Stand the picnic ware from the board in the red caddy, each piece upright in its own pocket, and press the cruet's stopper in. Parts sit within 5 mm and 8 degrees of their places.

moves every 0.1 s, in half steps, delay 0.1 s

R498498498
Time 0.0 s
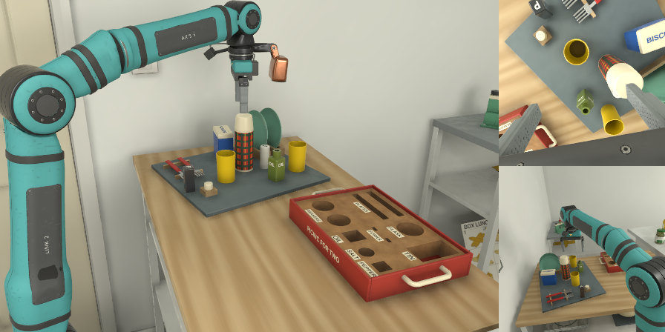C524 R494586555500600500487500599110

R488494501500494496500
R470490504503486490500
R451486510503478484500
R443482511505474480500
R443484513505472480500
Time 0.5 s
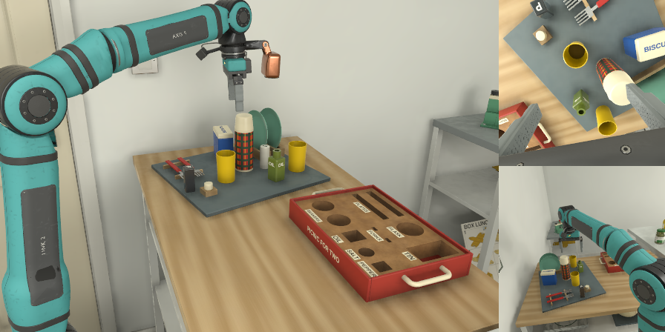C524 R488584556507600501477500597110

R445484515507474480500
R455486510507480486500
R472490505504488492500
hold
hold
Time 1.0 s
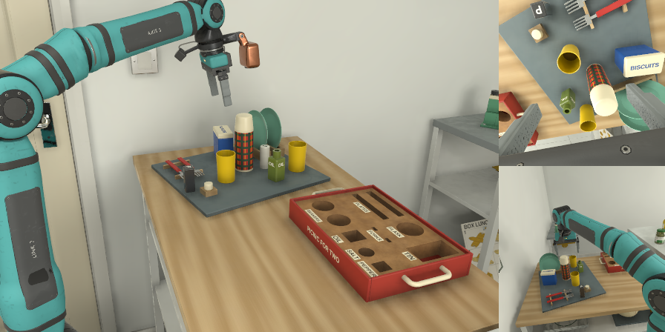C524 R480583559516598506464500593110

hold
hold
R498496498
R498496498
R496494498
R496494496
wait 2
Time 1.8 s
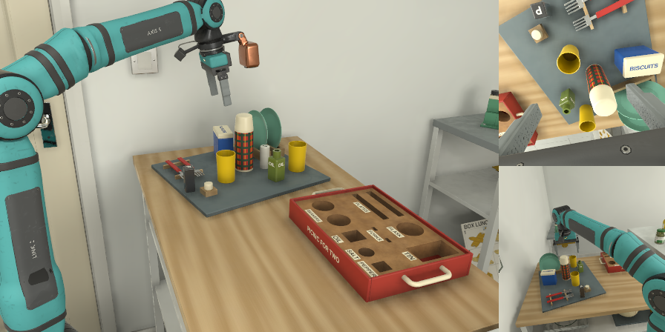C524 R480582559516599506464500593110

hold
R499524490502490496492
R499552482504480492484
R501578474507468486500
R501588472507462484491
R503594472509458484500
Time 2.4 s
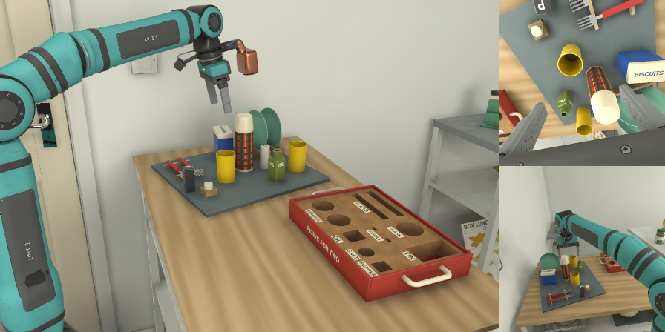C524 R480589557519598510456500590094

R501594472511458485492
R501590474511460487500
R499580476511466489500
R501554484
hold
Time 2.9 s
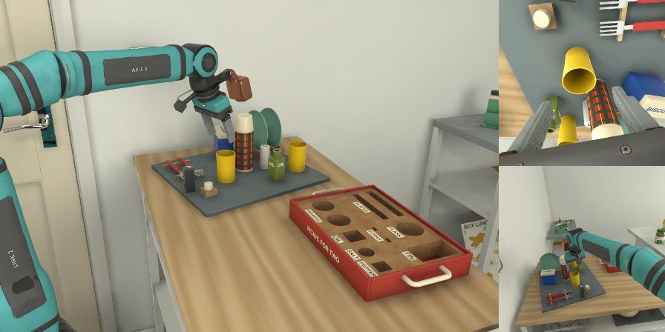C524 R481609551524594522431500572077

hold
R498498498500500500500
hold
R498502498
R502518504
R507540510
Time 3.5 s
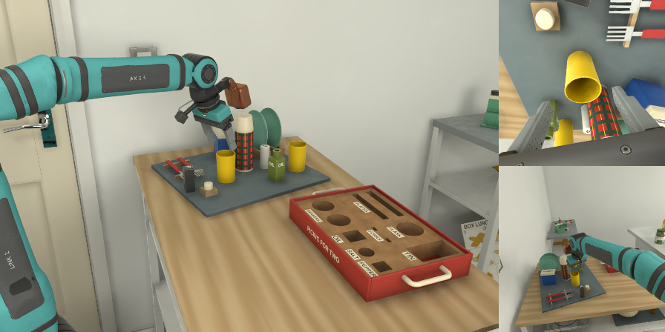C524 R481613550524594525428500570077

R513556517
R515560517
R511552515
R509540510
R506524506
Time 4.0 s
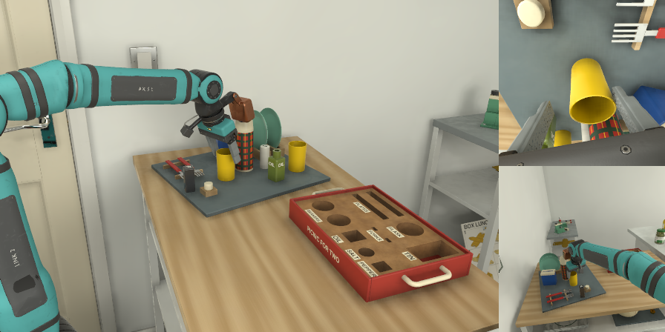C524 R484624554525594525428500570077

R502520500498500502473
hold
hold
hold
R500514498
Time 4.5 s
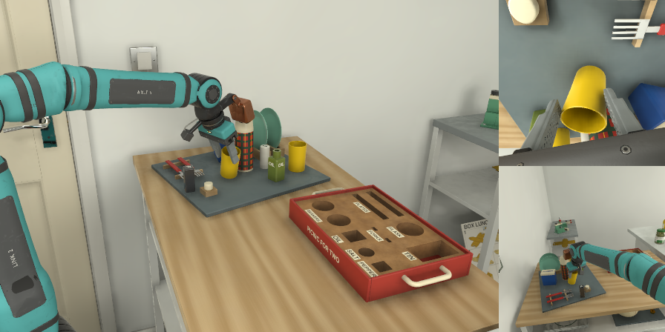C524 R484625554526592529428499570056

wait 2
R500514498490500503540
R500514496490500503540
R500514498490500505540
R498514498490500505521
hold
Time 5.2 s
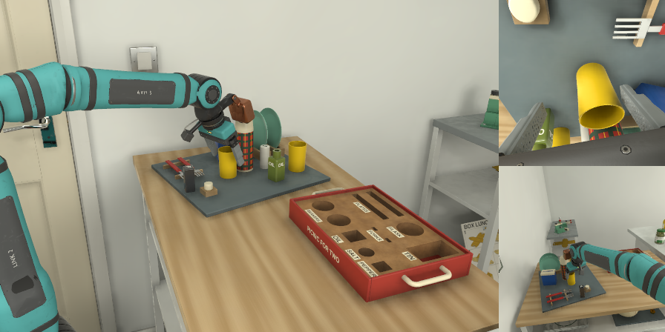C524 R485625554527592529428499569104

hold
R494496494494500506500
R487466487498500504500
R485432483500500502500
R489402483
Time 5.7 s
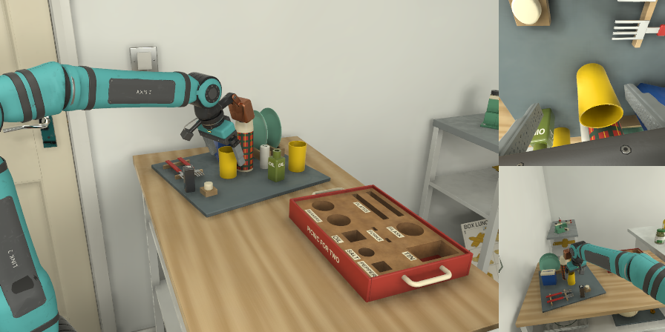C524 R484621553526592529428499569106

R505388490498502500500
R526380503498504502500
R549384517498506502493
R575398528498506502500
R596420535498506500493
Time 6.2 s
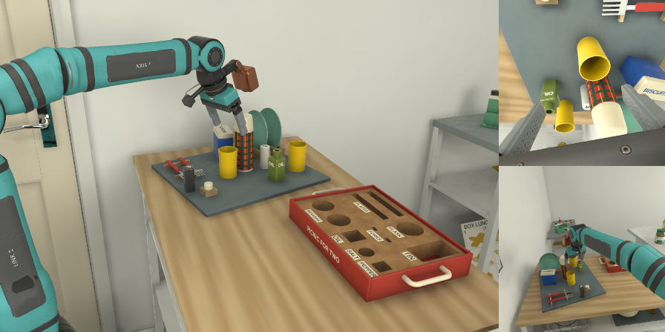C524 R490597554526592528430499571099

R612440542498506500500
R620460544498506500491
R624476548498506500500
R624502546498506500494
R618532544498506500500
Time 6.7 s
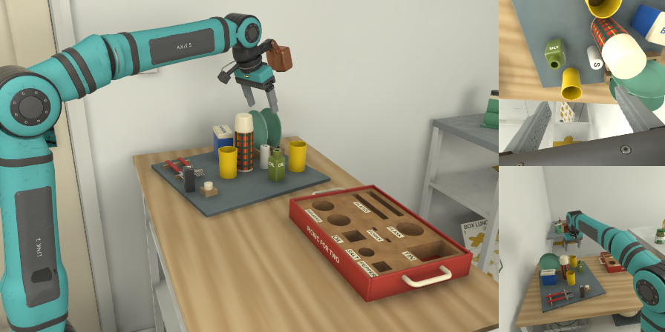C524 R515589564527593525433499574077

R602564537498506500500
R583590528498506500500
R561602519498506500500
R539598512
R522574507500504500500
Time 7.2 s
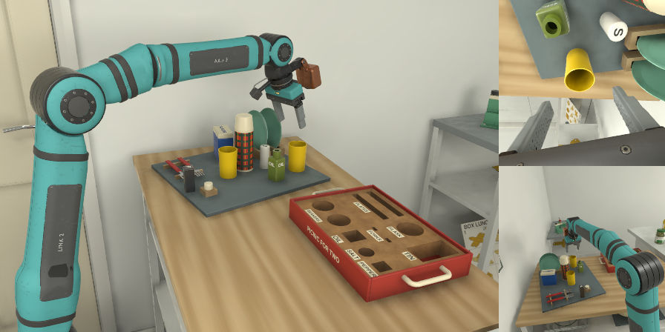C524 R532605570527594522436500577077

R508542502
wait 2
R498496498
hold
R502508502
R508528506
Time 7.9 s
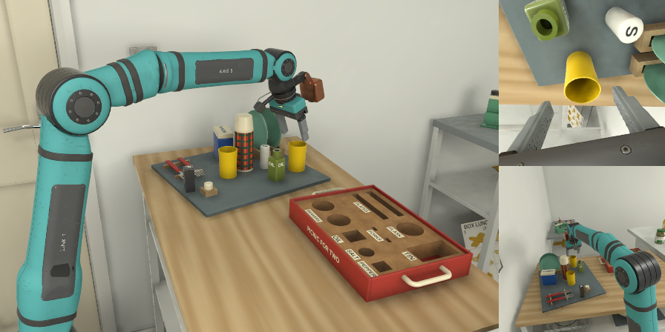C524 R534613571527594522437500578077

R515548511
R517560513
R517556513
R511546511
R508530506
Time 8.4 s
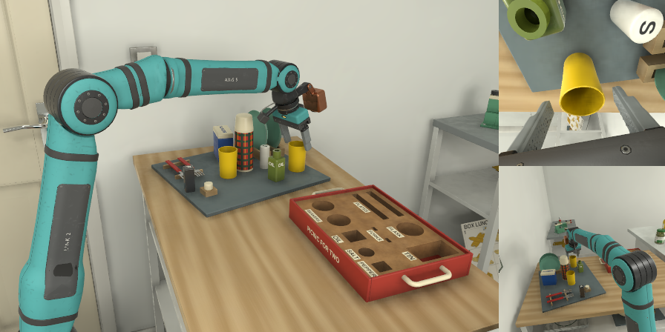C524 R538624574527594522437500578077

hold
R500504498
hold
R498498498500500500473
hold
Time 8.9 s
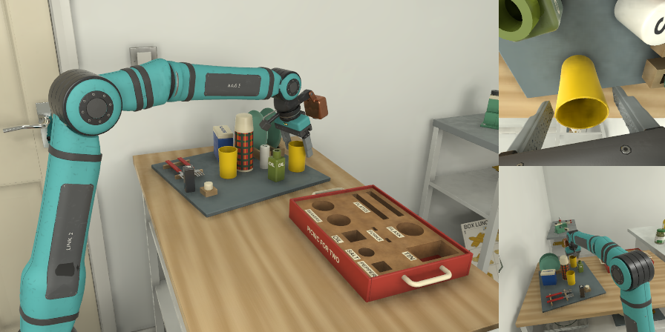C524 R539627574527594522437500578077

hold
hold
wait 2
R500472494
R501444488500502500500
R502412470500506500500
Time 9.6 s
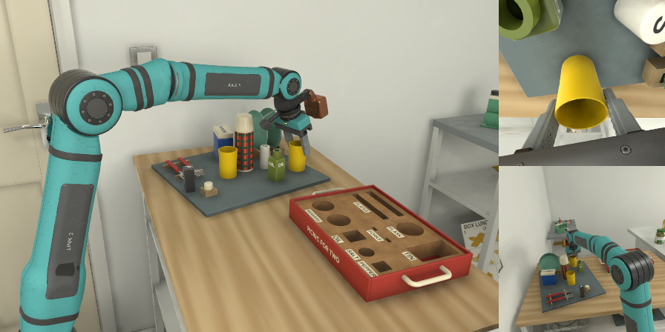C524 R539624574527594521437500578055

R503400450500512500500
R508408420500516500500
R511426394500518500500
R514452377500518500500
R515468367500516498500
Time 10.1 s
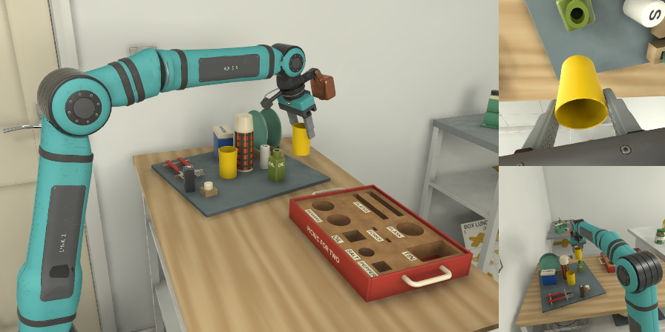C524 R541607557529594519446500584055

R515480365500516498500
R515484363498516500500
R515488363498518500500
R515490363498518500500
R515500365500518500500
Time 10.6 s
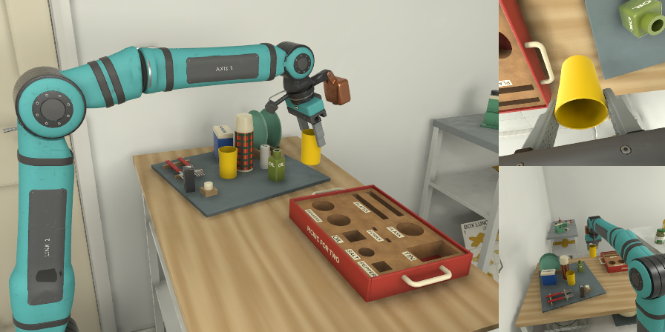C524 R544604532531594515455500590055

R515508365500518500500
R514528373500518500500
R514542383498518500500
R511552408498514500500
R507550434498512500500
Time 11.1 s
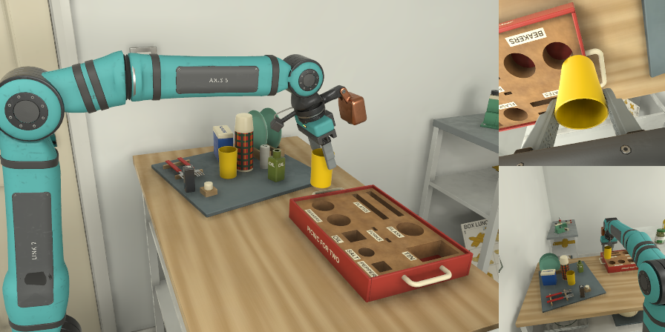C524 R547610502533594511469500595055

R502534464
hold
hold
hold
hold
hold
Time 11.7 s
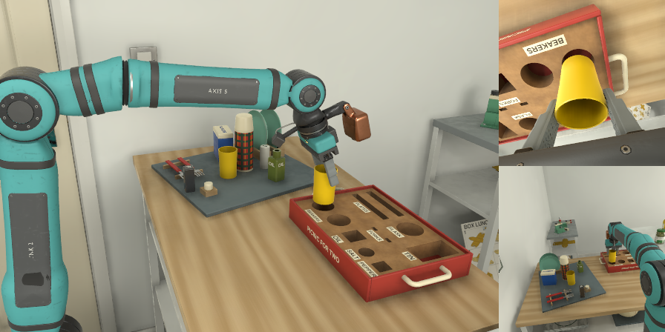C524 R548615498533594510471500596055

R500508500
R500518500
R500532500
R500538500
R500542500
R500544500
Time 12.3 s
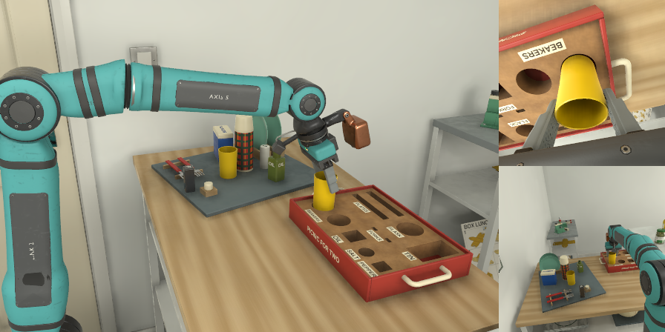C524 R548620498533594510471500596055

R498540500
R498532500
R496520500
R498508498
hold
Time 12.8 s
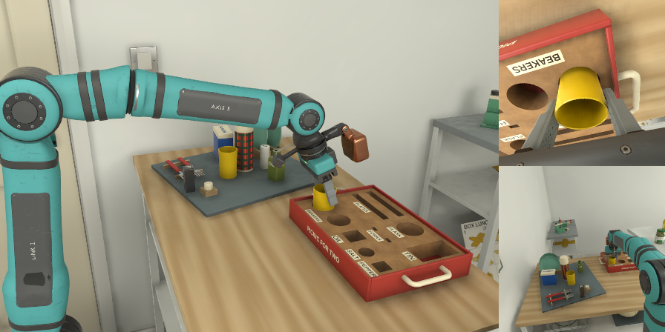C524 R548628498533594510471500596055

hold
R498500498500500500512
hold
hold
R498496500
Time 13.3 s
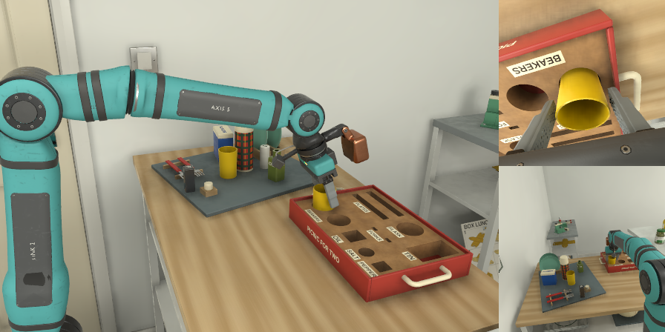C524 R548628498533594510471500596067

R498492500
R490472497
R478450495500500500497
R456438502500498500497
R433442515500496500500
R406458531500494500500
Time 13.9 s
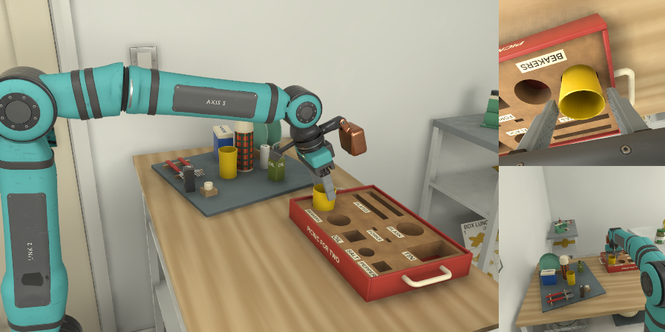C524 R544621498533594510471500596064

R388472544500492502497
R375480552500490502500
R371484554500488504500
R371484552500488504500
R371484552500488504495
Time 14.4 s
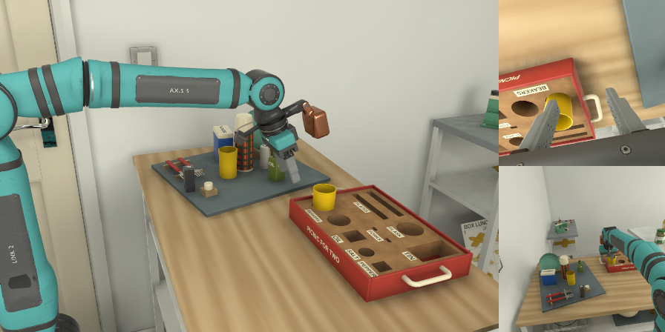C524 R520616508532594511465501594061

R371486554500488504500
R371486554500488504500
R371486554500486504500
R371484554500488504496
R371486554500488502500
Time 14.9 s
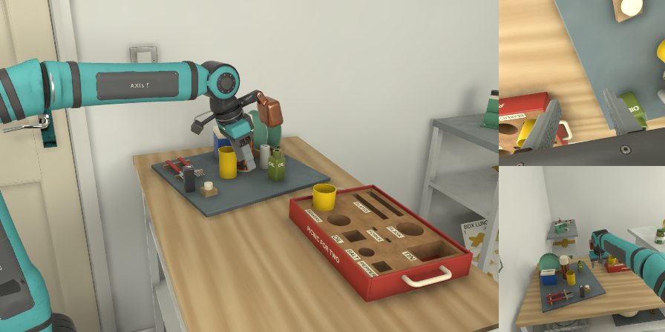C524 R493613520529595513456501590051

R373490556500490502500
R373498554500488502500
R375508554500488504500
R388518546500490504500
R408528537500492504497
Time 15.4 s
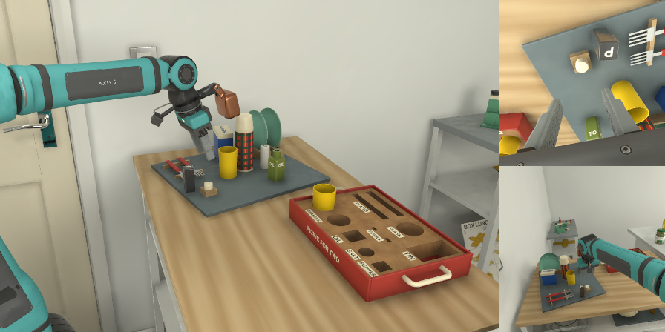C524 R469612530527595515450501586052

R443522523500494502500
R471512513500496502500
hold
hold
hold
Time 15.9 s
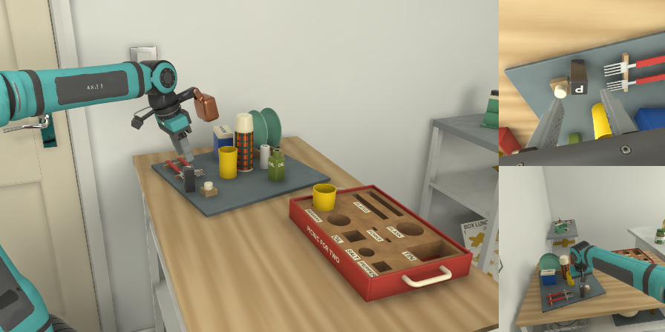C524 R457616536525596515446501584049

hold
hold
hold
hold
R500500500
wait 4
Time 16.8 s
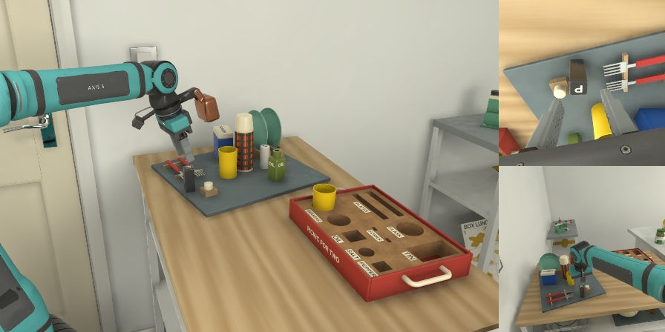C524 R457616536525596515446500584049

R498506496500514500500
R498514494500528500500
R498522494500536500500
R500526496500536500500
R504536498500524500500
R508546500
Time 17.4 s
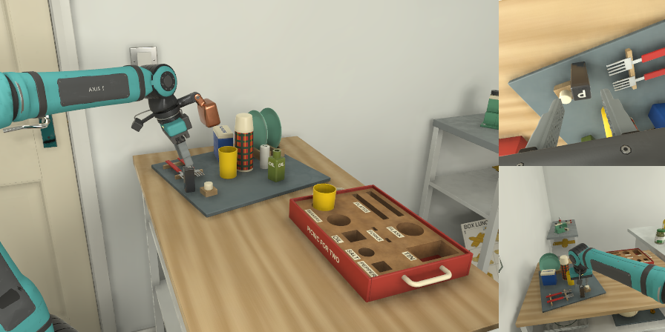C524 R457620535527596511462500592049

R510548503500504500500
R510542503
R506526502
hold
hold
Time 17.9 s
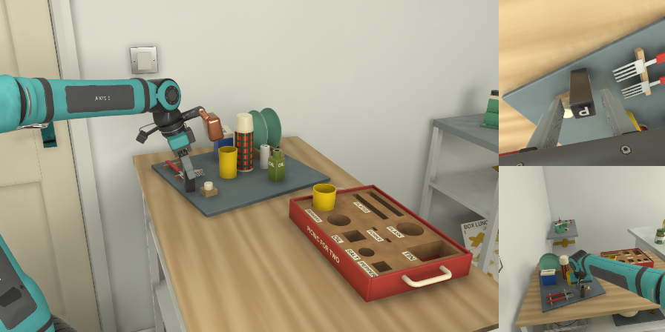C524 R460629536527596509467500595049

R498498498500500500474
hold
hold
hold
hold
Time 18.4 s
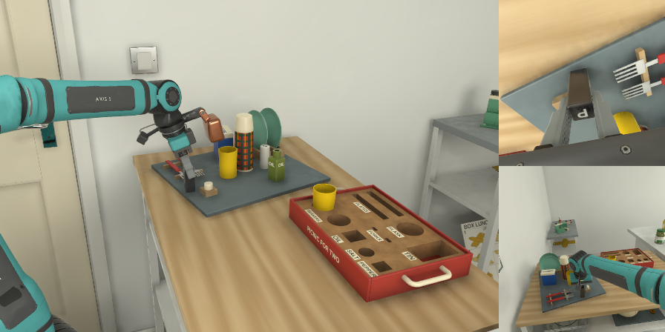C524 R460629535527596509467500595027

R498498500500500500495
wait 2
R498474500
R500446498
R506412492
R517396483
R542410458
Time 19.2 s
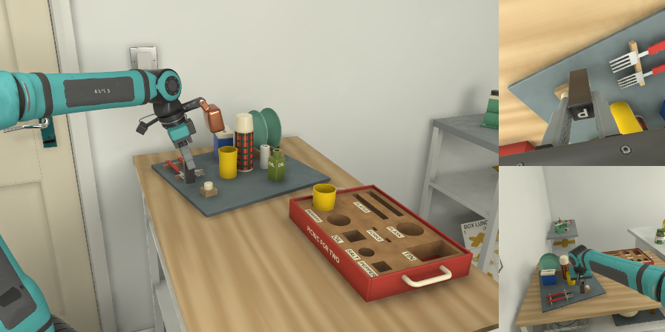C524 R461618535527596509467500594027

R567436433
R588468414
R597486407
R599496405
R599500405
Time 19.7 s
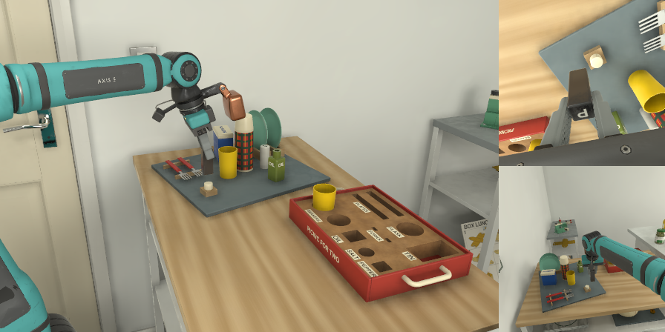C524 R478610518526596510467499594027

R599502405
R599502405
R599502405
R599502405498498498500
R601502405
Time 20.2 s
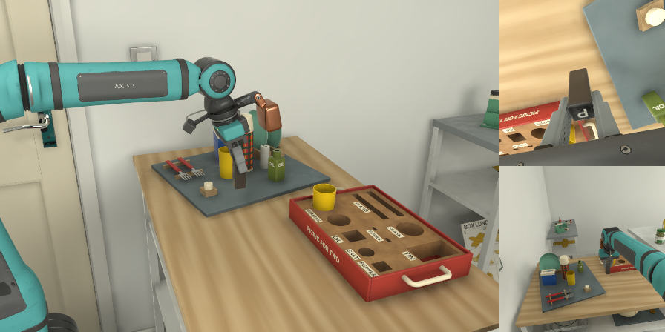C524 R497610500526596510467499594027

R601502403
R601504405
R599502405
R599504405
R599502405
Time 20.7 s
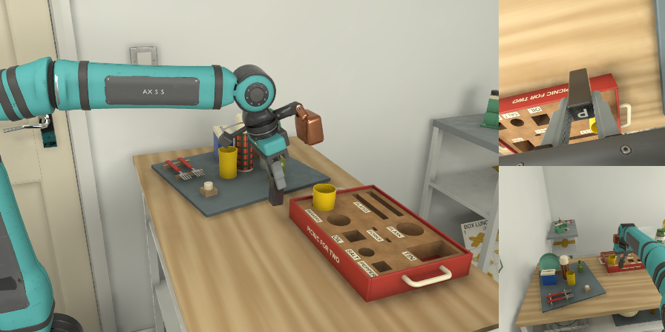C524 R519611480527596510466500594027

R599504405
R599502405
R599502405
R599502405500498500500
R599504407
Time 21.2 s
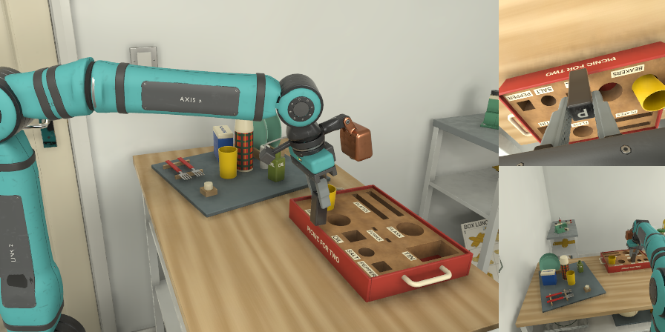C524 R540612460527596510466500594027

R599504407
R597510409
R590516414
R572530432
R551536451
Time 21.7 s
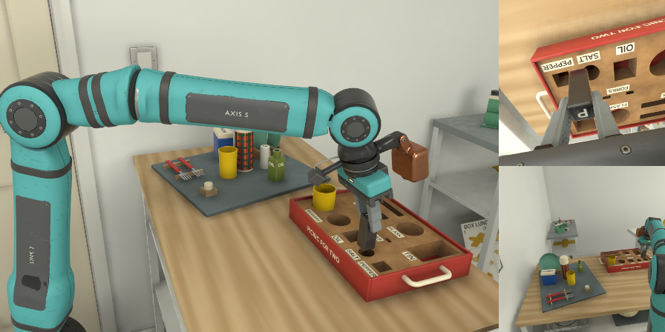C524 R561614440526596510465499594027

R525528475
hold
R500500498
hold
hold
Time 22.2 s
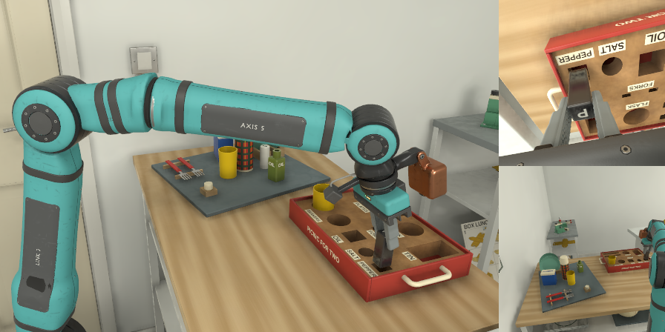C524 R566619435526596510465500594027

R498498502
hold
R498498504
R498496504
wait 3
R498498502
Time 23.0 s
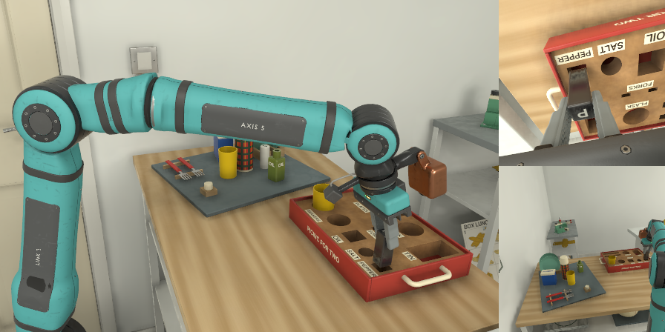C524 R566619435526596510465500594027

R498502500
R500506500
R500508500
R498510500
R498510500
R496512500
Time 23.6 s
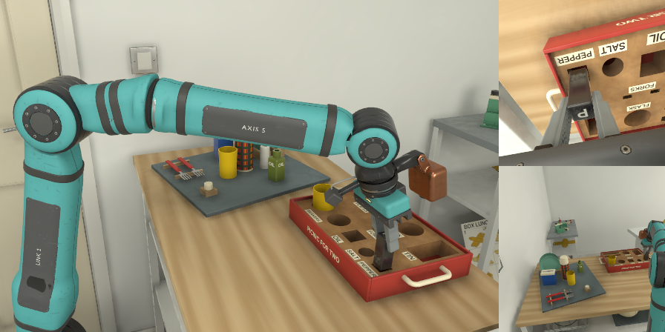C524 R566621435526596510465500594027

R498512502
R498512502
R498510502
R498510500
R498512500
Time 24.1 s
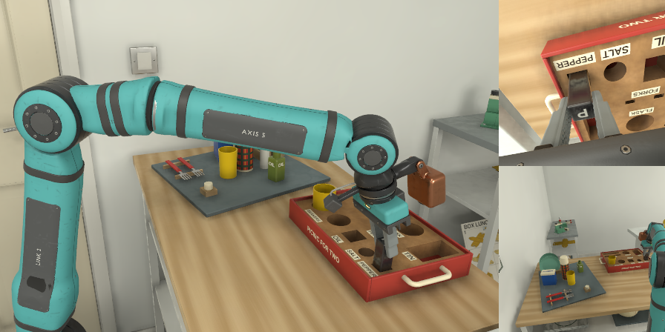C524 R566624435526596510465500594027

R498512500
R498512502
R498510502
R498512502
R498512500
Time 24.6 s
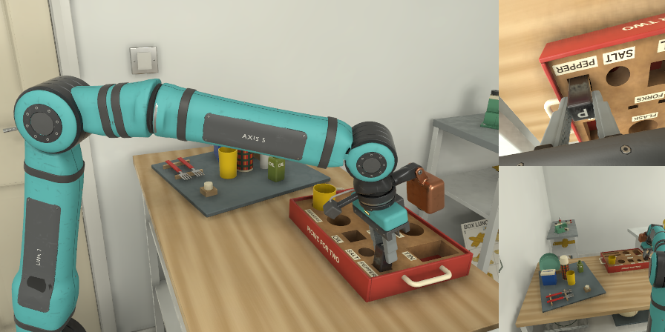C524 R566627435526596510465500594027

R498512500
R498510500
R498510502
hold
R498502502
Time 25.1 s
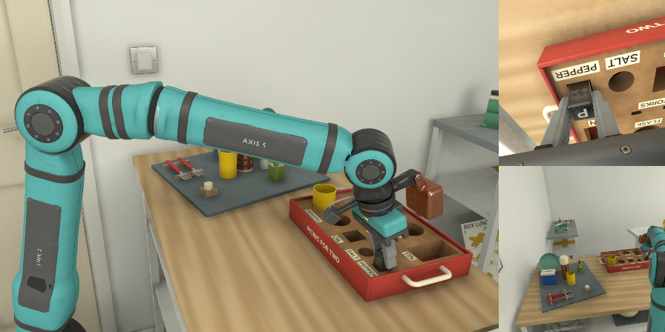C524 R566630435527596510465500594027

R498496502
hold
hold
hold
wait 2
R498498500500500500513
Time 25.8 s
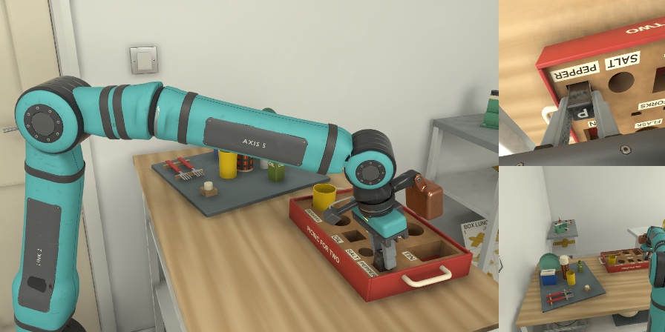C524 R566630435526596510465500594027

hold
hold
hold
R496490500
R490468499
R478448505500502500500
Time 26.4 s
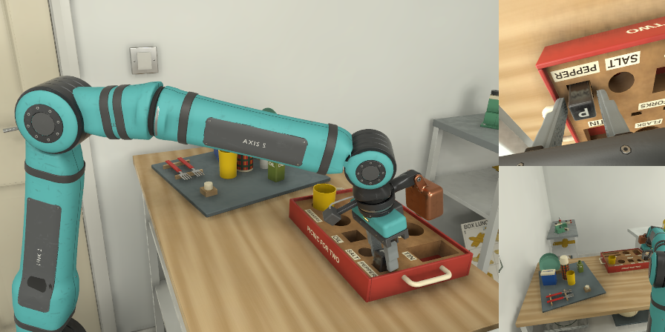C524 R566630435526596510465500594040

R455444528498508504500
R433458553498514508500
R416478578495520512500
R409490592497524512500
R405496597497528514500
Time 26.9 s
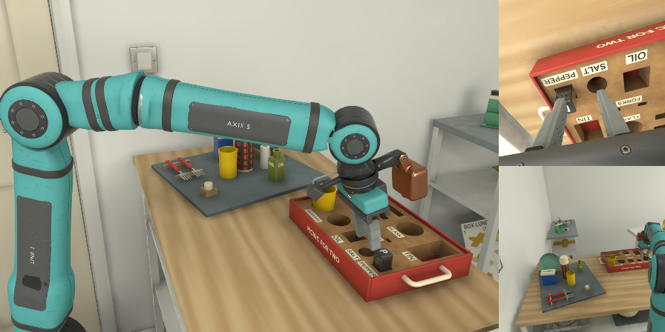C524 R555621444523597506474500596040

R403498599497530516500
R401498599497530518500
R403498599499530518497
R403496599499532518500
R403498599501532518500
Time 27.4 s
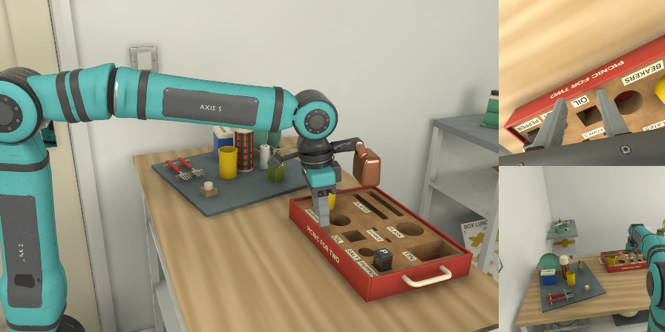C524 R537621463513599501493500600037

R401498601501532518500
R401498601503534518500
R401496601505534520500
R403496601505534520500
R403496603507534520500
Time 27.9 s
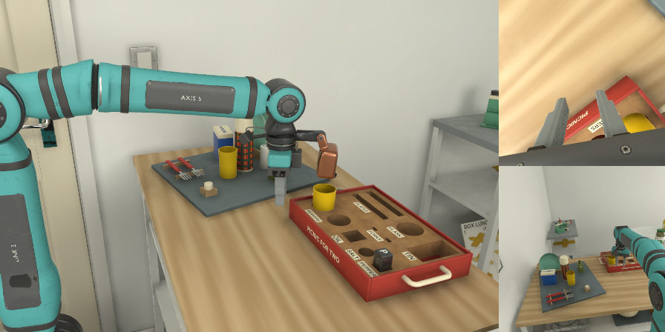C524 R514621487499600500521500598037

R403498603507534518500
R401496603509536518500
R403496603509536518497
R403496605509534518500
R403496605511534519500
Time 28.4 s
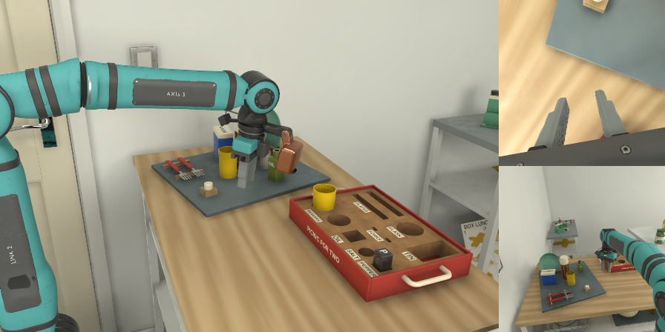C524 R495621507488599506543500590034

R403496605511534517500
R405496605513534517500
R405496605513532515500
R405496605513530515500
R405496605513528513500
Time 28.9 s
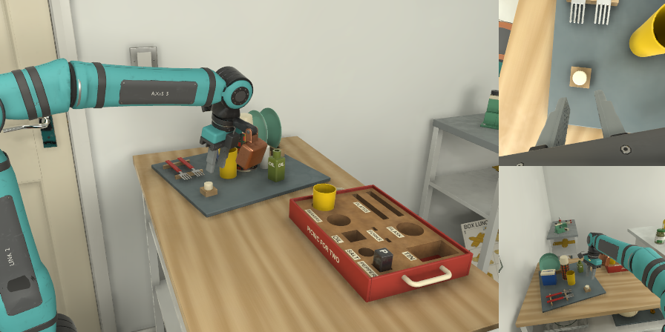C524 R473621532479596518566500575034

R407500605513526511500
R409508605513526511500
R413516602513526511500
R423526588513526511500
R440528569514524509500
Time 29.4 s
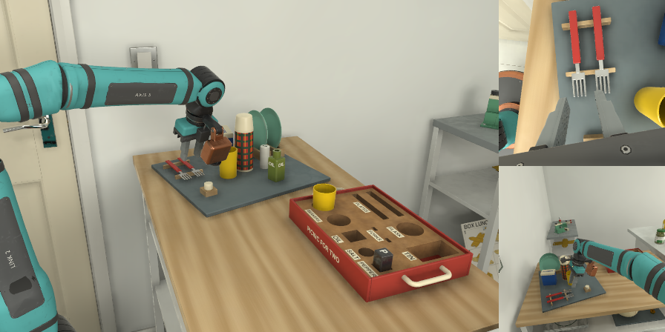C524 R454623554476592530579500561034

R464520540
hold
R496500504
hold
hold
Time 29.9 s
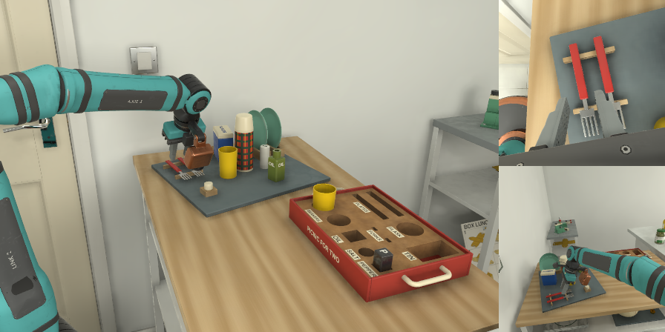C524 R448626561476590537584500554034

hold
hold
R500498496
hold
hold
R498496496
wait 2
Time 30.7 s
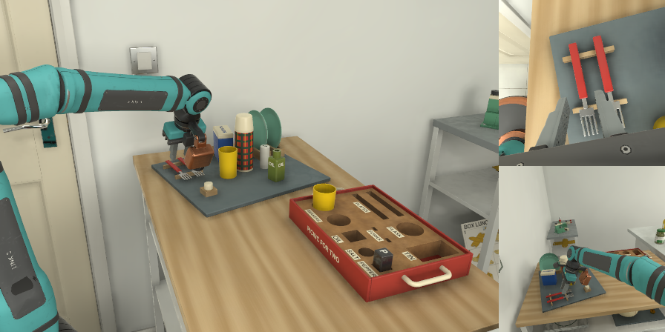C524 R448626561476590537584500554034

R498502500
R492518508
R483538517
R479554523
R479558525
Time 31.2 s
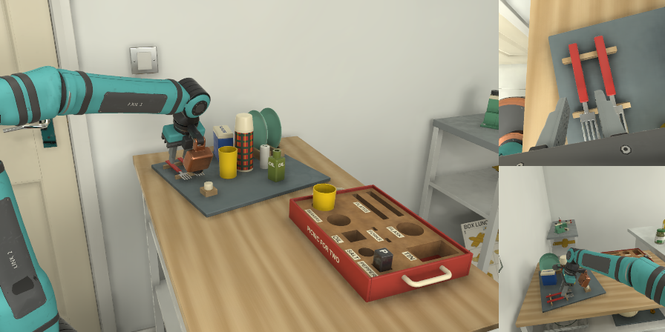C524 R446632563476590537584500554034

R483550521
R487538515
R494520508
R496508502
hold
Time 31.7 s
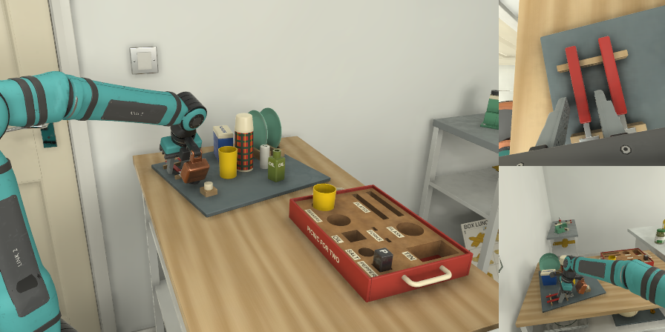C524 R444640566476590537584500554034

R498498498500500500473
hold
hold
hold
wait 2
R500474496
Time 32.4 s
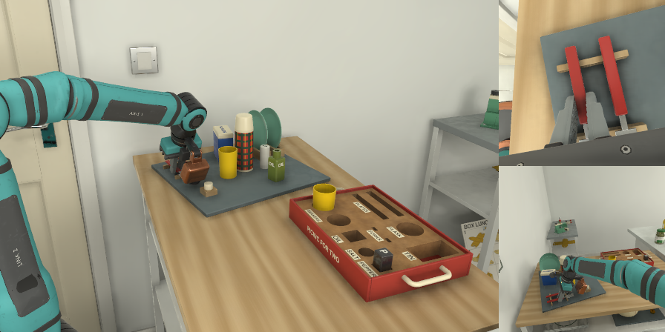C524 R444640566476590537584500554013

R504450492498498498500
R519432481492492494500
R536432466487486489500
R561442445481478485500
R582450430477474483500
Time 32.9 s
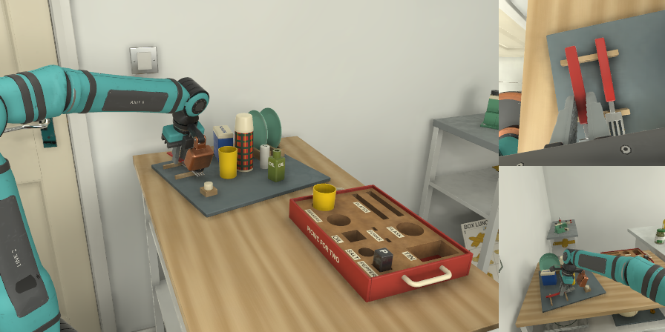C524 R449628562479593529580500560013

R598458417477474481500
R607462411477476481500
R609466407477476477500
R609468407477474475500
R609472409477470473500
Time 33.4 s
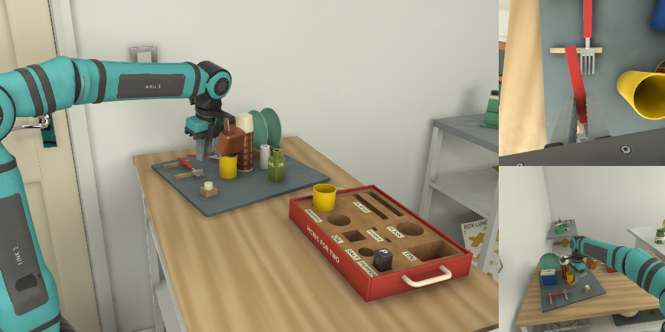C524 R469621545488598512569500572013

R609472411477470471500
R609472413478468469500
R606470415478470467500
R604470417480468467500
R604470419482470465500
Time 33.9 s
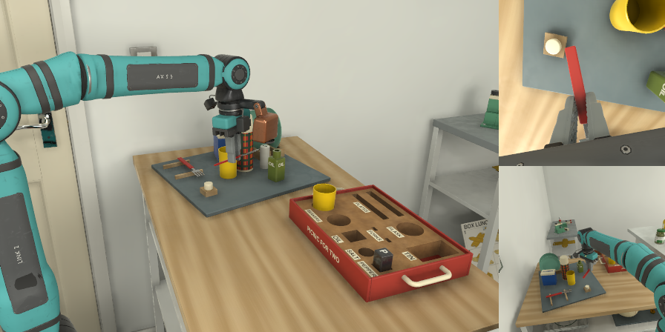C524 R492615527508600496551500586013

R604468421484468465500
R604468421486470463500
R604468421488468463500
R602468423488468463500
R602468425490468463500
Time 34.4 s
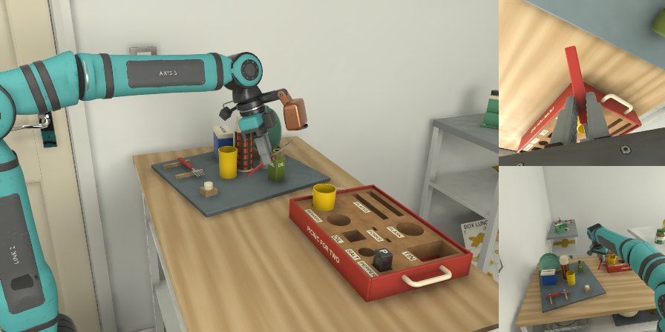C524 R515609511533594490530500595013

R602468425492470462500
R604468425494470462500
R604466425496470460500
R606464425498468462500
R606464425500468462500
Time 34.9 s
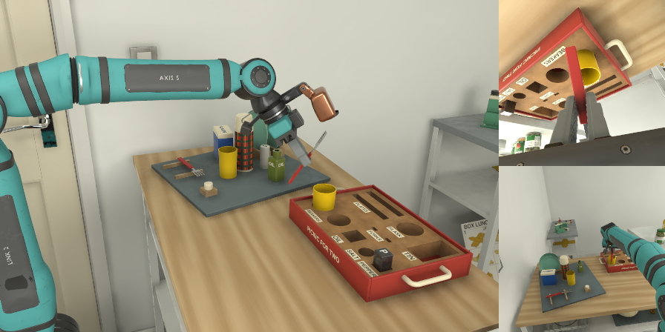C524 R539602494561579497505500600013

R606470425500468462500
R604478427502470460500
R596496433504470462500
R587510440506472464500
R571522450506476468500
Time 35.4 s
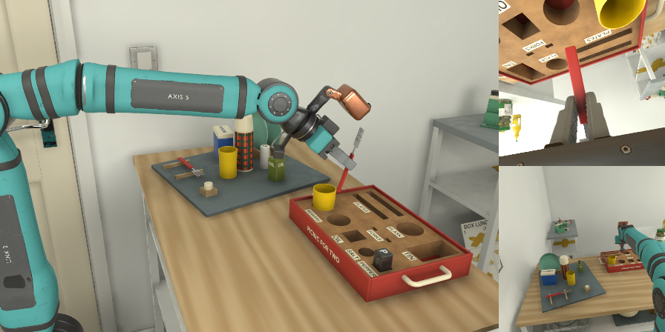C524 R558599480577563512484500599013

R554532461505480474500
R540538470505484478500
R533540476505484480500
R529546479505486482500
R525548481505486484500
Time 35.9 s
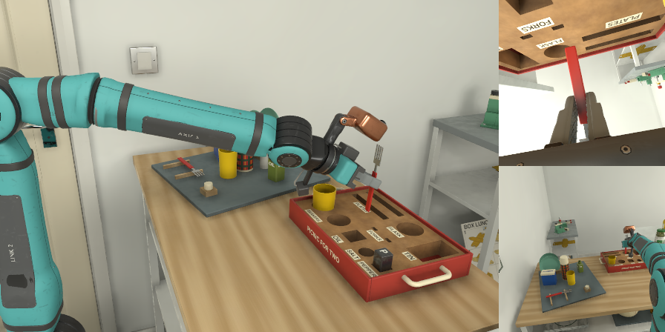C524 R570606473584548526470500595013

R515534489
R506514494502496494500
hold
R498498500
hold
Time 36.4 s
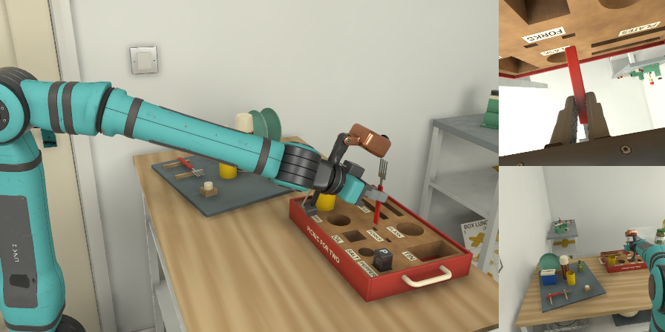C524 R572612471585542531466500594013

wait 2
R498502502
R498508502500500502500
R498512502
R498512502498500504500
R498512500
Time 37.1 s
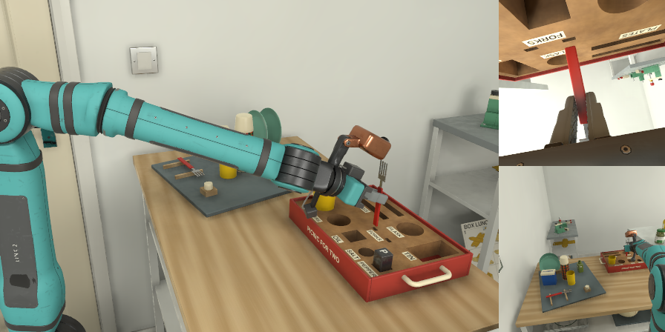C524 R572614471585543531466500594013

R498512500
R498512500
R498512500
R498512500
R498512500
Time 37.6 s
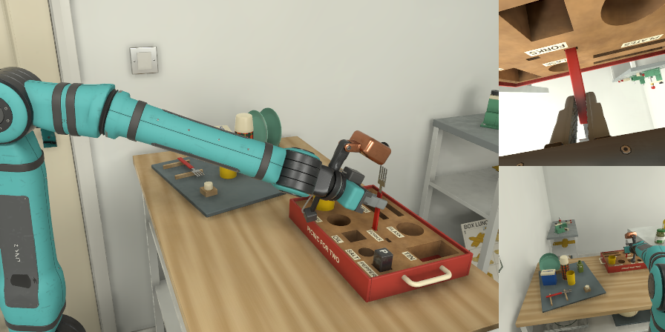C524 R572617471584544531466500594013

R498512500
R498512500
R498512500
R498512500
R498510500
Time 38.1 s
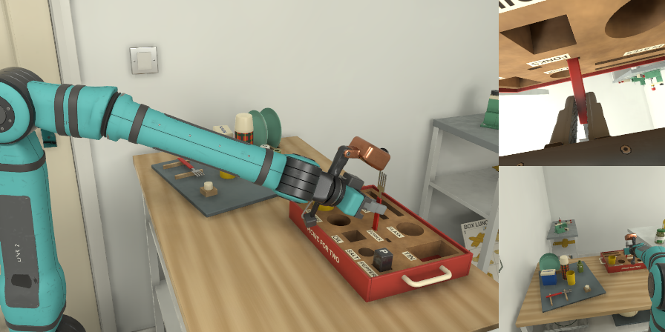C524 R573620471584544531466500594013

R498512500
R498512500
R498512500
R498512500
R498512500
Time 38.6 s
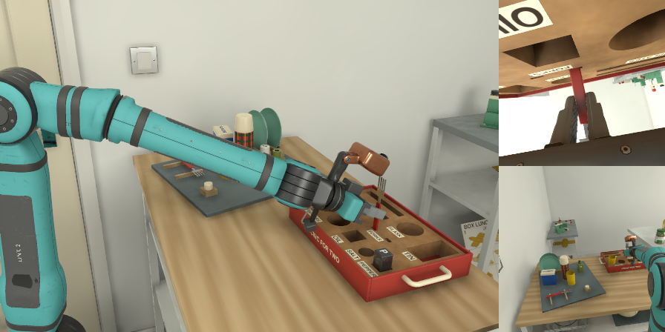C524 R573623471584544531466500594013

R498512500
R498508500
hold
hold
hold
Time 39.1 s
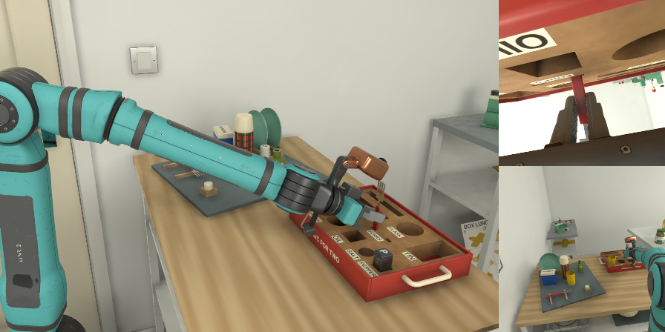C524 R572625471584544531466500594013

R498498500500500500500
hold
hold
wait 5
R498498500500500500517
hold
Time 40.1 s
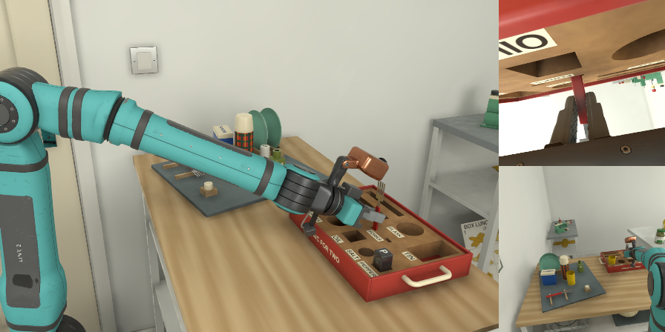C524 R572625471584544531466500594023

hold
R498496500
R496494500
R478486493
R457476486
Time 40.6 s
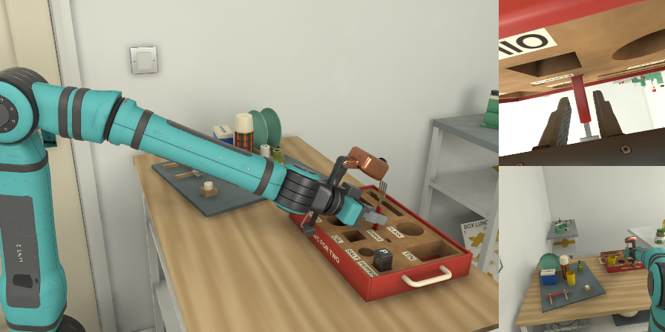C524 R572625471584544531466500594030

R440458491500496502500
R433446509498492504503
R436444541496482508500
R436446573493474512506
R433450597493470514500
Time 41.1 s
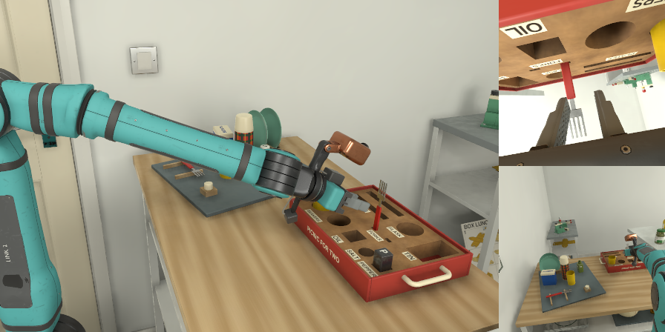C524 R559615475580547537458500591036

R428454611493470516503
R424458614493472514500
R422462618491472514504
R420464620491468512500
R418464620489466513504
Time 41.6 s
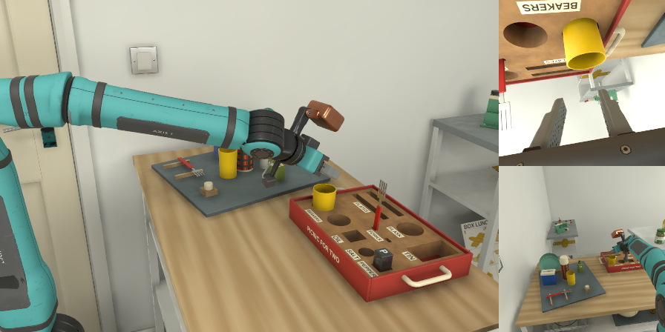C524 R544607499566558549440501580043

R418464620489464513500
R420464620487462515503
R420466620487462513500
R418464620485460513504
R418464618485460511500
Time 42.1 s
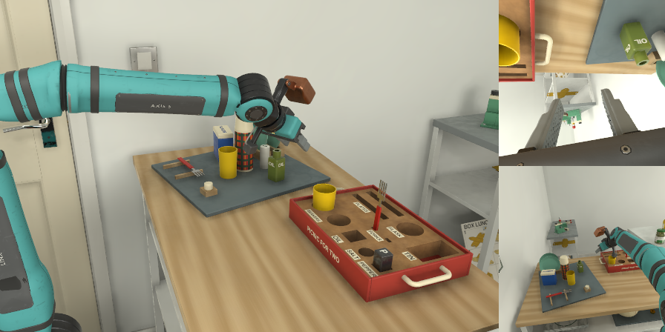C524 R529600522547567557423501564054

R418464618485460511504
R418466616485460511500
R418464618484460509503
R418464616484460509500
R418464616482460507504
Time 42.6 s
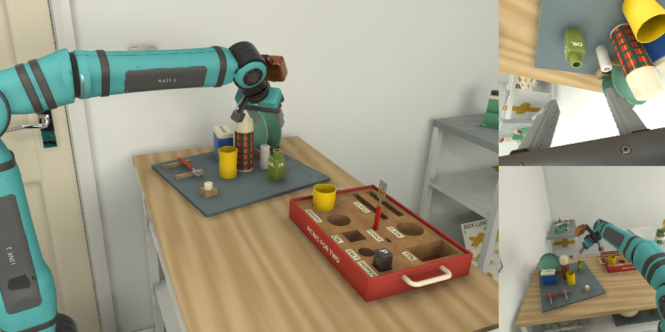C524 R512593547526578558408501539061

R418464614482460507500
R418464616482462505504
R418470616482460505500
R420480614482460503503
R422506608482458503500
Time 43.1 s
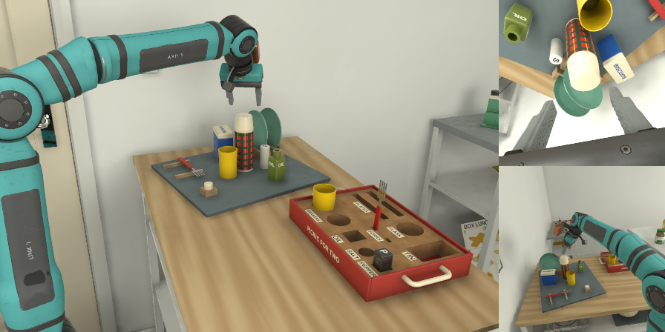C524 R494586573506587549400501509072

R427534600480458501500
R436568585480458501500
R449594567482462499500
R464602546486468499500
R475594529490476499500
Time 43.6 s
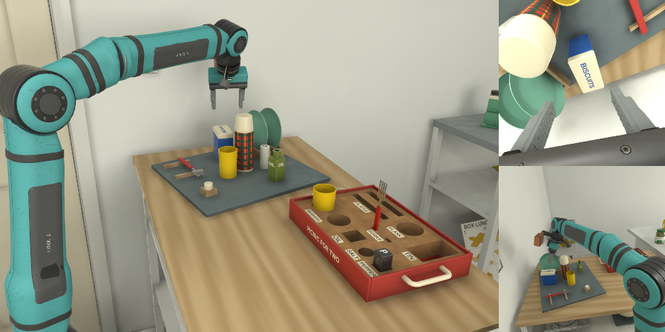C524 R482598590494593536401501483072

R485562513494486500500
R492530504
R496506498500498500500
hold
hold
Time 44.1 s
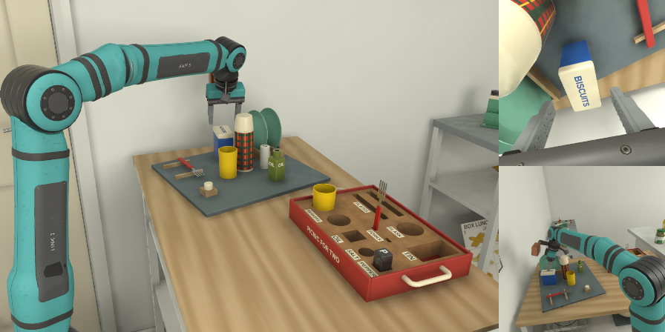C524 R479609593492594532403500474072

R498522508
R495546518
R493568526
R491570526
R491562522
R493548516
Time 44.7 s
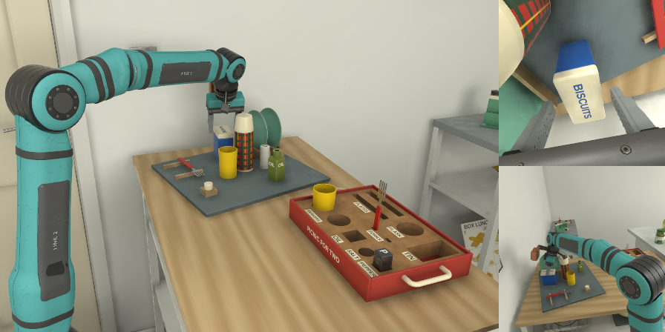C524 R479620597491594532403500474072

R496528508
hold
hold
R498496498500500500471
hold
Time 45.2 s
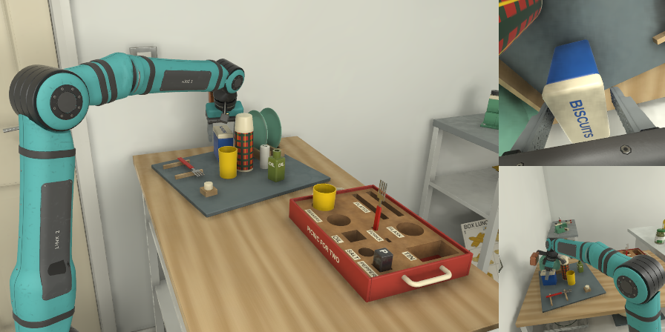C524 R478626599492594532403500474072

hold
hold
R498498498
hold
R498498498500500500504
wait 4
R498472498
R498442500
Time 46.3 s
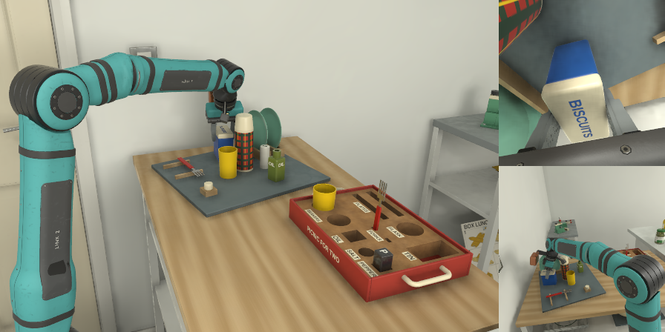C524 R478625599491594532403500474050

R500402500
R498376498
R498362498
R498358496
R502358494
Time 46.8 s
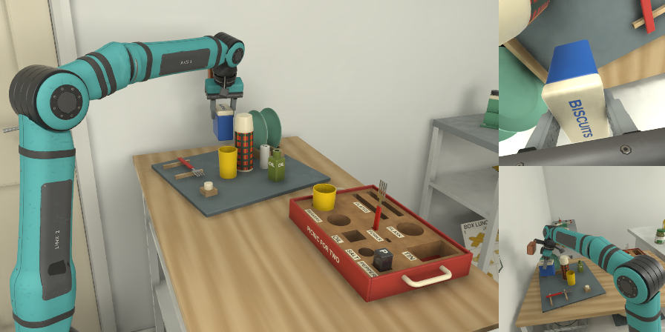C524 R478604599491594532403500474050

R507360488
R521368471500504500500
R537382450500508500500
R556410425500516500500
R571440405500524500500
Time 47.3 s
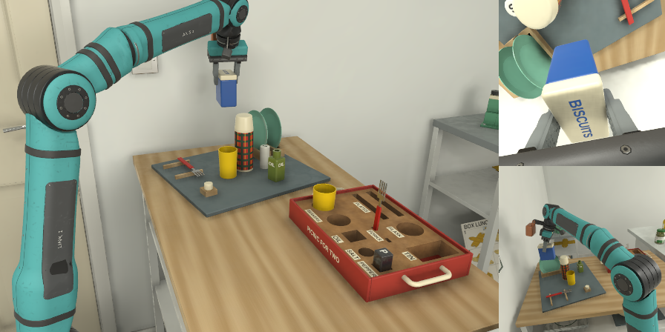C524 R484575592492594532402500478050

R581470396500530500500
R586490390500530498500
R588500390500530498500
R588504388500530498500
R588504388500532498500
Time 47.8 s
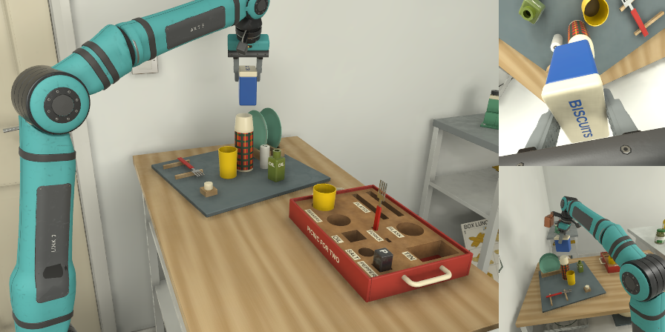C524 R500571572499594534400500498050

R588506388498534500500
R588504388498534500500
R588504386500534500500
R588504386500534498500
R588506386500536498500
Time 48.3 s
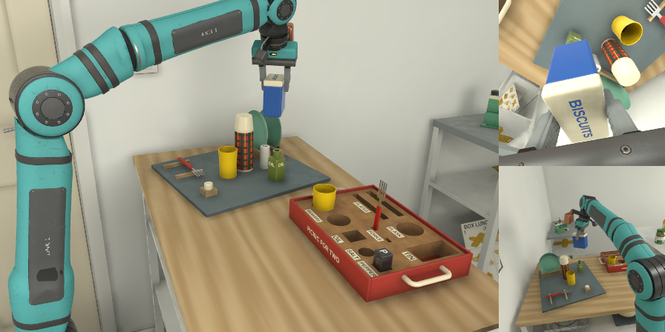C524 R521573546508594533403499524050

R588506388498536498500
R588506388498536500500
R588506386498536500500
R588506386500536498500
R590506386500536498500
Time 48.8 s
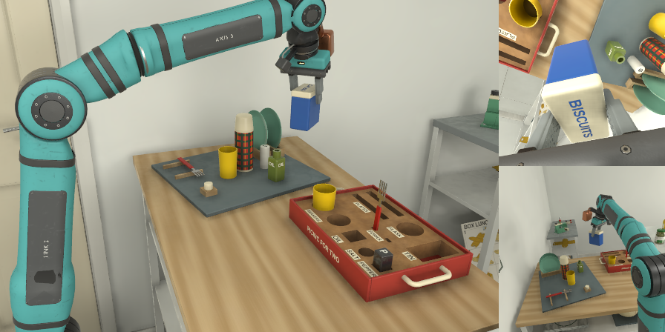C524 R538574525515594530412499547050

R588504386500536498500
R588504386498534500500
R588506386498534500500
R590506388498534500500
R588506388500534498500
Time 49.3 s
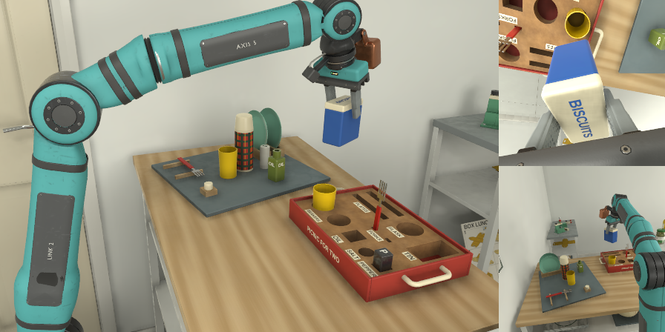C524 R557576501522594525426499568050

R588506388500534498500
R586504386500532498500
R588504386498532500500
R588506386498532500500
R588512388498532500500
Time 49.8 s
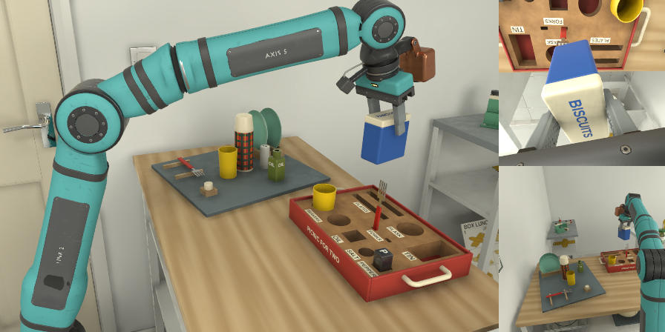C524 R576577476528594519445499583050

R586520390500530498500
R579538398500528498500
R573562408498526498500
R556590429498518500500
R538612452
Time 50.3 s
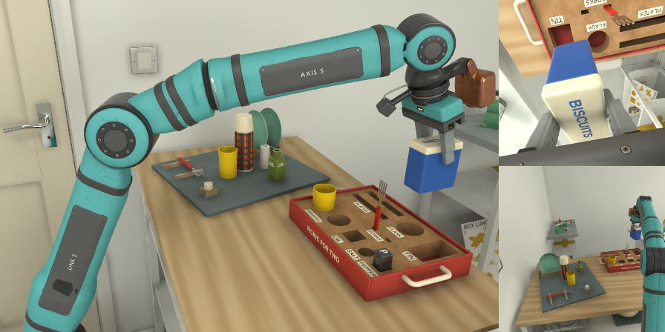C524 R593585454531594512464500593050

R519626475
R506628490
R500610500
R498584502
R496548502
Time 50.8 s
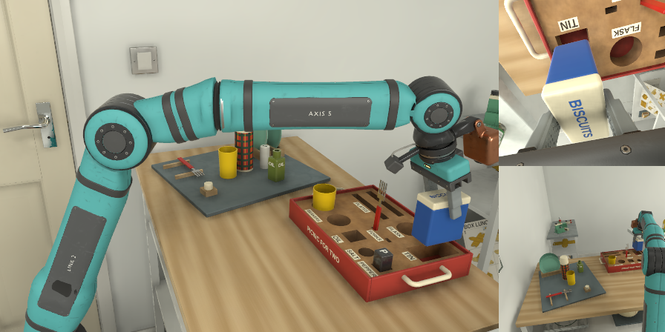C524 R597612449531594511466500594050

hold
hold
hold
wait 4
R498494504
hold
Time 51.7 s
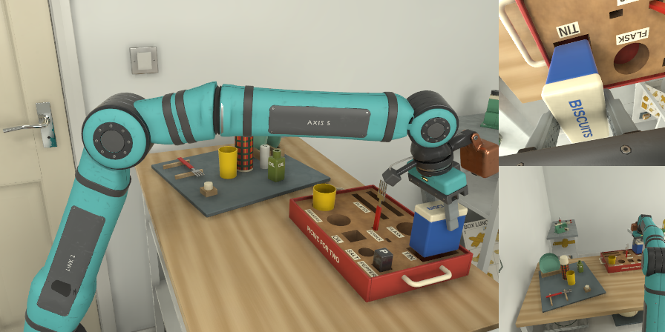C524 R597615449531594511466500594050

hold
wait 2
R498500500
R498504500
R498508502
R496510502
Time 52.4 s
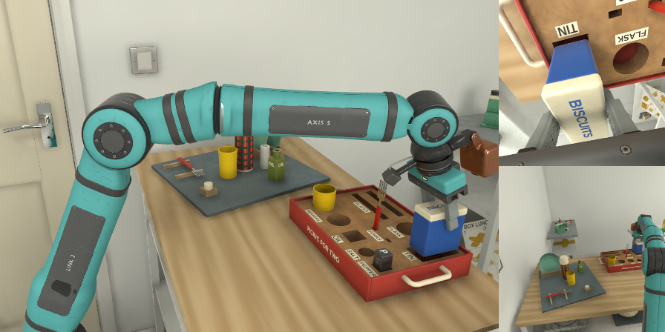C524 R597616449531594511466500594050

R496510502
R496512500
R498510500
R498510500
R498510502
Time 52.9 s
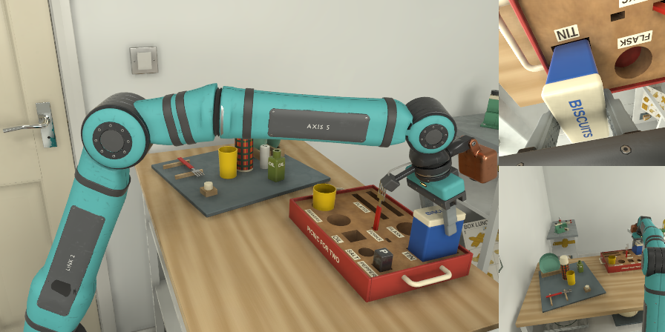C524 R597619450531594511466500594050

R498510502
R498512502
R498512500
R498512500
R498510500
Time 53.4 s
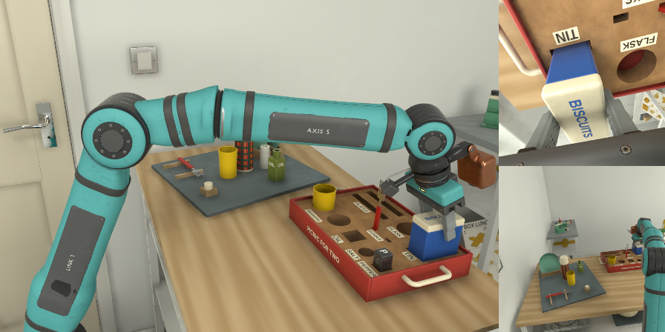C524 R597622450531594511466500594050

R498510502
R498510502
R498510502
R498510500
R496510500
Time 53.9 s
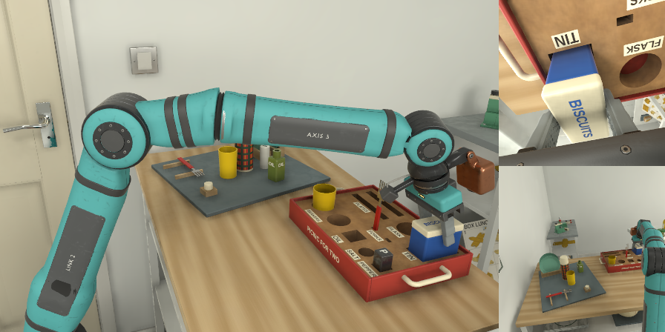C524 R597625450531594511466500594050

R496510500
hold
hold
R498496500
hold
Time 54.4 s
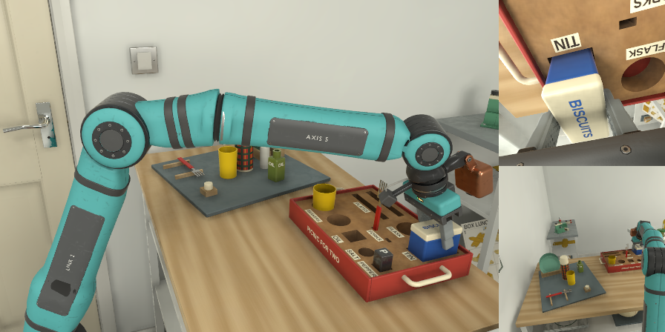C524 R597627450531594511466501594050

hold
hold
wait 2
R500498502500500500513
hold
hold
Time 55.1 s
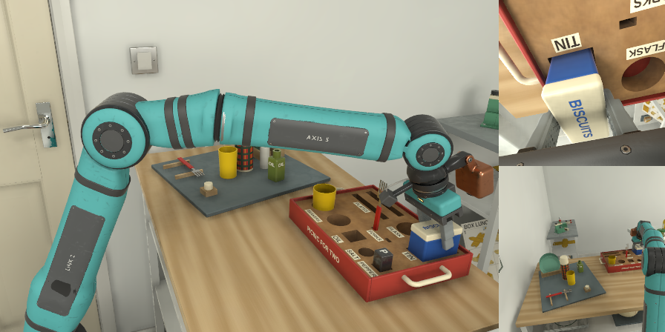C524 R597626450531594511466500594058

hold
R494488500
R486464497
R478440495
R472420495500502502500
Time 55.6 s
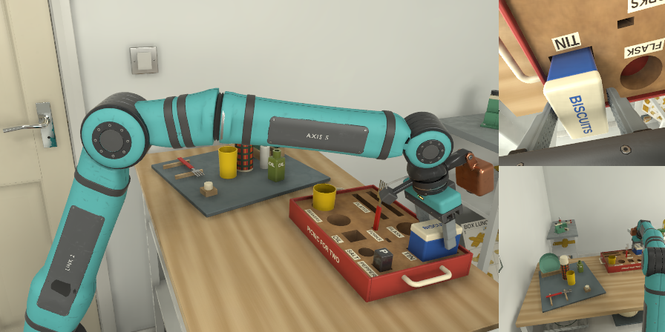C524 R596624449531594511466500594063

R470410498500506504500
R468396508498512506500
R459388522497516510500
R442392541495524512500
R425412558495528516497
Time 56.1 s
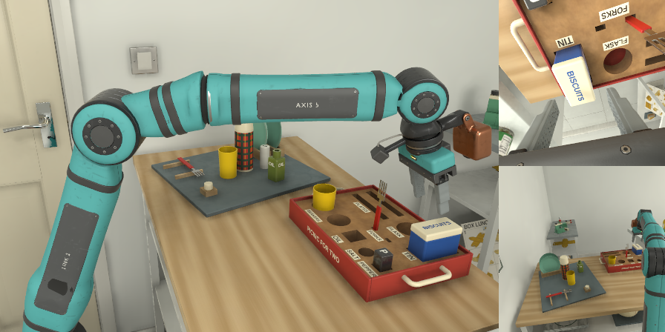C524 R588601452527596508475499597063

R408442573495528516500
R398470585497526516500
R391492589499524516500
R391504589499524516495
R391508589499526516500
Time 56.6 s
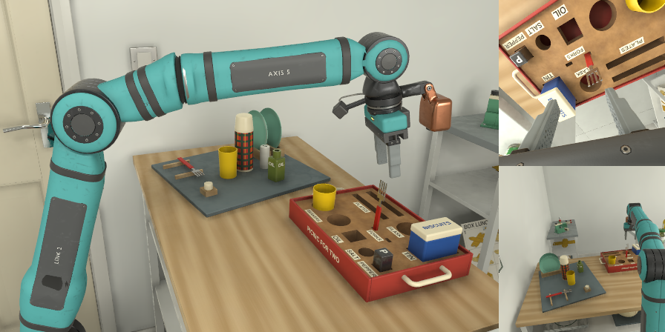C524 R567595469517599501495500600055

R391510589499526516500
R389510589501526516500
R389510591503526516496
R391510591503528516500
R391510591503528518500
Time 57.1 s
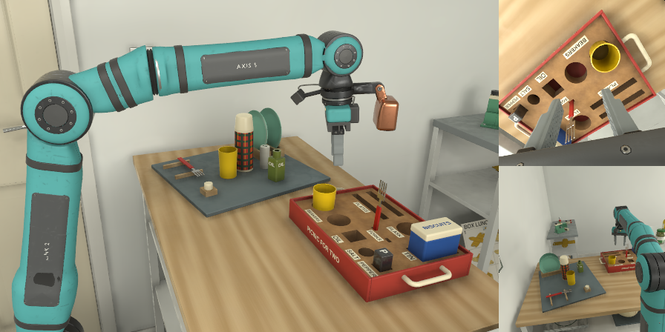C524 R544597488506600499514500599051

R391510591503528518500
R391510591505528518495
R391510591507530516500
R391510591507530516500
R391510591507530516500
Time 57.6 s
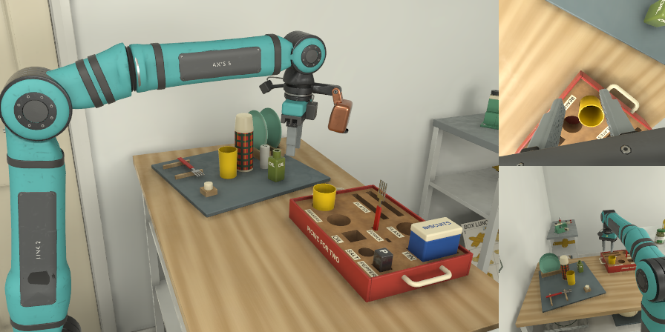C524 R522600508494600502536500593046

R391510593509528516496
R391508593509528516500
R391510593509528516500
R393508593509528514500
R393510595511528515495
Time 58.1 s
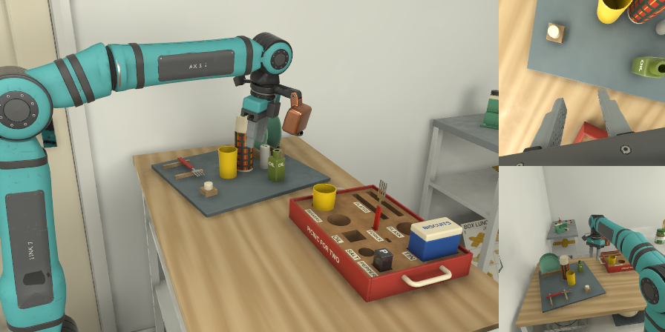C524 R501602526485598509553501585042

R393508593513526515500
R393510593513526513500
R395512593511526513500
R395518593511526513495
R399532591513526513500
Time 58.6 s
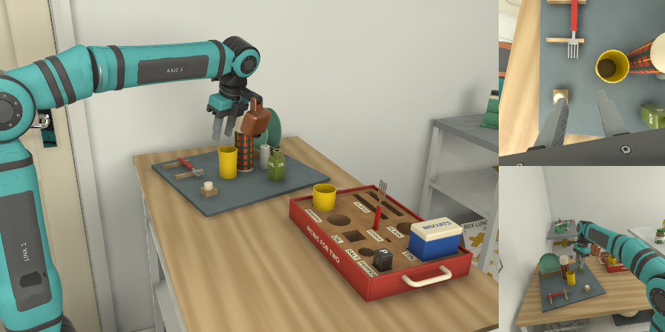C524 R478605546479596520569500573032

R408550585515526511500
R416570576515528511500
R429584564514526509500
R447586549512522509500
R464572534510514505500
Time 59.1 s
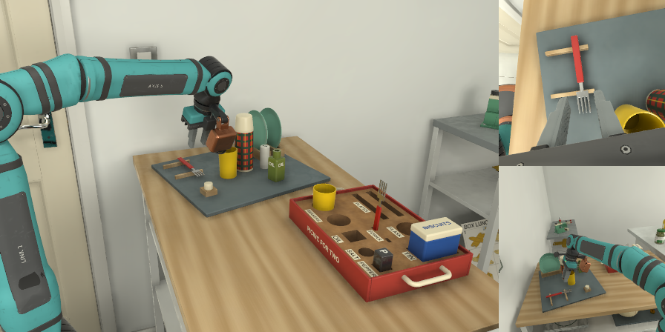C524 R459621564476591534582500557032

R481544517506508502500
hold
hold
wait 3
R500498496
hold
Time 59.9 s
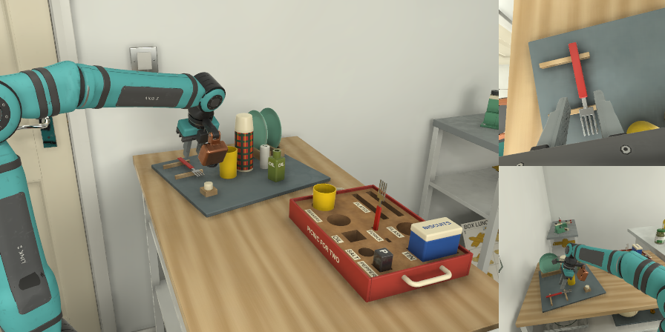C524 R457626567477590537584500554032

hold
hold
R490516507
R483536515
R477554523
R479558523
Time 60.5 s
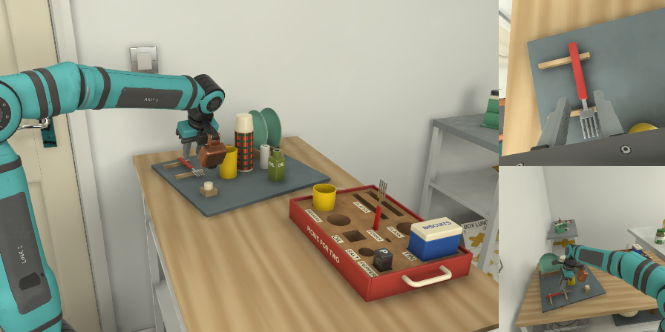C524 R456629568477590537584500554032

R483550521
R487540515
hold
R496508502
hold
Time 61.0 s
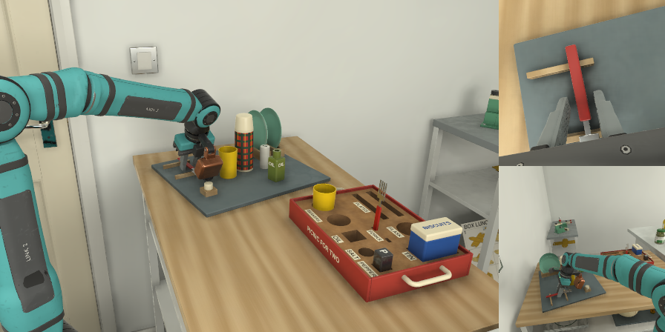C524 R453639572477590537584500554032

R498498498500500500475
hold
hold
hold
hold
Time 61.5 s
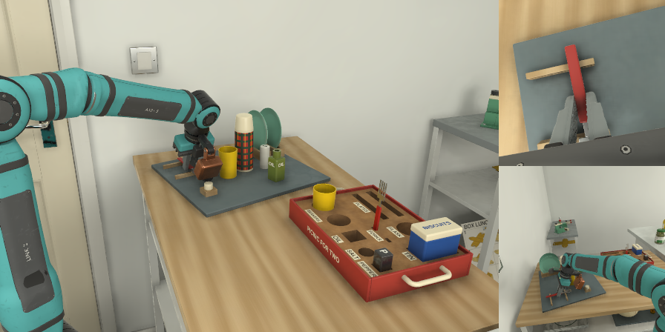C524 R453640572477590537584500554013

hold
R498474498
R498446498
R500414496
R504396492
R523398473492492496500
R547410450485484489500
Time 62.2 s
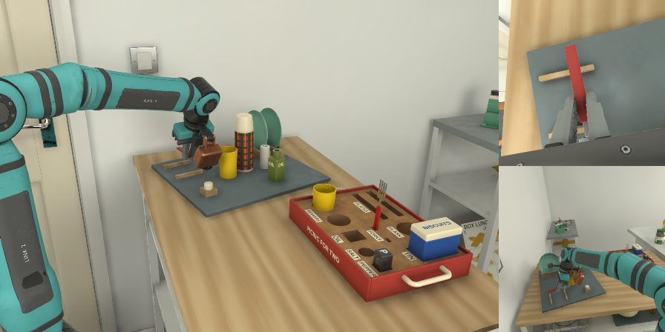C524 R453626571477590536584500554013

R570428427481478485500
R582442414479476483500
R591452404479476481500
R593458403477474479500
R595462403475472477500
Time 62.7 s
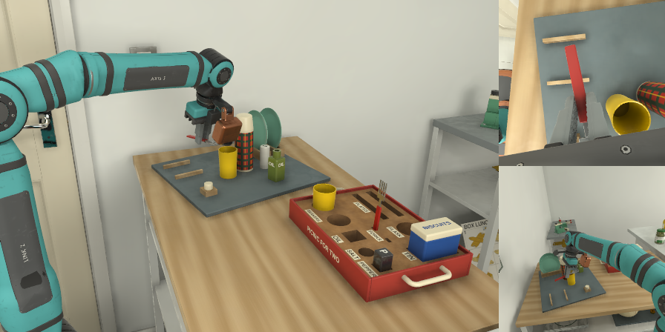C524 R469612556483596520574499567013

R595464405475472475500
R593464407475470473500
R591464408477470471500
R591464410477470471500
R591464412480470469500
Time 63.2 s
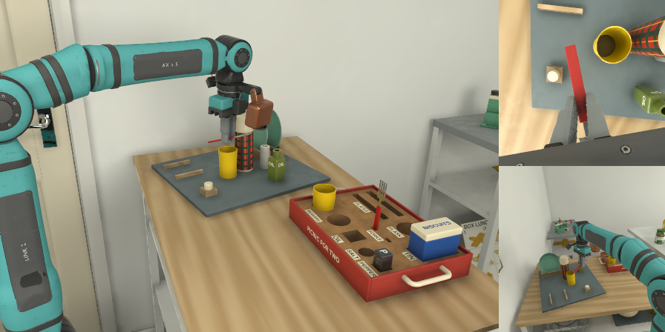C524 R489604536499600502558500581013

R590464414482470469500
R588464416484470467500
R586464418484470467500
R586464420486470465500
R586462420486470465500
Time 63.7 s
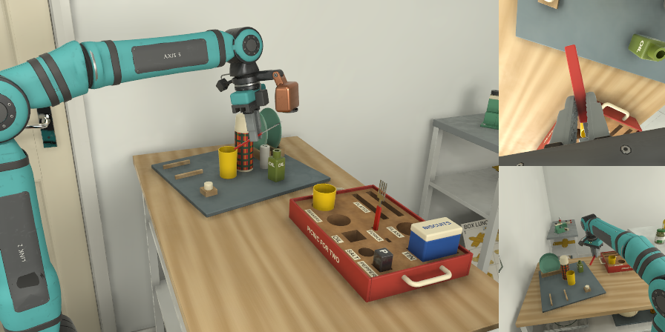C524 R508597519521597491539500592013

R588462420488470463500
R588462422490470463500
R588462422492470464500
R588462422494470464500
R588460422496470464500
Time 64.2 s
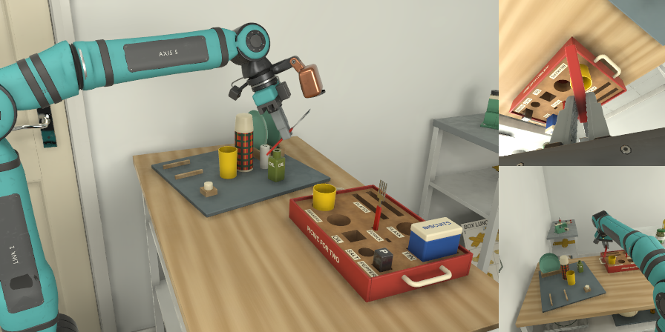C524 R525590504544589491520500598013

R588460422496470464500
R588458422498470462500
R590458422500470462500
R590456422502470462500
R592456421504472464500
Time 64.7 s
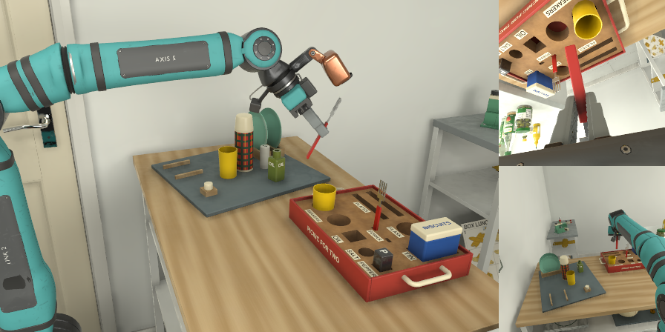C524 R546581486568573503496500600013

R594456419504472464500
R594460419506472464500
R590466420508470464500
R582484426508472464500
R574510432508476468500
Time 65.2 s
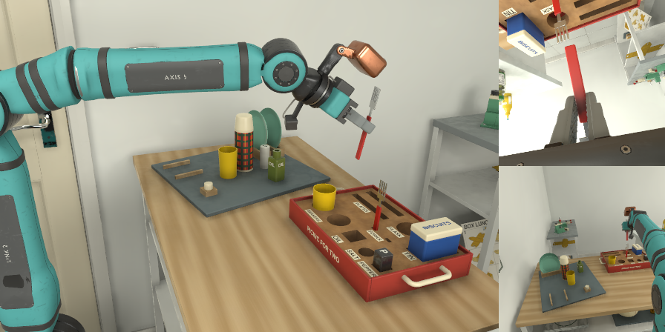C524 R564573471581556520476499597013

R559550445505484478500
R544586458
R525614475502498496500
R511626489
R500628496
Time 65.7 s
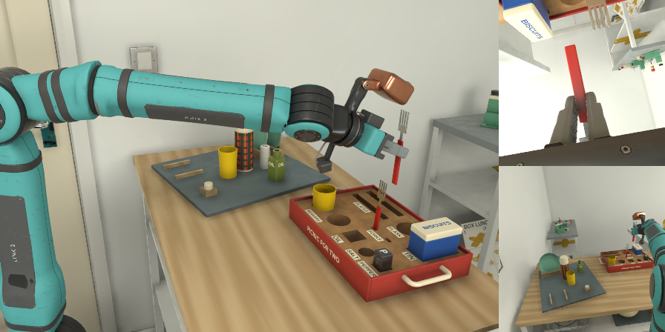C524 R576585460585542532465500594013

R498624500
R496604502
R496580502
R496546502
hold
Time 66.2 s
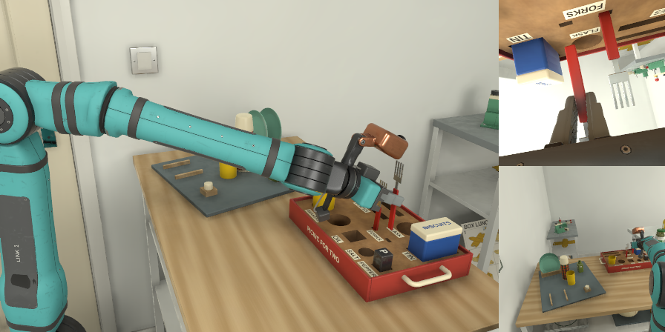C524 R577611459585542531466500594013

R498504500
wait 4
R498496502
R498496504
hold
hold
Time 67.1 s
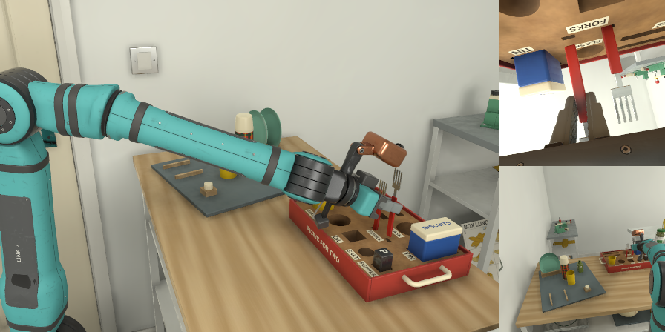C524 R577612459585542531466500594013

hold
R498498500
R498502500
R498508500
R498512500
R498512500
R498512500
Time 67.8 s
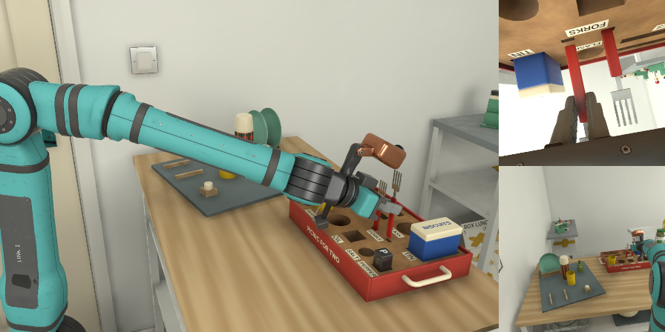C524 R577614460585542531466500594013

R498512500
R498512500
R498512500
R498512500
R498512500
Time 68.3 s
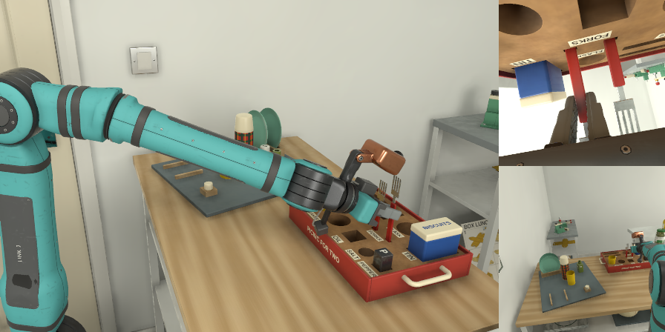C524 R577617459585542531466500594013

R498512500
R498512502
R496512502
R498512502
R498512500
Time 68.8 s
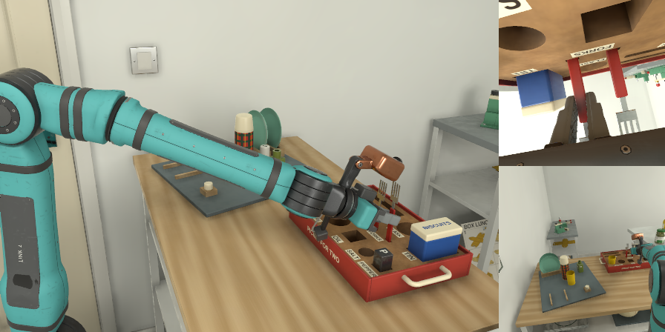C524 R577620460585542531466500594013

R498512500
R498512500
R496510500
R498510500
R498508500
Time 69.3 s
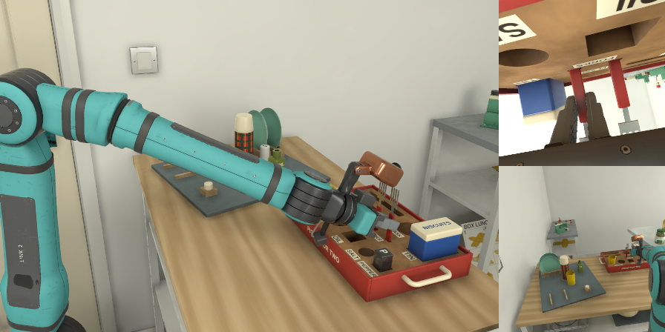C524 R576624459585542531466500594013

hold
hold
hold
R498498500500500500517
hold
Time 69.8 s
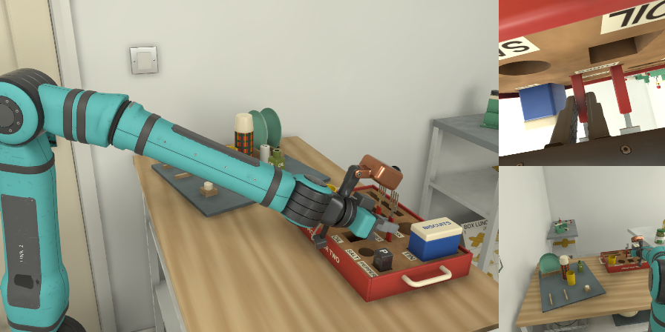C524 R576625459585542531466500594013

hold
hold
R492494500
R474484493
R454474492500498500500
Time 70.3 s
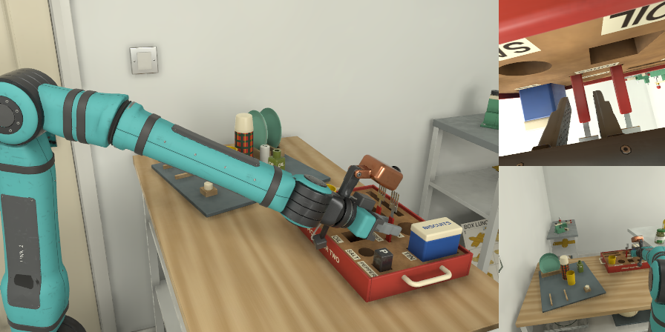C524 R576624459585542531466500594030

R438466507498494504500
R432466537496488508500
R436464575491482512500
R441466603489478515500
R442466619487474517500
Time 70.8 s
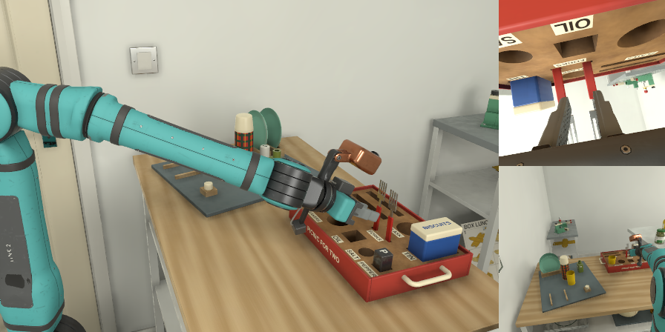C524 R564618466581547536459501591030

R444470623485472517500
R442468623483470517500
R442468623481468517500
R442468623481466517500
R442468623479464515500
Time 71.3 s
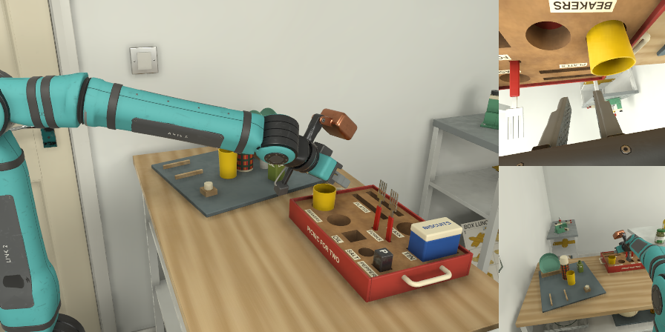C524 R552612492565561544441505580030

R444468623477464515500
R442468621475464513500
R444468619475464511500
R444468619476462509497
R444468617476462507500
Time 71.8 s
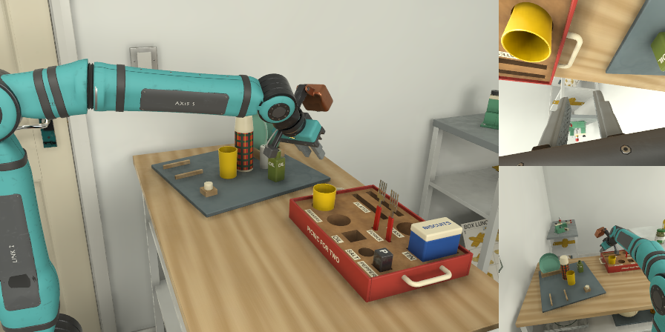C524 R540605518547575546422511561030

R444470615474462507500
R446470613474462505500
R448470612474462503500
R448468610474462501500
R448468610474462499500
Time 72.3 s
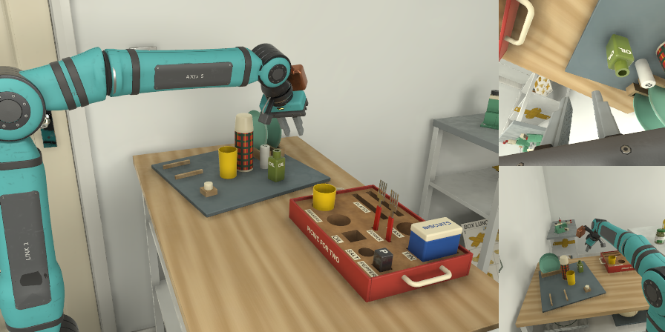C524 R528599544531586540407519532027

R448466610474462497500
R448468610474462495500
R448468610476462493500
R450468610476462491500
R450466612479464489500
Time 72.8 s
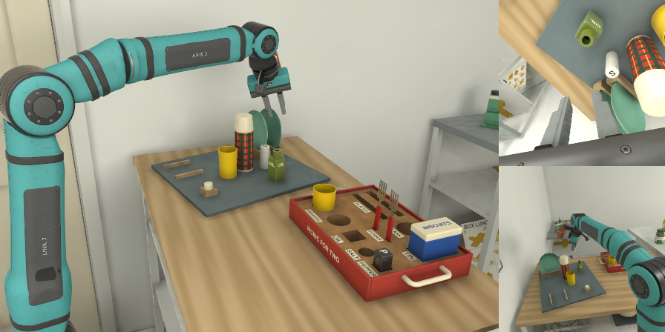C524 R518592568525592530404526500027

R450466614479464489500
R448472614479464487500
R450484614481464487500
R452502610481464485500
R457520602483464483500
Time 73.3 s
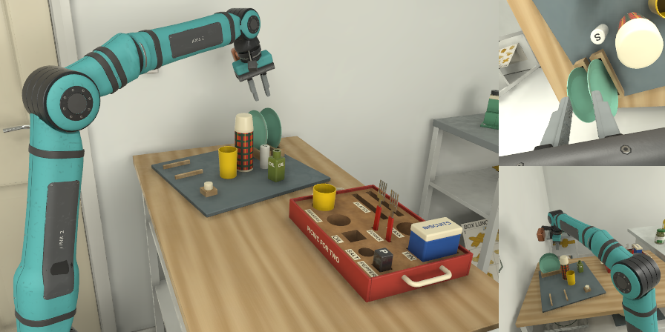C524 R508588593527594522410533470027

R464540584485466483500
R473546561489472487500
R484534533492482492500
hold
R496500502
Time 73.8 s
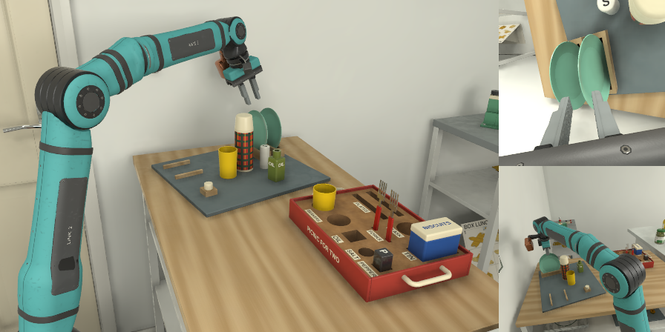C524 R503596606532593519420537452027

hold
hold
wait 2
R498496494
hold
hold
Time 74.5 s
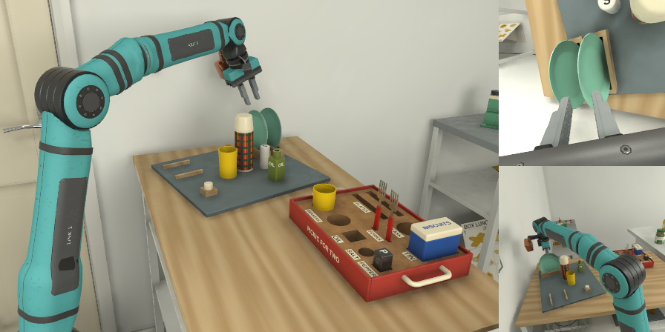C524 R503596606532593519421537452027

hold
R500500498
R506516504500496500500
R511536511500494500500
R517552515
R517556513
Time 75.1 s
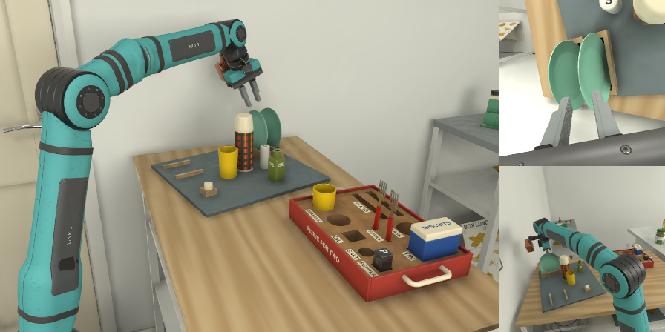C524 R504600607531593520422537450027

R516548509
R512536507
R506520502
hold
hold
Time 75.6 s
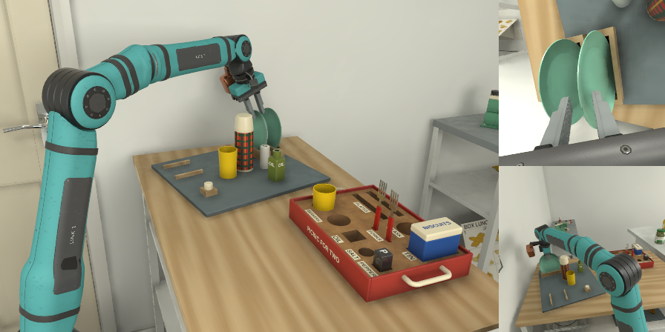C524 R507609609531593520422537449027

R498496498502500500473
hold
hold
hold
R500496498
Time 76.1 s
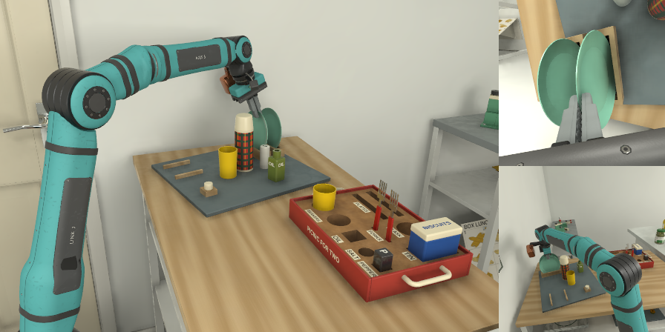C524 R507609609531593520422537449003

hold
hold
R500476498
R498454498500500500500
R498432496
R500426492500500500500
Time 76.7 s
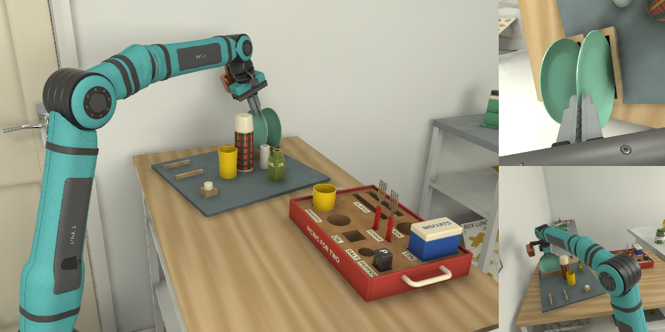C524 R507605609530593520422536449003

R509416482502502498500
R522406469504504498500
R539412442504506498500
R554428419506506498500
R567458401506506498500
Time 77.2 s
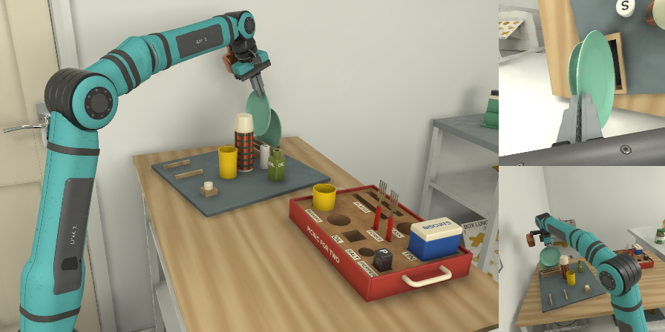C524 R510589605531593521421538451003

R574478392506506498500
R576494390504506498500
R576502390504506498500
R576506390504506498500
R576508390506506498500
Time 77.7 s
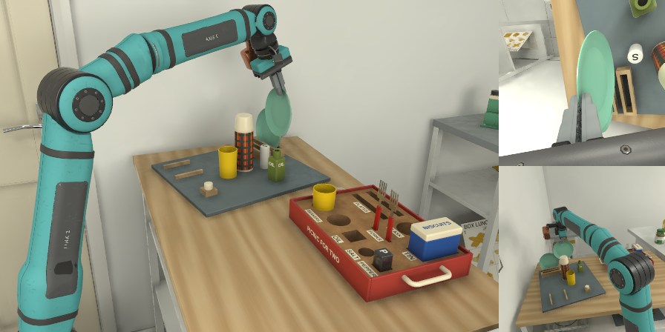C524 R527584581533591524420540456003

R578508388506506498500
R576506388506508496500
R578508388506508496500
R578508390506508496500
R578508388504508498500
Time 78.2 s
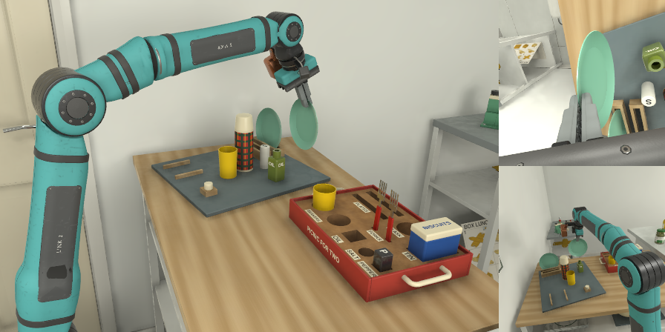C524 R544587557536590526418543463003

R576506388504508498500
R576506388504508498500
R576508390506506496500
R578508390506506496500
R578508390506506496500
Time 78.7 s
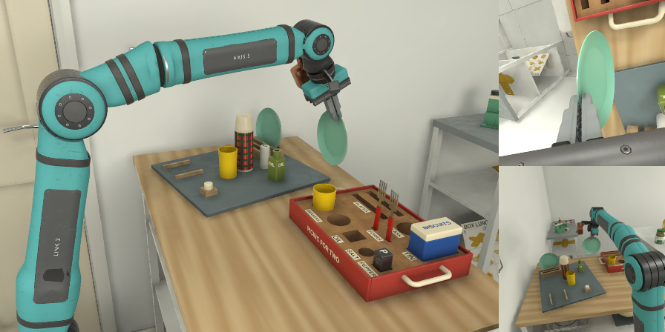C524 R559589536538588528417545468003

R576510390504506498500
R576514390504506498500
R574520392504506498500
R571528397504506498500
R558532415502506498500
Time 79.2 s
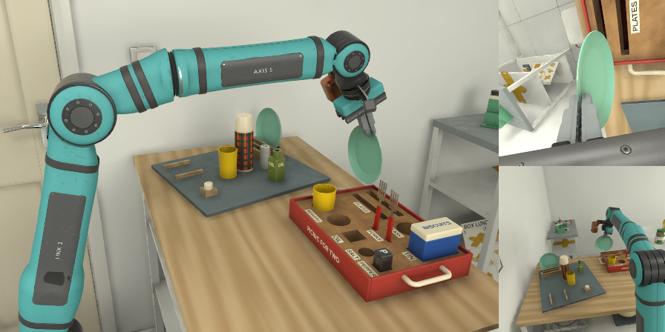C524 R576592513540587530416548473003

R543530436502506498500
R524520463
hold
R500500496
hold
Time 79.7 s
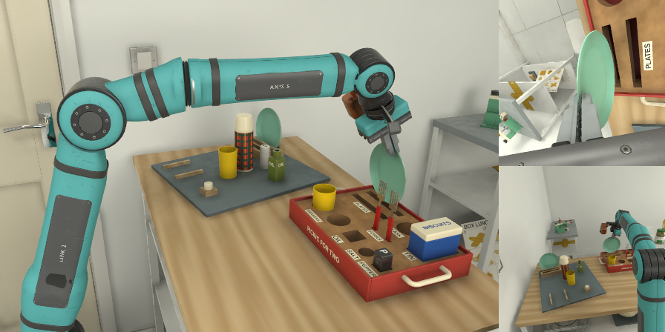C524 R585598500542586530416549477003

hold
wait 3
R498496502
hold
hold
R498498500
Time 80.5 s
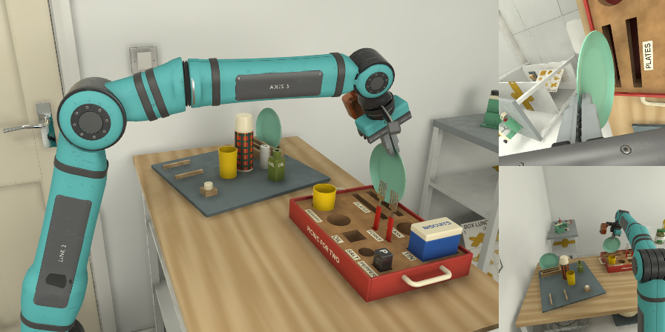C524 R585598500542586530416549477003

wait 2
R498500500500498498500
R496504500502494496500
R496508500
R496510498
R498512498500498500500
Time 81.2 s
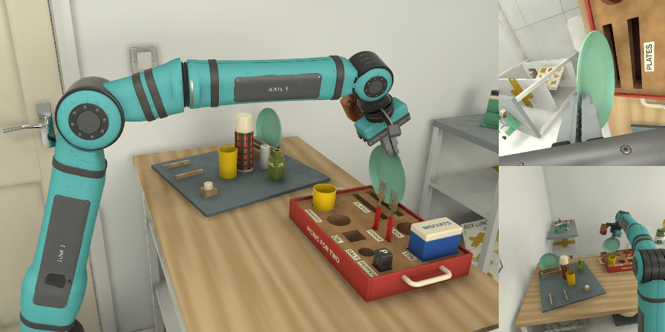C524 R585600500542585532417551475003

R498512498
R498512500
R498510500
R498510500
R498512500
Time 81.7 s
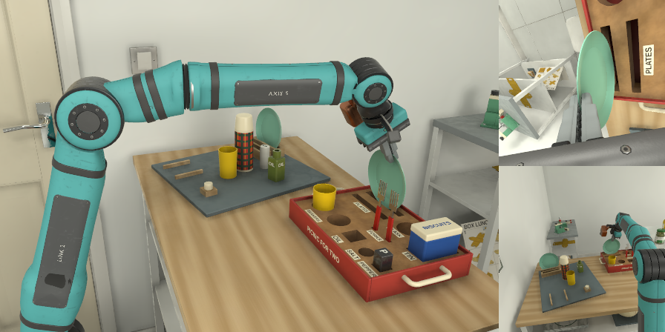C524 R585603500542585532417550475003

R496512500
R496512500
R498510498
R498512498
R498512498
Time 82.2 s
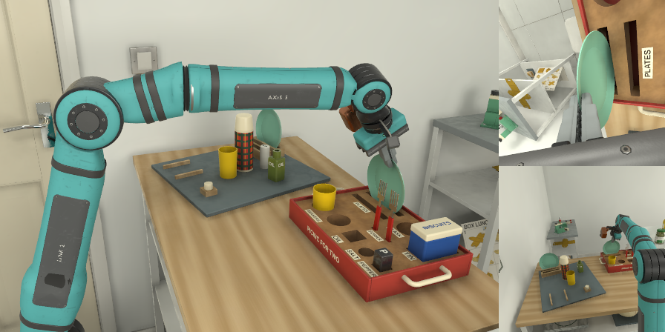C524 R585606500542585532417550474003

R498512500
R498512500
R498512500
R498512500
R498508500
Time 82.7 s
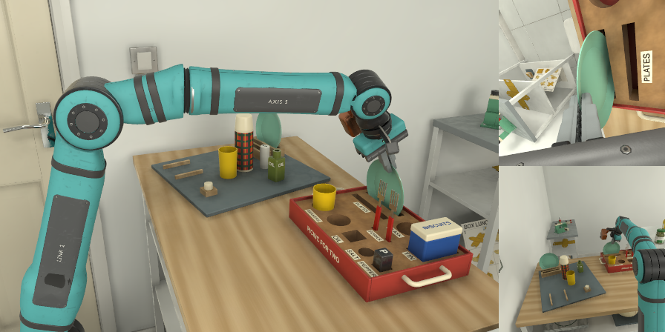C524 R585609500542585532417550474003

hold
hold
hold
hold
hold
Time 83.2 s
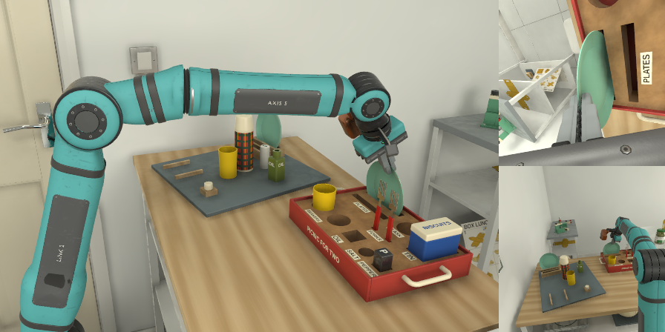C524 R585610500542585532417550474003

hold
hold
hold
hold
hold
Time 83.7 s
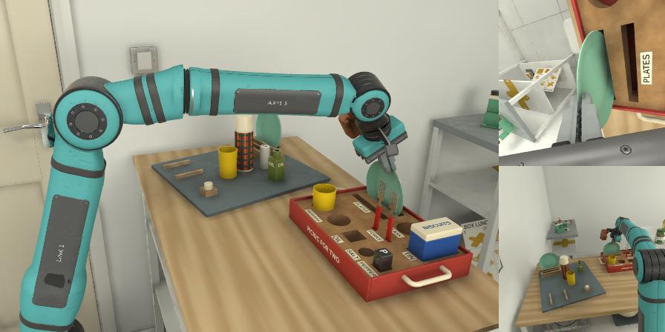C524 R585610500542585532417550474003

hold
hold
hold
hold
hold
hold
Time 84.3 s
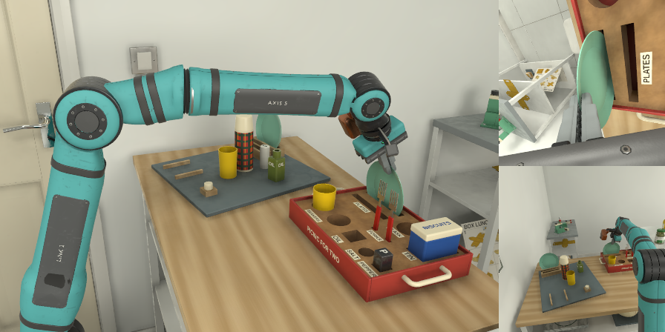C524 R585610500542585532417550474003

hold
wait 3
R500500500500500500513
hold
hold
hold
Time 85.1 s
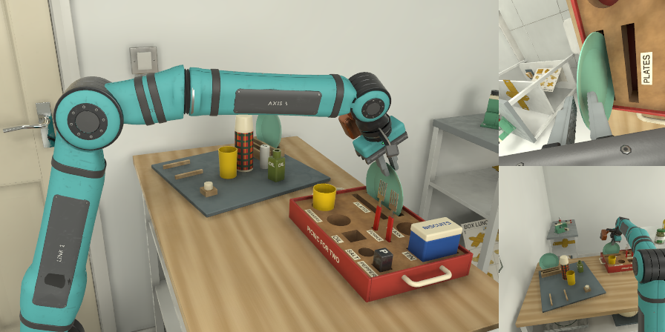C524 R585610500542585532417550474016

R492486496
R481464489
R466446498
R449444527502498502500
R437456567502498504503
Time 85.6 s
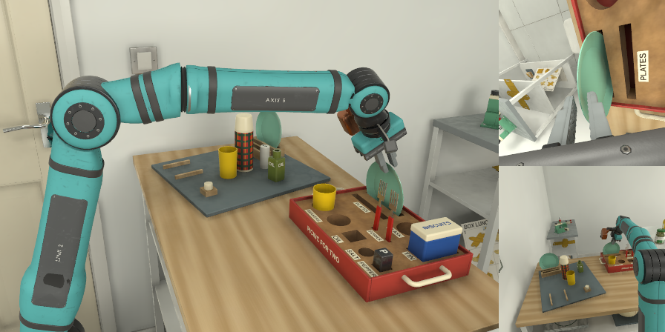C524 R583606499542585532417550474016

R431472599502496506500
R428480615502496506500
R428484618502494506500
R428484620504494506500
R428486620504494506500
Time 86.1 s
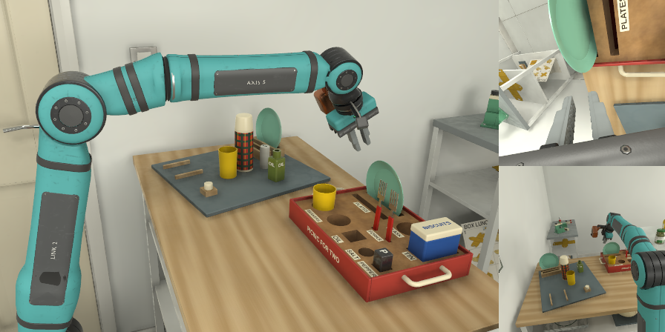C524 R567599521538586534416547473019

R428484620504494508500
R426484620504494508500
R428482620504494508503
R428484620504494508500
R428484620504494508500
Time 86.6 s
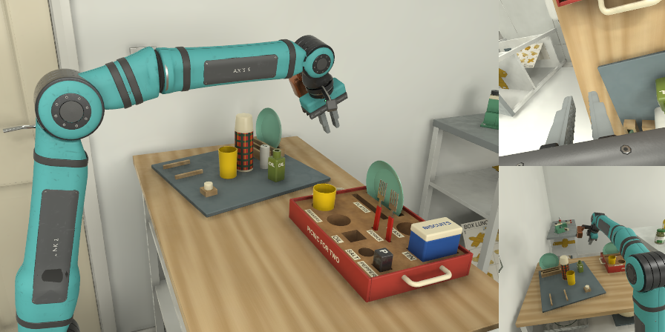C524 R554597545532587537415544471021

R428486620504492508500
R428484620504492508500
R428484618504492508500
R428484618502494508503
R428484618502494506500
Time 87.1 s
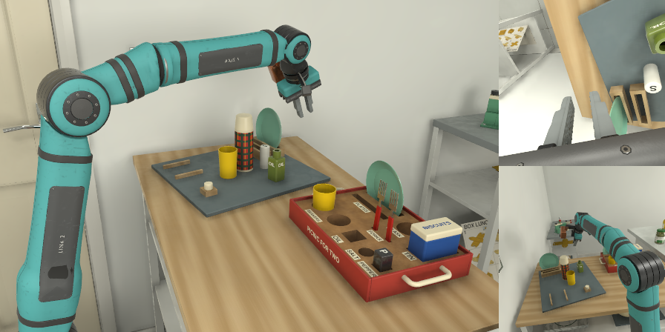C524 R539594571525588539414539467022

R428490620504494506500
R428500618504494506500
R432512611504494506500
R439522595502496506500
R454526570502496504500
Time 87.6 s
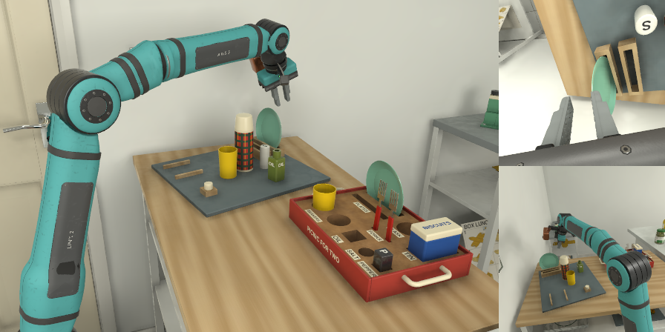C524 R524594597519589541414535464025

R474516539
hold
hold
hold
R498498498
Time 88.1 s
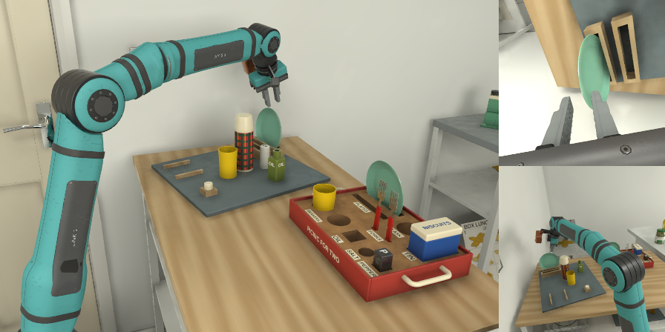C524 R519597606517589542414534463025

hold
hold
R498496496
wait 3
R502516508
R507534520502498500500
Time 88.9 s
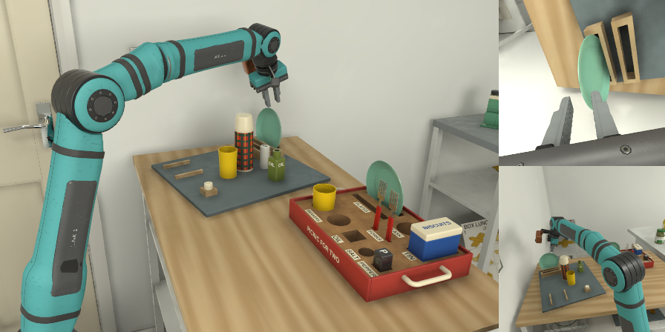C524 R519598606517589542414534463025

R509550528
R511552529
R507544522
R505534516
R502518508
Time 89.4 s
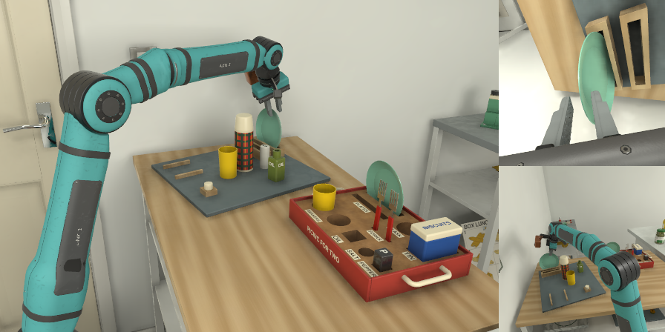C524 R521608612516589543414534462025

R500506502
hold
R498496498500500500475
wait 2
R498498498
hold
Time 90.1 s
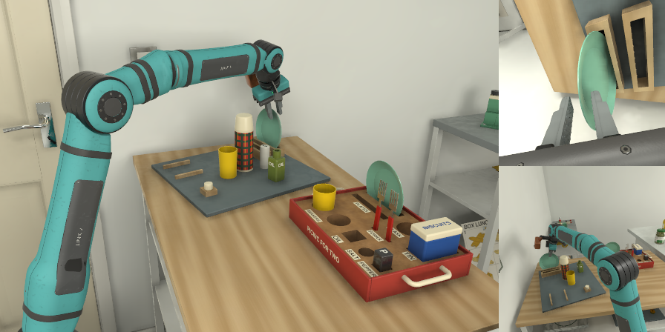C524 R521609613516589543414534462024

hold
hold
R500496498
hold
hold
R498476498
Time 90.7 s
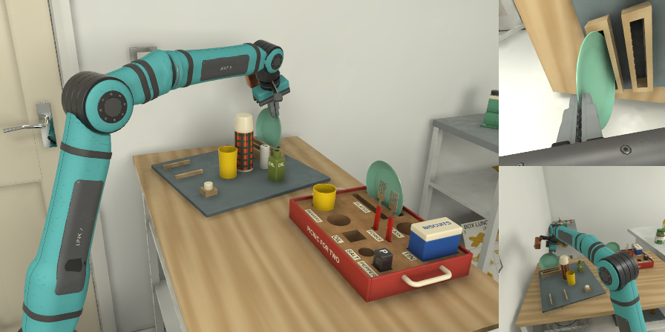C524 R521610613516589543414534462003

R498454498
R500434496
R503430488
R512430469500502498500
R523430445498504496500
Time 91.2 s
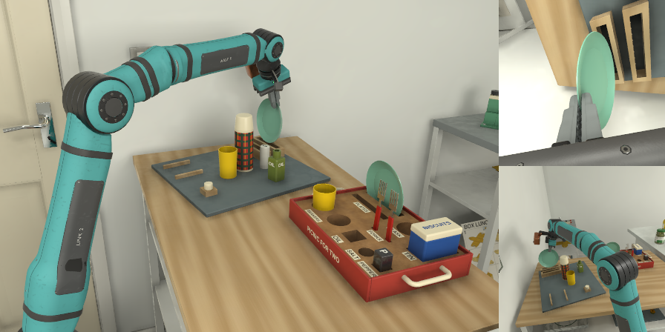C524 R522599611517589543414534462003

R536442414498504494500
R548460392498506494500
R554480379498506494500
R556490377498506494500
R554496377498506494500
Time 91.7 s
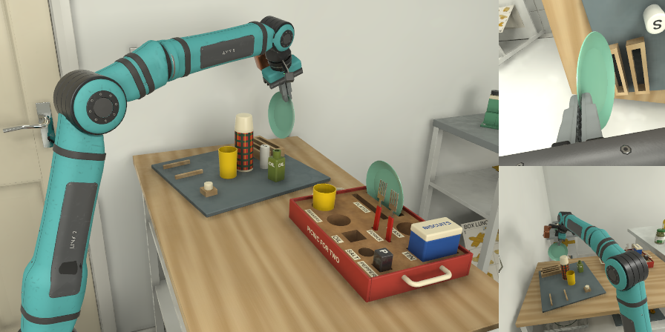C524 R531591593521589541414537465003

R556498375498506494500
R554498375498506494500
R556498375496506494500
R554498375496508494500
R556498375496508492500
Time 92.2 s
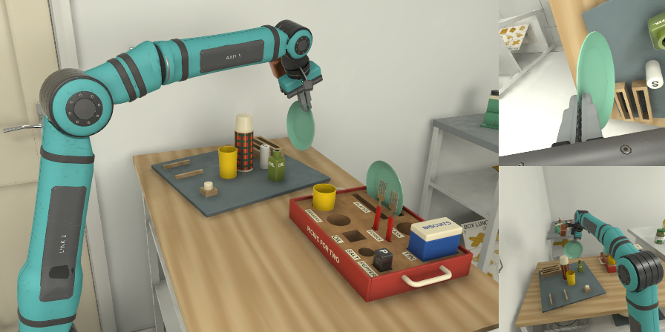C524 R543591566527588539414540468003

R556498375498508492500
R556498375496508492500
R556498375496508494500
R556498375496508494500
R557498373496506494500
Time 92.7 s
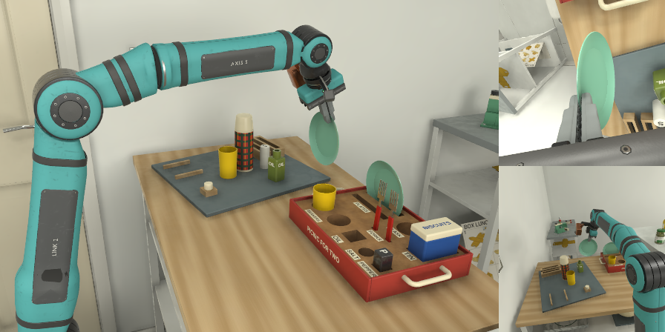C524 R556592537534587535415544472003

R556500375498506494500
R554502375498506494500
R554506377498506494500
R554512379496506494500
R552520384496506494500
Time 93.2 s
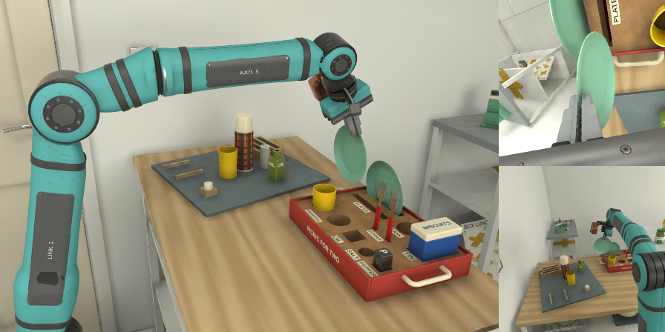C524 R568593511539586533416547475003

R543526404496506494500
R532528426
R516520457
hold
hold
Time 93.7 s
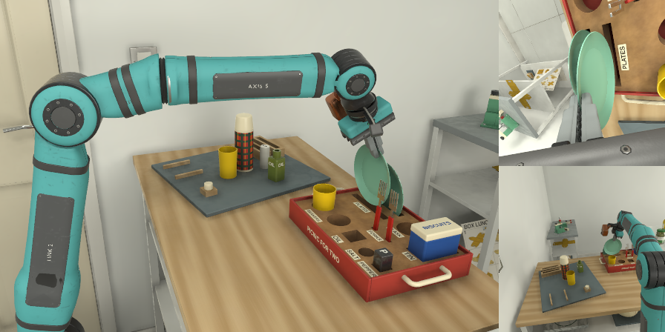C524 R575598496542586531416549476003

hold
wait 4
R498496502
hold
hold
hold
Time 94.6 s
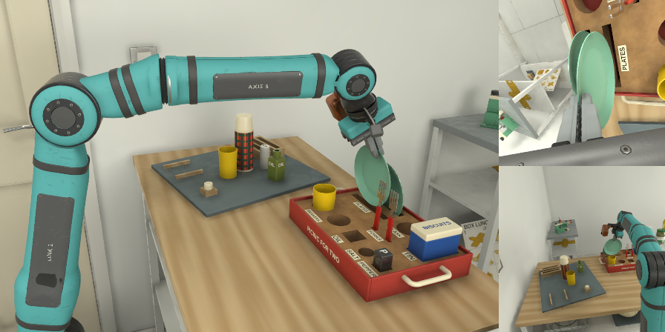C524 R575598496542586530416549476003

hold
R498500498500500498500
R498504498
R498508498
R498510500
R498512500
R498512500
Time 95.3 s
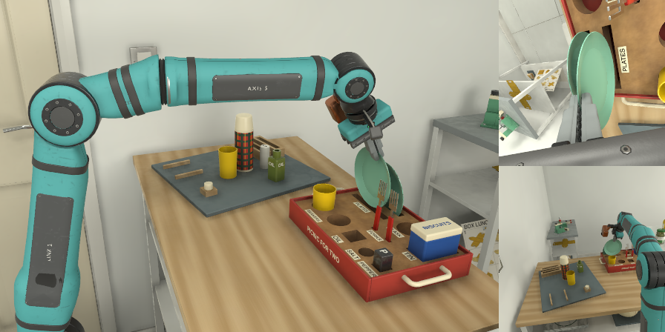C524 R575600496542585530417550476003

R496512498
R498512498
R498510498
R498510500
R498512500
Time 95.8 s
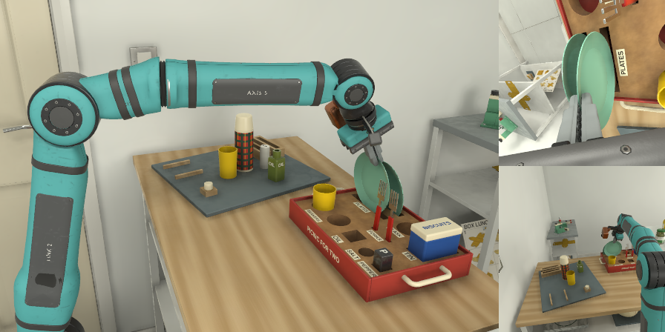C524 R575603496542585530417550476003

R498512500
R498512500
R498512500
R498510500
R498512500
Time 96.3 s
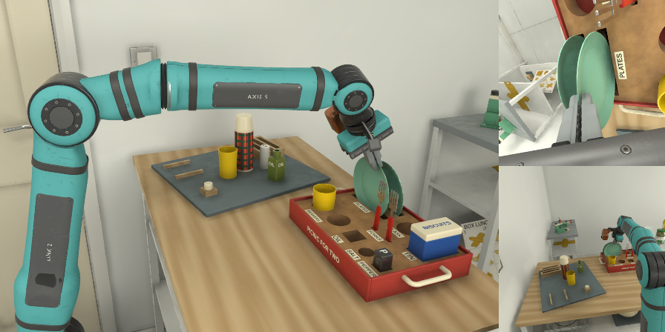C524 R575606496542586530416549476003

R498512500
R498512500
R498510500
R500510500
R500508498
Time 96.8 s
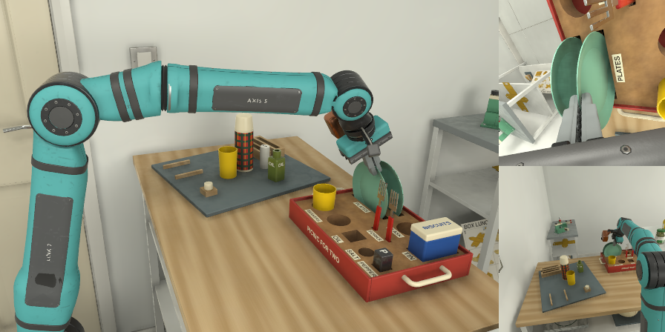C524 R575609496542586530416549476003

hold
R498496500
hold
hold
hold
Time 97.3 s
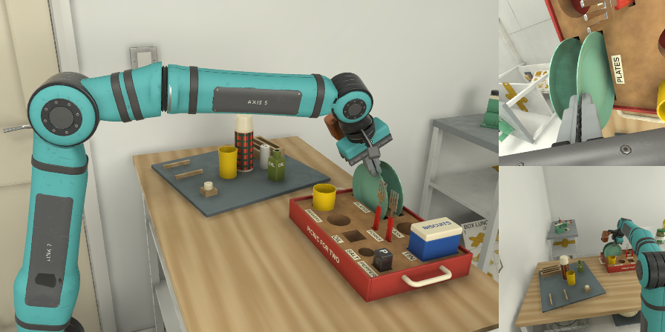C524 R575610496542586530416549476003

hold
hold
R500498498502500498513
hold
hold
R498496500
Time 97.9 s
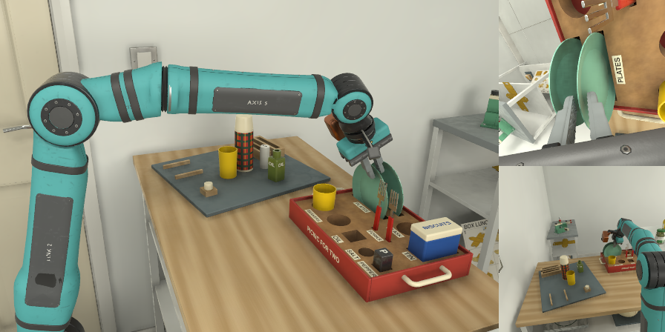C524 R575610496542585531417550476016

R494492500
R484472493
R470454490498502502506
R448444507498508506500
R428450534499516510507
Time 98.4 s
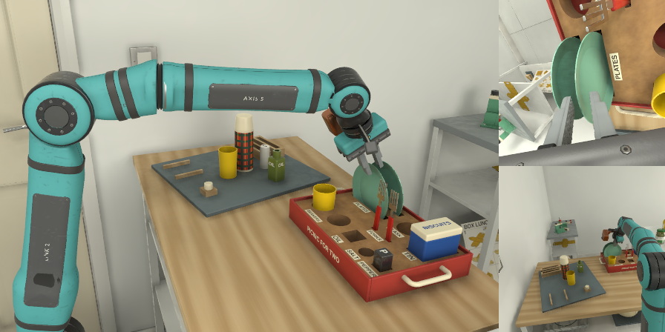C524 R573605495542585530416550477022

R413464566501524514500
R406472583501528516507
R401476591503532518500
R401478593503534518507
R399478591505536518500
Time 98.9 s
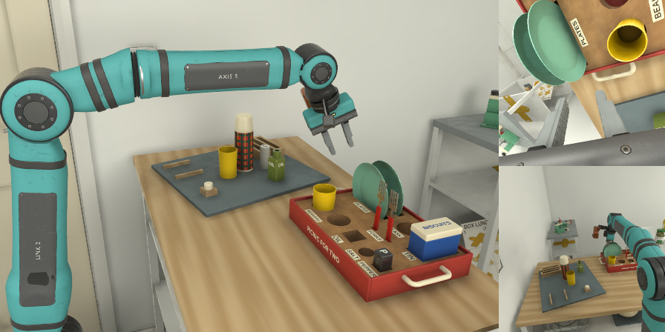C524 R552598512537590523408539496043

R399478593507536518507
R399476593509538520500
R399478593511538521507
R401478593511538519500
R399476593513538519507
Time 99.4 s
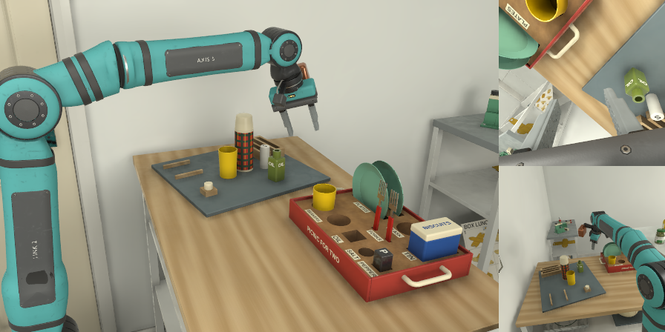C524 R533594530531593519406527522057

R399476593513536517500
R401476595515536517506
R401480595515532515500
R401482595515530513507
R401492595513528511500
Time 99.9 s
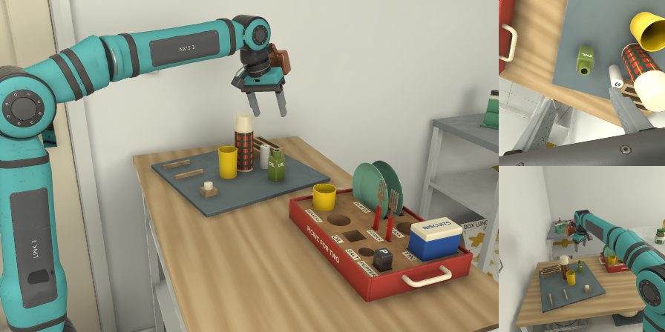C524 R510590553525595521414511550077

R403502591513530511500
R416516582516528509500
R433522565514526509500
R458516538510516505500
hold
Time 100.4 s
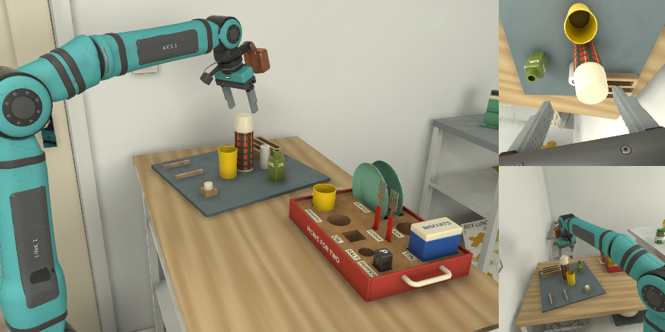C524 R495592569524594524425502566077

hold
hold
R498498498
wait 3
R498498496
hold
hold
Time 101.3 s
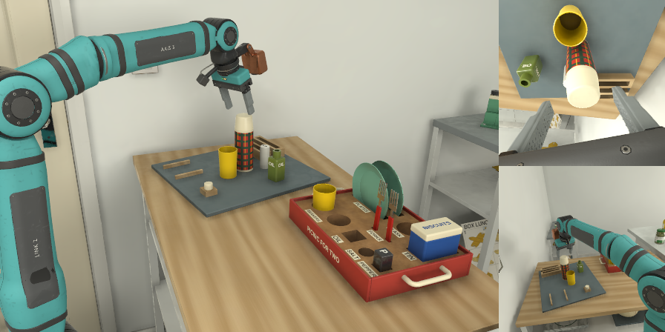C524 R493593570523594525426501567077

hold
R502518502
R504540506
R509560512
R511564515
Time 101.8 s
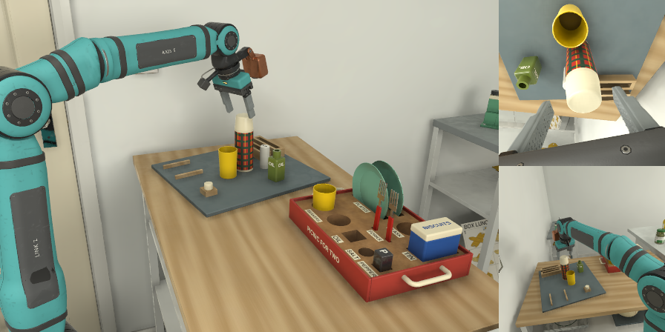C524 R494597571523594525426501567077

R513564515
R513562515
R511552513
R508540508
R504522504
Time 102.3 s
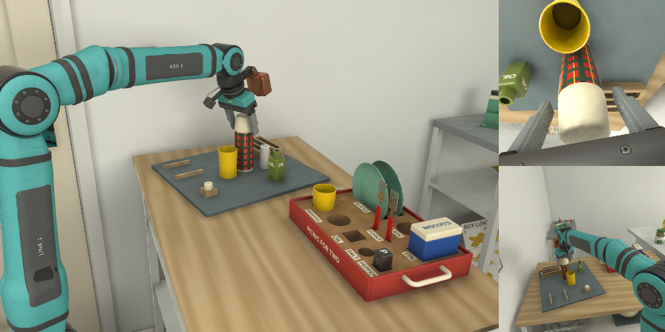C524 R497611575523594525426501567077

hold
hold
R498496498500500500471
hold
hold
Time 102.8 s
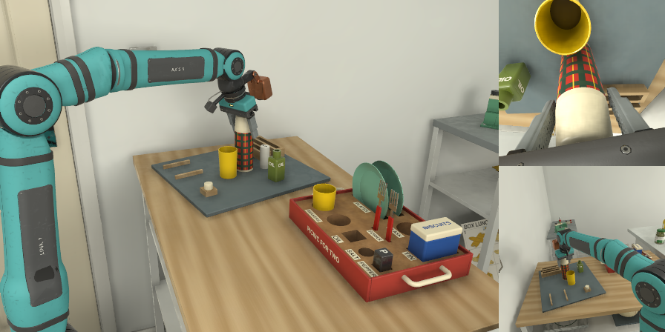C524 R497613575523594525426501567055

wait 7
R498470496
R498442498
R498404498
R500380496
R504368492
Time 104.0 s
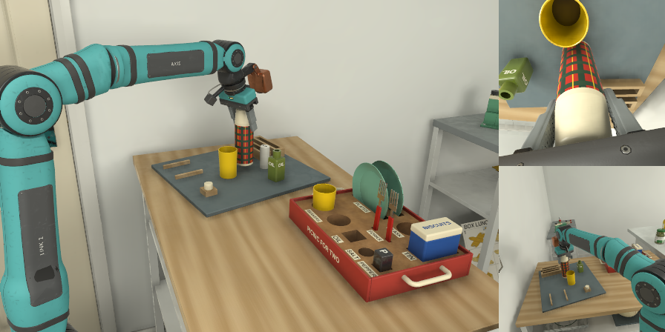C524 R497606575523594525426501567055

R511366483
R530380463500506500500
R553400441500510500500
R572430420500516500500
R583452406500518500500
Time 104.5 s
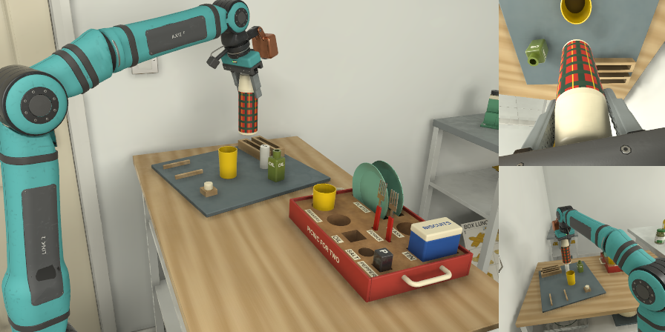C524 R502580570524594524428500569055

R587470400500520498500
R591480397500520498500
R591486397500520498500
R591488395500522498500
R591488395500522500500
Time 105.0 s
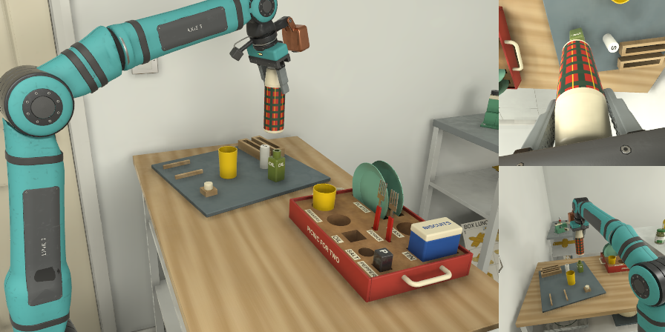C524 R523573548527594521439500579055

R591488395500522500500
R593488397498522500500
R591488397498524498500
R591488397498524498500
R591488397500524498500
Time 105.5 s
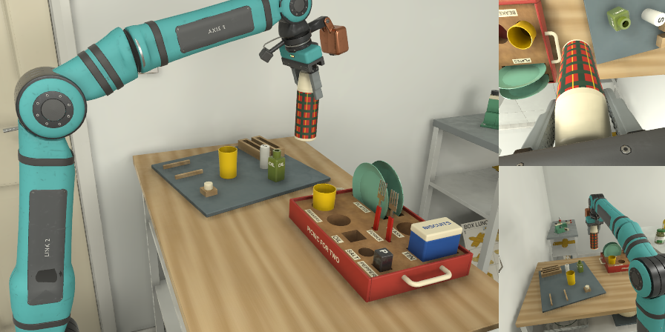C524 R542571526530594516453500588055

R593488397500522500500
R591488397500522500500
R591488397498522500500
R591488397498524498500
R591488397498522498500
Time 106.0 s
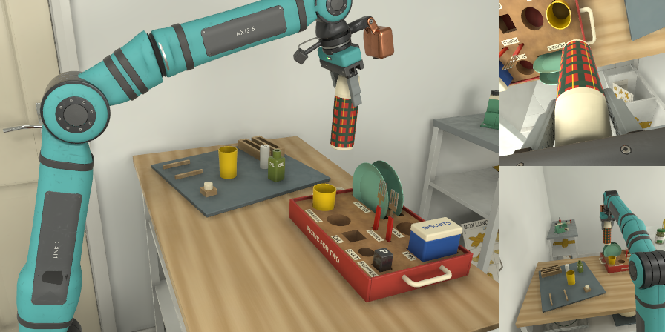C524 R562569504532594511468500595055

R591490397500522498500
R589492396500520500500
R589502398500520500500
R585524404500520500500
R576552414498518498500
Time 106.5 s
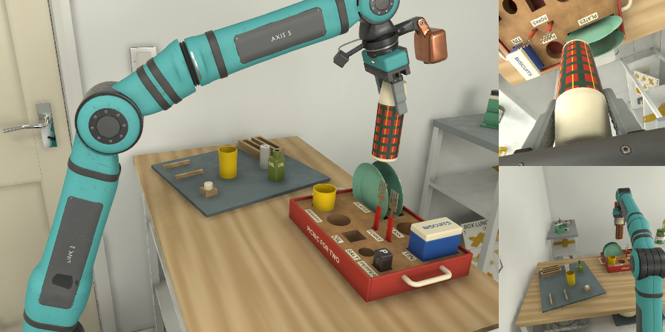C524 R582568482533594506483500599055

R557582435498512498500
R538604454
R517618477
R505620490500500500500
R498604500
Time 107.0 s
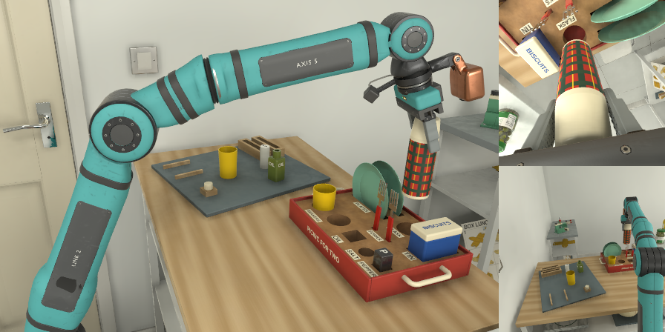C524 R593588470534594503490501600055

R496582502
R498548502
hold
hold
hold
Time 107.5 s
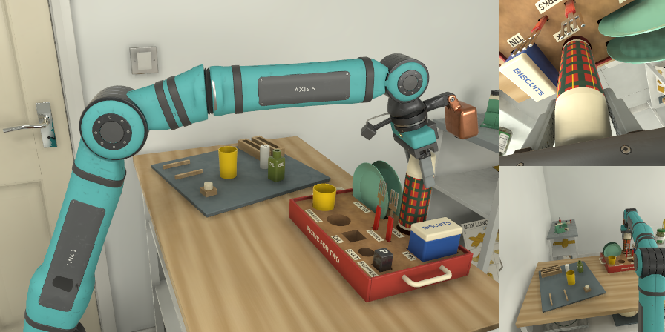C524 R593602470534594503490501600055

hold
hold
hold
R496496502
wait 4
R498498500
R498502500
R500508500
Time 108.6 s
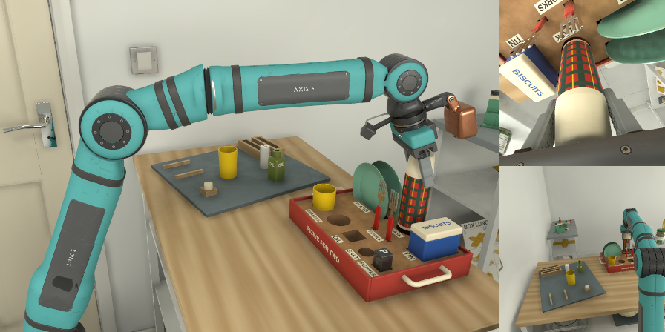C524 R593603471534594503490501599055

R498510500
R498510500
R498510500
R498510500
R498512500
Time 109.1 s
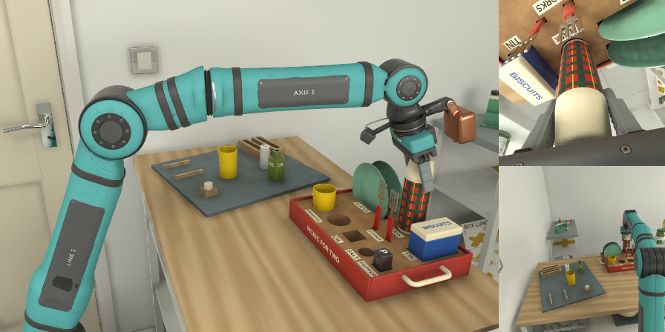C524 R593605471534594503490501599055

R496510500
R496510500
R498508500
R498510500
R498510500
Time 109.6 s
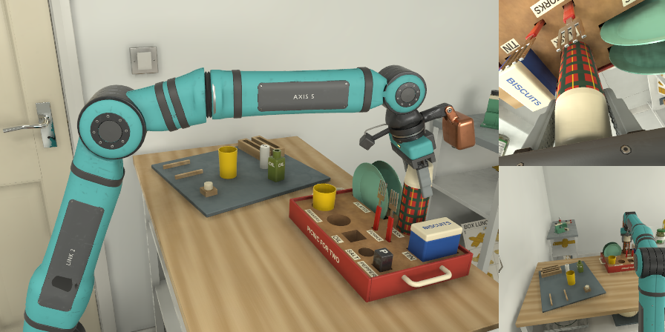C524 R593609471534594503490501599055

R498512500
R498510500
R498510500
R498510500
R496510500
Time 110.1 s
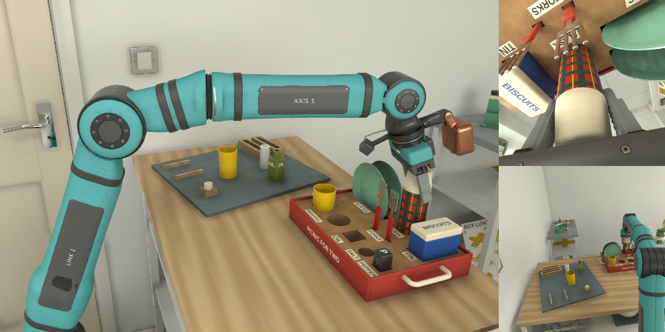C524 R593612471534594503490501599055

R498510500
R498510500
hold
hold
R498496500
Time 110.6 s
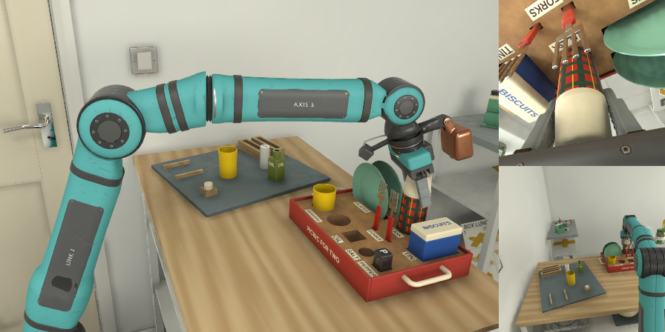C524 R593614471534594503490501599056

hold
hold
hold
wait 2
R498498498500500500514
hold
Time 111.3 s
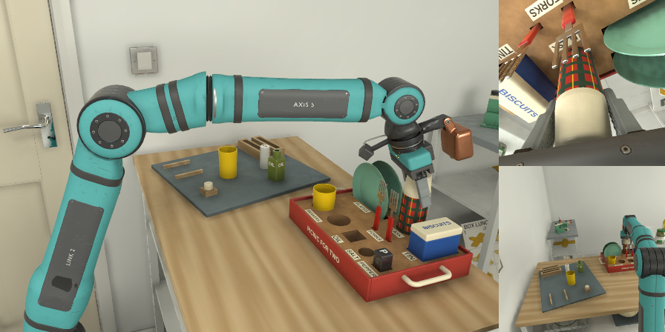C524 R593614471534594503490501599055

hold
hold
R494490502
R486468501
R478442499
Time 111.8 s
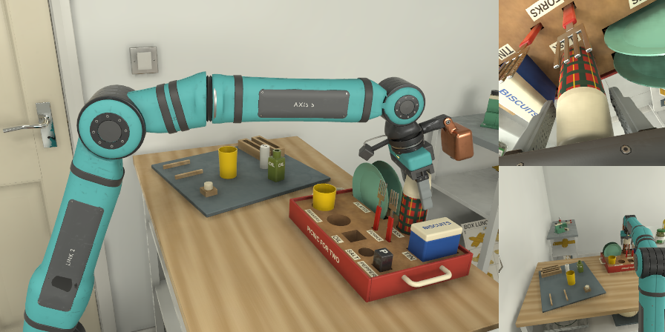C524 R592613471534594503490501599069

R472424497
R468418500
R461416516500494498500
R448422537500488496500
R431442565502482494500
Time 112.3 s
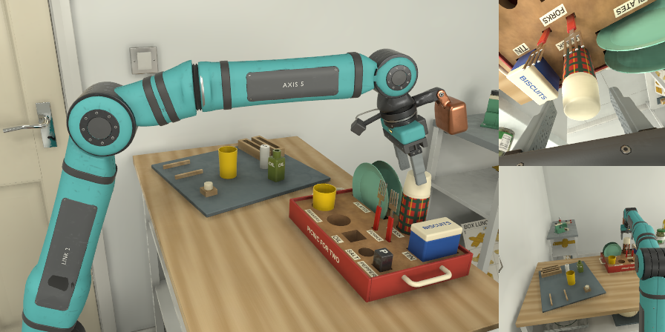C524 R587598472534594503488501599069

R416472586502478492497
R405496599502478492500
R403510601502478492500
R403518601502478494500
R405522599504478492500
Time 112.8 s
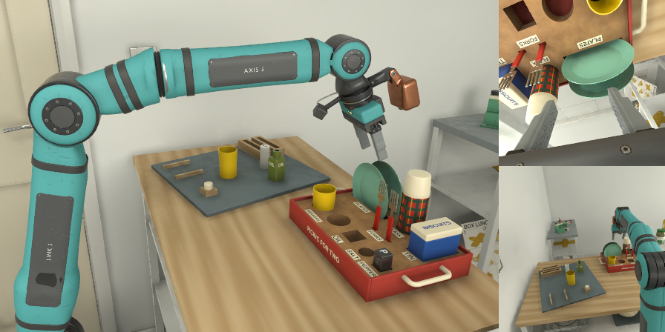C524 R569594490539592510473501596066

R403522601504476492500
R403522599504474492497
R403522601504474492500
R403524599504474492500
R403522601506474492500
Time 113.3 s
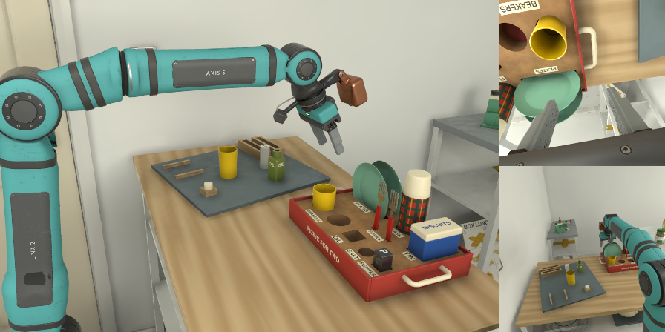C524 R546600515542589520455501589063

R403522599506474494500
R403524599506476494500
R403526599506480494497
R403532597506480494500
R409536594506480496500
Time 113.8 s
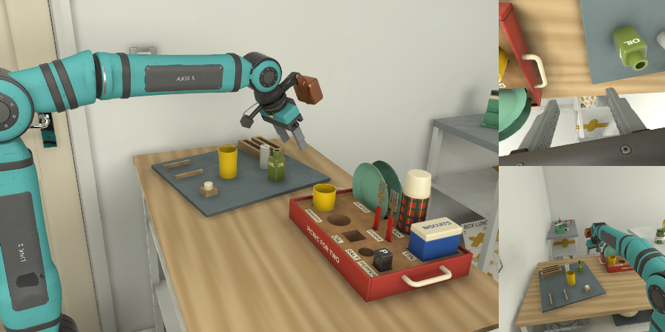C524 R526606536542586530441501580060

R422542582504480496500
R439538563504482496500
R462524536
R481510515
hold
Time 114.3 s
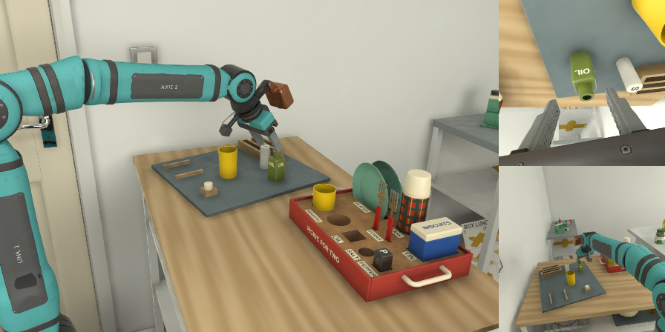C524 R514613549541584536432501573060

hold
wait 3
R500498496
hold
hold
hold
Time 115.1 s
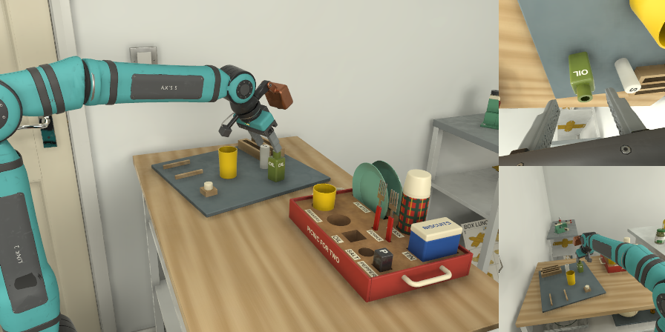C524 R514613549540584537432500573060

R507518510
R519540521
R529560529
R531564530
R525554525
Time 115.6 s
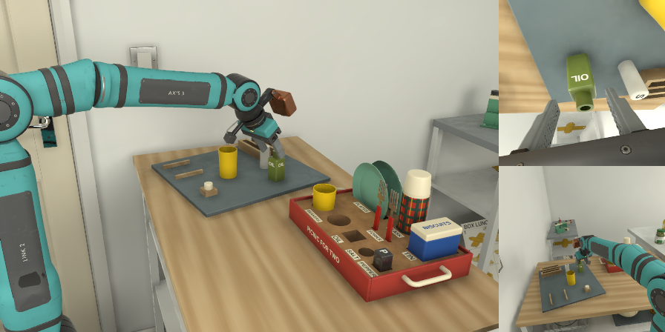C524 R518622553540584537432500573060

R519542519
R511524511
R504510502
hold
R498498498502500500472
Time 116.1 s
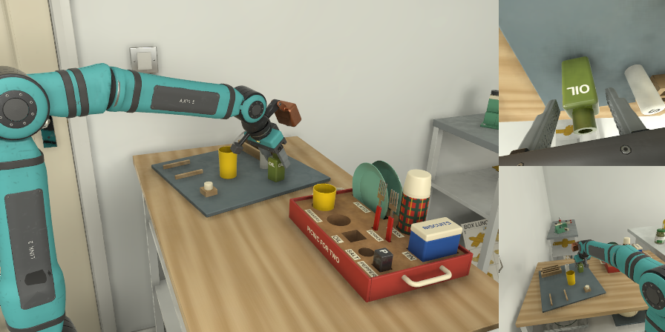C524 R521628556540584537432500573060

R498496498
hold
R498498498500500500500
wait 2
R500472496
R502446492500502500500
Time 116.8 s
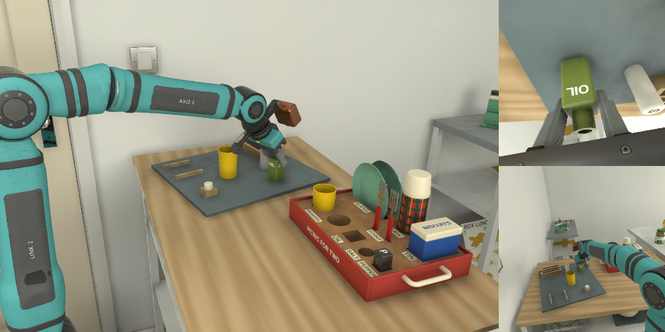C524 R521628556540584537432500573038

R505410482500504500500
R510390468502506500500
R519386449502510500500
R528394429500514500500
R537418408500514498500
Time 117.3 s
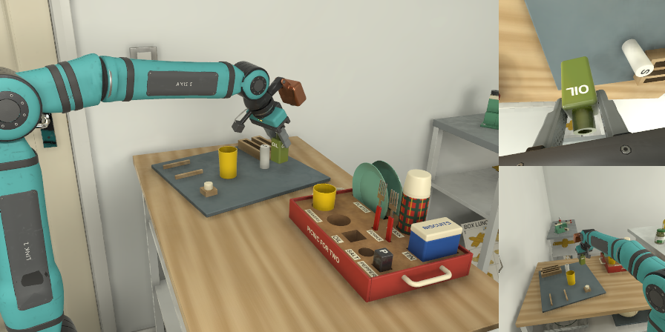C524 R524609550541584536435499576038

R544440392500514498500
R548464380500512498500
R548480376498512500500
R548490376498512500500
R548492374498514500500
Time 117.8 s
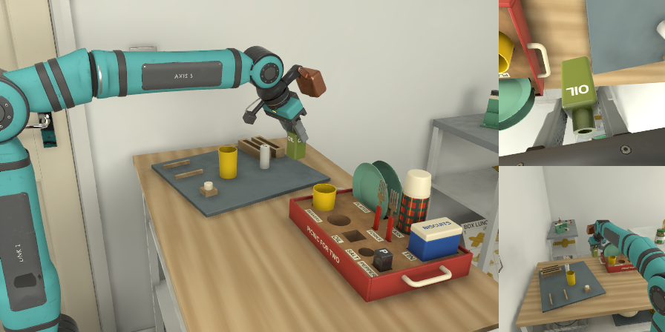C524 R534599524545584531443500582038

R548492374500514500500
R550494374500514500500
R550494374500514498500
R550496374498514498500
R548500374498514498500
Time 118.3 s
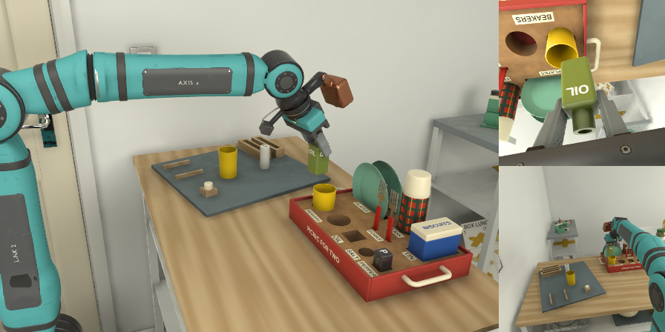C524 R545598497548584527452499588038

R548508376498514500500
R548524380500514500500
R546542386500514500500
R541564400498514500500
R532578416498512500500
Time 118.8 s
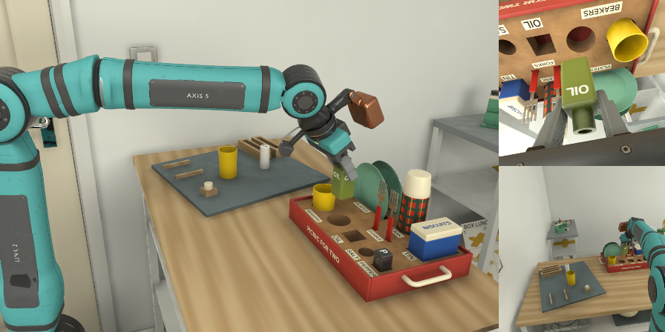C524 R555605472550584522461499592038

R523580439498510500500
R514568459
R505542478500504498500
hold
R498502498500502500500
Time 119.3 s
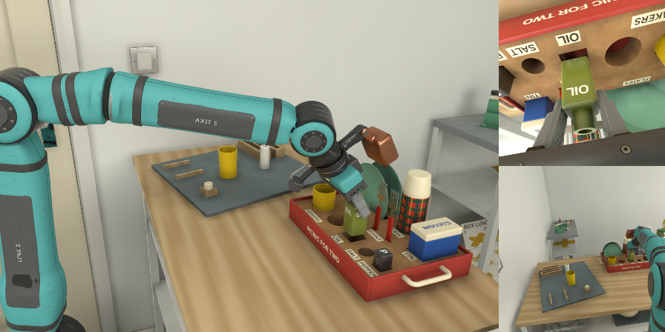C524 R559617463551584519465500594038

hold
hold
R498498502
R498502502
R500506502
R500510500
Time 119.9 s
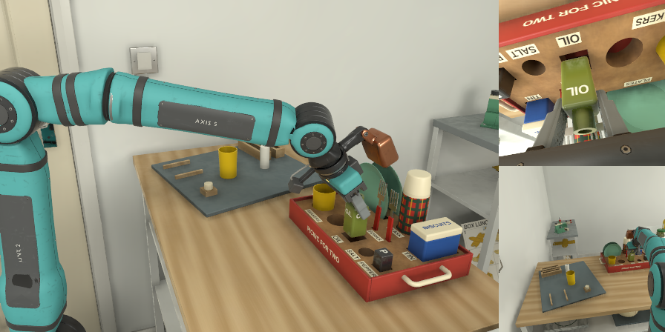C524 R559618463551584519466500594038

R500512500
R498512500
R498512500
R498512500
R498512500
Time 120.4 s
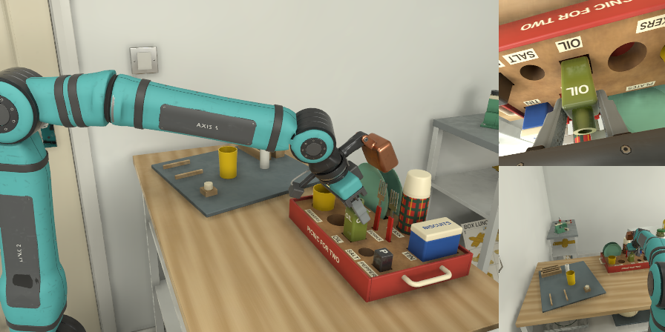C524 R559621463551584519466500594038

R498512500
R498510500
R498510500
R498510500
R498512500
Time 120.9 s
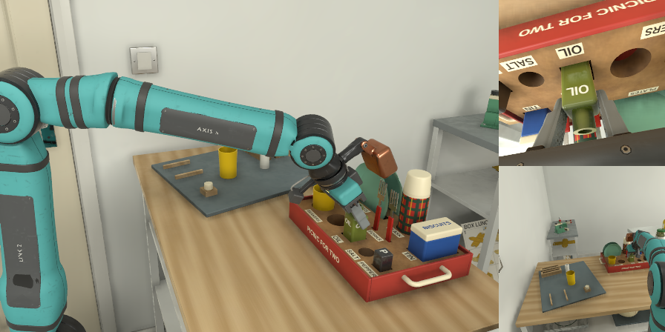C524 R559624463551584519466500594038

R498512500
R498512500
R498512500
R498512500
R498512500
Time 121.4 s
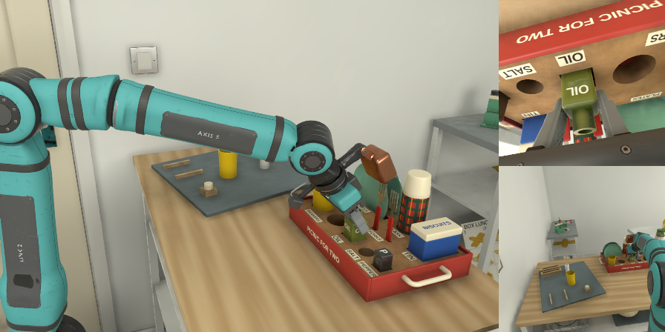C524 R559627463551584519466500594038

R498512500
R498508500
hold
R498498500
hold
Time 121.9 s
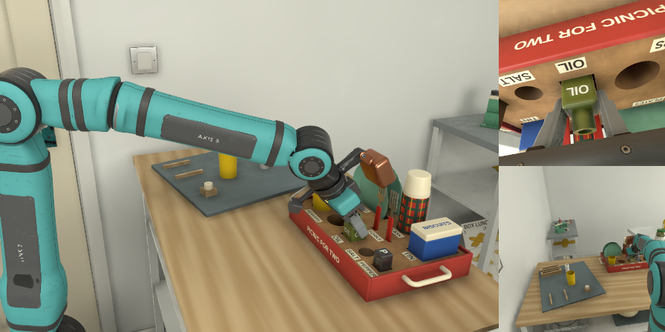C524 R559629463551584519466500594038

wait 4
R498498500500500500510
R498498500500500500508
hold
hold
R498496500
R488480495
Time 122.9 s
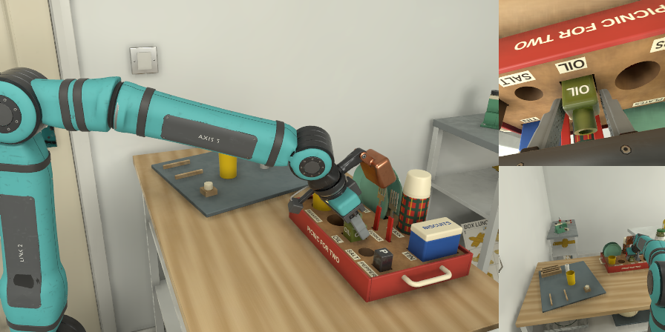C524 R559629463551584519466500594046

R476460491
R462444492
R454438500500498500504
R443448527500496500500
R433462559500492502503
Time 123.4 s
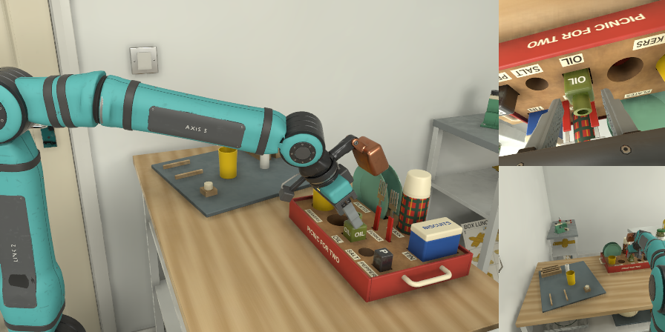C524 R553621463551584519465500594050

R423474588500490502500
R421482602500486502503
R421484606500486502500
R421486606500484502503
R421486606500484502500
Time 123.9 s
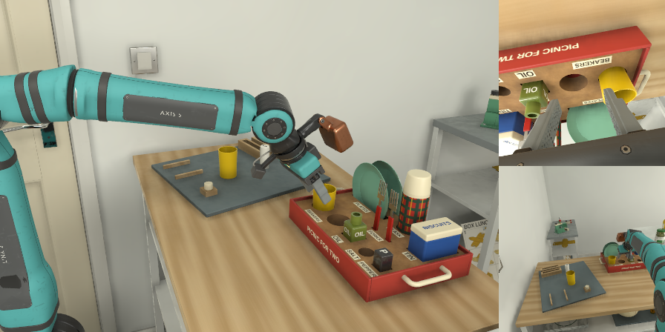C524 R538616481548584523458500591059

R421486606500484502503
R421486606500484502500
R421486606500482502503
R421484606500482502500
R421486606500482504503
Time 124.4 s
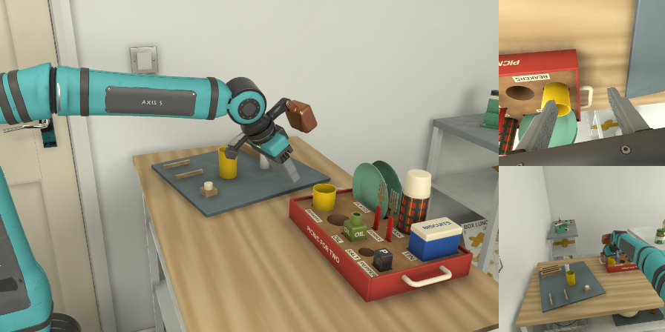C524 R521613504545585527447500585065

R421486606500482504500
R421486606500482502503
R419484606500484502500
R419486606500484502503
R421488606500484502500
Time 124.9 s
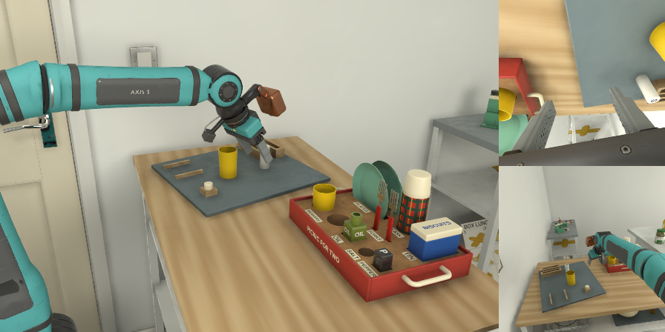C524 R503610529539586532436500577074

R421490606500486502503
R421498606500486502500
R423506604500486502500
R429518593500486502500
R442526577500486502500
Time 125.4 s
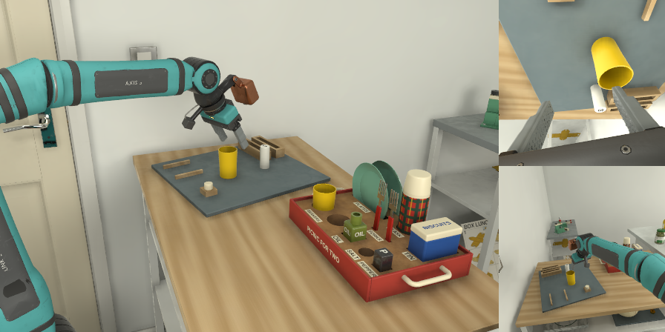C524 R487611551535587535429501570077

R461524550500490502500
R481514525
hold
hold
R498496498
R498498500
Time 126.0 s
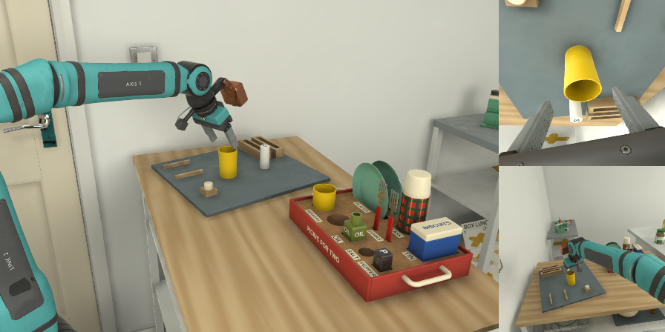C524 R482614558533587536426500567077

R502512506
R509534512
R517552519
R519558523
R517550521
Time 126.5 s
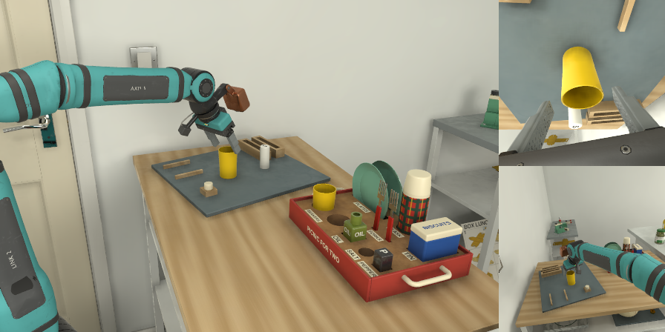C524 R484620560533587536426500567077

R513538517
R508522508
R502510502
hold
R498498498500500500473
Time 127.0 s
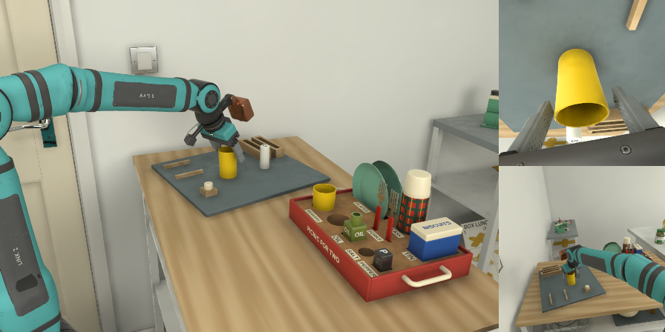C524 R487627563533587536426500567077

hold
hold
hold
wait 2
R506476490500504500500
R517456479500510500500
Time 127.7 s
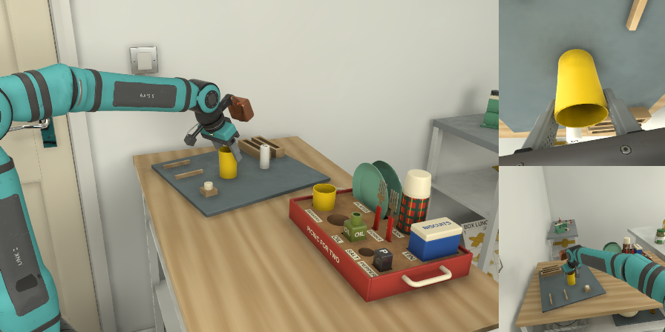C524 R487627563533588536426500567055

R538442452500520500500
R560442427500530500500
R575450408500538500500
R581456402500542498500
R579460404500546498500
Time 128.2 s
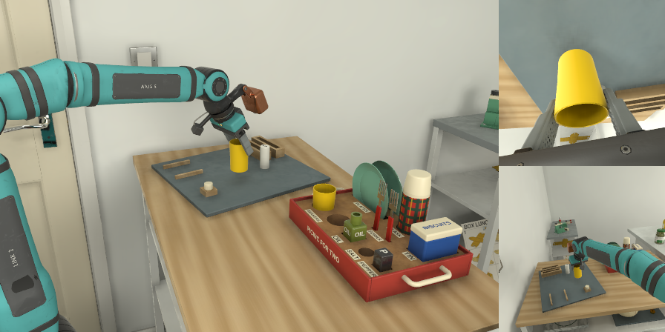C524 R499616549539588529442499581055

R577462406498546498500
R575462408498546500500
R573466410498546500500
R571466411500548498500
R568466413498548498500
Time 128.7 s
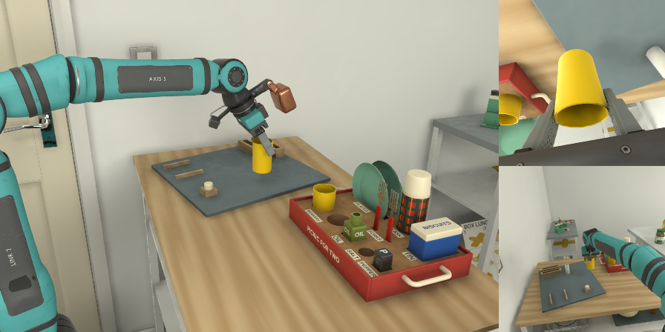C524 R514609531545588515469499595055

R566464413498548498500
R566464413498546500500
R566466413500546500500
R567466411500546500500
R569464411498546498500
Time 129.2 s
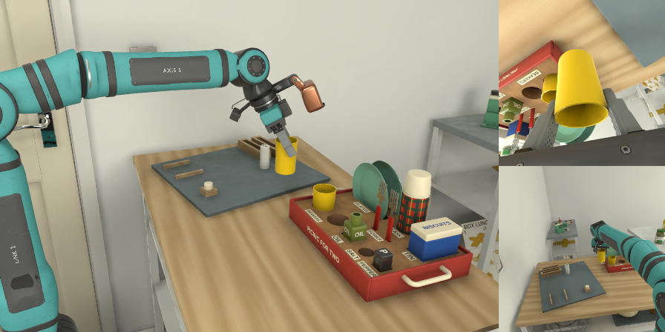C524 R528602513548588499503499600055

R569464411498546498500
R571464409498546500500
R569466407500548500500
R569476409498548500500
R564492415498546498500
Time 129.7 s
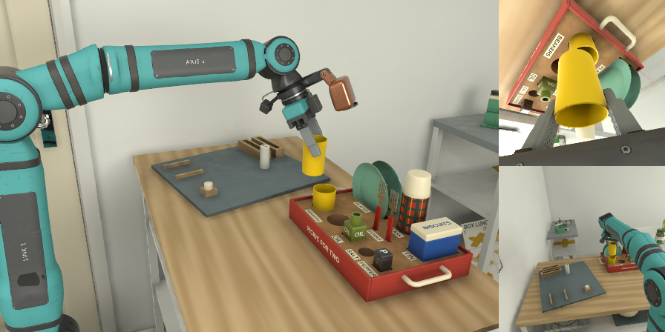C524 R543595494545588483536499593055

R558518423498538498500
R551546433498528500500
R539576450498516500500
R526596467500508500500
R511596485
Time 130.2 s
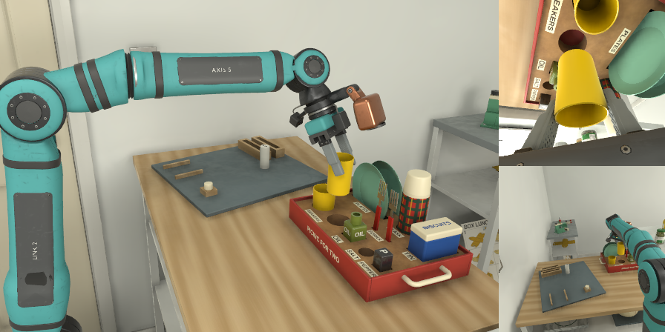C524 R555606479540588473557500582055

R502578492
R498546498
hold
hold
hold
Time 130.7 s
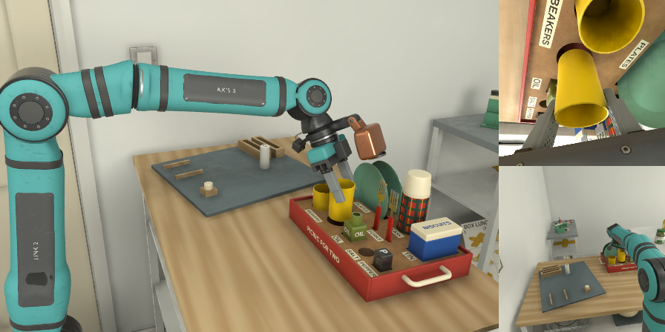C524 R555616478540588473557500582055

R498498498
R498498498
R498506498
R496518498
R496534498
R496546498
R498548500
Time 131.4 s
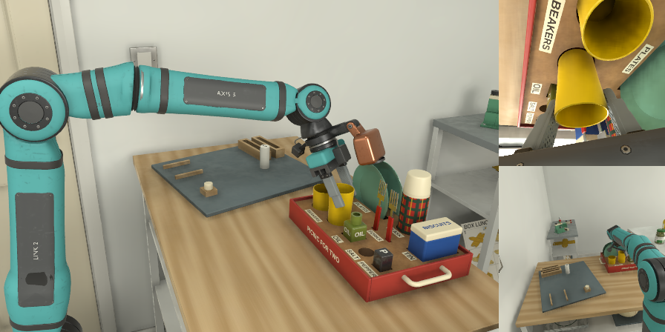C524 R555620478540588473557500582055

R498544500
R498532500
hold
hold
hold
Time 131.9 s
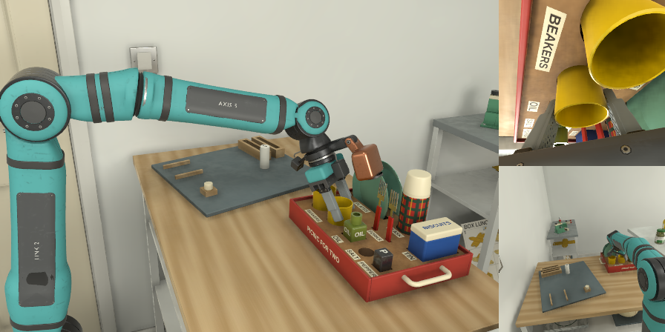C524 R555628478540588473557500582055

R498500500500500500511
hold
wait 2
R496492500
R490474503
R479452511
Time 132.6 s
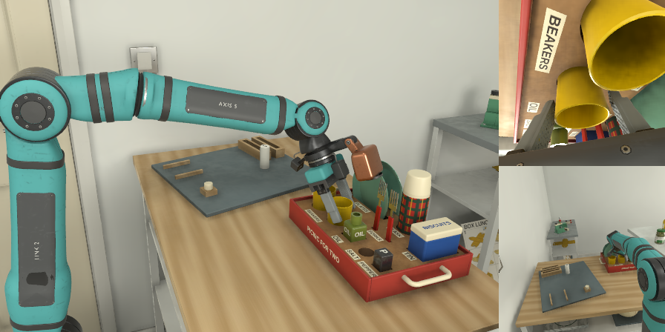C524 R555628478540588473557500582066

R473432521502494500500
R471422529502488500500
R474420535502480502500
R476424543502474504500
R475434555502466504500
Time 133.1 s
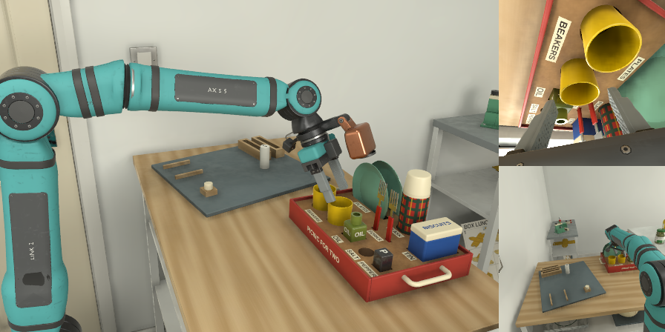C524 R550616482541588476552499585066

R470450569502460504497
R461466588502458504500
R455480604502458504497
R450490612502458504500
R448498614502458506500
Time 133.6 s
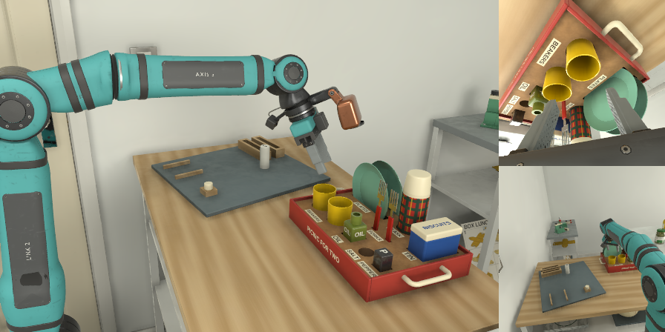C524 R543605501543590489524500597062

R450504610502458506500
R452506608502458506497
R453506604502458506500
R453506602502456506500
R451506602502456506500
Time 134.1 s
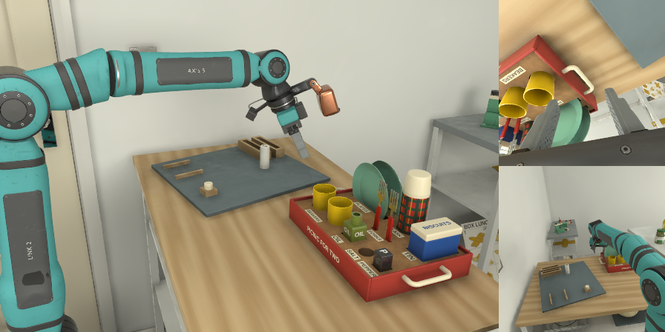C524 R534606522541591501496501600059

R451506602500456504497
R451504604500456504500
R451506606500458504500
R448508610500458506500
R446514615500460506496
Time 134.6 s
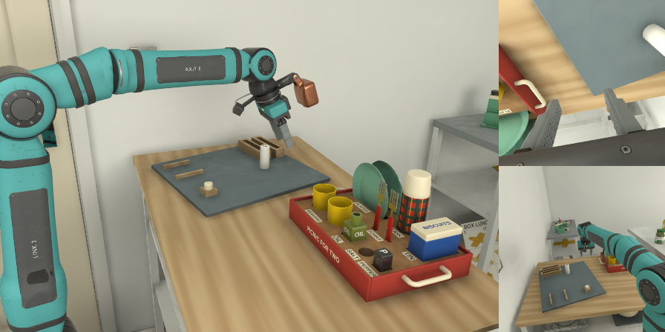C524 R523608547535593514461501592056

R444520615498458506500
R446526609498458504500
R453532596498460504500
R462532576500464504500
R476524547500476504500
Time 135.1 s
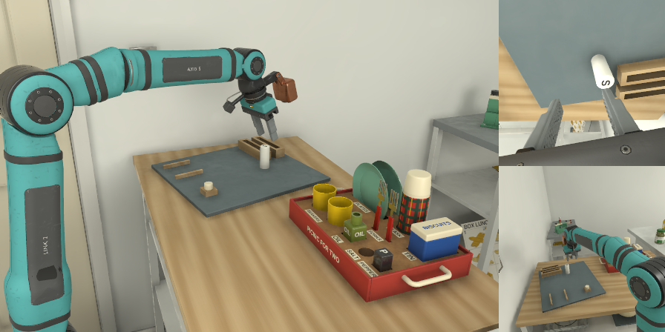C524 R512613570526594521435501576052

R487512521
hold
hold
hold
R504518504
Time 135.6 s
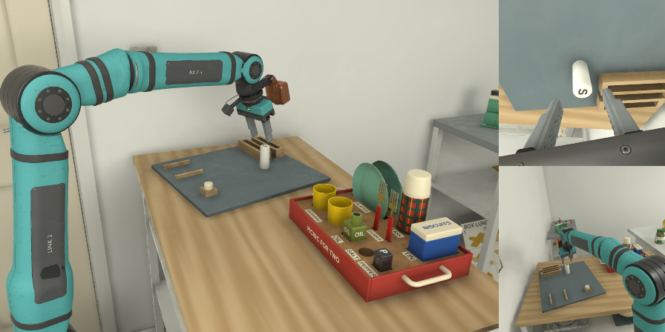C524 R510616575523595523430500571052

R508538508
R511556513
R513556513
R509548510
R508536506
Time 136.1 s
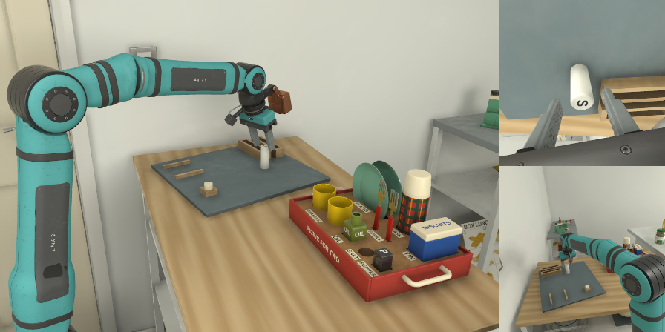C524 R512626577523595523430500571052

R504520502
hold
hold
R498496498500500500473
hold
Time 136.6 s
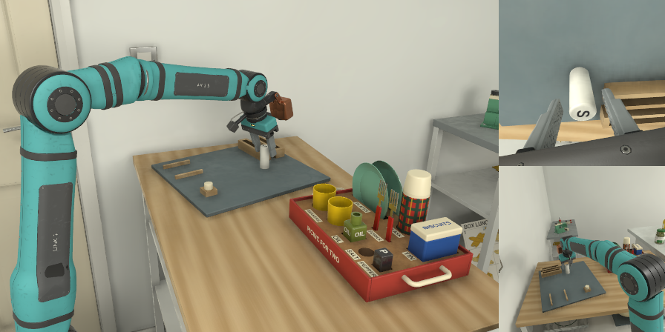C524 R513629578523595523430500571050

hold
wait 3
R503476488500502500500
R509454472500506500500
R521440439500512500500
R533440408500518500500
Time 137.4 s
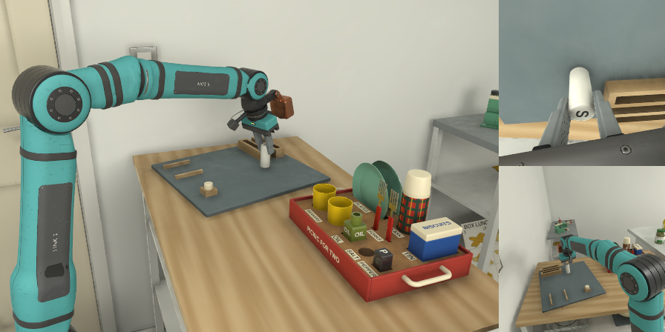C524 R514625576523595522431500572029

R542448384500522500500
R546452374500526500500
R547454372500528498500
R547454372500530498500
R547454370498530498500
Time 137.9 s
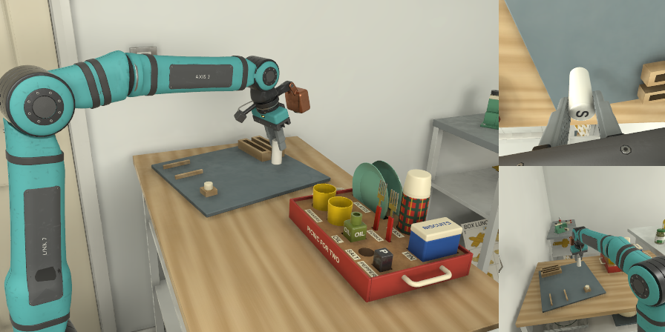C524 R523615551527595519444499583029

R547454370498532500500
R549456370498532500500
R547456370500534500500
R547454370500534500500
R547454370498534500500
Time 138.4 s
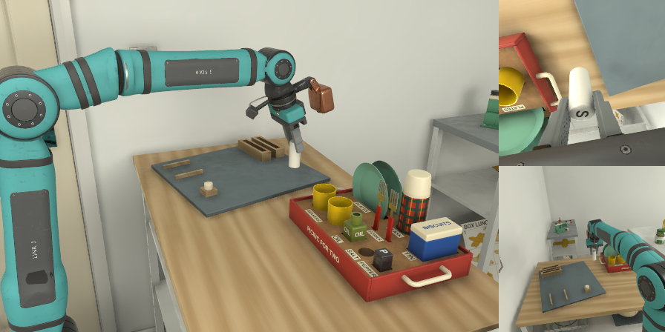C524 R533606524530595512465499594029

R549454370498534500500
R547456370498534500500
R547456370498534498500
R547456370498534498500
R547454370498536498500
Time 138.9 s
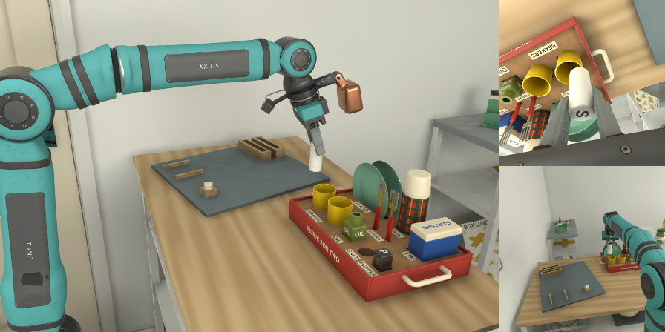C524 R543597497532595504490499599029

R547456370498536500500
R547458370498536500500
R547468368498536500500
R547492370500538500500
R544520374500542500500
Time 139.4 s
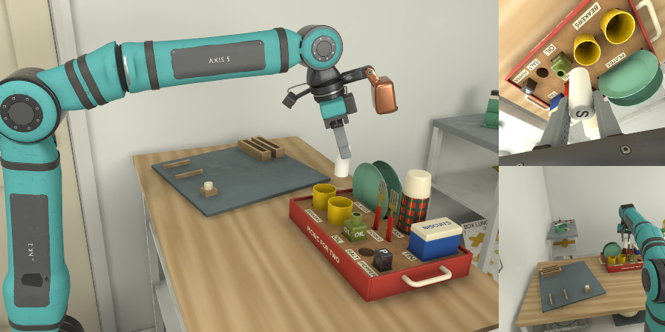C524 R552589472532595496513500599029

R537560394498542500500
R528592415498540500500
R519616441498534500500
R512622459498528500500
R507608472498522500500
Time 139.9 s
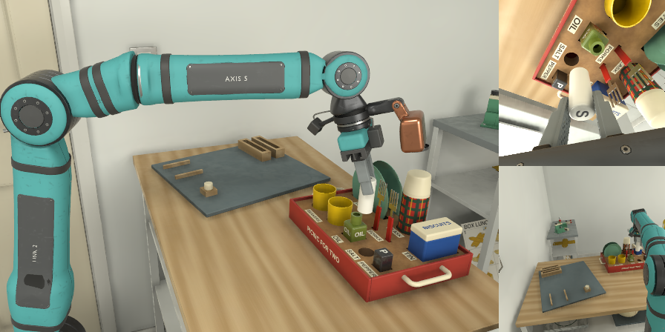C524 R560602450529595487541499591029

R503584482500516500500
R501548490
hold
hold
hold
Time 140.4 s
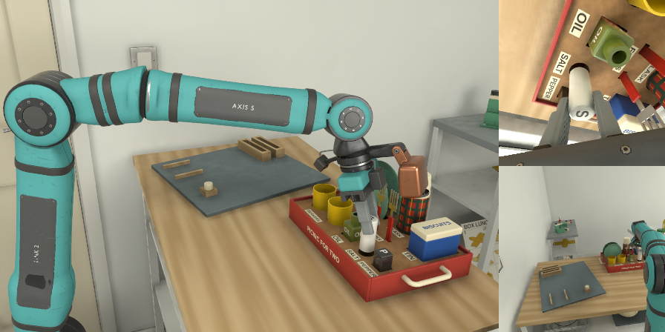C524 R561619446528595484551500586029

hold
hold
R498498502
R498498504
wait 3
R498498500
R498502498
R500506498
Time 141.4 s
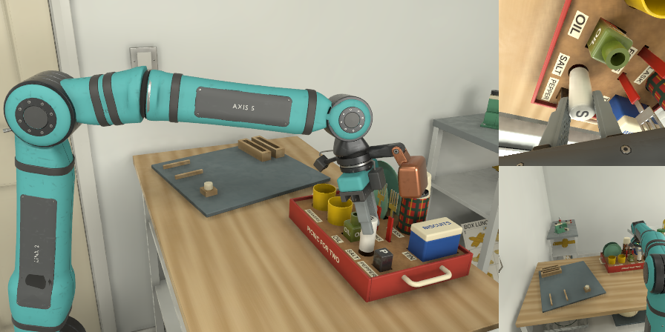C524 R561619447528595484551500586029

R500510498
R500510500
R498512500
R498510500
R498512500
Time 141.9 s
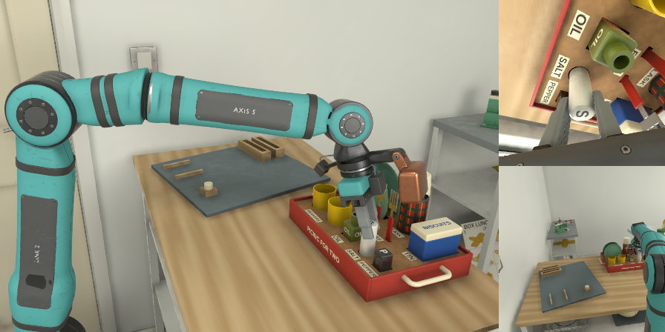C524 R562622446528595484551500586029

R498512500
R498512500
R498512500
R498510500
R498512500
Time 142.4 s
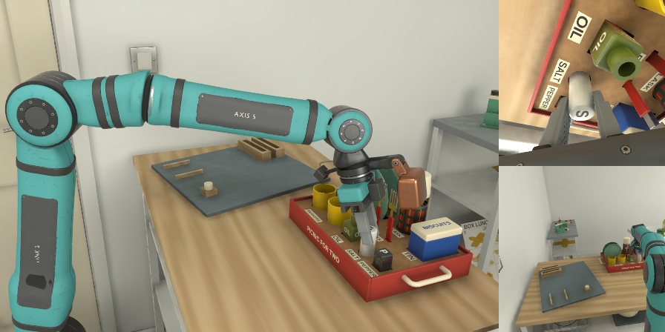C524 R562625446528595484551500586029

R498510500
R498512500
R498512500
R498512502
R498512502
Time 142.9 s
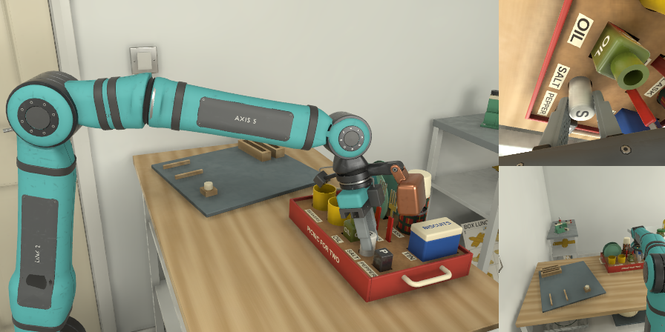C524 R562628446528595484551500586029

R498510502
R498510500
R498506500
hold
R496502500
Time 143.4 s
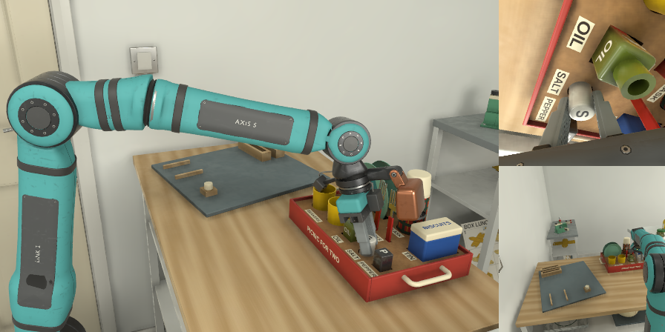C524 R562630446528595484551499586029

hold
R498498500500500500500
hold
hold
hold
hold
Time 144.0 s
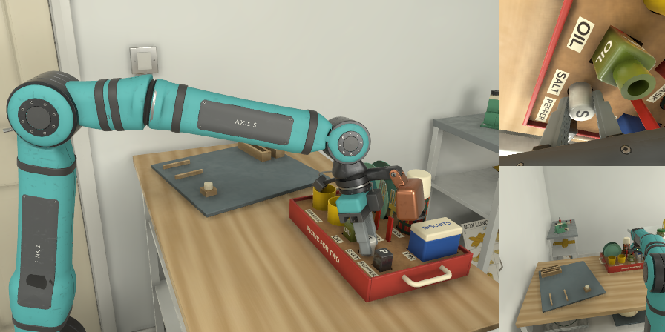C524 R562630446528595484551499586029

hold
R498498500500500500514
hold
hold
R494482502
R486458507
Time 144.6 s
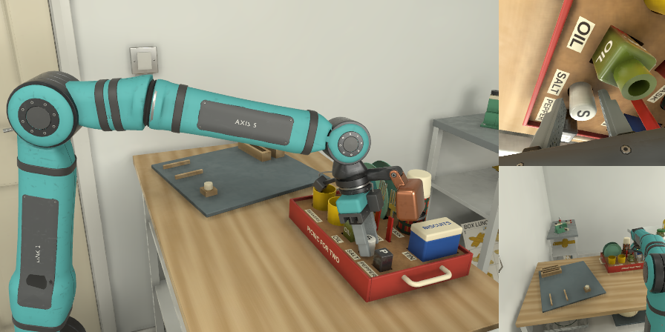C524 R562630446528595484551499586043

R477432515500496500500
R471414523500490500500
R462412532500480500500
R452414542500472500500
R435432559500464500500
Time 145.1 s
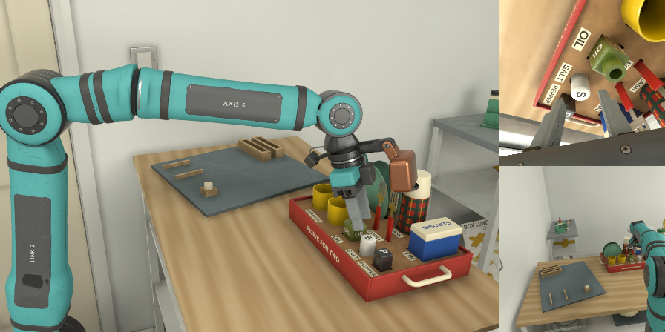C524 R555614452529595487543500590043

R418456574500462500500
R406478585502462500500
R399496589502464502500
R399504589502464502500
R399512591500462502500
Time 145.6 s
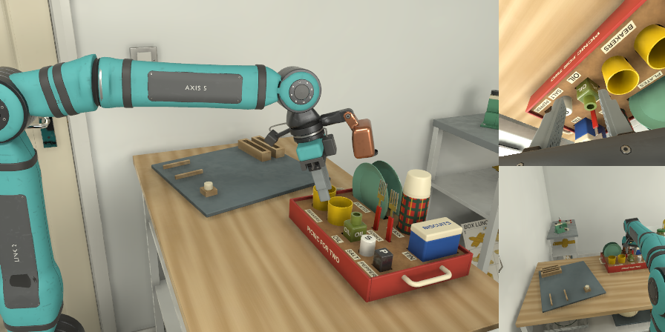C524 R537609469531595495516500599043

R397514591500460500500
R397514591500460502500
R395514591502458502500
R397514591502458502503
R397514591502458502500
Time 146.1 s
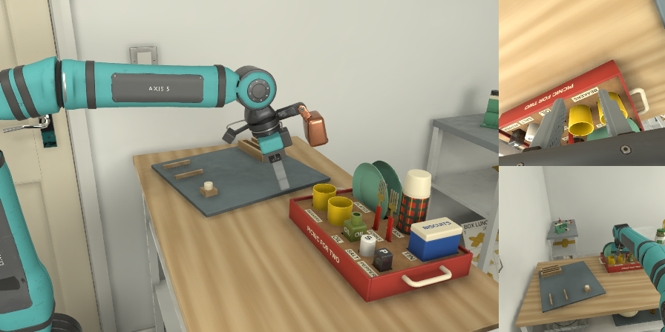C524 R517612486531595503489500599044

R397514591500458502500
R397514591500458502500
R395516591500458502500
R395514591502462502500
R395518589502466502500
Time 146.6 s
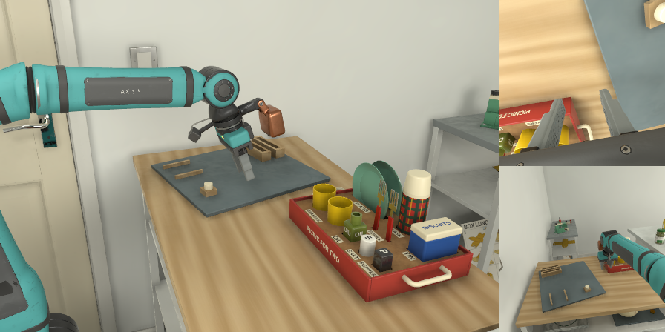C524 R494616508527595512457501590046

R397522589502468502500
R397528587502466502500
R408534579502468502500
R420538568502468500500
R446532547500476500500
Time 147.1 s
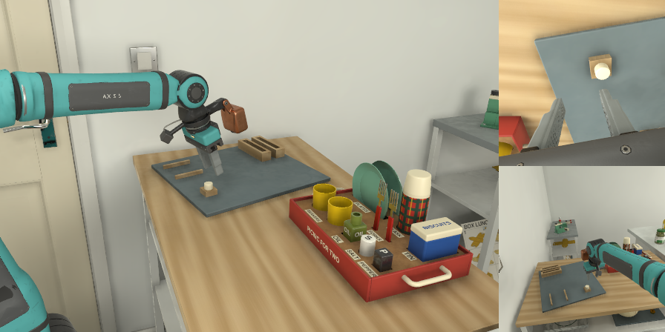C524 R473622526523595518437501577046

R469520526
hold
hold
hold
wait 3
R500500498
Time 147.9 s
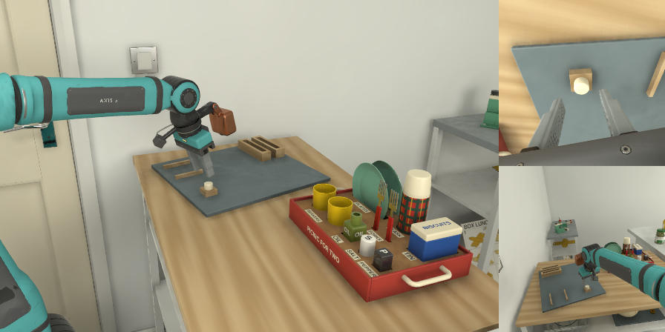C524 R470624529522596520432501573046

hold
hold
hold
R502516502
R506534506
R509550510
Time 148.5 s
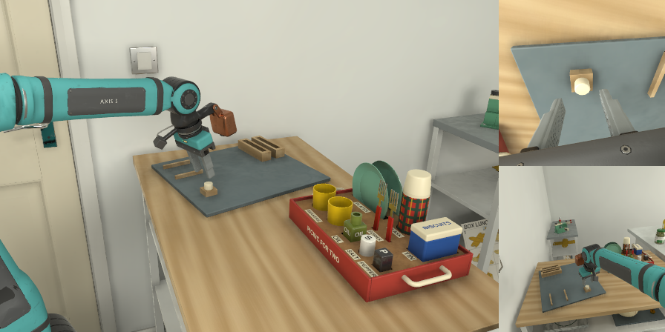C524 R470626529522596520432501573046

R511552513
R507542510
R506532506
R502516502
hold
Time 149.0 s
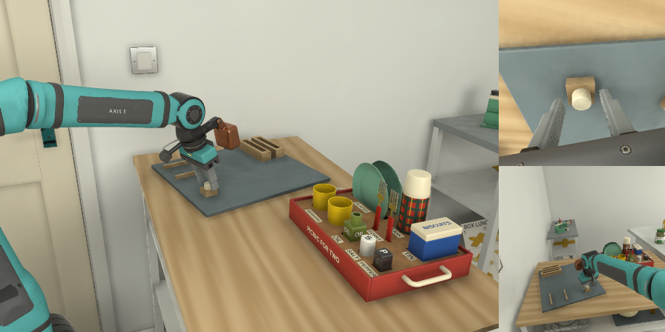C524 R472636531522596520432501573046

hold
R498498500500500500460
R498498500500500500460
R498498500500500500466
hold
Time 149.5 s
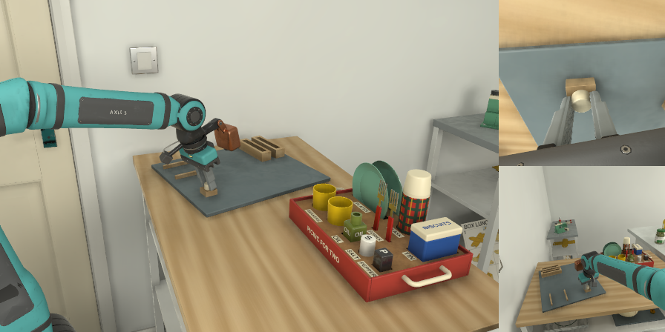C524 R472636531522596520432501573022

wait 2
R498482500
R500466498
R508452490500502500500
R523450479500506500500
R548456460500510500500
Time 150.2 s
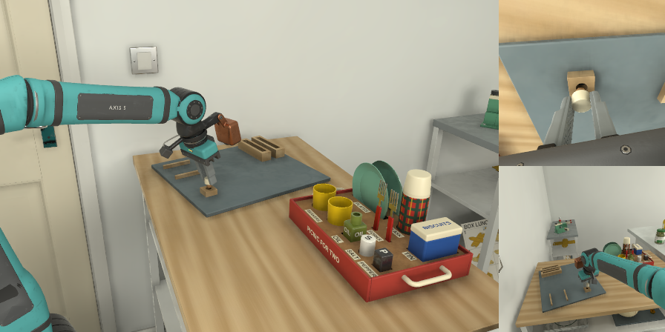C524 R473631531522596519432501574022

R573462442500514500500
R592468427500518500500
R600468419500520498500
R602470417498522498500
R602468417498524498500
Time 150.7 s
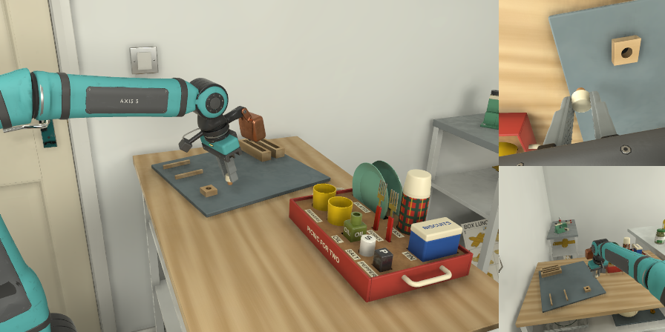C524 R492623516524596517443500582022

R602472417498524500500
R602470415500526498500
R602470415498526498500
R602470415498526498500
R602470417498526498500
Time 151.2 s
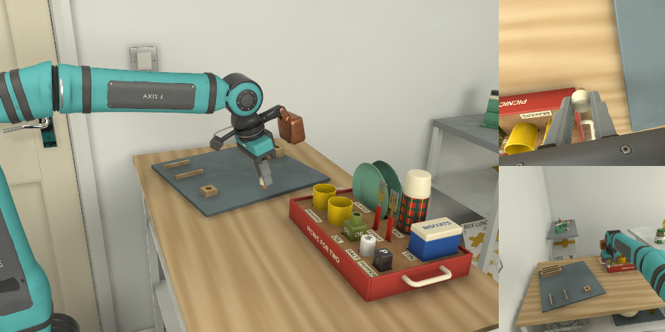C524 R512618500527596513457500590022

R602470417498526500500
R602470415500524500500
R602470415498524500500
R602474415498522498500
R602480417498522498500
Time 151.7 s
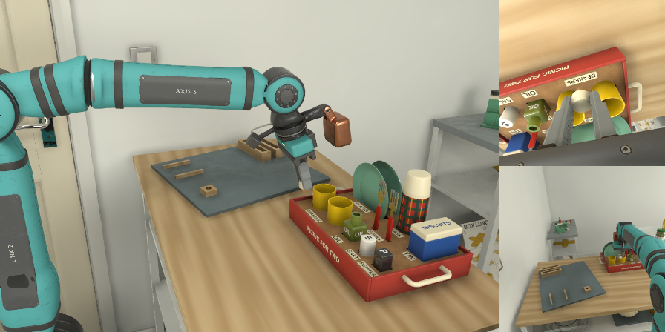C524 R536611480528596507476500597022

R602490417498520498500
R598500421500522498500
R582512432500520498500
R561518449500516498500
R534516470498510500500
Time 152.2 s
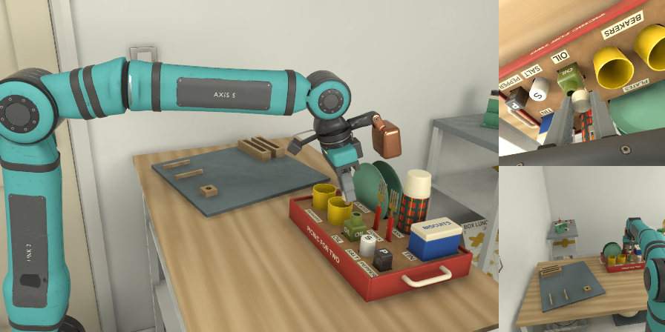C524 R556612464529596503490500600022

hold
hold
R498498500
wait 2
R500502500
R500506500
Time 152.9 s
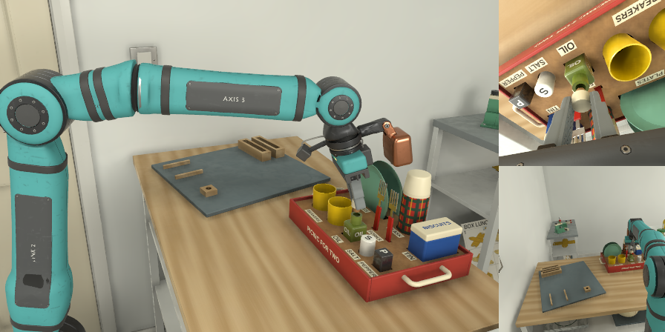C524 R558613463529596502492501600022

R500510500
R500512500
R498512500
R498512500
R498512500
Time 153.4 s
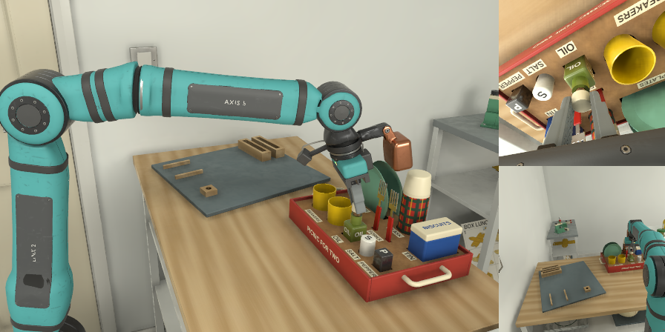C524 R558616463529596502492501600022

R498512500
R498512500
R498512500
R498514500
R498520500500500500500
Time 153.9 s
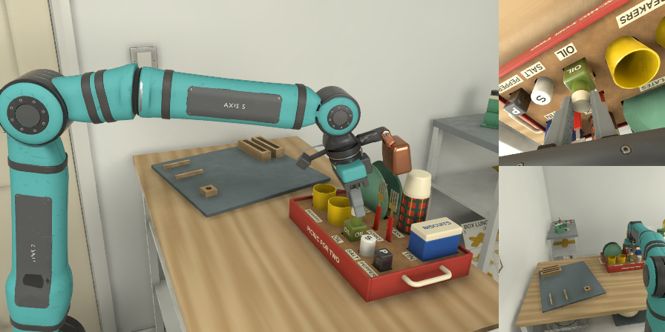C524 R558618463530595502492501600022

R500524500
R500528500
R500498500500500500500
R498498500500500502500
hold
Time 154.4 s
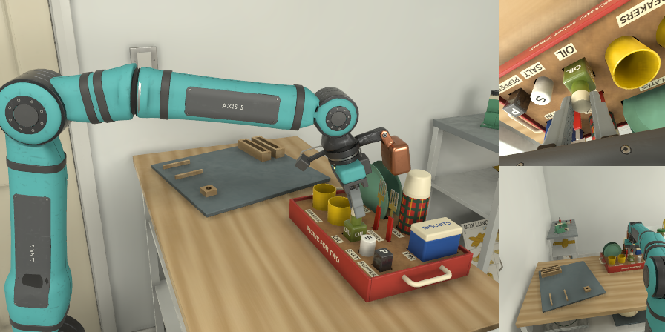C524 R558618463530595502492501600022

hold
hold
hold
R498498500500500502515
hold
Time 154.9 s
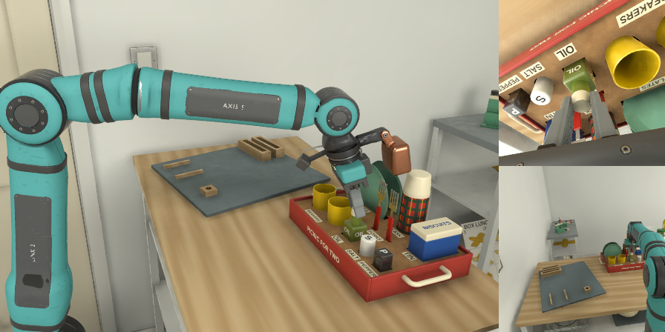C524 R558618463530595502492501600030

hold
hold
hold
R494484500
R488466499500500498517
R474442497500496498500
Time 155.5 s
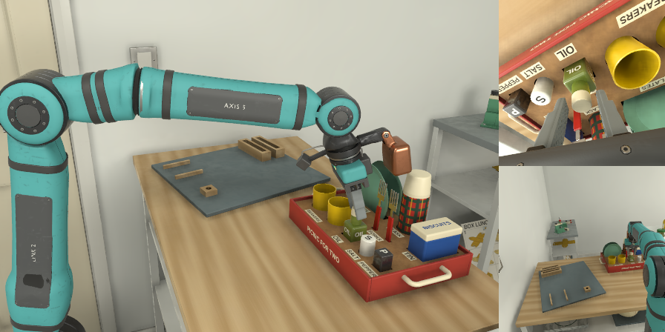C524 R558617463529596502492501600037

R460428496500490500533
R448418495500482504500
R436412495500478506522
R430410494500474506500
R426408494500472506516
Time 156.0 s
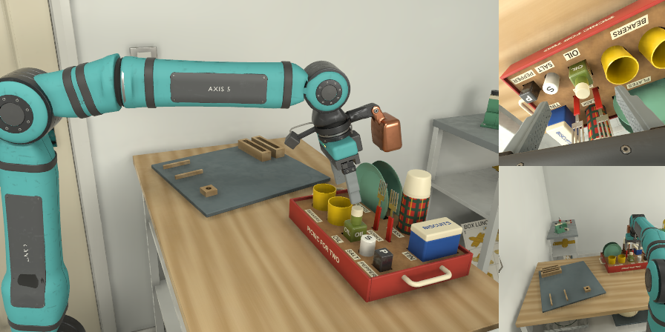C524 R550604462528596504484501599095

R432416495500472506500
R442428495500478506500
R460450496500486504500
R478472497
hold
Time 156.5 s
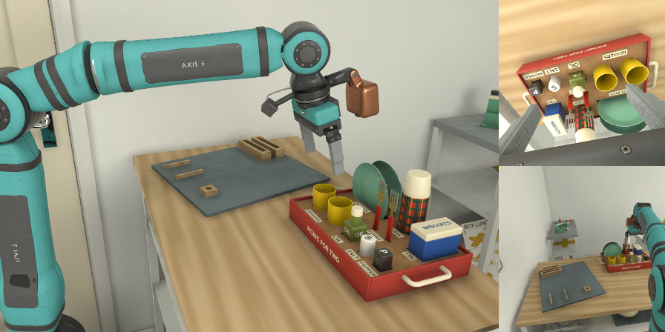C524 R537587461523597508467500594110

R496498500
hold
hold
hold
hold
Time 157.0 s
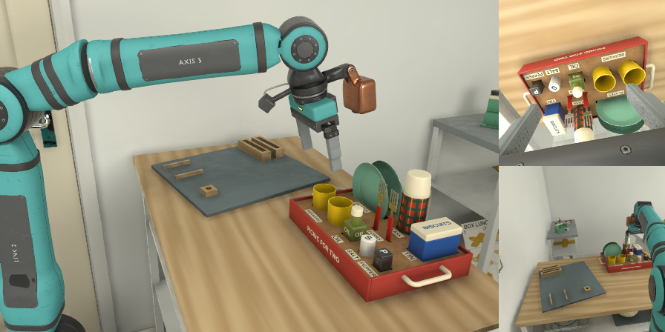C524 R536586461523597509466500594110

hold
hold
hold
hold
hold
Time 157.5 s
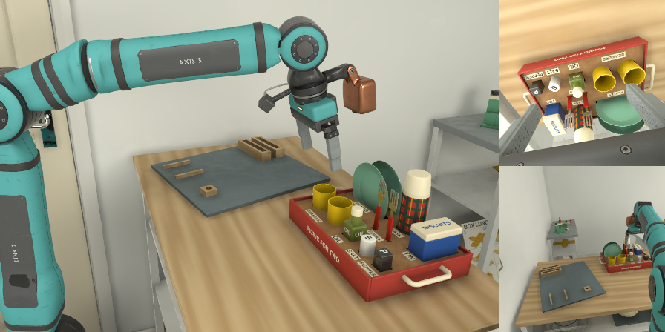C524 R536586461523597509466500594110

done
